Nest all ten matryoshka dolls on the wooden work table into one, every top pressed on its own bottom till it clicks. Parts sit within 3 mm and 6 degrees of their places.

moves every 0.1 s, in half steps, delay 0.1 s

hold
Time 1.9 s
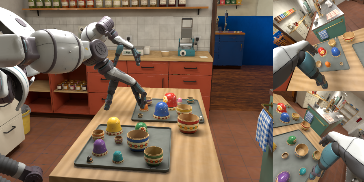C516 R486595523501600500597499523119t521486652i530630654m506630655e383527431 L485578660501600500403500477119t522514652i530370654m506370654e393572737

hold
Li501500500m501500500
Li503500500m502500500
Li503500500m503500500
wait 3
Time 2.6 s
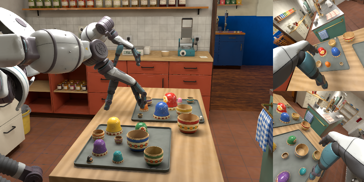C516 R486595523500600500597499523119t521486652i530630654m506630655e383527431 L485578660500600500403500477119t522514652i533371654m509370654e393572737

hold
Li501500500
R500496500 L500496500
R500486500e500498496 L498486499e511512493
R498472499e501488494 L498472499e517514487
R498462499e501474494 L500462500e515502486
R500454500e499466497 L498452499e514488485
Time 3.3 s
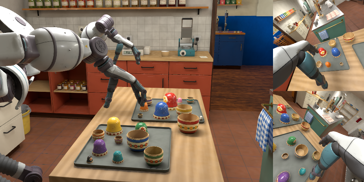C516 R486591523501600500597499523119t521486652i530630654m506630655e383526430 L484575661501600500403501477119t522514652i534371654m509370654e395573736

R499450502e498466499 L500448500501500498500e515486483
R499458502e498468499 L501456498e513484487
R500464500501500498500e498468499 L500466500e506482490
R501462498e498464499 L500462500e506476490
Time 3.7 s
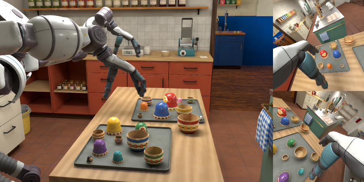C516 R485581523501600500597499523119t521486652i530630654m506630655e383519430 L484564660502600500403501477119t522514652i534371654m509370654e398570733

R500456500e498460499 L500456500e507472488
R500456500e499458502 L500456500e506472490
R500462500e499460502 L500462500e503474490
R500460500e499460502 L500462500e503474490
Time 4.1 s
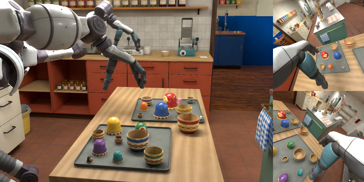C516 R485572523501600501597499523119t521486652i530630654m506630655e383510430 L484555660501600500403501477119t522514652i534371654m509370654e399565731

R500460500e500460500 L500460500e503472490
R500456500e499456502 L500458500e504470489
R500456500e499456502 L500456500e504470489
R500456500e499456502 L500458500e505470487
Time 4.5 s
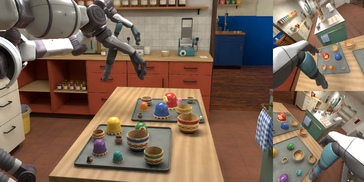C516 R485563523501600501597499523119t521486652i530630654m506630655e382501430 L484546660501600500403501477119t522514652i534371654m509370654e400559729

R500458500e499456502 L500458500e505472487
R502462501e499456502 L501462498e505476484
R502470501e503456502 L503472499e502482485
R501482498499500502500e503464502 L502484501e500490488
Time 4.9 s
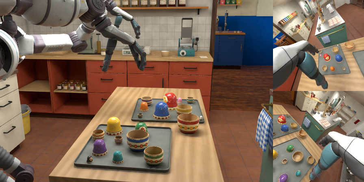C516 R485554523501600501597499523119t521486652i530630654m506630655e382491431 L484537660501600500403501477119t522514652i534371654m509370654e401553726

R500498500e504484500 L502500501501500503500e504506489
hold
hold
R501496498
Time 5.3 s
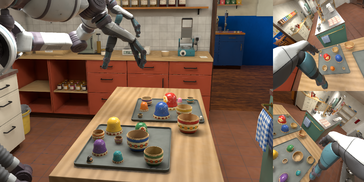C516 R485552523500600500597500523119t521486652i530630654m506630655e383487431 L485536660500600500403500477119t522514652i534371654m509370654e401553724

hold
hold
B501503493
B503509481
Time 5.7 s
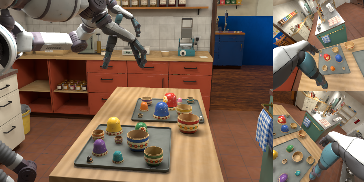C516 R486552523500600500597500523119t521486652i530630654m506630655e383487431 L484536660500600500403500477119t522514652i534371654m509370654e401553724

B506516466
B509522453
B511527442
B512530434
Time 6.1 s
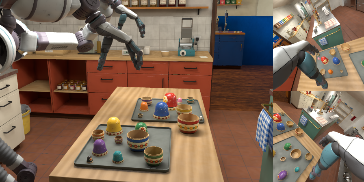C516 R480552514500600500599499514119t521486652i530630654m506630655e370487432 L492536651500600500401500486119t522514652i534371654m509370654e415553722

B513532429
B513533427
B513532429
B512530435
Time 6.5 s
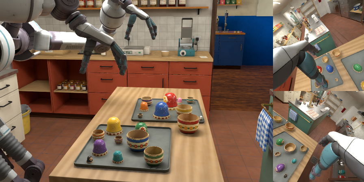C516 R464552493501600500600499490119t521486652i530630654m506630655e333487441 L508536624500600500401500510119t522514652i534371654m509370654e453553709

B511526443
B509521453
B506515465
B503509480
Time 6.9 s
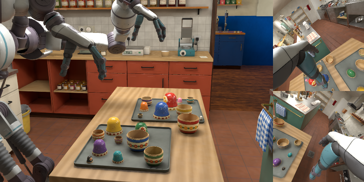C516 R451552483501600500597499475119t521486652i530630654m506630655e317487449 L514536606500600500403500525119t522514652i534371654m509370654e470553700

hold
hold
hold
hold
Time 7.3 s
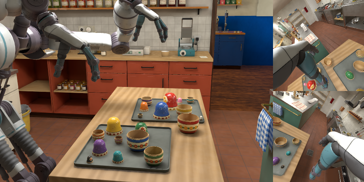C516 R448552481501600500596499472119t521486652i530630654m506630655e313487451 L515536601500600500404500528119t522514652i534371654m509370654e474553697

hold
hold
hold
R497500486500498500500 L510512503t500499500i500504501m500501500e495492516
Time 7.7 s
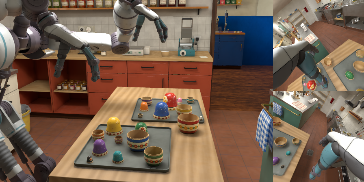C516 R448552481501600500596500472119t521486652i530630654m506630655e313487451 L515536601500600500404500528119t522514652i534371654m509370654e474553697

R492500467500496500500 L522526506t500496501i500507501m500505500e489484533
R487500448500494500500 L533542511500498500500t500493501i500510501m500508500e485480545
R484500432500492500500 L543556514t500491501i500510500m500510500e483494544
R483502427502490501500 L553568517498496499500t500490501i500510500m500510500e485518533
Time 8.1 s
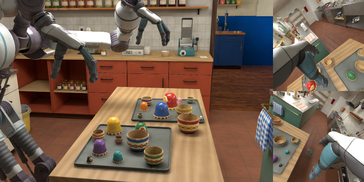C516 R446552474501600500597499475119t521486652i530630654m506630655e309493449 L519541602500600501404500528113t522510653i534379655m509375654e472550703

R485500431499492502500 L559574519t500489500i500510500m500510500
R490500447499494502500 L560576520498496499500t500489500i500510500m500511500
R493498465499496502500 L559578521t500490500i500510500m500511500
R496500484 L559578521500498500500t499490500i500510500m500511500
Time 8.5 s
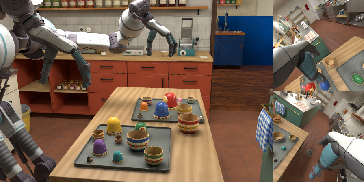C516 R443552460500600501598500481119t521486652i530630654m506630655e304507446 L532556606500600500403500525086t522496653i534392655m509388654e469556708

L559576521498496499500t500490500i500511500m500511500
R498500499 L558576520t500490500i500511500m500511500
L558576520499496497500t500491500i500511500m500511500
L559576519t500491500i500511500m500511500
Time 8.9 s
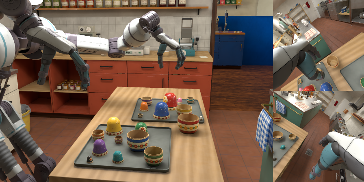C516 R442552458500600500598500482119t521486652i530630654m506630655e304509445 L546575611500600500403500523056t522482654i534407655m509404654e467565710

L559578519501496498500t500490500i500511500m500511500
L557578518t500490500i500506500m500511500
L557576518499496497500t500490500i500506500m500505500
L557578518t500490500m500505500
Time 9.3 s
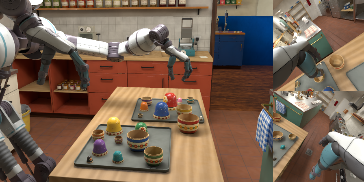C516 R442552458500600500598500482119t521486652i530630654m506630655e304509445 L559592615499600500402499521032t522471654i534419655m509418655e466571708

L557578518499498497500t500497499i500505499m500502499
L557578518498496499500t501490497i499507498m500508498
L557578518t500498500i500499500m500501500
L557578518501498498500t500496500i499500500m500501500e502518478
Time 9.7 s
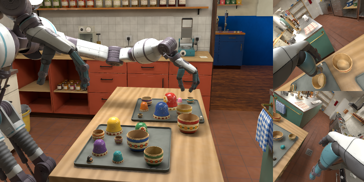C516 R442552458500600500598500482119t521486652i530630654m506630655e304509445 L571609619499600499402499518016t522461652i533426654m509424653e466577704

L554580518501496498500t500492498i500502499m500502499e504516474
L554578516499496497500t499501500i500498500m500499500
R500500500 L551580516m500498501
L544570512499498497500
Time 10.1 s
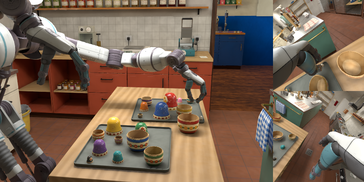C516 R442552458500600500598500482119t521486652i530630654m506630655e304508445 L583626623499600500401499516014t522458652i533424654m509423653e467581697

L535558512t500503501
L522542506
L512526503
L505514499501498498500
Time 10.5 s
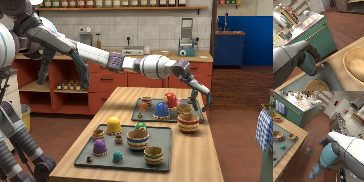C516 R443552458500600500598500482119t521486652i530630654m506630655e304508445 L590638625499600499401499515020t521462653i533422654m509422654e467584692

L503508499
hold
L500502500
hold
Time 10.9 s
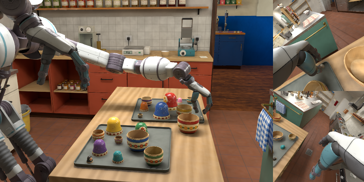C516 R442552458500600500598500482119t521486652i530630654m506630655e304508445 L591640625500600500401500514021t521463653i533422654m509422654e467584691

hold
hold
L500508500t500497500i500502500m500503500
L500518500i500499500m500501500
L498526499i500501500
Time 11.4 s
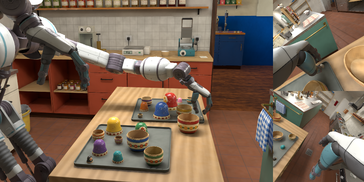C516 R442552458500600500598500482119t521486652i530630654m506630655e304508445 L591641625500600500401500515018t521461653i533422654m509423654e467585691

L498528499i500502500m500501500
L500526500t500498500i500501500e498504499
L500518500
L500508500t500499500i500501500m500501500
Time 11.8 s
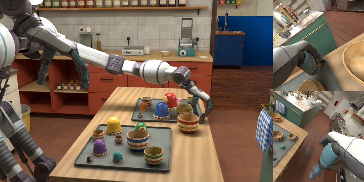C516 R442552458500600500598500482119t521486652i530630654m506630655e304509445 L591647625500600500401500514015t521458653i533423654m509424654e467587690

Lt500501500
hold
Lt500499500m500501500
Lt500495500i500504500m500505500
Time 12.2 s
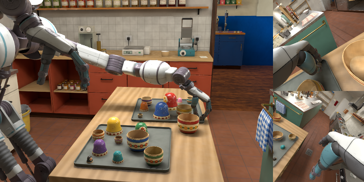C516 R442552458500600500598500482119t521486652i530630654m506630655e304509445 L590647625500600500401500514014t521459653i533424654m509425654e467587690

hold
Lt500495500i500504500m500505500
Lt500496500i500504500m500505500
Lt500501500i500499500m500505500
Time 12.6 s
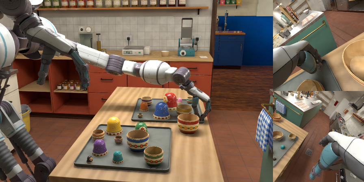C516 R442552458500600500598500482119t521486652i530630654m506630655e304509445 L590647625500600500401500514005t521454654i534428655m509431655e467587690

Lt500498499i500501499m500501499
Lt500497499m500499499
Lt500496499i500502500m500500499
L500496500
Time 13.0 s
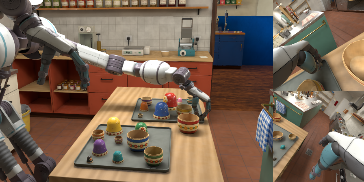C516 R442552458500600500598500482119t521486652i530630654m506630655e304509445 L590647625500600500401500514004t521454653i534428654m509431654e467587690

L500490500
L500486500
L497484501
L495470501
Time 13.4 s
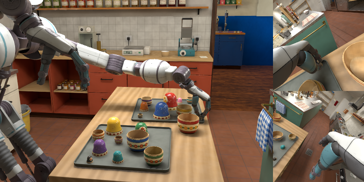C516 R442552458500600500598500482119t521486652i530630654m506630655e304509445 L590644625500600500401500515003t521454653i534428655m509432654e467586691

L489452503
L475432504
L456422507500502500500
L439424513e483478567
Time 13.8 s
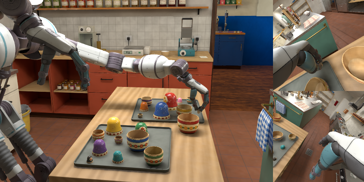C516 R443552458500600500598500482119t521486652i530630654m506630655e304509445 L586633625501600500401501515003t521454653i534428655m509432654e466584695

L425434513e478480573
L413446513e470486573
L405458515
L402468516500502504500
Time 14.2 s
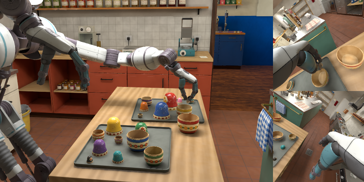C516 R442552458500600500598500482119t521486652i530630654m506630655e304509445 L566619629502600500401502515003t521454653i534428655m509432654e459580715

L399478517
L396488517501502503500e457490568
L395494516501502503500e456488567
L395502516e456490562
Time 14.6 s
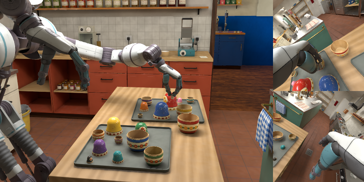C516 R442552458500600500598500482119t521486652i530630654m506630655e304509445 L544615633502600500401502517003t521454653i534428655m509432654e450578730

L396512517500502504500e454492558
L399520517e452492557
L399528517501502503500e452490553
L402542516501502503500
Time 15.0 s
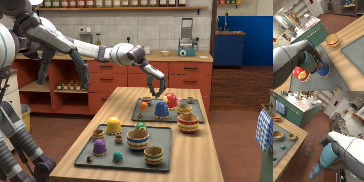C516 R442552458500600500598500482119t521486652i530630654m506630655e304509445 L524618636501600500402501518003t521454653i534428655m509432654e442577740

L412552515
L427564513
L445566509
L467558504499502502500
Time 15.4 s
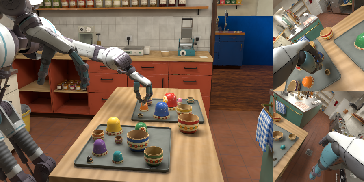C516 R442552458500600500598500482119t521486652i530630654m506630655e304509445 L506631639501600500402501518003t521454653i534428655m509432654e430578750

L485544502
L495526501
L500512500
L500506500
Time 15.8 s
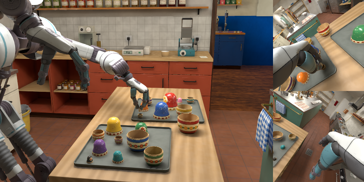C516 R442552458500600500598500482119t521486652i530630654m506630655e304509445 L504638639500600500402500519003t521454653i534428655m509432654e428579750

hold
hold
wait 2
L500506504496500495500
L498510508492500490500
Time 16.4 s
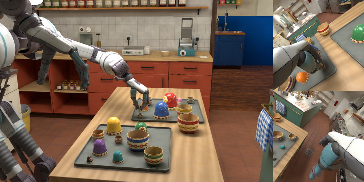C516 R442552458500600500598500482119t521486652i530630654m506630655e304509445 L504638639501600499402501519003t521454653i534428655m509432654e427579751

L497514505492500490500
L499514502494500494500
L499516502
L502516501
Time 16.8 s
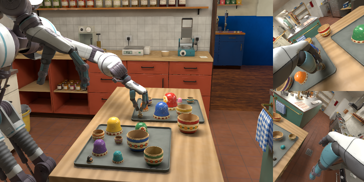C516 R442552458500600500598500482119t521486652i530630654m506630655e304509445 L503641640506600495402507519003t521454653i534428655m509432654e424579753

L500514500e501498498
L500512500
Lt500499500i500501500
Lt500501500i500499500m500499500
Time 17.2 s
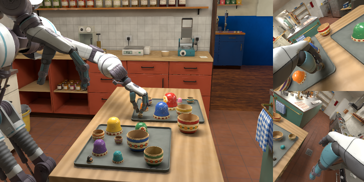C516 R442552458500600500598500482119t521486652i530630654m506630655e304508445 L504644640506600494402507519003t521454653i534428655m509432654e424579753

hold
Lt500501500i500499500m500498500
Lt500502500i500498500
Lt500504500i500497500m500495500
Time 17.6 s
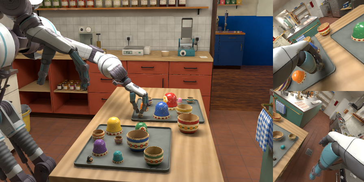C516 R442552458500600500598500482119t521486652i530630654m506630655e304508445 L504644640506600494402507519005t521455653i534427655m509431654e424579753

Lt500505500i500496500m500494500
Li500498500
hold
L500498500m500499501
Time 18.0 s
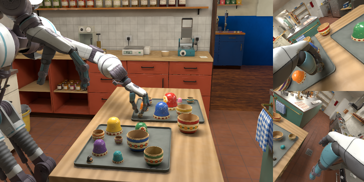C516 R442552458500600500598500482119t521486652i530630654m506630655e304508445 L504644640506600494402507519015t521459653i534424655m509425654e424579753

L498482499t500504500i500497500m500496501
L497462493t500507500i500494500m500493500
L488444474500502500500
L477438449502504501500
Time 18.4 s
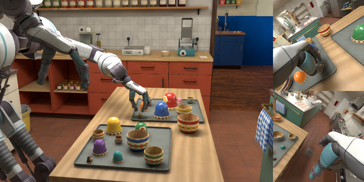C516 R442552458500600500598500482119t521486652i530630654m506630655e304508445 L503640640506600494402507519022t521463653i534421655m509421655e425578753

L470446426502506501500
L463458410502508501500e552532445
L458468403502508501500e557536436
L457472400502508501500
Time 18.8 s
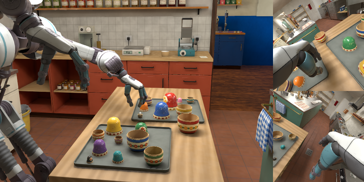C516 R442552458500600500598500482119t521486652i530630654m506630655e304508445 L497629625506600495403507523029t521466653i534418655m509417654e432582745

L455478399503510502500
L455482399503510502500
L455488399501508503500e552538405
L455488399501508503500e548532403
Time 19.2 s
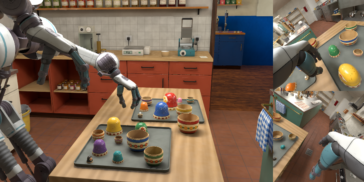C516 R442552458500600500598500482119t521486652i530630654m506630655e304508445 L487624604505600496405505529029t521466653i534418655m509417654e444592727

L455490399502508501500e544532398
L455494399502508501500e540530394
L455498399502510501500e534528392
L457498400502510501500e530524392
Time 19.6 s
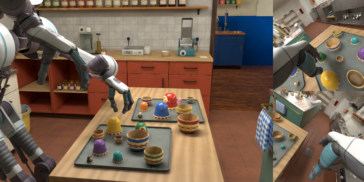C516 R442552458500600500598500482119t521486652i530630654m506630655e304508445 L477622582503600497406504535029t521466653i534418655m509417654e454599705

L454502401502508501500e523520391
L454504398502508501500e518518392
L455506399500508500500e512516393
L454510401500508500500e506516396
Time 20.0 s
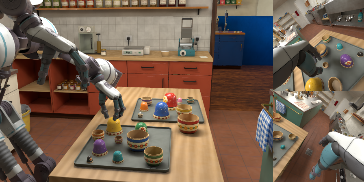C516 R442552458500600500598500482119t521486652i530630654m506630655e304508445 L467622560502600498409503541029t521466653i534418655m509417654e460604681

L454512401501510503500e500514398
L456516402501510503500e496512402
L455526403500508500500e491512406
L459532405500508500500e485514412
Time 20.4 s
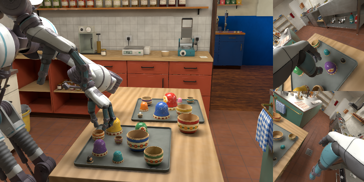C516 R442552458500600500598500482119t521486652i530630654m506630655e304508445 L457625538500600499412501547029t521467653i534418655m509417654e460607658

L461540414500508500500e480516425
L465548426499506502500e476518442
L476548451e479518464
L488544474498502499500
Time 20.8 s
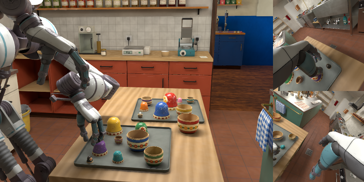C516 R442552458500600500598500482119t521486652i530630654m506630655e304508445 L449633519500600501414500552029t521467653i534418655m509417654e456610640

L496530491
L499516497
L502508501
hold
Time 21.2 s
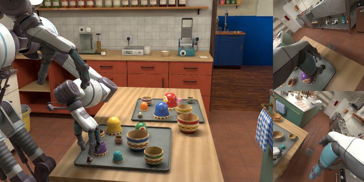C516 R442552458500600500598500482119t521486652i530630654m506630655e304508445 L447640515500600500415500552029t521467653i534418655m509417654e454612638

L500502500
hold
hold
hold
L501510503
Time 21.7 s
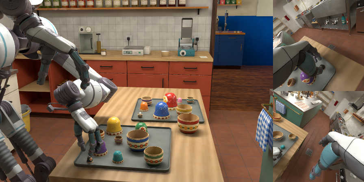C516 R442552458500600500598500482119t521486652i530630654m506630655e304509445 L447640515500600500415500552029t521467653i534418655m509417654e454613639

L501520503
L501530503
L500532500t500497500i500503500m500501500
L500528500t501498500i500502500m500501500
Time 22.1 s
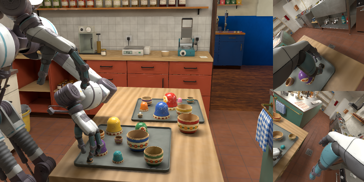C516 R442552458500600500598500482119t521486652i530630654m506630655e304509445 L447645516500600500415500552029t521466653i534418655m509417654e452615640

L500520500t501494499i499504499m500502500e499502506
L500512500t500499500i500501499m500502500
Lt500498500i500502500m500501500
Lt500496499i500502499m500501499
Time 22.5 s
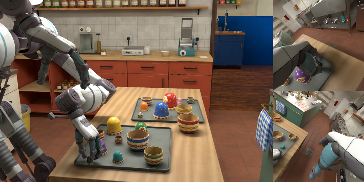C516 R442552458500600500598500482119t521486652i530630654m506630655e304508445 L447649516500600500415500552022t522462653i533421654m509419654e452615641

Lt500499500i500501500m500502500
Lt500497500i500504500m500504500
Li500502501
Lt500497500i500504500m500504500
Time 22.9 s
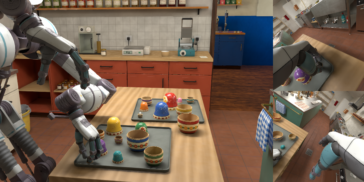C516 R442552458500600500598500482119t521486652i530630654m506630655e304508445 L447649516500600500415500552017t522460653i534424654m509422654e452615641

Lt500497500i500505500m500504500
Lt500502500i500505500m500499500
Li500505500
Lt500497500i499500500m500502500
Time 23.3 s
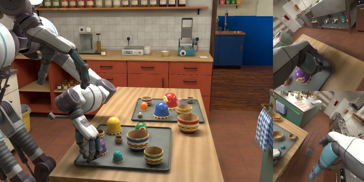C516 R442552458500600500598500482119t521486652i530630654m506630655e304508445 L447649516500600500415500552013t522459653i534428655m509424655e452615641

Lt500493499i499501499m500504499
Lt500494499
L500498500t500496499
L499482502t500496499
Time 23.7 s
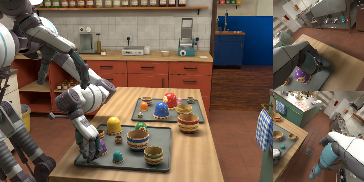C516 R442552458500600500598500482119t521486652i530630654m506630655e304508445 L447649516500600500415500552012t522459653i533429654m509424654e452615641

L502462504t500495498
L506438510e519476500
L510420522e526470504
L519412539500498500500i500502499m500504499e529468517
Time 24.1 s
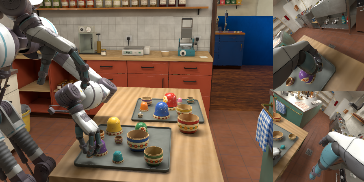C516 R442552458500600500598500482119t521486652i530630654m506630655e304509445 L448639517501600500415501552011t522458653i533429654m509424654e455611641

L526418555502496501500t500494499e527470533
L533428569502494501500t500493498m500505498e527470549
L538444581502494501500e524476565
L542458590502494501500e518482578
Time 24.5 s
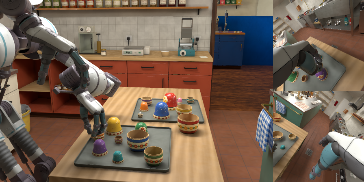C516 R442552458500600500598500482119t521486652i530630654m506630655e304509445 L453624528500600499414501550011t522458653i533430654m509424655e460606648

L542466593e513482587
L543476596502494501500e506484595
L545486597502494501500e502486599
L547494598500494500500e494488604
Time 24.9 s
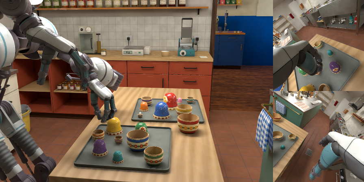C516 R442552458500600500598500482119t521486652i530630654m506630655e304509445 L463615551500600499411500546011t522458653i534430654m509425654e462602672

L544498598500494500500e489488605
L544500598502494501500e481484605
L544508598502494501500e477482605
L545512597500494500500e472480606
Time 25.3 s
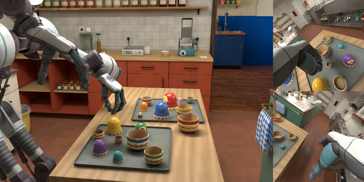C516 R442552458500600500598500482119t521486652i530630654m506630655e304509445 L472615569500600499410500543011t522458653i534430654m509425654e460600690

L545514597500494500500e466480603
L545514597502494501500e460476602
L542520597502494501500e455474599
L543524596500492500500e453472595
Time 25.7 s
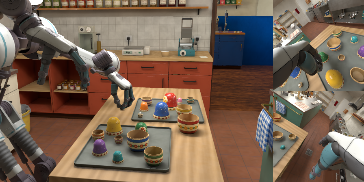C516 R442552458500600500598500482119t521486652i530630654m506630655e304509445 L481618591500600500408500539011t522458653i534430654m509425654e452595713

L543526596e450470591
L543526596500494500500e449466586
L542530593500494500500e449464581
L541534592501494498500
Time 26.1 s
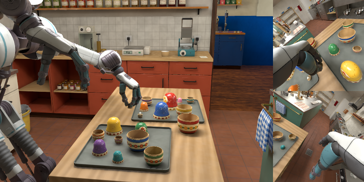C516 R442552458500600500598500482119t521486652i530630654m506630655e304509445 L492624614500600500406500534011t522458653i534430654m509425654e439586737

L541538592500494500500
L539538584498494499500
L533540573
L524536554500496500500
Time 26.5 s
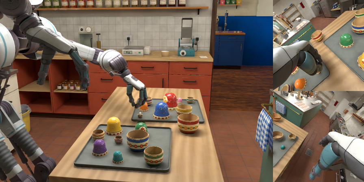C516 R442552458500600500598500482119t521486652i530630654m506630655e304509445 L500631631500600500405500531011t522458653i534430654m509425654e431582747

L516528535
L508520518
L503512507
L500506500
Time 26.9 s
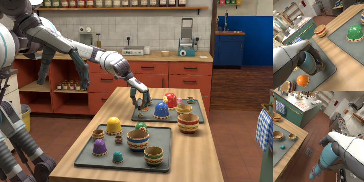C516 R442552458500600500598500482119t521486652i530630654m506630655e304509445 L504638640500600500404500529011t522458653i534430654m509425654e426579752

L500504500t499493499m499506498
hold
hold
Lt499494498i500501500m500505498
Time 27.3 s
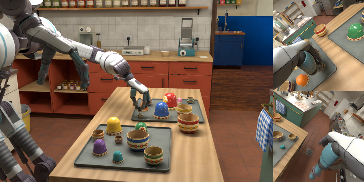C516 R442552458500600500598500482119t521486652i530630654m506630655e304509445 L504639640500600500404500529011t522458653i533430654m509425654e426580752

Lt499495498i500500501m500504498
hold
hold
L500508496509500501500t498497499i500500499
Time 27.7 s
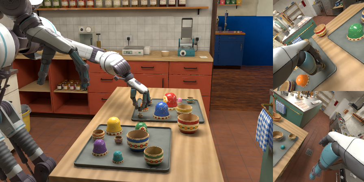C516 R442552458500600500598500482119t521486652i530630654m506630655e304509445 L504639640500600500404500529011t522458653i534429655m509425654e426580752

L501516491516500500500t498498499m500503499e524516475
L501520491514500499500
L501520494t500497499
L500520500503500499500
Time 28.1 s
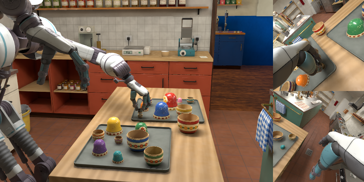C516 R443552458500600500598500482119t521486652i530630654m506630655e304508445 L504642639500600508404498529012t521459653i534429654m509425654e430583747

L499518502
L500516500
L500516500t500496499
Lt500494499i500501500
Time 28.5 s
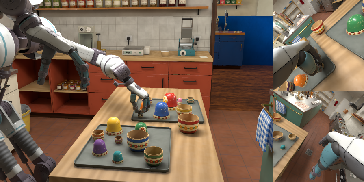C516 R442552458500600500598500482119t521486652i530630654m506630655e304508445 L504645639501600509404498529012t521459653i534429654m509425654e430584747

Li499502500m500504499
Lt500493498m500505498
Lt500492498i499502499
Li500503499
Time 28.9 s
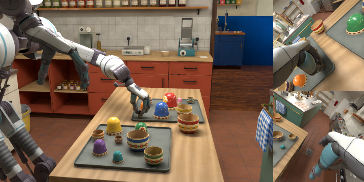C516 R442552458500600500598500482119t521486652i530630654m506630655e304508445 L504645639501600509404498529012t521459653i533429654m509424654e429584747

L500506500
L500492500
L500478500
L500470500
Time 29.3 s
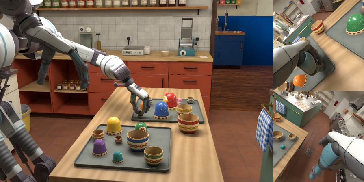C516 R442552458500600500598500482119t521486652i530630654m506630655e304509445 L504645639500600509404498529011t521459653i534430654m509424654e430584747

L500472500
L500482500
L500492500
L500496500
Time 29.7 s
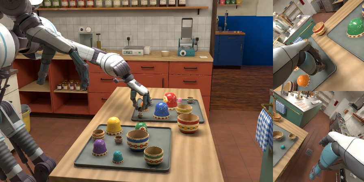C516 R442552458500600500598500482119t521486652i530630654m506630655e304508445 L504639639500600509404498529011t521458653i534430654m509424654e430582747

hold
hold
hold
hold
L499512502501500491500
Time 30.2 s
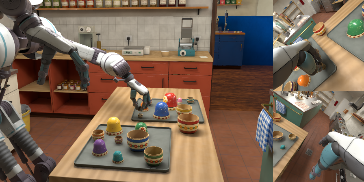C516 R442552458500600500598500482119t521486652i530630654m506630655e304508445 L504639639500600509404498529011t521458653i534430654m509424654e430582747

L496524502499500483500t501492498i499503499m500506498
L495528501498500487500
L497524501
L500522500499500497500
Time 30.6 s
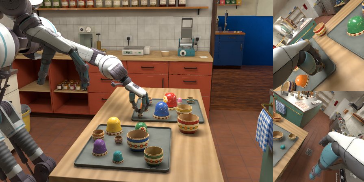C516 R442552458500600500598500482119t521486652i530630654m506630655e304509445 L504643639508599508404506529011t521458653i534430654m509424654e427584749

L500518500
L500512500
hold
hold
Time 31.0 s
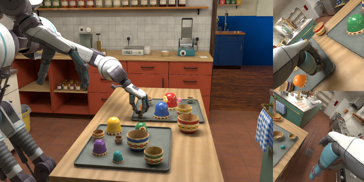C516 R442552458500600500598500482119t521486652i530630654m506630655e304508445 L504646639510599508405507529011t521458653i534430654m509425654e427585749

hold
Lt502490498i499504499
L499510502t503485495i498507497m499509496
L499512502t503484495m499510496
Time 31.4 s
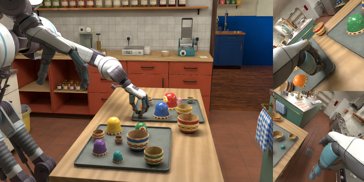C516 R442552458500600500598500482119t521486652i530630654m506630655e304508445 L504646639510599508405507529010t521458653i533430654m509425654e427585749

L501514503
hold
L499514502
hold
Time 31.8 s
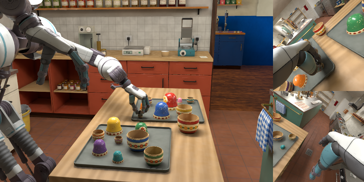C516 R442552458500600500598500482119t521486652i530630654m506630655e304508445 L504646639510599508405507529010t521458653i533430654m508425654e427585749

hold
L501508503t502486496i499506498m500509496e504494500
L501500503t501490498i499504499m500506498
Lt500497499i500501499m500502499
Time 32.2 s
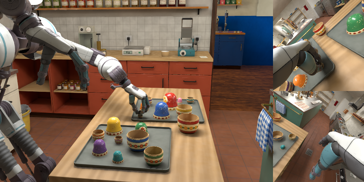C516 R442552458500600500598500482119t521486652i530630654m506630655e304509445 L504646639510599508405507529010t521458653i533430654m508425654e427585749

L502500501t500501500i500500499m500499500
Li500500499
Li500499500m500499500
Lt500501500m500499500
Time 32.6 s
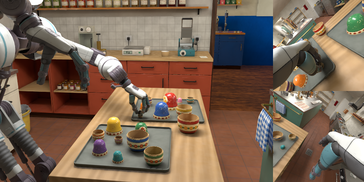C516 R442552458500600500598500482119t521486652i530630654m506630655e304509445 L504646639509599508405507529013t521460653i533429653m508423654e427584749

Lt500503500i500497501m500497500
Lm500497500
hold
Li500496500m501500500
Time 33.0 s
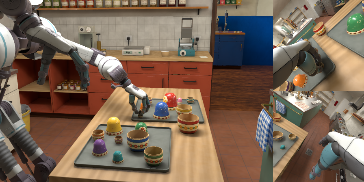C516 R442552458500600500598500482119t521486652i530630654m506630655e304509445 L504646639509599508405507529019t521462653i533426654m508420654e427584749

Li500496500
L499496502497500505500t500501500i500496500
L499492502491500511500
L501492503488500512500
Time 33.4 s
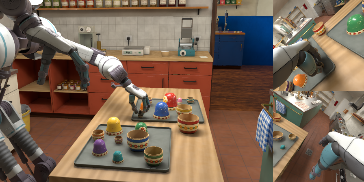C516 R442552458500600500598500482119t521486652i530630654m506630655e304509445 L504645639505600505404504529022t521463653i533421654m509421654e427583750

L500494504489500510500
L501496503493500508500
hold
L500500500
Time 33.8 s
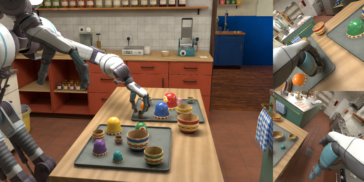C516 R442552458500600500598500482119t521486652i530630654m506630655e304509445 L504644639500600500404500529022t521463653i533421654m509421654e426581751

hold
hold
hold
L501500498t500499500m500501500
Lt500496500i500503500m500505500
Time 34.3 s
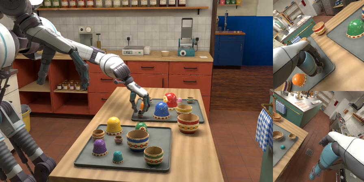C516 R442552458500600500598500482119t521486652i530630654m506630655e304509445 L504644639500600500404500529022t521463653i533421654m509421654e426581751

hold
Lt500496500i500504500m500505500
Lt500501500i500504500m500501500
hold
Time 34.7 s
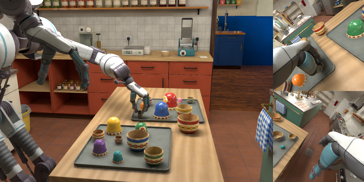C516 R442552458500600500598500482119t521486652i530630654m506630655e304509445 L504644639500600500404500529016t521460653i533424654m509425655e426581751

Li500504500m500500499
Li500504500
Li500504500
Li500499500
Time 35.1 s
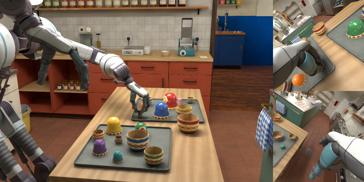C516 R442552458500600500598500482119t521486652i530630654m506630655e304509445 L504644639500600500404500529015t521462653i533428654m509425654e426581751

Lt501496500i500500499m500501500
hold
L500498500500502500500i500501500m500502500
L498486492500504500500t500497499i500502500
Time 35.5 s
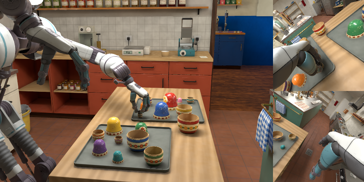C516 R442552458500600500598500482119t521486652i530630654m506630655e304509445 L504644639500600500404500529013t521460653i534429654m509425654e426581751

L493472480500508500500t500496499m500503499
L485464459500518500500
L479462438500526500500t500494498i499503499m500504498
L475464425500532500500
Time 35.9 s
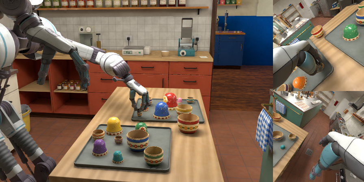C516 R442552458500600500598500482119t521486652i530630654m506630655e304509445 L502639635500600500407500536012t521460653i534429654m509425654e428581750

L474468419499534502500e538508464
L474472419499534502500t500494499m499505499
L475476420500534500500t501493498i500503499
L474482419499534502500t501492498i500504499m499505498
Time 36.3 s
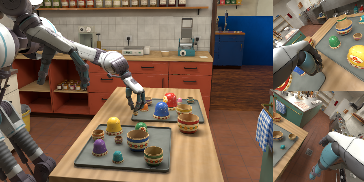C516 R442552458500600500598500482119t521486652i530630654m506630655e304508445 L496631616500600500420500560011t521459653i533430654m509426655e438584739

L472482418499534502500
L474484419497534501500i499503499
L474488419499534502500e541508447
L474488419499534502500
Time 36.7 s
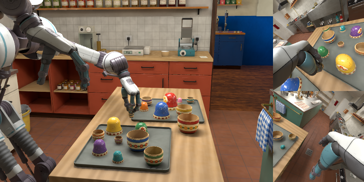C516 R442552458500600500598500482119t521486652i530630654m506630655e304508445 L490628600500600500436500577010t521459653i534431654m508426654e444588731

L474490419499536502500
L473494421499534502500
L474496419498534499500
L474502419498534499500
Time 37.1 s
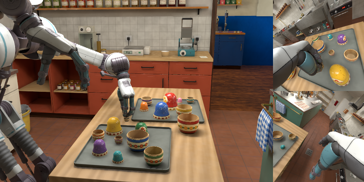C516 R442552458500600500598500482119t521486652i530630654m506630655e304508445 L484626580499600501461499592010t521459653i533431654m508426654e455591713

L473506421499534502500
L475516425499532502500e527508432
L477522433499528502500
L484526453500520500500
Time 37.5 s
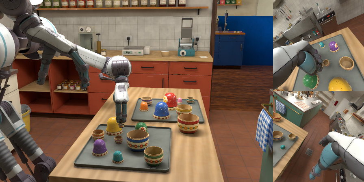C516 R442552458500600500598500482119t521486652i530630654m506630655e304508445 L478628563499600501485499599010t521459653i533431654m508426654e461593698

L490526473498512499500
L496518491
L498512499t499493498
L500506500
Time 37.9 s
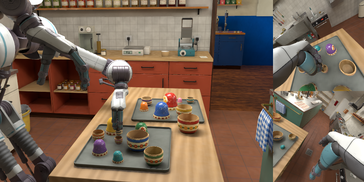C516 R442552458500600500598500482119t521486652i530630654m506630655e304508445 L476633558500600500493500600010t521459653i533431654m508426654e461595695

L500504500
hold
hold
hold
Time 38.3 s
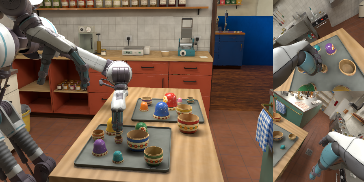C516 R442552458500600500598500482119t521486652i530630654m506630655e304508445 L476634558500600500493500600010t520459653i533431654m508426654e461596695

L499508502502500504500
L501518503504500505500
L501526503502500504500t501493498m500506497
L499528502
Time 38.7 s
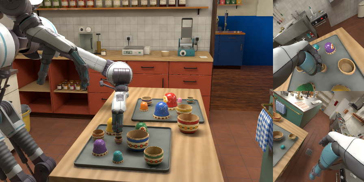C516 R442552458500600500598500482119t521486652i530630654m506630655e304508445 L476636559497600502493498600010t520459653i533431654m508426654e460596695

L500526500
L500520500
L500516500
L500512500t500494499i500502500m500504499
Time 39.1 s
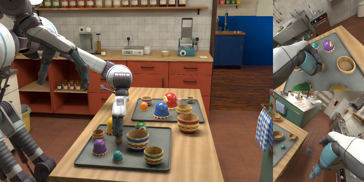C516 R442552458500600500598500482119t521486652i530630654m506630655e304508445 L476642559497600502493498600010t521459653i533431654m509426654e459599695

L500506500t500498500i500501500m500501500
L500502500t500501500i500499500m500499500
hold
Lt500501500i500499500
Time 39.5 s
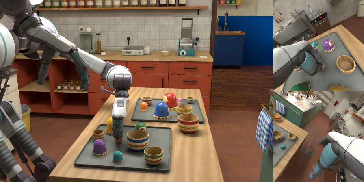C516 R442552458500600500598500482119t521486652i530630654m506630655e304508445 L476643559497600502493498600012t520460653i534430654m509425655e459599695

Lt500501500i500498500m500499500
Lt500503500i500496500m500497500
Lt500504500i500495500m500495500
Li500495500
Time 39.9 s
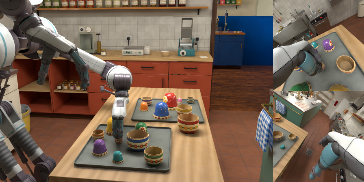C516 R442552458500600500598500482119t521486652i530630654m506630655e304508445 L476643559497600502493498600019t520463653i534426654m509422654e459599695

Lt501501500i500494500
hold
hold
L500496500t501501500i500497500m500498500
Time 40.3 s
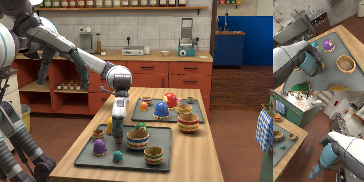C516 R442552458500600500598500482119t521486652i530630654m506630655e304508445 L476643559497600502493498600024t521464653i534421654m509420654e459599695

L500480500t500505500i500494500m500495500
L502460504t500506500i500493500m500494500
L511440516502492501500
L523428535502484501500e510460529
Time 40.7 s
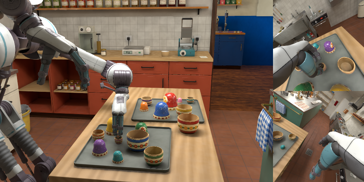C516 R442552458500600500598500482119t521486652i530630654m506630655e304508445 L476636559497600502492498600034t521469653i534414654m509414654e460597695

L537428555500476500500e504458549
L546438572500468500500e494462561
L549452578500464500500
L552456577501464498500
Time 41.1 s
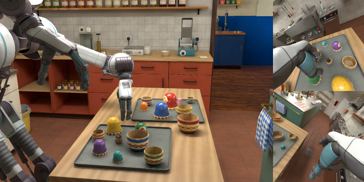C516 R442552458500600500598500482119t521486652i530630654m506630655e304509445 L485622572497600501472498596037t521470653i534413654m509413654e460589705

L551466579503464499500
L552470577503464499500
L552476577503462499500
L551478579501462498500
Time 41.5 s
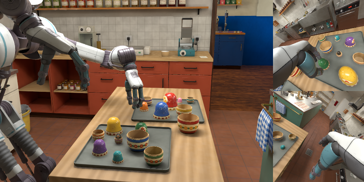C516 R442552458500600500598500482119t521486652i530630654m506630655e304509445 L498614591497600501443497582037t521470653i534413654m509413654e454582721

L551478579501464498500e478472549
L551482579501464498500e480470546
L553484578501464498500
L553486578503464499500
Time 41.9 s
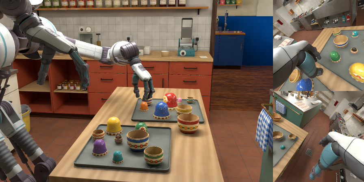C516 R442552458500600500598500482119t521486652i530630654m506630655e304509445 L507610607497600500425498566037t521470653i534413654m509413654e451578729

L551486579503464499500
L551490579501464498500
L551492579501464498500
L551494579503464499500e486480524
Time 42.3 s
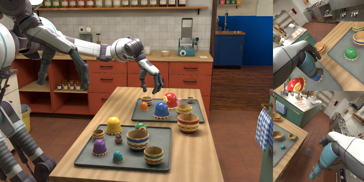C516 R442552458500600500598500482119t521486652i530630654m506630655e304509445 L519607624497600499410498543037t521470653i534413654m509413654e446574736

L552496577503462499500
L552496577501462498500
L549500578501464498500
L551500579504464498500
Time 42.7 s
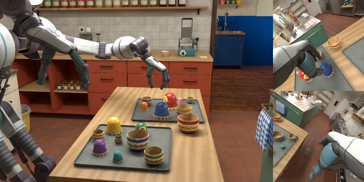C516 R442552458500600500598500482119t521486652i530630654m506630655e304509445 L532606643498600499401498513037t521470653i534413654m509413654e442571742

L552504577503464499500
L552504577503464499500e497492505
L551508579503464499500e498492503
L551508579502462497500e503494499
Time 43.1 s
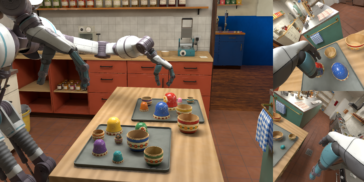C516 R442552458500600500598500482119t521486652i530630654m506630655e304509445 L542607658498600499401498489037t521470653i534413654m509413654e441570743

L549514578502462497500
L552516577503464499500
L552520577503464499500
L552524577503464499500
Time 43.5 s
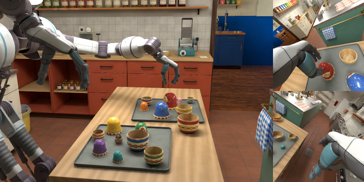C516 R442552458500600500598500482119t521486652i530630654m506630655e304509445 L553610676498600499408498462037t521470653i534413654m509413654e442570742

L552530577504464498500
L551536575502464497500e517508480
L548548575501464498500e518510478
L548556573503466499500e520516470
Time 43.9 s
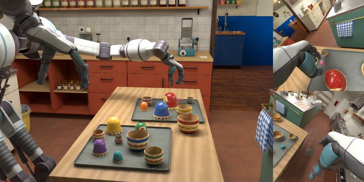C516 R442552458500600500598500482119t521486652i530630654m506630655e304508445 L564617693499600499422499438037t521470653i534413654m509413654e445572739

L541572560504472498500e518524469
L534576548504478498500
L520570528503486499500
L509552512501492498500
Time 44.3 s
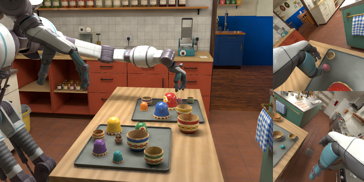C516 R443552458500600500598500482119t521486652i530630654m506630655e304509445 L572631706499600500436499423037t521470653i534413654m509413654e448576733

L501536503
L500520500
L501508498
hold
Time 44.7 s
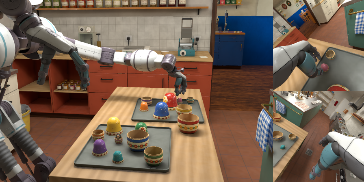C516 R442552458500600500598500482119t521486652i530630654m506630655e304508445 L573638707500600500438500422037t521470653i534413654m509413654e449580730

hold
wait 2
L501510494
L502520489
L501530491
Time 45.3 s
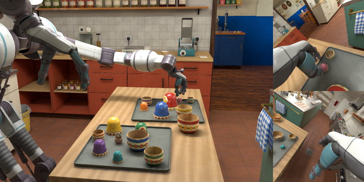C516 R442552458500600500598500482119t521486652i530630654m506630655e304508445 L573639706500600500438500422037t521470653i534413654m509413654e449580730

L500534496t500498500m500502500
L499532497i500503500m500503500
L500524500t501496499i500501500m500502499
L500512500t500500501i500499500m500501500
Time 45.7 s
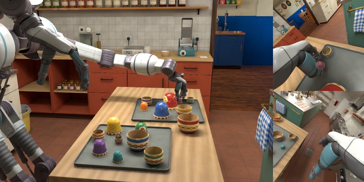C516 R442552458500600500598500482119t521486652i530630654m506630655e304509445 L573646705500600500437500422034t521469653i534414654m509415654e449583728

Lt500500501i500501500
Lt500498500m500502500
Lt500498500i500499501m500501500
Lt500496500i500502501m500504500
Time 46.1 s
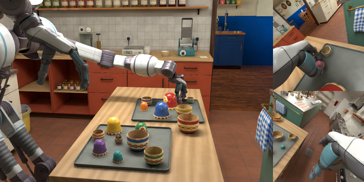C516 R442552458500600500598500482119t521486652i530630654m506630655e304508445 L573647705500600500437500422031t521467653i534415654m509417654e449584728

Lt500496500i500504500m500504500
Lt500495500i500506500m500505500
Lt500495500i500506500m500505500
Lt500501500i500505500m500499500
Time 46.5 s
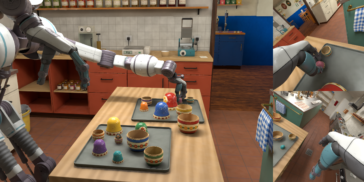C516 R442552458500600500598500482119t521486652i530630654m506630655e304509445 L573647705500600500437500422024t522463653i534418655m509420654e449584728

Lm500499500
Lt500492498i499503499m500504499
Lt501486496i499504498m500507498
Lt501490498i500502499m500504499
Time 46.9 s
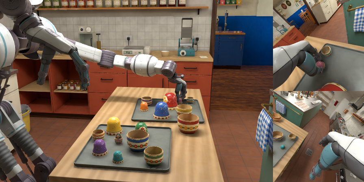C516 R442552458500600500598500482119t521486652i530630654m506630655e304509445 L573647705500600500437500422022t521464653i534422655m509421655e449584728

L500498500t501490498i500504499m500504498
L500482500t501489498i499505499m500505498e501488505
L499462497t501488497m500506498e501480510
L495436492i499506498e502476513
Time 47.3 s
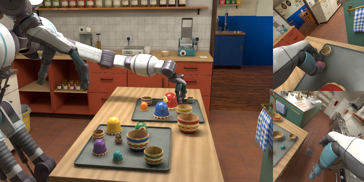C516 R442552458500600500598500482119t521486652i530630654m506630655e304509445 L573646704500600500437500422020t522462653i534421655m509421655e449583728

L489420484500502500500e501474514
L481410473500504500500m500507497e500470516
L473410459500504500500t501486496m499508497
L465418446501506503500t501485495i499507498
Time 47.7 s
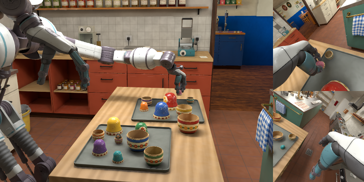C516 R442552458500600500598500482119t521486652i530630654m506630655e304508445 L571630701501600500436500423019t522461653i534422654m509421655e449577731

L460428434501508503500t502484495m499509497
L453440426499508502500
L449452421499508502500e504490500
L447462417499510502500e507492497
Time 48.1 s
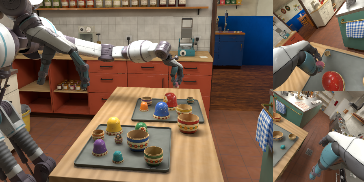C516 R442552458500600500598500482119t521486652i530630654m506630655e304508445 L562614688501600500432501426018t522461653i534422654m508422655e449574733

L445470413499510502500e509500489
L443478412501510503500e512506484
L444484411501510503500e514508480
L443490408499510502500e515510474
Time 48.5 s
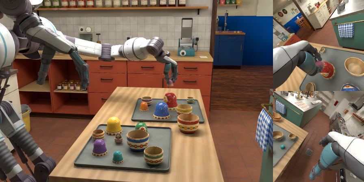C516 R442552458500600500598500482119t521486652i530630654m506630655e304508445 L550607669501600501427501431018t522461653i534422654m508422655e450574732

L442492410499510502500e516512473
L442498410498510503500e518516466
L440502409500510504500e520518463
L442502410499510502500e520518458
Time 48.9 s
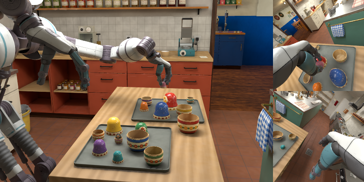C516 R442552458500600500598500482119t521486652i530630654m506630655e304508445 L537605650501600500422501437018t522461653i534422654m508422655e453576727

L442508410499510502500t500485496i498507498m500509496e521518457
L443510408499510502500e528492461
L442512410502510501500e534464467
L441514411502510501500e537450469
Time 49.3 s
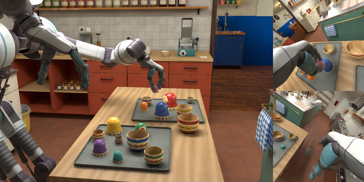C516 R442552458500600500598500482119t521486652i530630654m506630655e304508445 L524606630501600500418500443019t522461653i534422654m508422654e458578718

L443514412499510502500e540446461
L443516412498510503500e539446454
L445518413499510502500e539444446
L443520412499510502500e539442439
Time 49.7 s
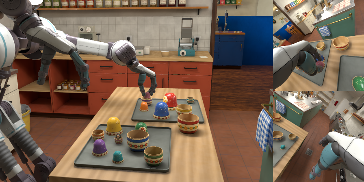C516 R442552458500600500598500482119t521486652i530630654m506630655e304508445 L512610611501600501414501449019t522461653i534422654m508422654e466567710

L443522412499508502500e538440432
L445524413499510502500e535436425
L445526413499510502500e532440419
L443528415499510502500e527452411
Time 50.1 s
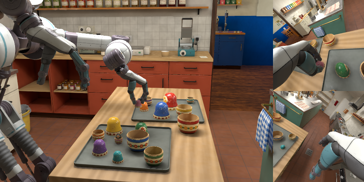C516 R442552458500600500598500482119t521486652i530630654m506630655e304508445 L498615590501600501410501456019t522461653i534422654m508422654e476551689

L445530416499510502500e521470410
L447532417499508502500e516498411
L447536417499508502500e512498409
L450540424499508502500t500486496i499506499m500508497e508490412
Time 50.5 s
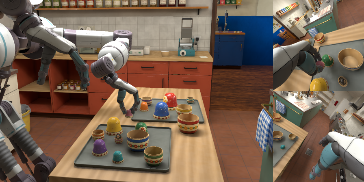C516 R442552458500600500598500482119t521486652i530630654m506630655e304508445 L485623572500600501407500462019t522461653i534422654m508422654e480548669

L457536435498508499500t500484495i499507498e503500425
L468534453498506499500e500518449
L480528472500504500500t500487496i499506498m500507497e499518467
L490516485t500489497i499504499m500506497
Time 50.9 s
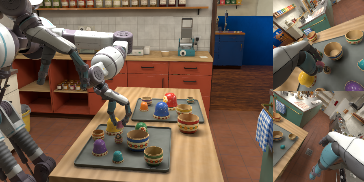C516 R442552458500600500598500482119t521486652i530630654m506630655e304508445 L478630559501600500406501467019t522461653i534422654m509422654e480548658

L496510495
L498506499
L500504500
hold
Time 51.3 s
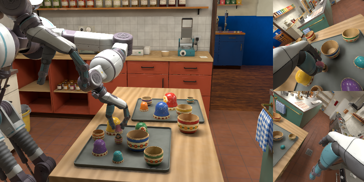C516 R442552458500600500598500482119t521486652i530630654m506630655e304508445 L476632558500600500405501468019t521461653i534422655m509422654e480550655

hold
hold
L499514502498500499500
L498526503498500496500
L497532505
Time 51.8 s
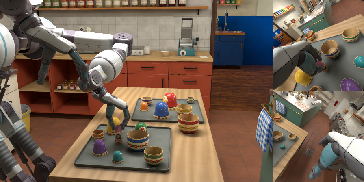C516 R442552458500600500598500482119t521486652i530630654m506630655e304508445 L476634558501600500405501468019t521461653i534422655m509422654e480551655

L499530502
L500528500498500499500
L500522500e499506497
L499516502
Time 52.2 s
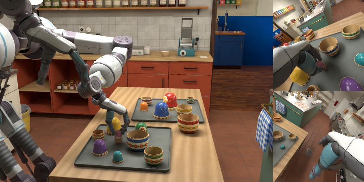C516 R442552458500600500598500482119t521486652i530630654m506630655e304509445 L476640558502600499405502468019t521461653i534422655m509422654e479556655

L499518502t500488497m500507498
L500518500t500487496i499506498
Lt501485496m500509497
Lt501484495i499507498
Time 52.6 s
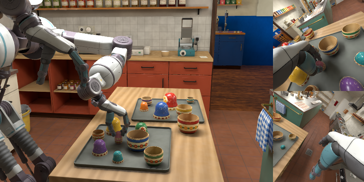C516 R442552458500600500598500482119t521486652i530630654m506630655e304509445 L476642558503600498405502467019t521461653i534422654m509421654e479556655

hold
L500508500
L501488503
L504464505
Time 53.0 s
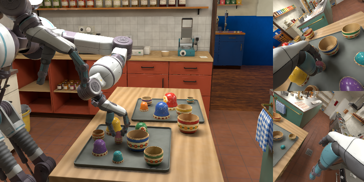C516 R442552458500600500598500482119t521486652i530630654m506630655e304509445 L476642558503600499405502467019t521461653i534422654m509421654e479556655

L514436515t500487497i499505499m500508498e505454526
L525422531500502500500t500489498i499504499m500507498
L537422548t500489497
L546434563500502500500t501486496i499506498m500508497e497452580
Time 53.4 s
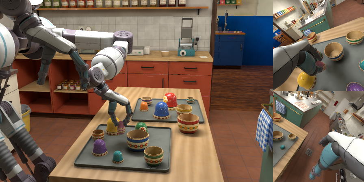C516 R442552458500600500598500482119t521486652i530630654m506630655e304509445 L480628563503600499405502468020t521462653i534422655m509421654e480548661

L556442570e492452591
L560452575502502501500m499509497e488460595
L562462576501504503500t501484495i498506498m499509496e482468592
L562466579e478474592
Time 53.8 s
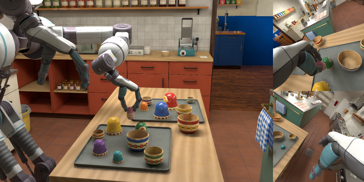C516 R442552458500600500598500482119t521486652i530630654m506630655e304509445 L492616579503600499405502470019t521461653i534423654m509422654e479538680

L563470582500502500500e474480594
L565474583500504500500i499507498e470482589
L565480583e468486586
L566482581500502500500e466490580
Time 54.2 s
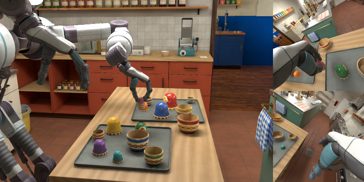C516 R442552458500600500598500482119t521486652i530630654m506630655e304509445 L506610596502600499404501473019t521461653i534422654m508422654e473533700

L565486583500504500500e464494576
L566488584e463498574
L566490584500502500500e465498563
L564494585500504500500e463502562
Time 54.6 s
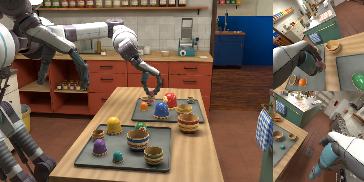C516 R442552458500600500598500482119t521486652i530630654m506630655e304509445 L522607617501600499403500475019t521461653i534422654m509422654e464532720

L566492584e465500556
L565498586501502498500e468500546
L566498584501502498500
L566500584500504500500
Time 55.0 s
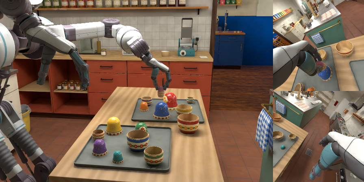C516 R442551458500600500598500482119t521486652i530630654m506630655e304508445 L537605635501600499403501477019t521461653i534422654m509422654e457532731

L564508585
L566504584498502499500e479506527
L566506584501504498500e481500524
L565508583501504498500e483506520
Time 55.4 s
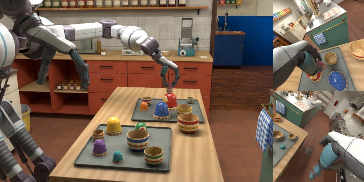C516 R442552458500600500598500482119t521486652i530630654m506630655e304509445 L552607653500600500402500480019t521461653i534422654m509422654e452533737

L565508583e485508517
L565514583498502499500e492506509
L565518583500504500500e498510503
L565520583e500510500
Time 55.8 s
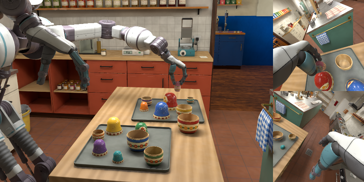C516 R442552458500600500598500482119t521486652i530630654m506630655e304509445 L564609669500600499402500482019t521461653i534422654m509422654e451534739

L563524582501502498500e506508494
L564524580501504498500
L562532579
L562538576499502497500
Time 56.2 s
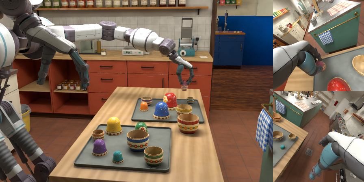C516 R442552458500600500598500482119t521486652i530630654m506630655e304508445 L578614687499600500401499485019t521461653i534422654m509422654e452537737

L555546568499502497500
L545548557e523522474
L530546536501502498500
L517536519
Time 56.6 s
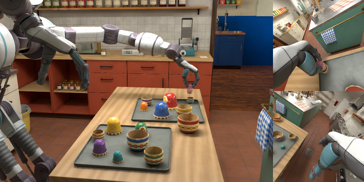C516 R443552458500600500598500482119t521486652i530630654m506630655e304508445 L590625702500600499401500487019t521461653i534422654m509422654e457543731

L506526506
L502514501t501487497i499505499
L500508500t501490497i499504499m500507497
L500504500
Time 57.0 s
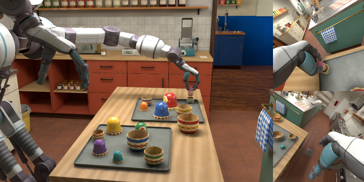C516 R442552458500600500598500482119t521486652i530630654m506630655e304508445 L591628703500600500401500487019t522461653i534422654m509422654e457545730

Lt501489497
hold
hold
L499510502501500498500
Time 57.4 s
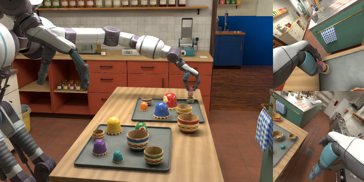C516 R442552458500600500598500482119t521486652i530630654m506630655e304508445 L591629703500600500401500487019t522462653i534422654m509422654e457545730

L499522502502500497500
L497534501504500498500
L500538500
L500536500
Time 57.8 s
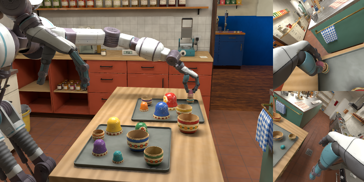C516 R442552458500600500598500482119t521486652i530630654m506630655e304508445 L591635703502600502401502487019t522462653i534422654m509422654e458548730

L500528500
L500520500
L500516500t500491498i499503499m500505498
L500508500t500497500i500501500m500502500
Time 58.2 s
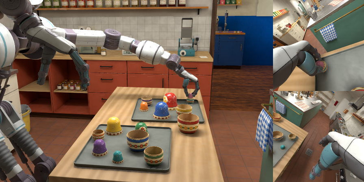C516 R442552458500600500598500482119t521486652i530630654m506630655e304508445 L591640703502600502401502487019t522462653i534422654m509422654e458550729

Lt500501500i500499500m500499500
hold
Li500499500m500499500
Lt500501500i500499500m500499500
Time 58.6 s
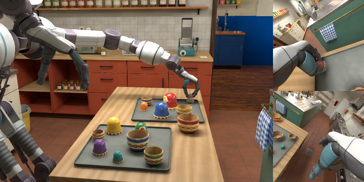C516 R442552458500600500598500482119t521486652i530630654m506630655e304508445 L591640703502600502401502487023t522464653i534421655m509420654e458551728

Lt500503500i500497500m500497500
Lt500506500i500494500m500494500
Li500496500
Lt500503500m500498500
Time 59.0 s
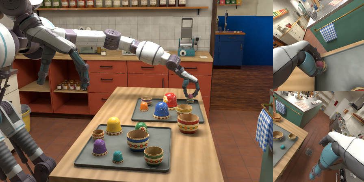C516 R442552458500600500598500482119t521486652i530630654m506630655e304508445 L591640703502600502401502487031t522468653i534416655m509416654e458551728

L500496500i500499500
L500480500t500503500i500496500m500497500e497486505
L499462497t500506500i500494500m500494500e495476509
L489442484e490468517
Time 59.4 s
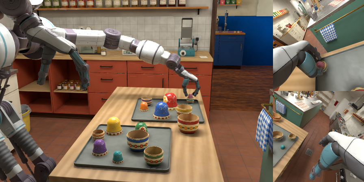C516 R443552458500600500598500482119t521486652i530630654m506630655e304509445 L591636703502600502401502487040t522472653i534412655m509412654e458548729

L479432464500502500500e484466523
L465438442500504500500e483468525
L453452423499506502500e485474521
L447464413499508502500e488476516
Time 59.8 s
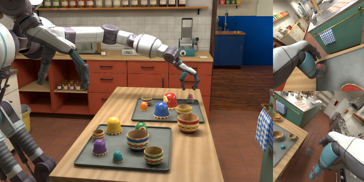C516 R442552458500600500598500482119t521486652i530630654m506630655e304509445 L585625694503600502401503489045t521475653i534409655m509409654e455543733

L447472410499508502500
L446480407499508502500
L446482407499506502500
L444486406501506503500e507490492
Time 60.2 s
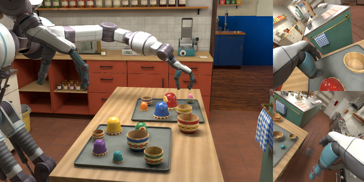C516 R442552458500600500598500482119t521486652i530630654m506630655e304508445 L572618672503600501400503495046t521475653i534409655m509409654e452539737

L444488406501508503500e509486489
L444490406499508502500e510490487
L445490404498508503500e511492486
L444496406498508503500e518496478
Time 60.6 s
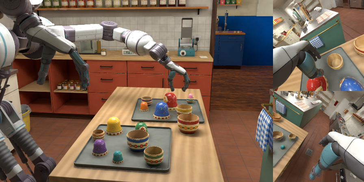C516 R442552458500600500598500482119t521486652i530630654m506630655e304508445 L559616651502600501400502500046t521475653i534409655m509409654e454536734

L444496406499508502500e519496476
L444496406499508502500e522498471
L445498404501506503500e526498464
L444500406501506503500e527498463
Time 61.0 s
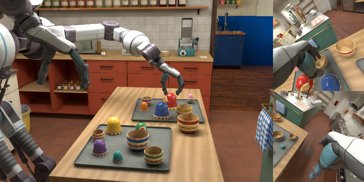C516 R442552458500600500598500482119t521486652i530630654m506630655e304509445 L548615633502600501400502505046t521475653i534409655m509409654e457536730

L444500406499508502500e526498460
L444502406500508500500e527500455
L444500406500508500500e529498452
L441508407499508502500e531502444
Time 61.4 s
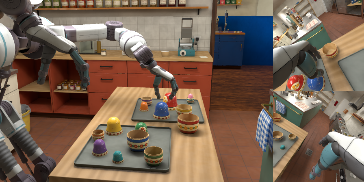C516 R442551458500600500598500482119t521486652i530630654m506630655e304508445 L536615613502600501401502511046t522475653i534409655m509409654e463535721

L444504406499506502500e530502441
L447500405499508502500e530500439
L443508408501508503500e530504434
L444508406500508500500e528504433
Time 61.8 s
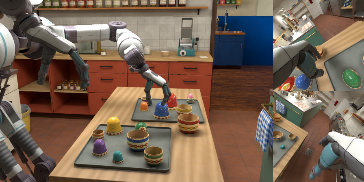C516 R442552458500600500598500482119t521486652i530630654m506630655e304508445 L523616592501600501401501516046t522475653i534409655m509409654e470536709

L445506404500506500500e528504426
L444510406500506500500e525508427
L444510406500508500500e523508423
L443512408499508502500e519508421
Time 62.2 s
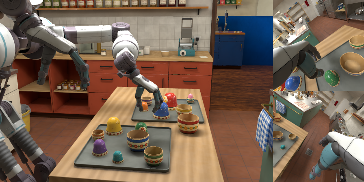C516 R442552458500600500598500482119t521486652i530630654m506630655e304508445 L511618572501600500402501521046t522475653i534409655m509409654e476537693

L443514408499508502500e517512417
L446512407500508500500e514512413
L446516407500506500500e511516411
L446518407500506500500e507516411
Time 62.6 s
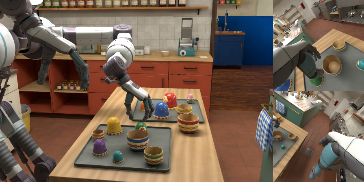C516 R442552458500600500598500482119t521486652i530630654m506630655e304508445 L499621552500600501404500527046t522475653i534409655m509409654e480539674

L443520408500508500500e503518409
L445524409498508499500e499520411
L446528412497508501500e495524411
L450530416497506501500e491528418
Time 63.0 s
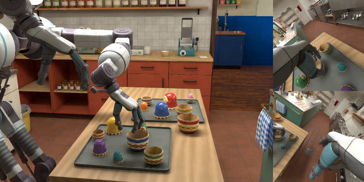C516 R442552458500600500598500482119t521486652i530630654m506630655e304508445 L487625532500600500405500532046t522475653i534409655m509409654e480543654

L453536426500506500500e489526421
L467536446
L480532467498502499500
L490522485
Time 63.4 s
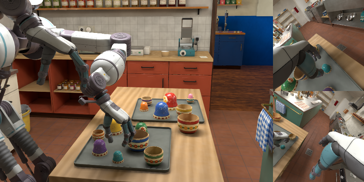C516 R442552458500600500598500482119t521486652i530630654m506630655e304508445 L478633517500600501406499535046t522475653i534409655m509409654e478549637

L496514495
L498508499
hold
hold
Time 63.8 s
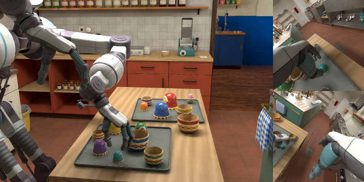C516 R442552458500600500598500482119t521486652i530630654m506630655e304509445 L477636516500600500406500535046t522475653i534409655m509409654e477552635

hold
L502500501
hold
hold
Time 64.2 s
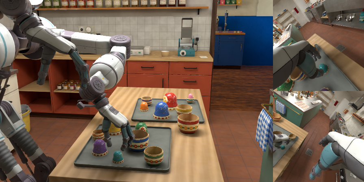C516 R442552458500600500598500482119t521486652i530630654m506630655e304509445 L477636516500600500406500535046t522475653i534409655m509409654e478552635

hold
L498510503
L497522505
L497534505e498516499
L499540502t500497500i500502500m500501500e498516496
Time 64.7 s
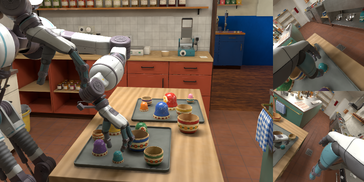C516 R442552458500600500598500482119t521486652i530630654m506630655e304509445 L477638517500600500406500535046t522475653i534409655m509409654e477553635

L499536502i500501500m501500500
L500526500t500493499i499502500m500502500
L500512500t500499500i500501500m500502500
L500504500t500497500i500502500m500501500
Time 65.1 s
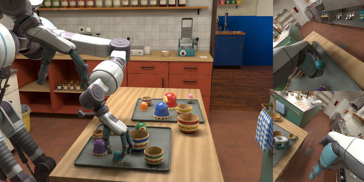C516 R442552458500600500598500482119t521486652i530630654m506630655e304509445 L477645517500600500406500535041t522472653i534411655m509410654e477557635

Lt500502500i500501500m500501500
Lt499500500i500501500m500501500
Lt500497500i500504500m500504500
Li500505500m500504500
Lt500496500i500505500m500504500
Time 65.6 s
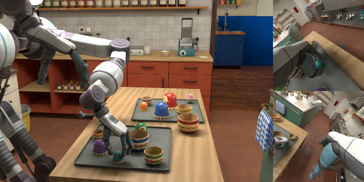C516 R442552458500600500598500482119t521486652i530630654m506630655e304509445 L477646517500600500406500535035t521469653i534415655m509413654e477557635

Lt500496500i500505500m500504500
Lt500501500i500501500m500505500
Lt500497499i500502499m500501499
Lt501489497i499505498m500503498
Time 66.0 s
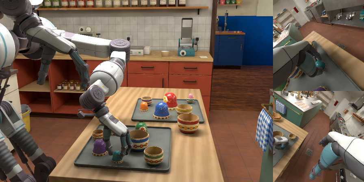C516 R442552458500600500598500482119t521486652i530630654m506630655e304509445 L477646517500600500406500535031t522469653i534418655m509417655e477557635

Lt502480495i499508498m500506497
Lt502480495i499509498m500508498
L500496500
L502480501i498510497m499509497
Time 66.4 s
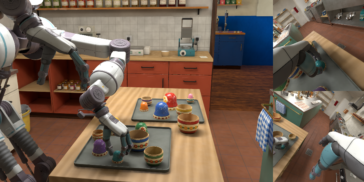C516 R442552458500600500598500482119t521486652i530630654m506630655e304509445 L477646517500600500406500535027t522465653i534418654m509417654e477557635

L504460505
L510436515e508458521
L515418525e511444532
L526412543502498501500e513442549
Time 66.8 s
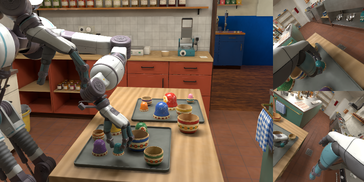C516 R442552458500600500598500482119t521486652i530630654m506630655e304508445 L479633520501600499406501535027t522465653i533418654m508417654e479549639

L534420560502496501500e511448567
L546430572499496502500e508454580
L551442579499494502500e506460587
L551454586502494501500e502470590
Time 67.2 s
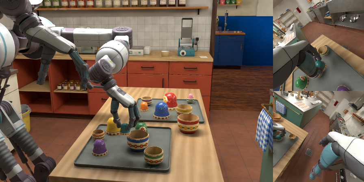C516 R442552458500600500598500482119t521486652i530630654m506630655e304508445 L487618532500600499405500533027t522465653i533418654m508417654e480541651

L554460588502496501500e498472594
L555468591502494501500e493476594
L554474593502494501500e490482592
L557478592500494500500t500482495e486486587
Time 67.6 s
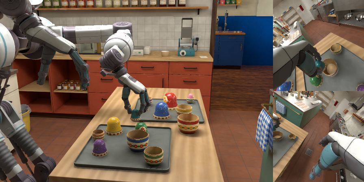C516 R442552458500600500598500482119t521486652i530630654m506630655e304509445 L498610552500600500404500529027t522465653i533418654m508417654e480535672

L559484593500494500500e482490589
L558486595500494500500e479490583
L555492596502494501500e477498582
L556492594502494501500e475496578
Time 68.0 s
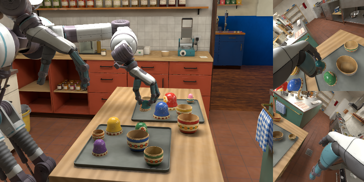C516 R442552458500600500598500482119t521486652i530630654m506630655e304509445 L512607575500600500403500524027t521465653i533419654m508417654e475533696

L558494595500494500500e472500574
L558498595500494500500e469500575
L557502597500494500500e469502568
L558500595500494500500e467504567
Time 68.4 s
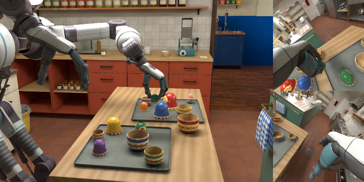C516 R442552458500600500598500482119t521486652i530630654m506630655e304509445 L523606593499600500402500520027t521465653i533419654m508417654e470533708

L558502595500494500500e468506562
L558504595501494498500e469502552
L558506595501494498500e470502550
L558506595500494500500e471504545
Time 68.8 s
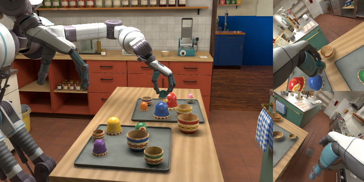C516 R443551458500600500598500482119t521486652i530630654m506630655e304508445 L538606616500600500401500515027t521465653i533419654m508417654e461533724

L553514595500494500500e474514540
L560502591499494497500e474504536
L555518596500494500500e476508532
L558512595500494500500e479508527
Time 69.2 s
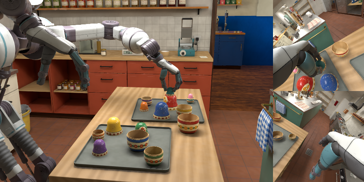C516 R442552458500600500598500482119t521486652i530630654m506630655e304509445 L548609635500600500401500512027t521465653i533419654m508417654e457535731

L555516596501494498500e480508525
L556516594501494498500e482510522
L556516594500494500500e485506517
L556518594500494500500e491510511
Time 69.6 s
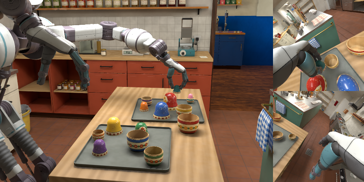C516 R442552458500600500598500482119t521486652i530630654m506630655e304508445 L562613658499600500400499507027t521465653i533419654m508417654e452537737

L556518594501494498500e492510509
L554522593501494498500e498512503
L557520592499494497500e500510500
L555524591499494497500e506510494
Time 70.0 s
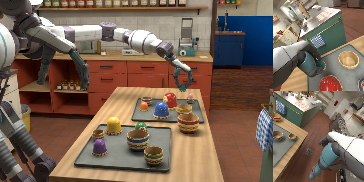C516 R442552458500600500598500482119t521486652i530630654m506630655e304509445 L573616676499600500400499503027t521465653i533419654m508417654e452538738

L555526591501494498500
L553526587501494498500
L548530580501494498500
L538526562501496498500
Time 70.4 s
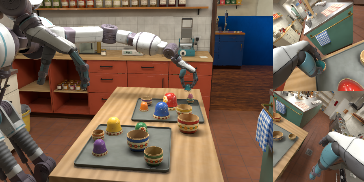C516 R442552458500600500598500482119t521486652i530630654m506630655e304508445 L586623697499600499400499498027t521465653i533419654m508417654e454543734

L525522540
L514516523501498498500
L506510510
L501506503
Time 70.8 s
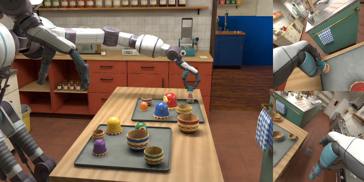C516 R442552458500600500598500482119t521486652i530630654m506630655e304508445 L590626703500600499400500497027t521465653i533419654m508417654e456546732

hold
hold
hold
hold
L504516498e504500493
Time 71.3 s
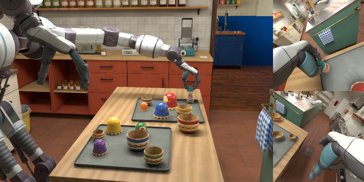C516 R442552458500600500598500482119t521486652i530630654m506630655e304508445 L590627704500600500400500497027t521465653i533419654m508417654e456546732

L505532496e510508487
L503542495502500501500e508514486
L503540499e507516488
L501534498e506512490
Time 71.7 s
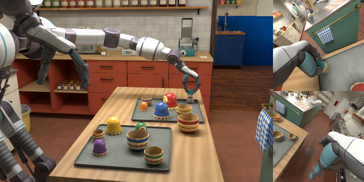C516 R442552458500600500598500482119t521486652i530630654m506630655e304508445 L591634703499600500400500497027t521465653i533419654m508417654e457548730

L500524500
L500520500
L499520502
L499520502
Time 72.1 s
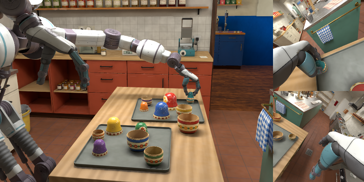C516 R442552458500600500598500482119t521486652i530630654m506630655e304508445 L591638703500600500400500497027t521466653i533419654m508417654e458550728

hold
hold
L498490499
L496462495500500500500
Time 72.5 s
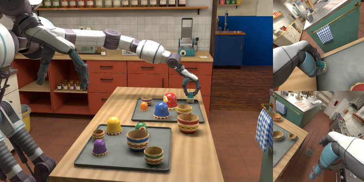C516 R442552458500600500598500482119t521486652i530630654m506630655e304509445 L591637703500600500400500497027t521466653i533419654m508417654e458550729

L489432487
L477414479500502500500
L462410466500504500500e474454536
L451418452499504502500
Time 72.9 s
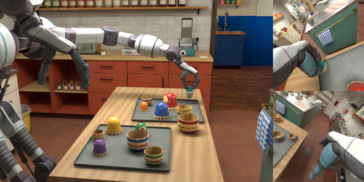C516 R443552458500600500598500482119t521486652i530630654m506630655e304508445 L587623699501600500400501498027t521466653i533419654m508417654e455545733

L443430443499504502500
L437440437499506502500
L432450434499506502500e475474527
L428458429499506502500
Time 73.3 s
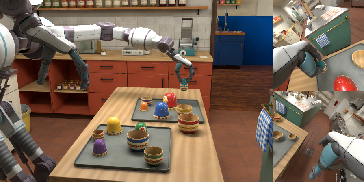C516 R442552458500600500598500482119t521486652i530630654m506630655e304509445 L574609687501600500400501501027t521466653i533419654m508417654e448538741

L425464427499506502500
L426472425501506503500
L426476425501506503500
L424480424498506503500e490486508
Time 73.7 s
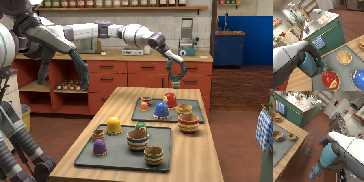C516 R442552458500600500598500482119t521486652i530630654m506630655e304508445 L558601671502600501400502505027t521466653i533419654m508417654e443535746

L424484424498506503500
L422486423501506503500
L422490423501506503500
L422492423499506502500
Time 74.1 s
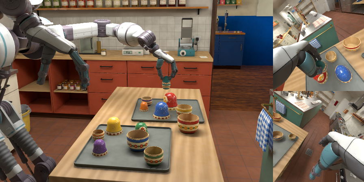C516 R442552458500600500598500482119t521486652i530630654m506630655e304508445 L541598655501600500400501509027t521466653i533419654m508417654e442533747

L422496423499506502500e512494488
L422500423499506502500e514488485
Re500500500 L424498424499506502500e517490480
L424498424499506502500e522494478
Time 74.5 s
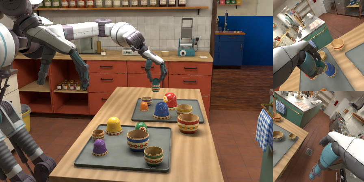C516 R443551458500600500598500482119t521486652i530630654m506630654e304507445 L523596636502600499401502514027t521466653i533419654m508417654e445531744

L421512425502506504500e530500469
L426500421499506502500e531494467
L422506423499506502500e533494464
L420514427501506503500t503481495i499509498e537500457
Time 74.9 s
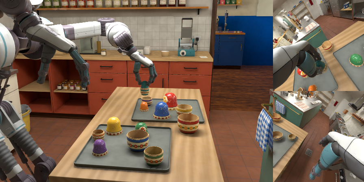C516 R442552458500600500598500482119t521486652i530630654m506630654e304508445 L508598622501600500402501518027t521466653i533419654m508417654e449530740

L425506423500506500500e541492447
L424516424501506503500e544496442
L424516424501506503500e546498434
L424518424499506502500e546504427
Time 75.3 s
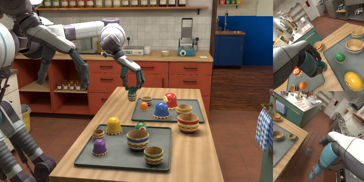C516 R442552458500600500598500482119t521486652i530630654m506630654e304508445 L488601604500600500403500523027t522466653i533419654m508417654e461530725

L424520424500506500500e547508425
L426520425500506500500e546508415
L425526427499506502500e543510412
L426530428499506502500e540518405
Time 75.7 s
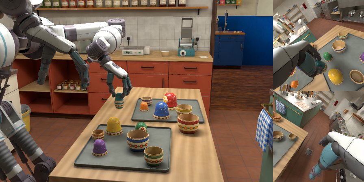C516 R442552458500600500598500482119t521486652i530630654m506630654e304508445 L472606587500600499404500527027t522466653i533419654m508417654e471532707

L426534428500506500500e539524400
L430538430500506500500e534526397
L435546438500506500500t501482495e526532401
L446550447
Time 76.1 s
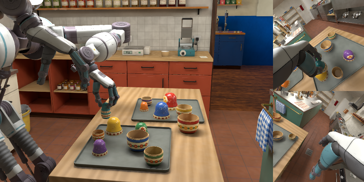C516 R442552458500600500598500482119t521486652i530630654m506630654e304508445 L458613574500600500405500530027t522466653i533419654m508417654e477536690

L463546464499502502500
L479538481499502502500
L491526492
L497516498
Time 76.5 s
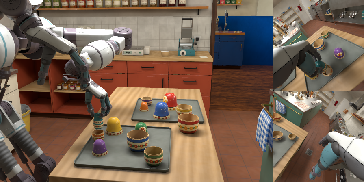C516 R442552458500600500598500482119t521486652i530630654m506630654e304509445 L451623567499600500405500532027t522466653i533419654m508417654e479545676

L500506500
hold
hold
L499502502
hold
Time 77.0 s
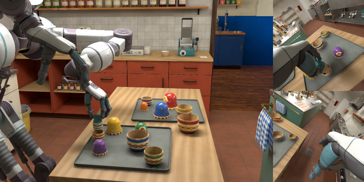C516 R442552458500600500598500482119t521486652i530630654m506630654e304509445 L451624567499600499405500532027t522466653i533419654m508417654e479546676

L500500500
hold
hold
L499512502e499500497
L498524503498500499500
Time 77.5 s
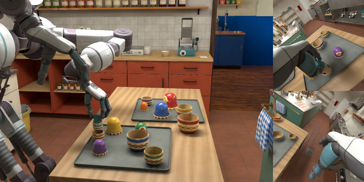C516 R442552458500600500598500482119t521486652i530630654m506630654e304509445 L451624567499600499405500532027t522466653i533419654m508417654e479546676

L499536502
L499542502
L500540500499500497500e500522496
L500532500
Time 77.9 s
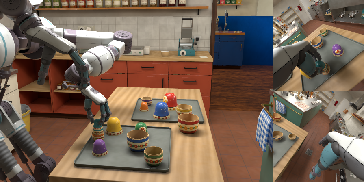C516 R442552458500600500598500482119t521486652i530630654m506630654e304509445 L451631567500600499405500532027t522466653i533419654m508417654e479550676

L500522500
L500516500t500486496i499507498m500506498
Lt500495499i500502499m500502499
Lt500501500i500499500m500499500
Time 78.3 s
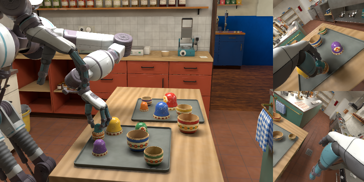C516 R442552458500600500598500482119t521486652i530630654m506630654e304509445 L451636567501600498405501532027t522466653i533419654m508417654e479554675

L500500500
Lt500501500i500499500
Li500499500m500499500
Lt500503500i500497500m500497500
Lt500505500i500495500m500494500
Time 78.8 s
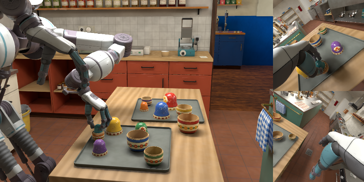C516 R442552458500600500598500482119t521486652i530630654m506630654e304509445 L451637567501600498405501532033t521468653i534416654m508415654e479554675

hold
Lm501498500
L500498500t500502500i500498500
L500482500t500505500i500495500m500497500
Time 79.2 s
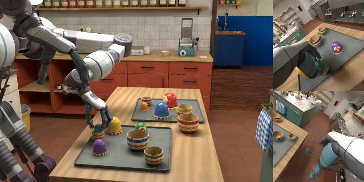C516 R442552458500600500598500482119t521486652i530630654m506630654e304509445 L451637567501600498405501532041t521473653i534412654m509410654e479554675

L502464501t500506500i500494500m500495500
L512452512i500495500e501460522
L525448529e497452545
L544456552502498501500e487458576
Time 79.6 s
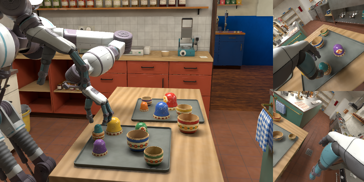C516 R442552458500600500598500482119t521486652i530630654m506630654e304509445 L453629569501600498405502532052t521478653i534405654m509406654e479549677

L559470570501496503500e477466601
L567478579499494502500e468472612
L565486583500494500500e463478609
L565490583e456482604
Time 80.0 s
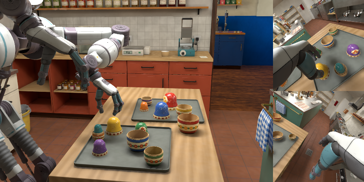C516 R442552458500600500598500482119t521486652i530630654m506630654e304509445 L465622584500600498404501529053t521479653i534405654m509405654e475542697

L562496583500496500500e451490606
L561498585500494500500e448492599
L560500587500494500500e445492593
L556502589500494500500e442496586
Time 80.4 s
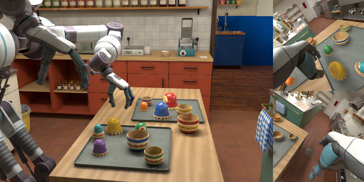C516 R442552458500600500598500482119t521486652i530630654m506630654e304509445 L479621602500600499403501526053t521479653i534405654m509405654e464539720

L555504591e439498580
L552504592502496501500e438498577
L550504592500494500500e435500573
L549508594501494498500e436506564
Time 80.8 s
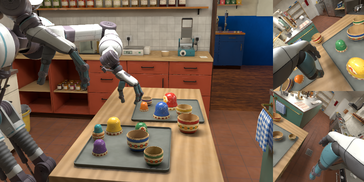C516 R442552458500600500598500482119t521486652i530630654m506630654e304509445 L491622622500600499403500522053t521479653i534405654m509405654e451538738

L546510595501494498500e436506560
L543512596500494500500e437502555
L539516595
L539514595500496500500
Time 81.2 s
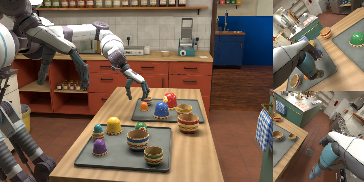C516 R442552458500600500598500482119t521486652i530630654m506630654e304509445 L500625643500600499402500518053t521479653i534405654m509405654e437538752

L536518596500494500500
L532520591501494498500
L526524581501496498500
L518524560
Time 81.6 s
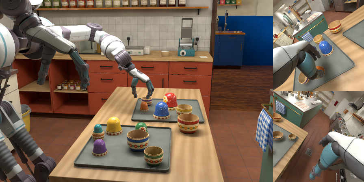C516 R442552458500600500598500482119t521486652i530630654m506630654e304509445 L508629663500600500401500515053t521479653i534405654m509405654e424541761

L511520539500498500500
L506514522
L502510508
L502506501
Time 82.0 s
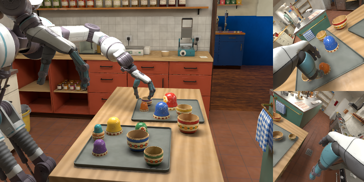C516 R442552458500600500598500482119t521486652i530630654m506630654e304509445 L510633671500600499401500514053t521479653i534405654m509405654e419542764

hold
hold
hold
L498514499e507494497
L499528497
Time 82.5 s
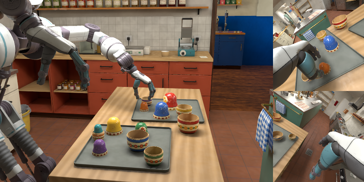C516 R442552458500600500598500482119t521486652i530630654m506630654e304509445 L510633671500600500401500514053t521479653i534405654m509405654e419542764

L501538498
L500544500t500498500i500501500m500501500
L500538500m500500501
L500528500t501493500i500503500m500502500
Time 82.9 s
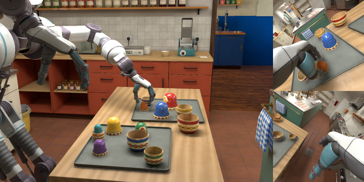C516 R442552458500600500598500482119t521486652i530630654m506630655e304508445 L510641671500600500401500514053t521478653i534405654m509405654e422543763

L500514500t500499500m500502500
Lt500496500m500503500
Lt500502500m500501500
Lt500500501i500501500m500501500
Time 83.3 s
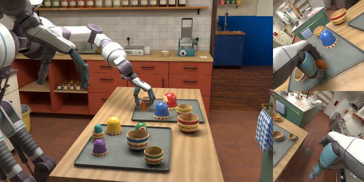C516 R442552458500600500598500482119t521486652i530630654m506630654e304508445 L510645671500600499401500514046t522474653i534408654m509408654e423544762

Lt500497500i500504500m500504500
Li500504500m500505500
Lt500495500i500504500m500505500
Lt499500500i500504500m500501500
Lt500501500i500504500m500499500
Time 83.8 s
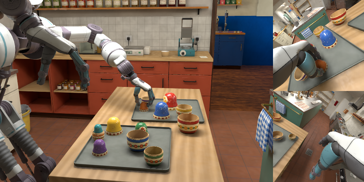C516 R442552458500600500598500482119t521486652i530630654m506630654e304508445 L510645671500600500401500514040t522472653i534412654m509412655e423544762

Li500501500
L500502500t501490498i500502499m500505498
Lt501482497i499505499m500508498
Lt501488498i499503499m500505499
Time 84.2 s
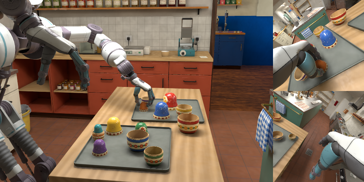C516 R442552458500600500598500482119t521486652i530630654m506630654e304508445 L510645671500600500401500514039t522472653i534414654m509412654e423544762

L498498499t501488498i499505499m500506499
L497486489t501486497i499507499m500508498
L494470475t501485496
L486458450500502500500t501483496i499508498m499509497
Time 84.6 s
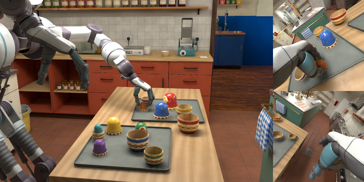C516 R442552458500600500598500482119t521486652i530630654m506630654e304508445 L510644670500600500401500514036t522470653i534414654m509413654e423544762

L477454428502504501500i499509498e533486480
L471456413502504501500t501483496m500510497e545486471
L468458404500504500500t501480495i499510498m500511497e552486463
L465462402500506500500t501478494i499511497m500512496
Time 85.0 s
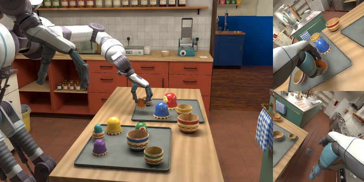C516 R442552458500600500598500482119t521486652i530630654m506630654e304508445 L504633653500600500401500516036t522469653i534414654m509413654e432541756

L461464402500506500500t501477494
L456468402500504500500
L455468403500504500500e565486438
L452472404501506503500e565484434
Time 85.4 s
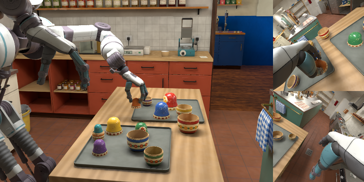C516 R442552458500600500598500482119t521486652i530630654m506630654e304508445 L497626635501600500402501519035t522469653i534415654m509413654e441540748

L451474403501506503500e565488429
L447478405500506500500e564490424
L446478407500506500500e561490420
L441478407500506500500e560492410
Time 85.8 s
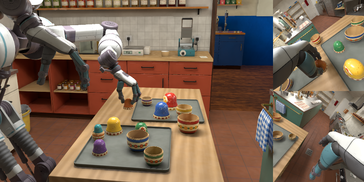C516 R442552458500600500598500482119t521486652i530630654m506630654e304508445 L486621614500600500403500523035t522469653i534415654m509413654e456537733

L440482409e559496405
L438486409500504500500e556496398
L435488410500506500500e552494394
L434490412500506500500e547500390
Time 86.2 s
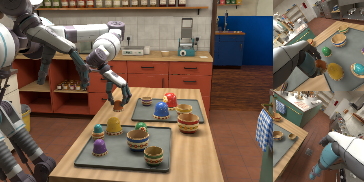C516 R442552458500600500598500482119t521486652i530630654m506630654e304508445 L473616594501600500404501526035t522469653i534415654m509413654e468536712

L432496415501506503500e539508388
L433506421e533510387
L438514428500504500500e527514393
L453524446e517524417
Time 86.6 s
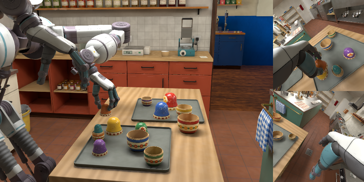C516 R442552458500600500598500482119t521486652i530630654m506630654e304508445 L456616574500600500405500530035t522469653i534415654m509413654e479538681

L471526466500502500500e508524447
L486520485e504516477
L492514498e501512494
L497506501e500504500
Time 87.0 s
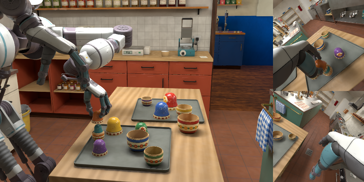C516 R442552458500600500598500482119t521486652i530630654m506630655e304508445 L450621567500600501405500532035t522469653i534415654m509413654e480541674

L500504500
hold
hold
hold
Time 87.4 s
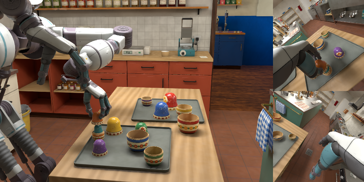C516 R442552458500600500598500482119t521486652i530630654m506630654e304508445 L450622567500600500405500532035t522469653i534415654m509413654e480542674

hold
L500512500
L500528500
L500540500501500498500
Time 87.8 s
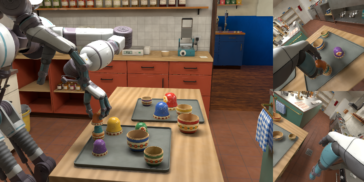C516 R442552458500600500598500482119t521486652i530630654m506630654e304508445 L450624567500600500405500532035t522469653i534415654m509413654e480544674

L502546501e501524491
L502540501e500518493
L500530500
L500522500
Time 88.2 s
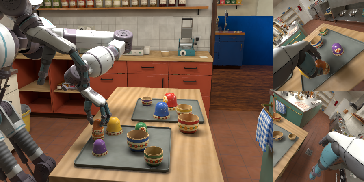C516 R442552458500600500598500482119t521486652i530630654m506630654e304509445 L451633567501600501405500532035t522469653i534415654m509413654e480549672

L499520502
L500516500
L500518500
L500518500
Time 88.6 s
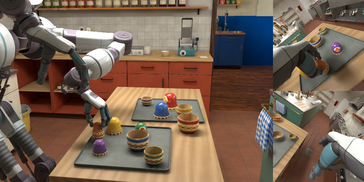C516 R442552458500600500598500482119t521486652i530630654m506630654e304508445 L450635567501600500405501532035t521470653i534415654m509413654e479550672

hold
hold
L501490503500500500500e501488503
L502462504e501470505
L509432508e500452519
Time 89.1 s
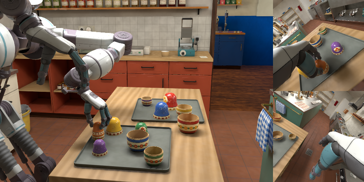C516 R442552458500600500598500482119t521486652i530630654m506630654e304509445 L450634567501600500405501532035t521470653i534415654m509413654e479550672

L514412515e498442534
L525408529500498500500e493436551
L538414541e486438571
L550422553500498500500e477444589
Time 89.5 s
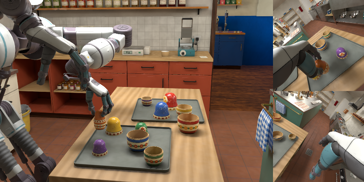C516 R442552458500600500598500482119t521486652i530630654m506630654e304509445 L454618571502600500405501531035t521470653i534415654m509413654e479538679

L555436563500496500500e471456599
L561446569499496502500e462466603
L562458576501496503500e456478609
L564466580500496500500e451488606
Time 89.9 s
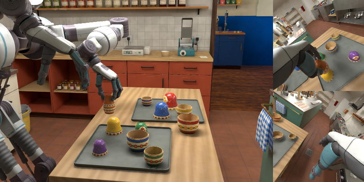C516 R442552458500600500598500482119t521486652i530630654m506630654e304509445 L467602586501600500404501529035t521470653i534415654m509413654e470527707

L562476583500494500500e447494604
L563482586500494500500e443496596
L562486588501494498500
L558496590
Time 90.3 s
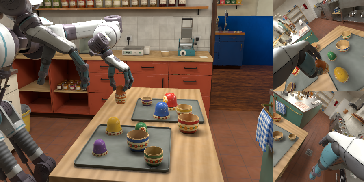C516 R442552458500600500598500482119t521486652i530630654m506630654e304508445 L481597604501600500403501525035t521470653i534415654m509413654e458527728

L555500591500496500500
L554502593500494500500e435512578
L551506593500494500500e434512572
L547508593500494500500e434514563
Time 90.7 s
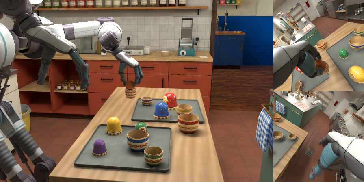C516 R442552458500600500598500482119t521486652i530630654m506630654e304509445 L492597622501600500402501522035t521470653i534415654m509413654e447529742

L546508595500494500500
L542520597500494500500
L541522599
L537520599501496498500
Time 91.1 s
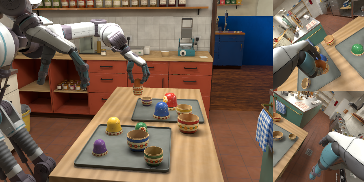C516 R442552458500600500598500482119t521486652i530630654m506630654e304508445 L502599642500600500402500518035t521470653i534415654m509413654e433533755

L534522599500494500500
L529526599500494500500
L528530598500494500500
L525534599501494498500
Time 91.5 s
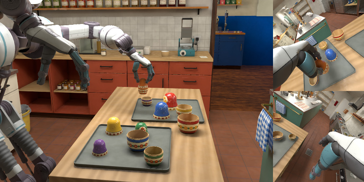C516 R442552458500600500598500482119t521486652i530630654m506630654e304508445 L510604664500600500401500515035t521470653i534415654m509413654e419538764

L522534597501494498500
L517536592500496500500
L514536583500496500500
L508534561
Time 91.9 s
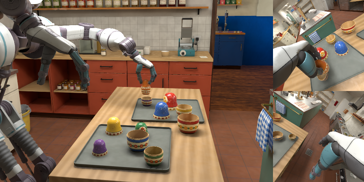C516 R442552458500600500598500482119t521486652i530630654m506630654e304508445 L515612685500600500401500511035t521470653i534415654m509413654e408540770

L505528538
L502518520500498500500
L502510508
L501504503
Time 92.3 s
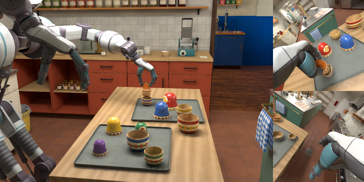C516 R442552458500600500598500482119t521486652i530630654m506630654e304508445 L516618695500600500400500509035t521470653i534415654m509413654e404541771

L500502500
hold
hold
hold
L498512499501500498500
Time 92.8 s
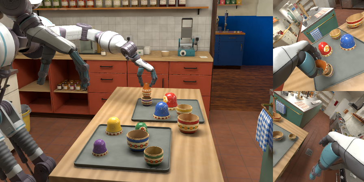C516 R442552458500600500598500482119t521486652i530630654m506630654e304508445 L516619695500600500400500509035t521470653i534415654m509413654e404541771

L498528496504500498500
L499542497
L500548500
L500546500
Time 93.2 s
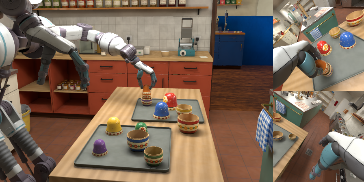C516 R442552458500600500598500482119t521486652i530630654m506630654e304508445 L516624695501600502400501509035t521470653i534415654m509413654e405541771

L498538499
L498526499
L500518500t502482496i499507499m500509498
L500508500t500494499i500502500m500503499
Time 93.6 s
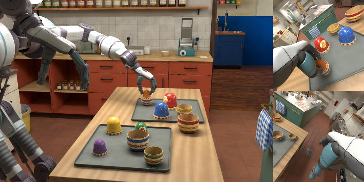C516 R442552458500600500598500482119t521486652i530630654m506630654e304508445 L516633695501600502400501509035t521470653i534415654m509413654e407542770

Lt500501500i500500499m500500499
Li500500499m500499500
Lt500501500i500499500
Lm500499500
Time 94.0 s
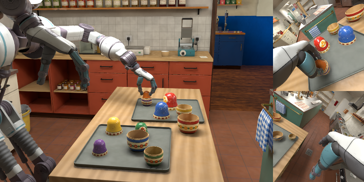C516 R442552458500600500598500482119t521486652i530630654m506630654e304508445 L516634694501600502400501509038t521472653i535414654m509412654e407542770

Lt500502500i500497500m500497500
Lt500506500i499494500m500494500
Li499494500
Lm500498500
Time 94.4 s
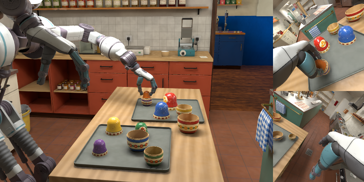C516 R442552458500600500598500482119t521486652i530630654m506630654e304508445 L516634694501600502400501509044t521474653i534411654m509408654e407543770

L502498501
L500482500t500504500i500496500m500497500
L499464497t500506500i500494500m500495500
L494450483500502500500
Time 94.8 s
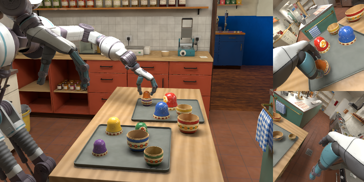C516 R442552458500600500598500482119t521486652i530630654m506630654e304508445 L516632695501600501400501509052t521478653i534406654m509405654e407542770

L487448464i500497501
L477456437500504500500
L468472413500506500500
L466482401502506501500
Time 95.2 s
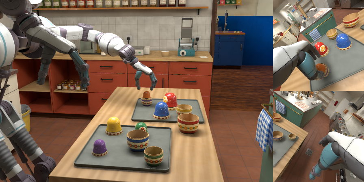C516 R442552458500600500598500482119t521486652i530630654m506630654e304508445 L513622687502600501401501511062t521483653i534401655m509401654e407541770

L464488400501506503500e550498479
L464490400499508502500e553496473
L464492400500508500500e558498469
L463496399499506502500e565502462
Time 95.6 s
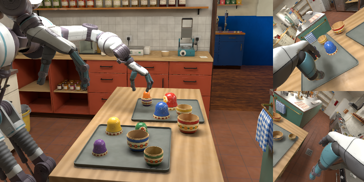C516 R442552458500600500598500482119t521486652i530630654m506630654e304508445 L505619665501600502401501516062t521483653i534401655m509401654e417541765

L463498399499506502500e568502457
L463500399500506500500e572502450
L463502399500508500500e573504444
L463502399499508502500e575504437
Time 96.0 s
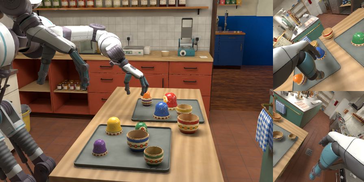C516 R442552458500600500598500482119t521486652i530630654m506630654e304507445 L497618643501600501402501520062t521483653i534401655m509401654e432542756

L463500399499506502500e576504431
L463504399500506500500e576506427
L463504399500508500500e573510420
L463504399500508500500e570514414
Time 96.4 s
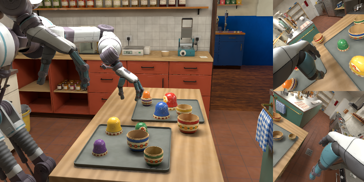C516 R442552458500600500598500482119t521486652i530630654m506630654e304508445 L487619618501600501403501526062t521483653i534401655m509401654e452543736

L463504399497506501500e566512409
L463506399497506501500e562508407
L463508401500506500500e559512400
L463508401500506500500e553516392
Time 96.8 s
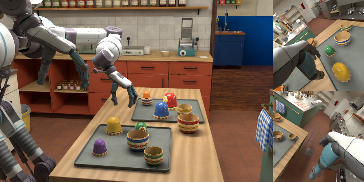C516 R442552458500600500598500482119t521486652i530630654m506630654e304508445 L479620596501600500405501530062t521483653i534401655m509401654e466546715

L463510399500508500500e547518393
L463508399500508500500e541516392
L462510400500506500500e535518390
L464510400498506499500e528518391
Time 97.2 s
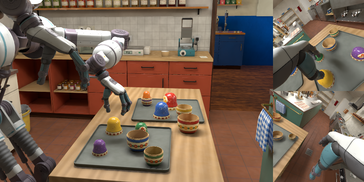C516 R442552458500600500598500482119t521486652i530630654m506630654e304507445 L471622574500600501406500535062t521483653i534401655m509401654e476550691

L462514400497506501500e522518392
L462516400497508501500e515520393
L463516401498508499500e510522394
L466516408498506499500e502522399
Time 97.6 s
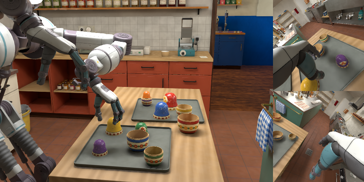C516 R442552458500600500598500482119t521486652i530630654m506630654e304508445 L464625555500600500408500539062t521483653i534401655m509401654e479553673

L469520416500504500500e499520411
L475520436500504500500e496518432
L483520458498504499500e496514456
L492512479e498510480
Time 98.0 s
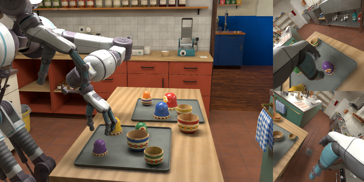C516 R442552458500600500598500482119t521486652i530630654m506630654e304508445 L456629536500600501410500543062t521483653i534401655m509401654e479557651

L496508491
L499504497
L500504500
hold
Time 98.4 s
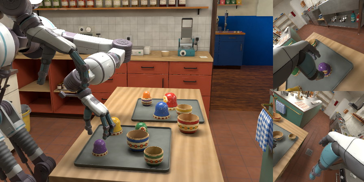C516 R442552458500600500598500482119t521486652i530630654m506630654e304508445 L456631534501600500410501543062t521483653i534401655m509401654e478559650

hold
hold
L499512502
L498528503
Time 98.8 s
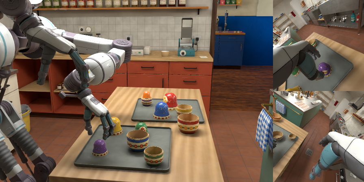C516 R442552458500600500598500482119t521486652i530630654m506630654e304508445 L456632534501600500410501543062t521483653i534401655m509401654e478559650

L498542503
L499546502t500497500i500502500m500501500e496522500
L500542500t501497500i500501500e497518498
L500532500t501492499i500504499m500503499e497516498
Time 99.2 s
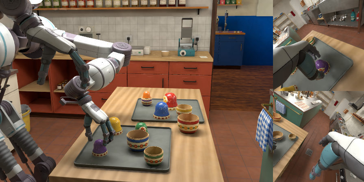C516 R442552458500600500598500482119t521486652i530630654m506630654e304508445 L456641534501600500410501543060t521481653i534402655m509402654e477564650

L500516500t500499500i500502500m500502500
Lt500496500i500503500m500502500
Lt500502500i500500501
Lt500498500i500503500m500502500
Lt500497500i500506499m500504500
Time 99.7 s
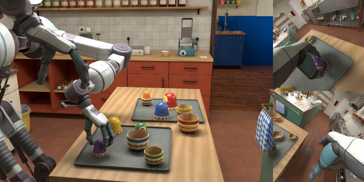C516 R442552458500600500598500482119t521486652i530630654m506630654e304508445 L456643534501600500410501543053t522478653i534405655m509404654e477566650

Li500507499m500504500
Lt500496500i500505500m500504500
Lt500501500i500499500m500504500
Lt500492499i499503499
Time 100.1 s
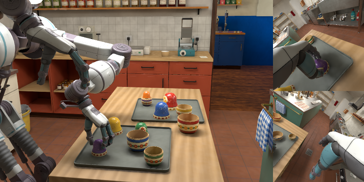C516 R442552458500600500598500482119t521486652i530630654m506630654e304508445 L456643534501600500410501543047t522476653i534410655m509408654e477566650

Lt501482497i499508498m500507498
Lt502474494i499512498m500510497
L500492500
L501474503t502475494i499513498m500513496
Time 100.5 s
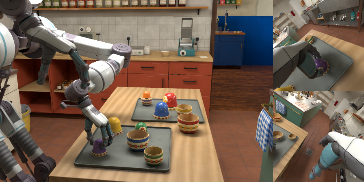C516 R442552458500600500598500482119t521486652i530630654m506630654e304508445 L456643535501600500410501543043t522473653i534411654m509409654e477566650

L507452516
L513434533500498500500e510456538
L521430554i498513497e511448560
L529434573502496501500e508452580
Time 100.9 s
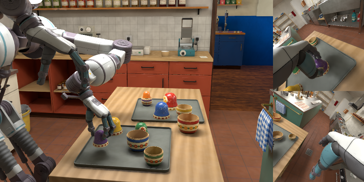C516 R442552458500600500598500482119t521486652i530630654m506630654e304508445 L458632539501600499409501543043t522473653i534411655m509409654e478560655

L530446586501494503500e502460594
L535452590500494500500e495462602
L536462596502494501500e489466605
L535468598502494501500e482472608
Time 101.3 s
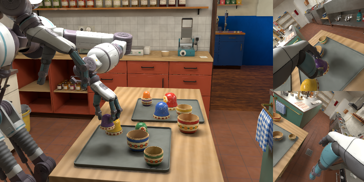C516 R442552458500600500598500482119t521486652i530630654m506630654e304508445 L464620558501600499408501539043t522474653i534411654m509409654e479551675

L537472599502496501500e475474613
L538474597502496501500e468476612
L537480599502494501500e462480610
L537482599500494500500e454482608
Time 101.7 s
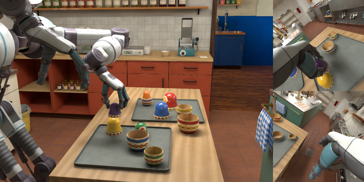C516 R442552458500600500598500482119t521486652i530630654m506630654e304508445 L473614583500600500406500535043t522474653i534411654m509409654e471544705

L538484600500494500500e447482608
L537486601502494501500e442486605
L537490601502494501500e437488602
L537492601500494500500e431490596
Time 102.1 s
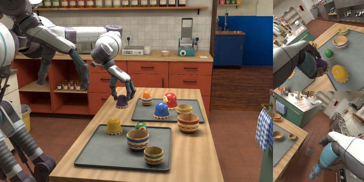C516 R442552458500600500598500482119t521486652i530630654m506630655e304508445 L482611605500600500405500531043t522474653i534411654m509409654e459541729

L537490601500494500500e426492593
L536494600502494501500e425494586
L538494600500494500500e422494579
L537496601500494500500e421496570
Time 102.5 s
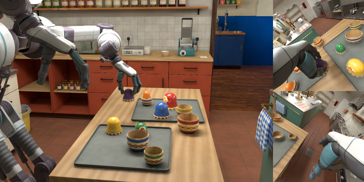C516 R442552458500600500598500482119t521486652i530630654m506630654e304508445 L489609624500600500404500528043t522474653i534411654m509409654e446540743

L537498601501494498500
L537500601501494498500
L537502601500494500500
L537502601500494500500
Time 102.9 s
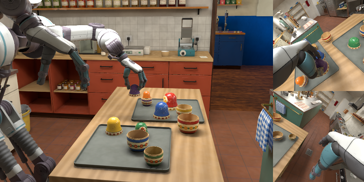C516 R442552458500600500598500482119t521486652i530630654m506630654e304508445 L497609646501600500403501523043t522474653i534411654m509409654e429540758

L537504601500494500500
L537504601500494500500
L537506601500494500500
L537510601500494500500
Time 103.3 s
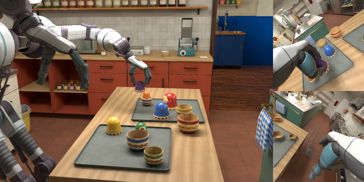C516 R442552458500600500598500482119t521486652i530630654m506630654e304508445 L505610668500600500402500519043t522474653i534411654m509409654e414540767

L536514596501494498500
L533516589501494498500
L528518575
L521516554
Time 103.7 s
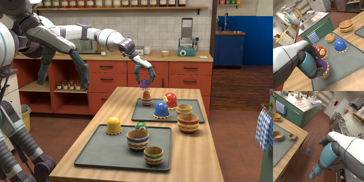C516 R442552458500600500598500482119t521486652i530630654m506630654e304508445 L513613689500600500401500515043t522474653i534411654m509409654e404540771

L512514535500498500500
L505510515
L501508505
hold
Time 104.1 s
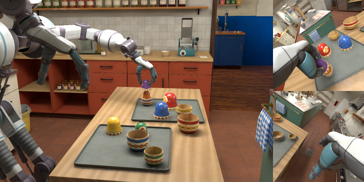C516 R442552458500600500598500482119t521486652i530630654m506630654e304507445 L515616695500600499401500515043t522474653i534411654m509409654e402540772

hold
hold
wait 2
L503516499
L504532498
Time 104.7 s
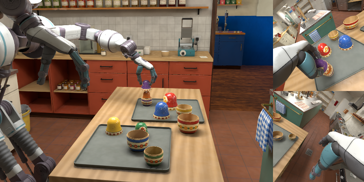C516 R442552458500600500598500482119t521486652i530630654m506630654e304507445 L515616695501600500401501515043t522474653i534411654m509409654e402540772

L504546498498500499500
L503552499
L500546500
L500536500
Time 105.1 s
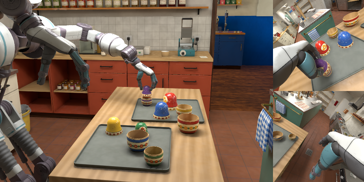C516 R442552458500600500598500482119t521486652i530630654m506630654e304507445 L516627695501600499401501515043t522474653i534411654m509409654e404541771

L500526500
L500522500
L500518500
L500520500
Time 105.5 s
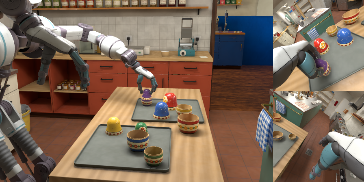C516 R442552458500600500598500482119t521486652i530630654m506630654e304507445 L516631695501600499401501515043t522474653i534411654m509409654e406542771

L500520500
hold
L499518502500500500500
hold
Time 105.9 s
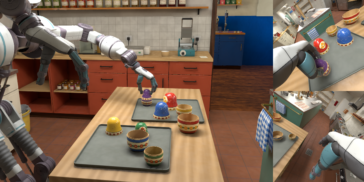C516 R442552458500600500598500482119t521486652i530630654m506630654e304507445 L516632694502600499401502514043t522474653i534412654m509410654e406542770

hold
L499492497
L500464488500500500500
L503442467501502498500
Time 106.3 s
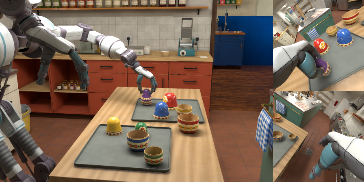C516 R442552458500600500598500482119t521486652i530630654m506630654e304508445 L516630694501600499401502514043t522474653i534412654m509410654e405542771

L501432444
L498436422500504500500
L500446409500504500500
L501460401500506500500e562498470
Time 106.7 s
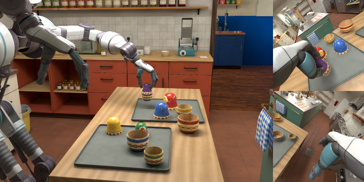C516 R442552458500600500598500482119t521486652i530630654m506630654e304507445 L516617681502600499401503517043t522474653i534412654m509410654e409542769

L502468399
L503470397502504501500
L500478395501506503500
L499480392499506502500
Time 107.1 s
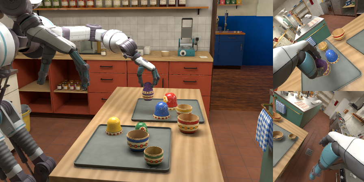C516 R442552458500600500598500482119t521486652i530630654m506630654e304507445 L516610659502600499402502520043t522474653i534412654m509410654e423542762

L499484392500506500500e575500445
L501486393500506500500e574498439
L501486393500506500500e573498436
L499490392e572504429
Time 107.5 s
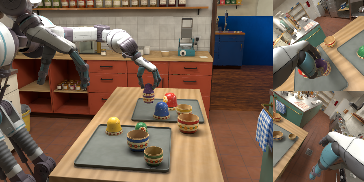C516 R442551458500600500598500482119t521486652i530630654m506630654e304507445 L516606635501600499403501524043t522474653i534412654m509410654e440542749

L498492394500504500500e569502427
L501488393500506500500
L501496393500506500500
L501496393498506499500e558502414
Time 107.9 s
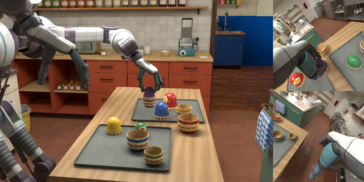C516 R442552458500600500598500482119t521486652i530630654m506630654e304507445 L516605612501600499404501528043t522474653i534412654m509410654e455542733

L499498392500506500500e555500412
L499498392501504498500e552502410
L499498392501504498500e547506405
L499500392498506499500e541502408
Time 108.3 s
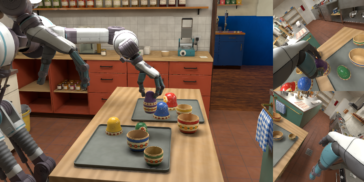C516 R442552458500600500598500482119t521486652i530630654m506630654e304507445 L516604585501600500405501532043t522474653i534412654m509410654e470543708

L501500393498506499500e537502403
L500502395500506500500e532504403
L498502394e528504403
L499506392498504499500e523506399
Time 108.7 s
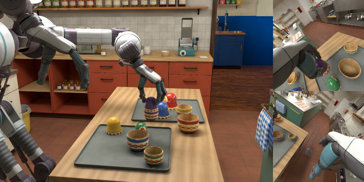C516 R442552458500600500598500482119t521486652i530630654m506630654e304507445 L516604565500600500406500535043t522474653i534412654m509409654e476543692

L501506393499506497500e517506401
L501506393499506497500e513506400
L498510394498506499500e508510400
L500514395498506499500e504512400
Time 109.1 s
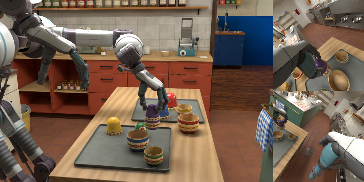C516 R442552458500600500598500482119t521486652i530630654m506630654e304507445 L516606541500600500408500539043t522474653i534412654m509410654e480544670

L501514396498504499500e498510401
L499520404498504499500e495512404
L498520413499504497500
L499522434499504497500
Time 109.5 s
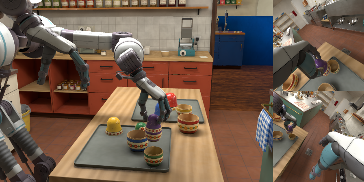C516 R442552458500600500598500482119t521486652i530630654m506630654e304507445 L515610517500600500409500542043t522474653i534412654m509409654e479547644

L500518458
L502514480
L501510494
hold
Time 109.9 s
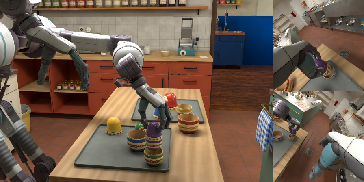C516 R442552458500600500598500482119t521486652i530630654m506630654e304507445 L516613511501600500410500543043t522474653i534412654m509410654e478550638

L500502500
hold
hold
hold
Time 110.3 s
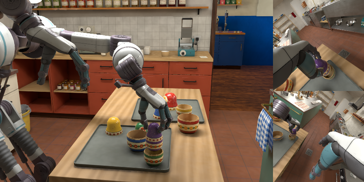C516 R442552458500600500598500482119t521486652i530630654m506630654e304507445 L515614511501600500410501543043t522474653i534412654m509410654e478550638

hold
L499514502499500502500
L498530503497500501500e500514507
L500546504e499522506
L501552503e496526502
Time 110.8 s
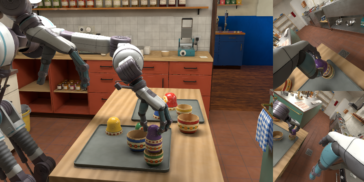C516 R442552458500600500598500482119t521486652i530630654m506630654e304507445 L515617511500600499410501543043t522474653i534412654m509410654e478552638

L500552500e496524500
L498544499
L498528499
L497520501t501481496i499509498m500509498
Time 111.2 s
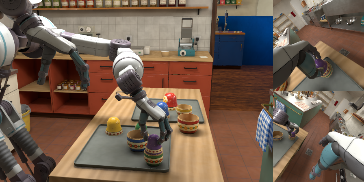C516 R442552458500600500598500482119t521486652i530630654m506630654e304507445 L515628511500600499410501543043t522474653i534412654m509410654e477557638

L499510502t500493499i500503499m500503499
L502504501t500501500i500499500m500499500
hold
L500502500t500501500i500499500
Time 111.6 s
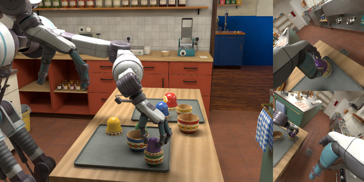C516 R442552458500600500598500482119t521486652i530630654m506630654e304507445 L515630511501600498410501543047t522476653i534410654m509408654e476559638

Lm500499500
Lt500502500i500497500m500497500
Lt500506500i499493500m500494500
hold
Lt500503500m500498500
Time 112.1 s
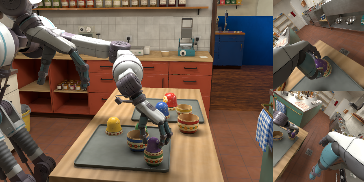C516 R442552458500600500598500482119t521486652i530630654m506630654e304507445 L515631511501600499410501543053t521479653i534407654m509405654e476559638

L500496500
L500482500t500503500i500496500m500497500
L500466500t500506500i500494500m500494500
L499448506t500505500m500495500e506470513
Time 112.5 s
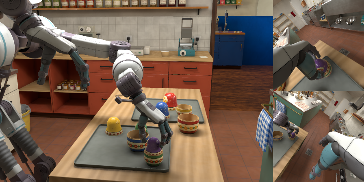C516 R442552458500600500598500482119t521486652i530630654m506630654e304507445 L515628511501600499410501543062t521483653i534401654m509401654e477557638

L496438519499500502500e509462524
L493444547e511466551
L487460573e512478574
L484480593502500501500e510486589
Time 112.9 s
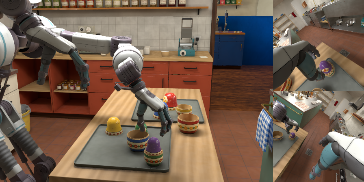C516 R442552458500600500598500482119t521486652i530630654m506630654e304507445 L514617516501600498410501543070t521487653i534397654m509397654e478552644

L483490599e505492594
L480502600502498501500e500494598
L480508600
L480514600
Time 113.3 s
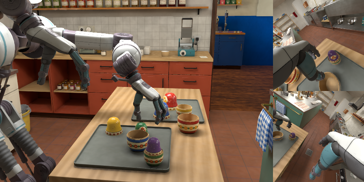C516 R443552458500600500598500482119t521486652i530630654m506630654e304508445 L511614537501600498409502542070t521487653i534397654m509397654e480549665

L483520599502500504500e487504592
L483526599502498504500e483502588
L482530596e478506587
L482534585
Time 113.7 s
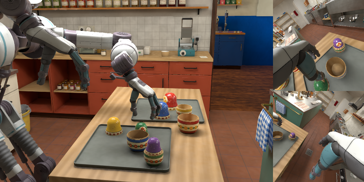C516 R442552458500600500598500482119t521486652i530630654m506630655e304508445 L507618558501600499409501542070t521487653i534397654m509397654e477551686

L486538571503500502500
L492534549
L495528527
L497520512
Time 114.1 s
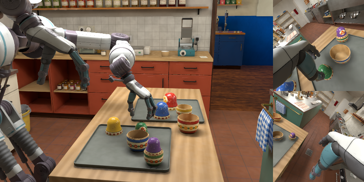C516 R442552458500600500598500482119t521486652i530630654m506630654e304508445 L504626575500600500409500541070t521487653i534397654m509397654e472554701

L499512506
L501506503
hold
hold
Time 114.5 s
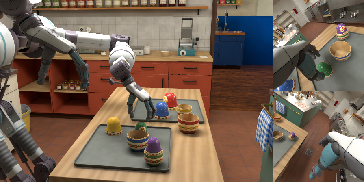C516 R442552458500600500598500482119t521486652i530630654m506630654e304507445 L503629576500600500409500541070t521487653i534397654m509397654e471555702

hold
L500514500
L500530500e499510497
L499546502e499516497
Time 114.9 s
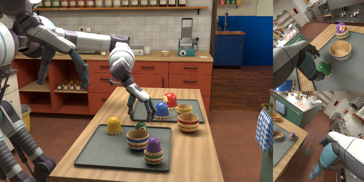C516 R442552458500600500598500482119t521486652i530630654m506630654e304507445 L503631576500600500409500541070t521487653i534397654m509397654e471556701

L501550503t500497500i500502500m500501500e498522496
L499546502t500496500e498524496
L501530498t500493500i500503500m500502500e498518496
L500518500t500499500m500502500e498510499
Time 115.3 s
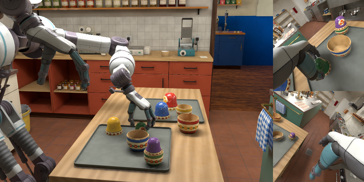C516 R442552458500600500598500482119t521486652i530630654m506630654e304508445 L503641576500600500409500541064t521483653i534399654m509398654e471561700

Lt500501500
hold
Lt500499500i500502500m500501500
Lt500496500i500505500m500505500
hold
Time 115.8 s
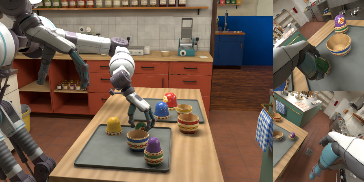C516 R442552458500600500598500482119t521486652i530630654m506630654e304507445 L503642576500600500409500541062t521483653i534401654m509400654e471561700

Lt500496500i500505500m500505500
Lt500496500i500504500m500505500
Lt500501500i500499500m500499500
Lt501490499i500503500m500504499
Lt501479497i499509499m500509498
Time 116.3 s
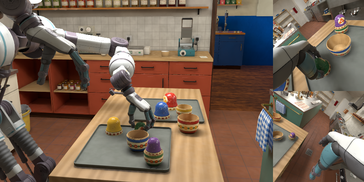C516 R442552458500600500598500482119t521486652i530630654m506630654e304507445 L503642576500600500409500541056t521481653i534405654m509404654e471561700

L500498500t502472494i499514498m500513497
L501482498
L499460497t502472494i499515497m499515496
L501432491e507464500
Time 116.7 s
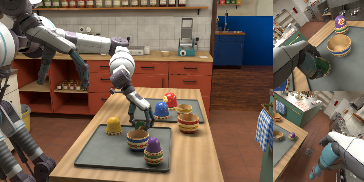C516 R443552458500600500598500482119t521486652i530630654m506630654e304507445 L503638576500600500409500541051t522477653i534406654m509405654e471560701

L503412483e511452493
L506400471e514450480
L507402457500502500500e516452470
L513408440e521454450
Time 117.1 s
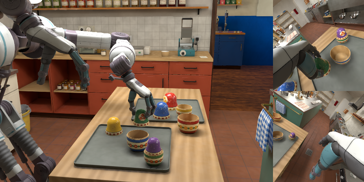C516 R442552458500600500598500482119t521486652i530630654m506630654e304507445 L504617570500600499409500542051t522477653i534407654m508405654e474549697

L515422428502502501500e523460430
L516436411502504501500e523470418
L516450403e520476407
L518470396498504499500e516486403
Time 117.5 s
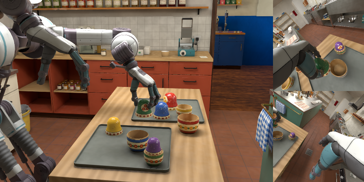C516 R442552458500600500598500482119t521486652i530630654m506630654e304507445 L507604554499600500410499543051t522477653i534407654m508405654e478543685

L520482393499504497500e512492398
L520500393499504497500e507502395
L520510393498504499500e501508396
L518522399e497516403
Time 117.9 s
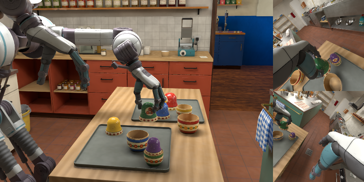C516 R442552458500600500598500482119t521486652i530630654m506630654e304507445 L512601528499600501411499546051t522477653i534407654m508405654e480542656

L517534410499502497500e493522410
L512536433499502497500e492522435
L509530457e493518461
L505526480497502498500e496516484
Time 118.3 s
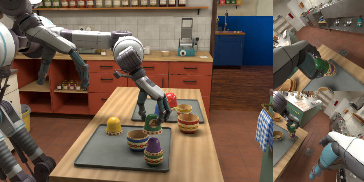C516 R442552458500600500598500482119t521486652i530630654m506630654e304507445 L514607513499600501412499547051t522477653i534407654m508405654e479545642

L501516494
L500508500
hold
hold
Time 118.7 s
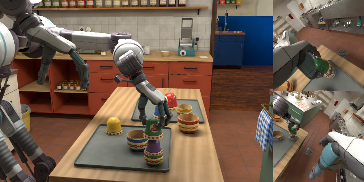C516 R442552458500600500598500482119t521486652i530630654m506630654e304507445 L515610512500600500412500548051t522477653i534407654m508405654e478547640

hold
hold
hold
L502516501
L502534501
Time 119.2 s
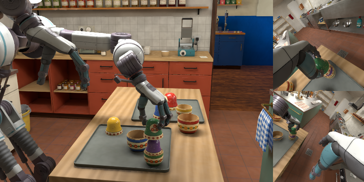C516 R442552458500600500598500482119t521486652i530630654m506630654e304507445 L515610512500600499412500548051t522477653i534407654m508405654e478548640

L503554499
L504560498
L501558498e496526491
L500544500501500498500
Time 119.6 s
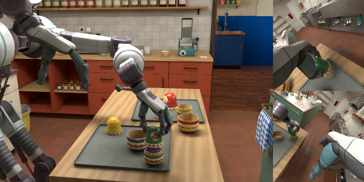C516 R442552458500600500598500482119t521486652i530630654m506630654e304507445 L515621511500600500412500548051t522477653i534407654m508405654e478553639

L499532502
L499524502
L500518500
L500520500
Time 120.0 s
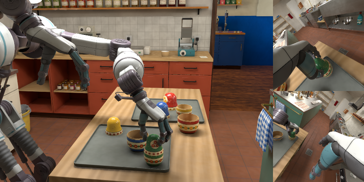C516 R442552458500600500598500482119t521486652i530630654m506630654e304507445 L515628511501600500412500548051t522478653i534407654m508405654e477557638

L500522500
hold
hold
L503492507
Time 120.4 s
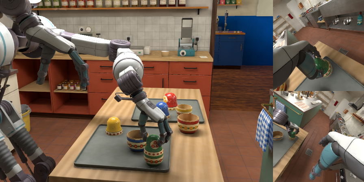C516 R442552458500600500598500482119t521486652i530630654m506630654e304507445 L515628511501600500412501548051t521478653i534407654m508405654e477557638

L505466515e508474518
L515444534498498499500e511462537
L525432557e512464554
L532440579500496500500e511468572
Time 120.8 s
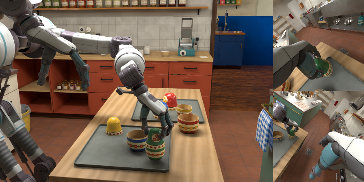C516 R443552457500600500598500482119t521486652i530630654m506630654e304507445 L518619518501600500412501547051t521478653i534407654m508405654e479551646

L535452590e508472580
L540462594501496503500e504476586
L541472595501496503500e501482584
L540474596500496500500e498484582
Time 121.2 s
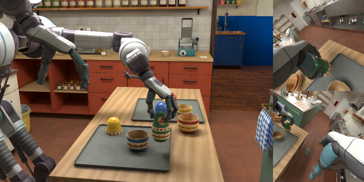C516 R443552458500600500598500482119t521486652i530630654m506630655e304508445 L527610539501600500410501544051t521478653i534407654m508405654e480546664

L540474596500496500500e494484580
L541478599502494501500e491488578
L540484601502494501500e488490579
L541486599499496502500e485490575
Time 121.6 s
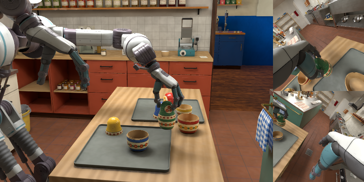C516 R442552458500600500598500482119t521486652i530630654m506630654e304508445 L534606557501600500409501541051t521478653i534407654m508405654e479544678

L541488599499496502500e482492578
L541488599500496500500e480492572
L540492601502496501500e480496565
L543490600502494501500e477494566
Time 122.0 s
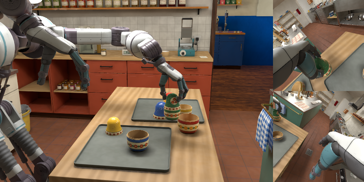C516 R442552458500600500598500482119t521486652i530630654m506630654e304508445 L543604579501600500408501539051t521478653i534407654m508405654e475542695

L541494599e477496563
L541498599500496500500i497514498m501514497e474498559
L543496600500494500500e473498556
L540500601e473498554
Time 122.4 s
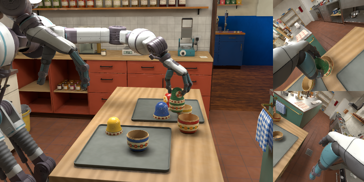C516 R443551458500600500598500482119t521486652i530630654m506630654e304508445 L553602601500600500406501535051t521478653i534407654m509405654e470542709

L538506600500496500500e475502550
L543500600500494500500e475500546
L539508598e475504541
L538510592500496500500e480504534
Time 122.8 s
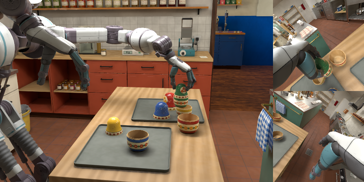C516 R442552458500600500598500482119t521486652i530630654m506630654e304508445 L561603623500600500405500532051t521478653i533407655m509405654e464542720

L534516583500496500500e480506530
L526518562500496500500e486508520
L519516542e490506513
L508518521e497506505
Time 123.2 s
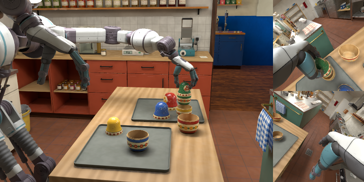C516 R442552458500600500598500482119t521486652i530630654m506630654e304507445 L568607639500600499405500530051t521478653i533407655m509405654e460543726

L504510509501500498500
L500502500
L500502500
hold
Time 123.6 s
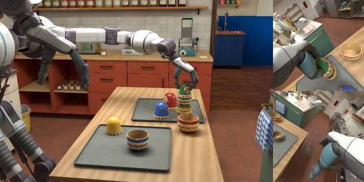C516 R442552458500600500598500482119t521486652i530630654m506630654e304507445 L569609641500600500405500530051t521478653i533407655m509405654e460544727

hold
hold
L500514500
L500530500503500499500
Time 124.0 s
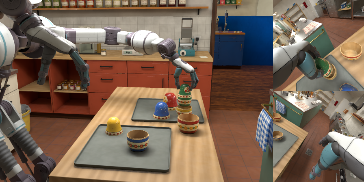C516 R442552458500600500598500482119t521486652i530630654m506630654e304507445 L569609641500600500405500530051t521478653i533407655m509405654e460544727

L500550500
L501560498
L500558500e505518491
L500546500
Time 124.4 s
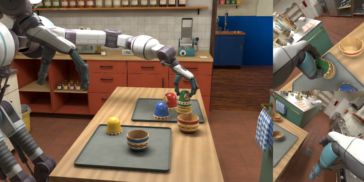C516 R442552458500600500598500482119t521486652i530630654m506630654e304507445 L569621641500600501405500530051t521478653i533407655m509405654e460548725

L500532500
L497522501t501479496i499511498m500511497
L500508500t500493499i500504499m500504499
Lt500501500i500499500m500499500
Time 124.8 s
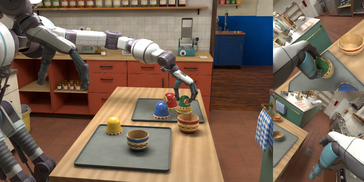C516 R442552458500600500598500482119t521486652i530630654m506630654e304507445 L569627641501600501405500530052t521478653i534407655m509405654e460551725

hold
Li499499500m500499500
Lt501500500i500499500m500499500
Lt500502500i500497500m500497500
Lt500507500i500493500m500493500
Lm500495500
Lt500504500i500497500m500498500
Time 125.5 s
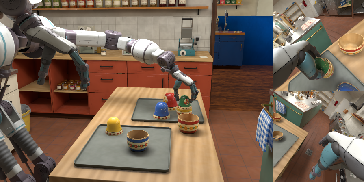C516 R442552458500600500598500482119t521486652i530630654m506630654e304507445 L569627641501600501405500530061t521482653i534402655m509400655e460551724

L500498500
L500482500t500503500i500497500m500497500
L498464499t500505500i500495500m500495500
L493442496i500495500
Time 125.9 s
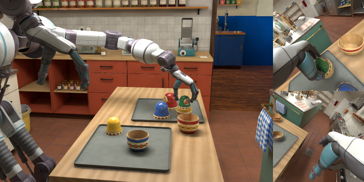C516 R442552458500600500598500482119t521486652i530630654m506630654e304507445 L569626641501600501405500530069t521487653i534398655m509397655e460551725

L484432493e496468511
L461436479
L436452467500502500500
L418468458499504502500
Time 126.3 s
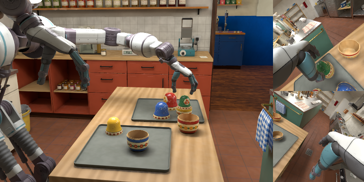C516 R442552458500600500598500482119t521486652i530630654m506630654e304507445 L565613638501600501405501530078t521491653i534393655m509393655e459545728

L411480454501504503500
L409490453501504503500e489492514
L408496452e490494513
L406502451499502502500e493500508
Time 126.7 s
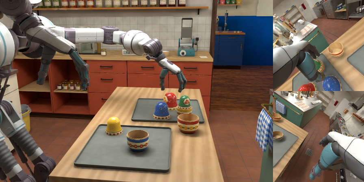C516 R442552458500600500598500482119t521486652i530630654m506630654e304507445 L546608629501600501405501532078t521491653i534393655m509393655e455543732

L406508451499504502500e497500505
L408508452
L408512452501504503500
L410512451501504503500
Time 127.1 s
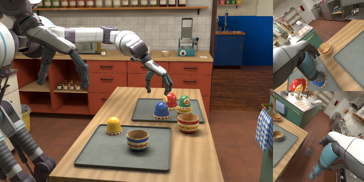C516 R442552458500600500598500482119t521486652i530630654m506630654e304508445 L523609617501600500406501534078t521491653i534393655m509393655e455544734

L409514453501504503500
L409516453e513508482
L408520452499504502500e515508479
L409522450e518514474
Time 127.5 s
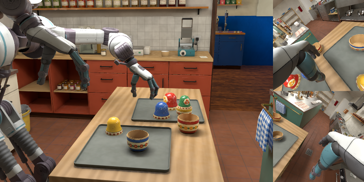C516 R442552458500600500598500482119t521486652i530630654m506630654e304507445 L506612608501600500407500536078t521491653i534393655m509393655e456546731

L409524453502504501500e522520467
L411526454502504501500e525522459
L413530455e526526457
L421530457499504502500e523526458
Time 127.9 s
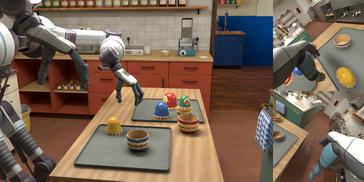C516 R442552458500600500598500482119t521486652i530630654m506630654e304507445 L486617598501600500408500539078t521491653i534393655m509393655e461550724

L429532462e520528458
L446528473e516526465
L465522484e510520476
L482518491
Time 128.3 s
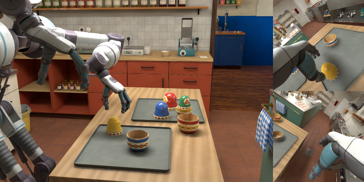C516 R442552458500600500598500482119t521486652i530630654m506630654e304507445 L470623590500600500408500540078t521491653i534393655m509393655e465556715

L493510496500502500500
L498506499
hold
L500502500
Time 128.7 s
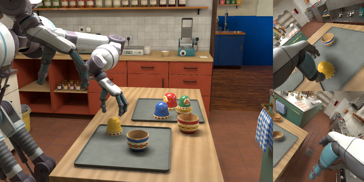C516 R442552458500600500598500482119t521486652i530630654m506630654e304508445 L468626589500600500409500541078t521491653i534393655m509393655e466558714

hold
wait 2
L498516499
L498532499
L500548500
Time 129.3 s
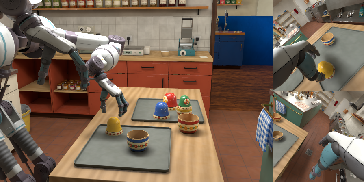C516 R442552458500600500598500482119t521486652i530630654m506630654e304508445 L468628589500600500409500541078t521491653i534393655m509393655e465561713

L500552500t500497500i500502500m500502500e495524497
L499548502i500501500m500501500e496520500
L500534500t500492500i500503500m500503500e497514498
L499520502t500499500i500501500m500501500
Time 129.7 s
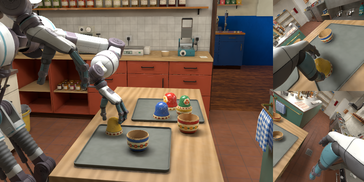C516 R442552458500600500598500482119t521486652i530630654m506630654e304507445 L468638589500600500409500541075t521489653i534394655m509394655e465564713

L500504500i500501500m500501500
hold
Lt500499500i500502500m500502500
Lt500495500i500505500m500505500
Li500505500m500505500
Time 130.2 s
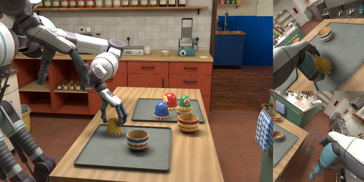C516 R442552458500600500598500482119t521486652i530630654m506630654e304507445 L468640589500600500409500541070t521487653i534396655m509396655e464565713

Lt500496500i500505500m500505500
Lt500501500i500505500m500501500
Li500505500
Lt500496500i500502500m500503499
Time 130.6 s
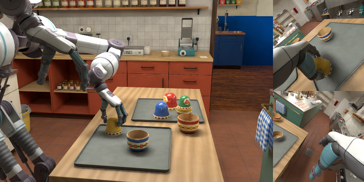C516 R442552458500600500598500482119t521486652i530630654m506630654e304507445 L468640589500600500409500541063t521484653i534402655m509400655e464565713

Lt501483498i499505499m499508498
Lt502472495i499510498m499513497
Lt502470495i499513498m499514497
L502498501t502470495i499515498m500516497
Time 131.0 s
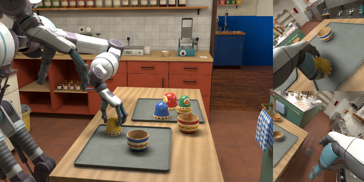C516 R442552458500600500598500482119t521486652i530630654m506630654e304507445 L468640589500600500409500541059t522482653i534403654m509401654e464565713

L509484505i499516498
L520468510500498500500
L542456520t502470494
L560452531500498500500
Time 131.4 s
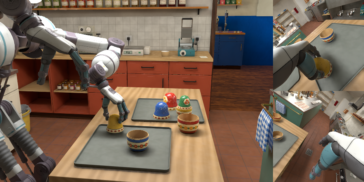C516 R442552458500600500598500482119t521486652i530630654m506630654e304507445 L471635590500600500408500540059t522482653i534404654m509402654e464563714

L574448540500496500500e485452545
L582448542500496500500e483452544
L586450544500496500500e481458540
L587454545500494500500e480464537
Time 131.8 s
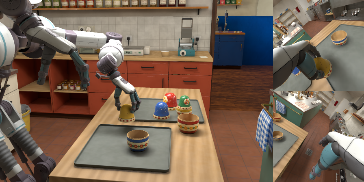C516 R442552458500600500598500482119t521486652i530630654m506630654e304508445 L488624599500600500408500538059t522482653i534404654m509402654e461554723

L587456545e481470533
L589458546500496500500e483472529
L589462546498494499500e486478520
L589462546498494499500e488482516
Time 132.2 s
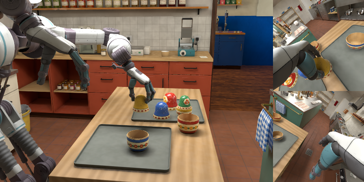C516 R442552458500600500598500482119t521486652i530630654m506630654e304507445 L507615609499600500406499535059t522482653i534404654m509402655e457547730

L591462547501496498500e491480515
L591466547501496498500e495484509
L591468547500494500500e497486505
L591470547498494499500e500488500
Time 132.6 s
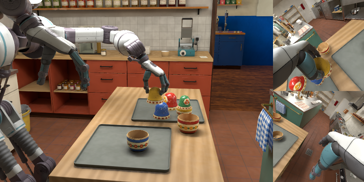C516 R442552458500600500598500482119t521486652i530630654m506630654e304508445 L527607619500600500405500531059t522482653i534404654m509402655e455543733

L592472548e502490497
L592474548501496498500e508492491
L594478549501494498500e510492487
L593488546e512496484
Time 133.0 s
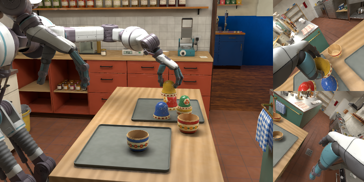C516 R442552458500600500598500482119t521486652i530630654m506630655e304508445 L549601631499600500404499527059t522482653i534404654m509402655e456540732

L590490544499496497500
L578506542501494498500
L557516529
L535522516
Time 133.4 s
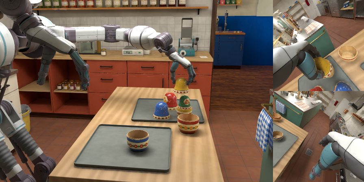C516 R442552458500600500598500482119t521486652i530630654m506630654e304507445 L566601639499600500403499525059t522482653i534404654m509402655e459541727

L515522509
L505514503
L500506500
hold
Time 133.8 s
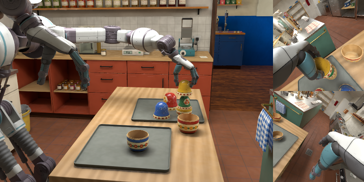C516 R442552458500600500598500482119t521486652i530630654m506630654e304507445 L569604641500600500403500525059t522482653i534404654m509402655e460542727

hold
hold
hold
L500514500
L501528498
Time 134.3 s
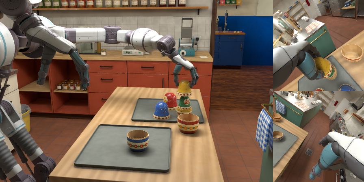C516 R442552458500600500598500482119t521486652i530630654m506630654e304507445 L569606640500600500403500525059t522482653i534404654m509402655e460543727

L504544498e504510493
L504554498503500499500
L503558499
L501554498
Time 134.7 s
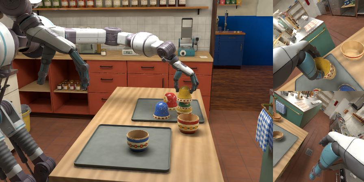C516 R442552458500600500598500482119t521486652i530630654m506630654e304507445 L569615640500600501403500525059t522482653i534404654m509402655e460545725

L500542500
L500530500
L499524502
L499520502
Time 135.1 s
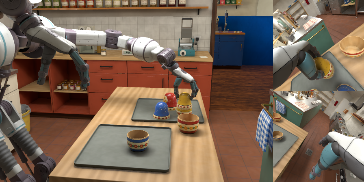C516 R442552458500600500598500482119t521486652i530630654m506630654e304507445 L569624640500600502403500525059t522482653i534404654m509402655e461550724

L500516500e501500498
L500520500
L500522500
hold
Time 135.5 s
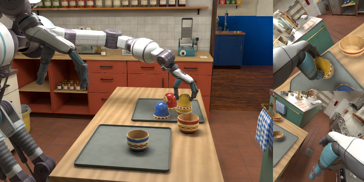C516 R442552458500600500598500482119t521486652i530630654m506630654e304507445 L569625640501600501403501525059t521482653i534404654m509402654e461550724

hold
hold
L498492499500500500500
L495466492
L487438478
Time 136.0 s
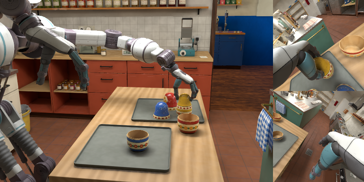C516 R442552458500600500598500482119t521486652i530630654m506630654e304507445 L569624640501600501403500524059t521482653i534404654m509402655e461550724

L473424463500502500500e501466503
L457428447500504500500e504468498
L449438433500504500500e508476491
L447452424500504500500e513480482
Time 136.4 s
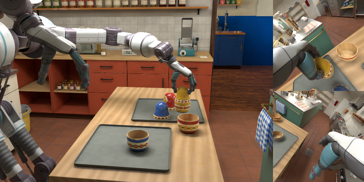C516 R442552458500600500598500482119t521486652i530630654m506630654e304507445 L564611632501600501403501526059t521482653i534404654m509402655e461544725

L447462422499504502500e516484477
L444468418499504502500e515488474
L440474418501506503500e518490469
L440476418500506500500e518490469
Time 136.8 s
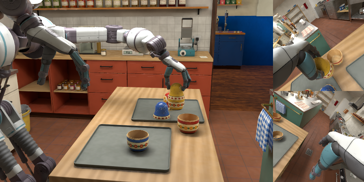C516 R443552458500600500598500482119t521486652i530630654m506630654e304507445 L550601613501600500404501529059t521482653i534404654m509402655e465540719

L438484417500504500500e520494463
L441484416499504502500e522492455
L439488415501506503500e523492453
L438496417501506503500e524498449
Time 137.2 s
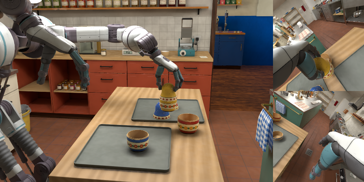C516 R442552458500600500598500482119t521486652i530630654m506630654e304507445 L537598595501600500405501532059t521482653i534404654m509402655e469539710

L441492416500504500500e523498446
L439494415500504500500e523496442
L436502415499506502500e522500439
L439500415499506502500e521500438
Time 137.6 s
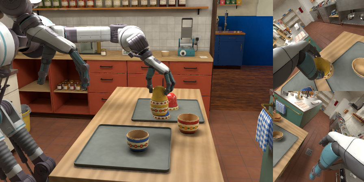C516 R442552458500600500598500482119t521486652i530630654m506630654e304507445 L525597579501600501406500535059t521482653i534404654m509402655e473538701

L441502416500504500500e520502435
L438508417500504500500e519504430
L438512417499506502500e517506429
L444512422e514508434
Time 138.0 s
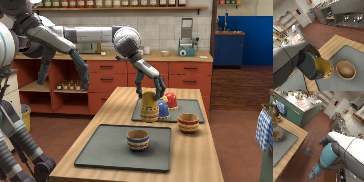C516 R442552458500600500598500482119t521486652i530630654m506630654e304507445 L511598560500600500408500538059t521482653i534404654m509402655e477539687

L453516435500504500500e510510436
L466516452e506510455
L478516471498502499500e503510472
L488514486
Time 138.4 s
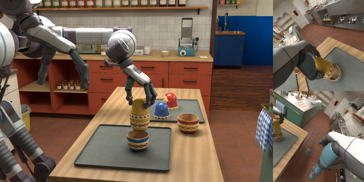C516 R442552458500600500598500482119t521486652i530630654m506630654e304507445 L501601546500600500409500541059t521482653i534404654m509402655e479541673

L494508494
L498504499
hold
hold
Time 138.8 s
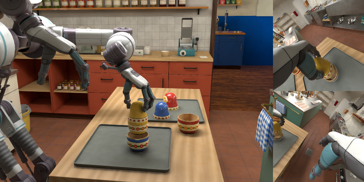C516 R442552458500600500598500482119t521486652i530630654m506630654e304507445 L499604544500600500409501541059t521482653i534404654m509402655e480542672

hold
hold
L500512500
L500524500503500499500
L498540499
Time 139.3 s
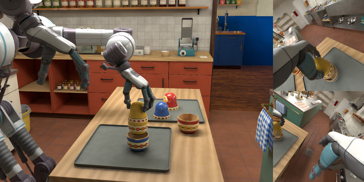C516 R442552458500600500598500482119t521486652i530630654m506630654e304507445 L499605544500600499409501541059t521482653i534404654m509402655e480543672

L498548499e499520495
L500554500e499524495
L500550500e498526499
L499544502e498524499
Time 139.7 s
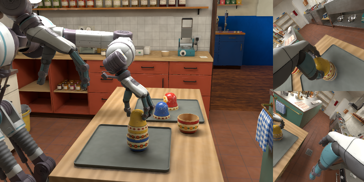C516 R442552458500600500598500482119t521486652i530630654m506630654e304507445 L499615544501600501409500541059t521482653i534404654m509402655e479548670

L500532500
L500522500
L498516499t501477496i498511498m500512497
L498510499t500492499i499504499m500504499
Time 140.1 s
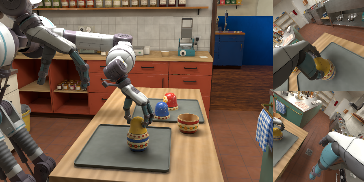C516 R442552458500600500598500482119t521486652i530630654m506630654e304507445 L499623544501600501409500541059t521482653i534404654m509402655e479552670

Lt500501500i500499500m500499500
hold
Li500499500m500499500
Lt501500500
Lt500502500i500497500m500497500
Lt500507500i500493500m500493500
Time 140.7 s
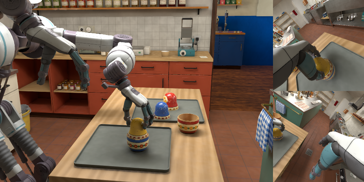C516 R442552458500600500598500482119t521486652i530630654m506630654e304507445 L499624544501600501409500541064t522484653i534401654m509399655e479553670

Li500493500m500493500
Lt500504500i500496500m500497500
L500496500t500501500m500501500
L500482500t500503500i500497500m500498500
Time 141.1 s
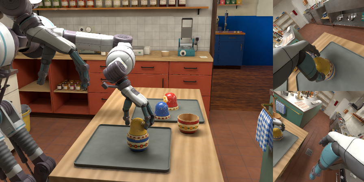C516 R442552458500600500598500482119t521486652i530630654m506630654e304507445 L499624544501600501409500541076t521491653i534395654m509393655e479553670

L502464501t500505500i500494500m500495500
L504448509e502466508
L507442520e501462522
L518454548500498500500e496470549
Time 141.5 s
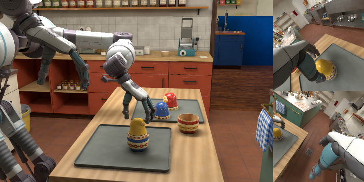C516 R442552458500600500598500482119t521486652i530630654m506630654e304507445 L500615545501600501409501542085t521495653i534389654m509389655e479549671

L528474575500496500500e491482569
L535484590500496500500e485488584
L536492596501496503500e480492588
L537496599501494503500e477494586
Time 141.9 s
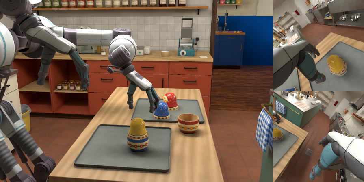C516 R442552458500600500598500482119t521486652i530630654m506630654e304508445 L506610561501600501408501539086t521495653i534389654m509389655e477545685

L535502598500494500500e473496589
L536504596500494500500e469498587
L536506596e466500584
L535508598500496500500e464498581
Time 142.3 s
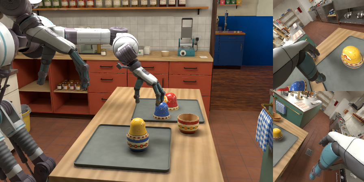C516 R442552458500600500598500482119t521486652i530630654m506630654e304508445 L514610582501600500407500535086t521495653i534389654m509389655e472544704

L537510599500494500500e462500575
L537510599499494502500e460500571
L535512598499494502500e458502566
L535516598e458502563
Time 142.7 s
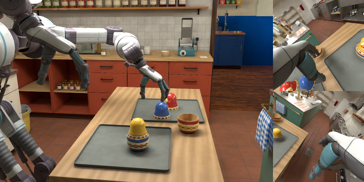C516 R442552458500600500598500482119t521486652i530630654m506630654e304508445 L522612604500600500405500532086t521495653i534389654m509389655e463544721

L536518596500496500500e458502559
L536520596500494500500e459504553
L535518593500494500500e460504548
L531524588500496500500e463504543
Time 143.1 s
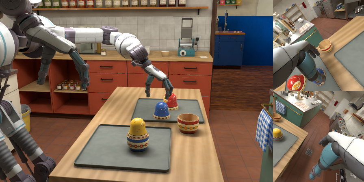C516 R442552458500600500598500482119t521486652i530630654m506630654e304507445 L530617627500600500404500528086t521495653i534389654m509389655e452544737

L527526576500496500500e471500534
L520526556e479504523
L513520536500498500500
L508516518
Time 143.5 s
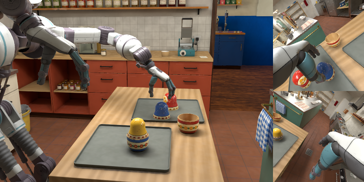C516 R442552458500600500598500482119t521486652i530630654m506630654e304508445 L535621640500600499404500527086t521495653i534389654m509389655e447545742

L502512508
hold
L500502500
hold
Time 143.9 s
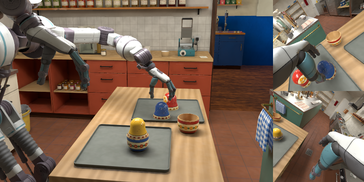C516 R442552458500600500598500482119t521486652i530630654m506630654e304507445 L535623641500600500403500526086t521495653i534389654m509389655e446546743

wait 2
L500510500
L500522500
L500536500
L501544498
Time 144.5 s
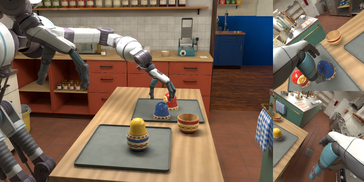C516 R442552458500600500598500482119t521486652i530630654m506630654e304507445 L535626641500600500403500526086t521495653i534389654m509389655e447547743

L500546500
L500542500t500497500i499503500m500502500
L500534500i499502500m500501500e503510495
L500524500t500492500i500504500m500503499e502504497
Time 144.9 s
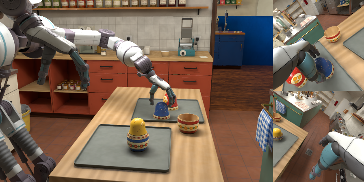C516 R442552458500600500598500482119t521486652i530630654m506630654e304507445 L535635641499600500403499526085t521495653i534389654m509389655e447551741

L498512499t500499500i500501500m500502500e501502498
L498504499e500502500
Le499500502
Lt500498500i500502500m500502500
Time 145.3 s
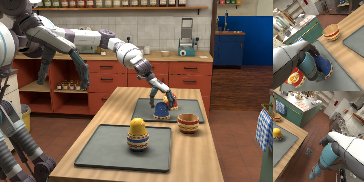C516 R442552458500600500598500482119t521486652i530630654m506630654e304507445 L535638641499600500403500526079t521491653i534392654m509391655e448551741

Lt500495500i500506500m500505500
Lm500505500
Lt500495500i500505500m500505500
Lt500501500i500505500m500501500
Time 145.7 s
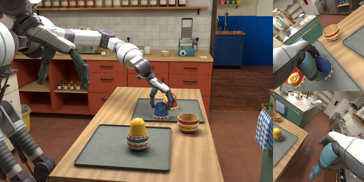C516 R442552458500600500598500482119t521486652i530630654m506630654e304507445 L535638641500600499403500526071t521488653i534398654m509396655e448551741

Lt500495500i500502500m500502499
Lt501483499i499507500m500507499
Lt502471497i499512499m500512498
L500498500t502470496i499514499m500514498
L498486492t502470495i499516498m499516497
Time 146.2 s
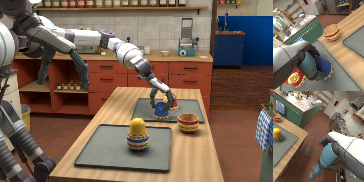C516 R442552458500600500598500482119t521486652i530630654m506630654e304507445 L535638641500600500403500526067t521485653i534398655m509397654e448551741

L494470483t502470495
L488454462500502500500
L478446443m500516497e521480480
L473442428500504500500
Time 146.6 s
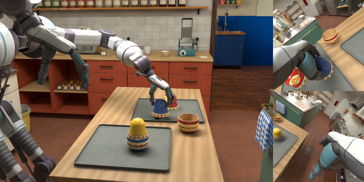C516 R442552458500600500598500482119t521486652i530630654m506630654e304507445 L533631635500600499404500527067t521485653i534399654m508397654e449550740

L471444420
L470444414502504501500
L469448416502504501500e537482454
L470450414500506500500e536480452
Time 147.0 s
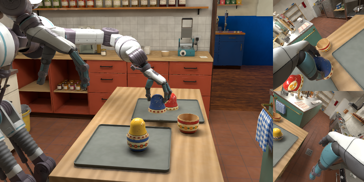C516 R442552458500600500598500482119t521486652i530630654m506630654e304507445 L527619618500600500404500529067t521485653i534399654m509397654e455547733

L468454413e536484447
L466454412500504500500e538486441
L467456411500506500500e538484436
L468458409500506500500e537484434
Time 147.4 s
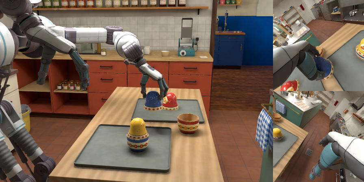C516 R442552458500600500598500482119t521486652i530630654m506630654e304507445 L519607597500600500406500533067t521485653i534399654m509397654e465542718

L466458408500504500500e536484431
L465462410500504500500e535484425
L465464410500506500500e532484423
L466466408500506500500e529484420
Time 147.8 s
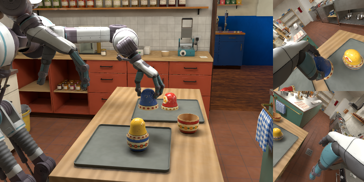C516 R442552458500600500598500482119t521486652i530630654m506630654e304507445 L511599577500600500407500537067t521485653i534399654m509397654e472539702

L465470407500504500500e528484414
L463478406500504500500e525488415
L466482405500506500500e521490410
L468494413e517498417
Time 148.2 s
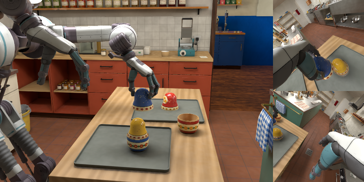C516 R442552458500600500598500482119t521486652i530630654m506630654e304507445 L504594559500600500408500539067t521485653i534399654m509397654e477536688

L471508424498504499500e511504430
L481522449
L490522473
L495520492
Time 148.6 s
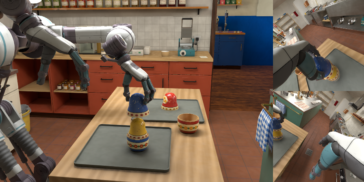C516 R442552458500600500598500482119t521486652i530630654m506630654e304507445 L499597544500600500409500541067t521485653i534399654m509397654e480538672

L498512499
L500506500
hold
hold
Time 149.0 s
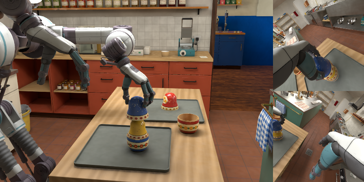C516 R442552458500600500598500482119t521486652i530630654m506630654e304507445 L499599544500600500409500541067t521485653i534399654m509397654e480539671

hold
hold
L502514501
L502530501
L500550500
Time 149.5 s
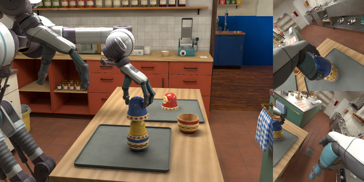C516 R442552458500600500598500482119t521486652i530630654m506630654e304507445 L499600544500600500409501541067t521485653i534399654m509397654e480539672

L501558498501500503500e500526496
L502566501e499526497
L502560501
L500548500
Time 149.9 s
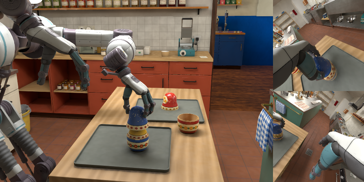C516 R442552458500600500598500482119t521486652i530630654m506630654e304507445 L499614544499600500409499541067t521485653i534399654m509397654e479547671

L498538499
L500526500
L500522500
L500518500
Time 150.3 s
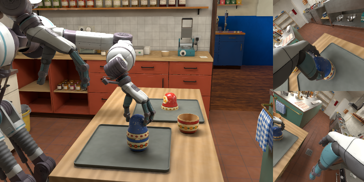C516 R442552458500600500598500482119t521486652i530630654m506630654e304507445 L499621544499600500409499541067t521485653i534399654m509397654e479551670

L500520500
L500520500
hold
hold
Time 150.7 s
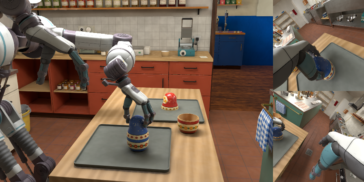C516 R442552458500600500598500482119t521486652i530630654m506630654e304507445 L499622544499600500409500541067t521486653i534400654m509398654e479552670

L499518502
L501514503e500498500
L508494507e501486505
L518470513500500500500e501478514
L539450528e499470530
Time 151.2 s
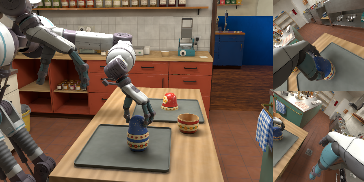C516 R442552458500600500598500482119t521486652i530630654m506630654e304507445 L500621544499600500409499541067t521486653i534400654m509398654e479550671

L557438541500498500500e497464540
L569442553500498500500e495468548
L577450558500498500500e493472551
L583456561500498500500e492476549
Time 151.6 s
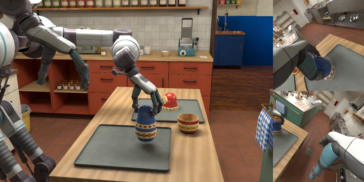C516 R442552458500600500598500482119t521486652i530630654m506630654e304507445 L513609554499600500409499540067t521486653i534400654m509398654e478543682

L583460561500498500500e490480548
L584464562500496500500e491482539
L586464563e491484534
L583470564499498497500e491488534
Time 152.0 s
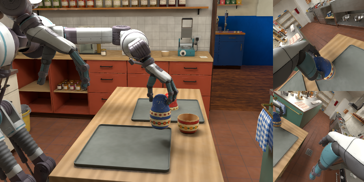C516 R443552458500600500598500482119t521486652i530630654m506630654e304507445 L532601567499600500408499538067t521486653i534400654m509398654e476539690

L585474565499498497500e492490530
L586478563e493494524
L586482563500496500500e494496518
L581494563e496502511
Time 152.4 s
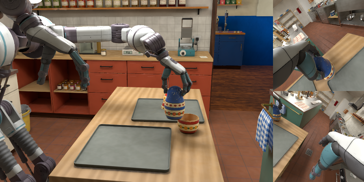C516 R442552458500600500598500482119t521486652i530630654m506630654e304507445 L548596579500600500407500538067t521486653i534400654m509398654e475537695

L574500556499498497500e497504510
L554514542e499508506
L533524527
L516518512
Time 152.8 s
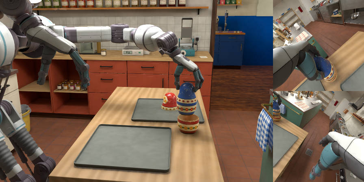C516 R442552458500600500598500482119t521486652i530630654m506630654e304507445 L564597592499600500407500536067t521486653i534400654m509398654e474539697

L507510504501498498500
L500506500
hold
L497500501
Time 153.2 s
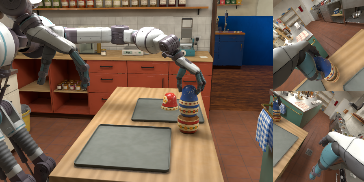C516 R443552458500600500598500482119t521486652i530630654m506630654e304507445 L566600593500600500407500536067t521486653i534400654m509398654e474540697

hold
hold
L500498500
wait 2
L501510498
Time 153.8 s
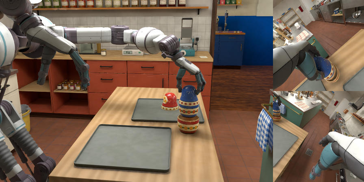C516 R443552458500600500598500482119t521486652i530630654m506630654e304507445 L566600593500600500407500536067t521486653i534400654m509398654e474540697

L503526499502500501500
L503542499
L503552499e501520494
L500558500e500522496
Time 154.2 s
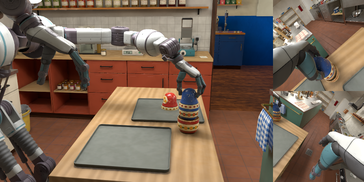C516 R442552458500600500598500482119t521486652i530630654m506630654e304507445 L566605593500600501407499536067t521486653i534400654m509398654e475543696

L500554500e500524496
L497546501e500522496
L500536500e499516497
L500524500
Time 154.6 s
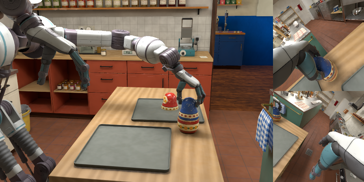C516 R443552458500600500598500482119t521486652i530630654m506630654e304507445 L567618593499600501407499535067t521486653i534400654m509398654e475548695

L497520501t501476497i499511499m500511498
L500508500t500492500i500504500m500504500
Lt500501500i500499500m500499500
hold
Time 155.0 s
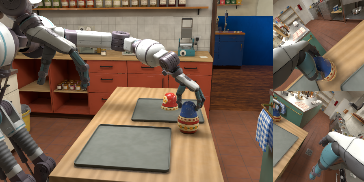C516 R442552458500600500598500482119t521486652i530630654m506630654e304507445 L567621593500600501407499535068t521486653i534399654m509398654e475550694

Li500499500m500499500
Lt501500500i500499500m500499500
Lt500502500i500497500m500497500
Lt500507500i500493500m500493500
Lt500507500
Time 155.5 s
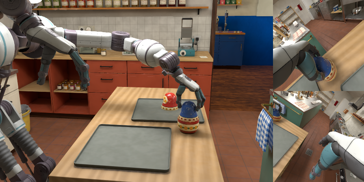C516 R442552458500600500598500482119t521486652i530630654m506630654e304507445 L567622593500600501407499536074t521489653i534396654m509394654e475550694

Lt500504500m500497500
L500496500
L500482500t500503500i499496500m500497500
L499464502t500505500i499494500m500495500
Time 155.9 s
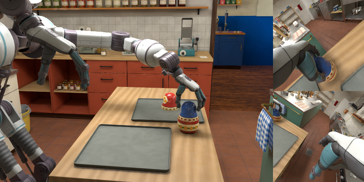C516 R442552458500600500598500482119t521486652i530630654m506630654e304507445 L567621593500600501407499535085t521495653i534391654m509389654e475550694

L498442503
L497430512e499464513
L495434536500498500500e491462534
L490448564500496500500
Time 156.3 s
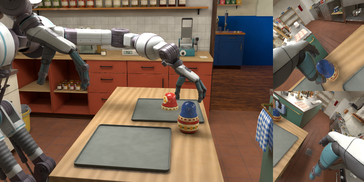C516 R442552458500600500598500482119t521486652i530630654m506630654e304507445 L566608595500600501406500535094t521500653i533385654m509385654e474545697

L486470587499494502500
L486482598499494502500
L484496605501494503500e464494576
L484504602501492503500e460494574
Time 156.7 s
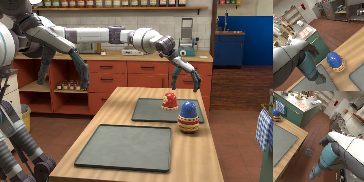C516 R442552458500600500598500482119t521486652i530630654m506630654e304508445 L563602614500600500405500531095t521500653i533385654m509385654e468541711

L482510601500492500500e456498574
L484510602500494500500e453502572
L484516602500494500500e454504566
L485522600499492502500e450506564
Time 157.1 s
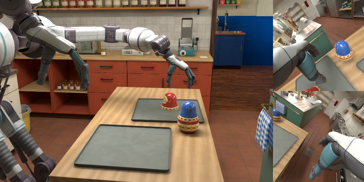C516 R442552458500600500598500482119t521486652i530630654m506630654e304508445 L559605639500600500403500526095t521500653i533385654m509385654e456541732

L485524600499492502500e450506561
L483524599500494500500e450504556
L483530599500494500500e449506554
L485530596500494500500
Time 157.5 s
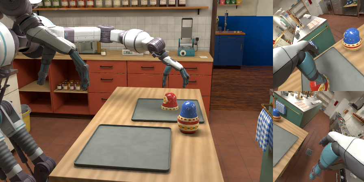C516 R442552458500600500598500482119t521486652i530630654m506630654e304508445 L556610658500600500402500521095t521500653i533385654m509385654e448542741

L484538589501494503500
L487536576499494502500
L492532553500496500500
L496528535
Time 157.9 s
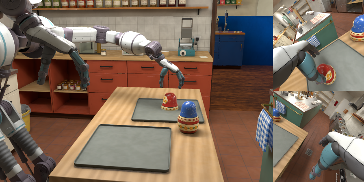C516 R442552458500600500598500482119t521486652i530630654m506630654e304508445 L553618678500600499401500516095t521500653i533385654m509385654e437544752

L498518515
L498512508500498500500
L499506502
hold
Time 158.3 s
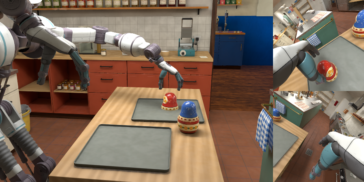C516 R442552458500600500598500482119t521486652i530630654m506630654e304507445 L552621680500600500401500516095t521500653i533385654m509385654e436545753

hold
L500512500
L500526500
L500538500
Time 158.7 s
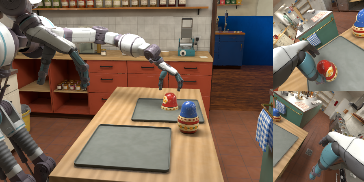C516 R442552458500600500598500482119t521486652i530630654m506630654e304507445 L552623680500600500401500516095t521500653i533385654m509385654e436545752

L500546500e506506494
L500550500
L500544500t501498500i500503500m500502500
L500538500i500502500m500501500
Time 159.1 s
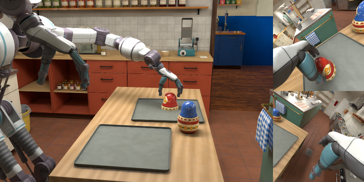C516 R442552458500600500598500482119t521486652i530630654m506630654e304507445 L553632680500600500401500516095t521500653i533385654m509385654e437547751

L500526500t501492501i500505501m500504500
L500512500t500498500i500501500m500502500
Lt500495500i500503500m500503500
L500500500t499502500i500499500m501500500
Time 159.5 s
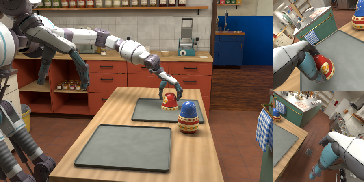C516 R442552458500600500598500482119t521486652i530630654m506630654e304507445 L553637680500600500401500516086t522494654i533389655m509388654e438549750

Lt500501500i500501500m500502500
Lt500498500i500504500m500505500
hold
Li500505500m500505500
Lt500497500i500505500m500501500
Lt500502500
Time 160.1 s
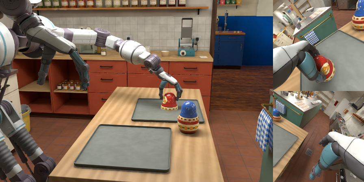C516 R442552458500600500598500482119t521486652i530630654m506630654e304507445 L553637680500600500401500516080t522493654i533394655m509393655e438549750

Lt500491500m500505499
Lt501478499i500508500m500510499
L500498500t502468497i499513499m499514498
L500484496
L503464488t501469497i499516499m500517498
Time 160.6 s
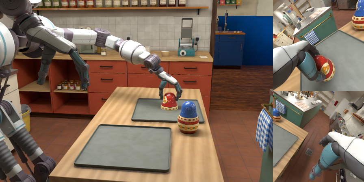C516 R442552458500600500598500482119t521486652i530630654m506630654e304507445 L553636679500600500401500516075t522490653i533395655m509394654e438549750

L505446468500502500500
L506436450m500517497e521480485
L511430434502502501500t501469496
L513430424
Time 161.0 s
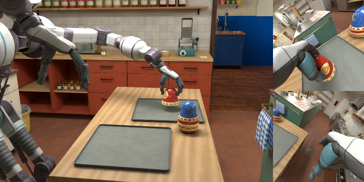C516 R442552458500600500598500482119t521486652i530630654m506630654e304507445 L554625672500600499401500517075t522491654i534396655m509395655e440547749

L514434418500502500500
L515438416500504500500
L513442415e544480454
L513444412500502500500e542478453
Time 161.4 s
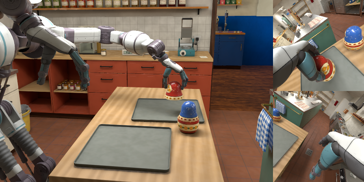C516 R442552458500600500598500482119t521486652i530630654m506630654e304507445 L557611654500600500402500519075t522491653i534396655m509395655e448544741

L514444410500504500500e542480448
L515448409e546484442
L518450408500502500500e547482437
L516456407500504500500e542484437
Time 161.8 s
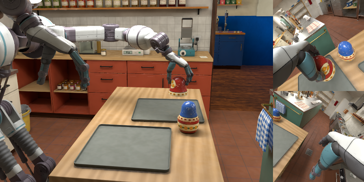C516 R442552458500600500598500482119t521486652i530630654m506630654e304507445 L560599634500600500402500521075t522491653i534396655m509395655e458539730

L517454405e540482433
L513462403501504498500e541484427
L514472402e538488425
L514480402500502500500e534492423
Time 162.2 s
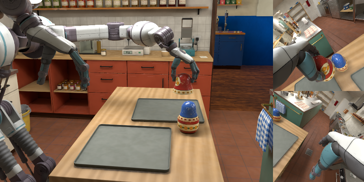C516 R442552458500600500598500482119t521486652i530630654m506630655e304507445 L563590611500600500403500523075t522491653i534396655m509395655e469535710

L515494409498502499500e531496425
L511514423e524506435
L509526450501502498500e516512458
L505528475e508512479
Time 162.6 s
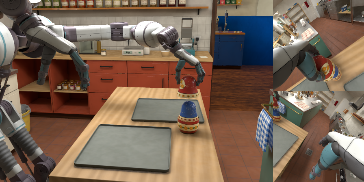C516 R442552458500600500598500482119t521486652i530630654m506630654e304507445 L566591594500600500403500525075t522491653i534396655m509395655e475536696

L501522494498502499500
L500508500t502469497i498515499m500516497
L499506502
hold
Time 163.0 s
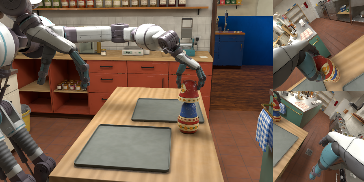C516 R442552458500600500598500482119t521486652i530630654m506630654e304507445 L566595593500600500403500526075t522491653i534396655m509395655e475537696

hold
L500502500
hold
hold
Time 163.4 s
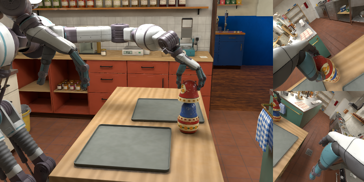C516 R442552458500600500598500482119t521486652i530630654m506630654e304508445 L566595593500600500403500526075t522491653i533396655m509395655e475538696

hold
hold
L500514500
L501532498
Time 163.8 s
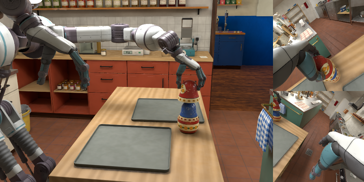C516 R442552458500600500598500482119t521486652i530630654m506630654e304507445 L566596593500600500403500526075t522491653i533396655m509395655e475538696

L503552499
L503564499502500501500e502524492
L503570499e501524491
L501568498e500528493
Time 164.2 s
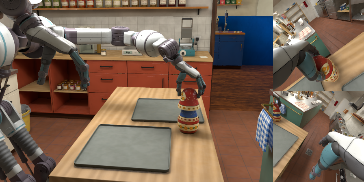C516 R442552458500600500598500482119t521486652i530630654m506630654e304508445 L567607593499600500403499526075t522491653i533396655m509395655e475542695

L500554500
L499544502
L500528500
L500522500
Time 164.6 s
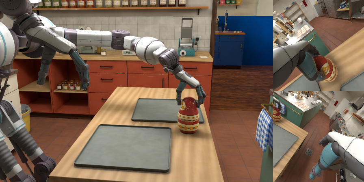C516 R442552458500600500598500482119t521486652i530630654m506630654e304507445 L567618593499600500403499526075t522491653i533396655m509395655e475548693

L500520500
L499520502
L499520502
hold
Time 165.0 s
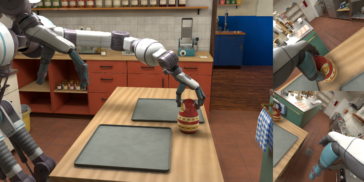C516 R442552458500600500598500482119t521486652i530630654m506630654e304507445 L567620593500600500403500526075t522491653i533396655m509395654e475550693

hold
hold
L499510502t502476498i499511499m500512498
L500500500t500492500i500504500m500504500
L500486500t500501500i500499500m500500501
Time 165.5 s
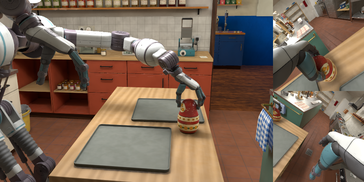C516 R442552458500600500598500482119t521486652i530630654m506630654e304507445 L567620593500600500403500526075t522491653i534396655m509395654e475549693

L500470500500500500500m500499500e501478503
L501444498t500501500e501468505
L498424499i500499500m500499499e501464505
L495418501t500502500i500496500m500497500e500464507
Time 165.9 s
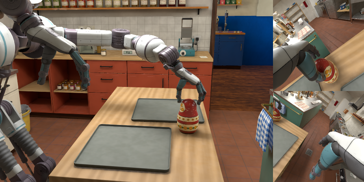C516 R442552458500600500598500482119t521486652i530630654m506630654e304507445 L567612593500600500403500526078t522493653i534395655m509394654e475546694

L493410503t500505500i500492500m500493500e497458510
L474422508t500508500i500490500m500491500e491464523
L455432513i500492500m500492500e487466537
L441456521
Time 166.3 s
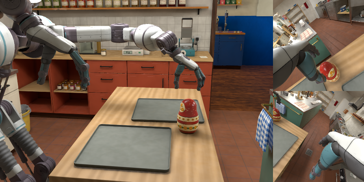C516 R443552458500600500598500482119t521486652i530630654m506630654e304507445 L561592594500600500403500526096t522500653i534384655m509384654e473536699

L441468521
L453480516
L469494509
L484500504
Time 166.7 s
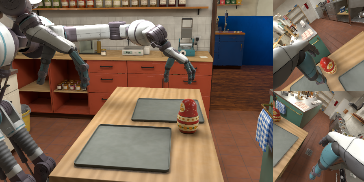C516 R442552458500600500598500482119t521486652i530630654m506630654e304508445 L551587598501600500403501526098t522502653i534383655m509383654e470534707

hold
hold
hold
hold
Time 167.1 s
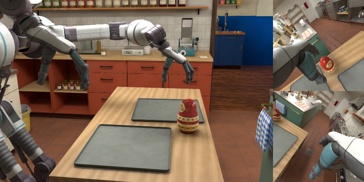C516 R442552458500600500598500482119t521486652i530630654m506630654e304508445 L550588598500600500403500526098t522502653i534383655m509383654e470534708

hold
hold
hold
hold
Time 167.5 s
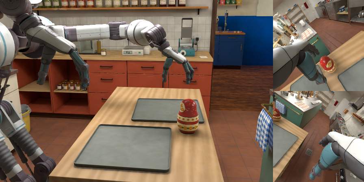C516 R442552458500600500598500482119t521486652i530630654m506630654e304507445 L550588598500600500403500526098t522502653i534383655m509383654e470534708

hold
hold
hold
hold
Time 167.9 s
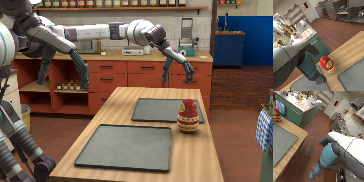C516 R442552458500600500598500482119t521486652i530630654m506630654e304507445 L550588598500600500403500526098t522502653i534383655m509383654e470534708

done
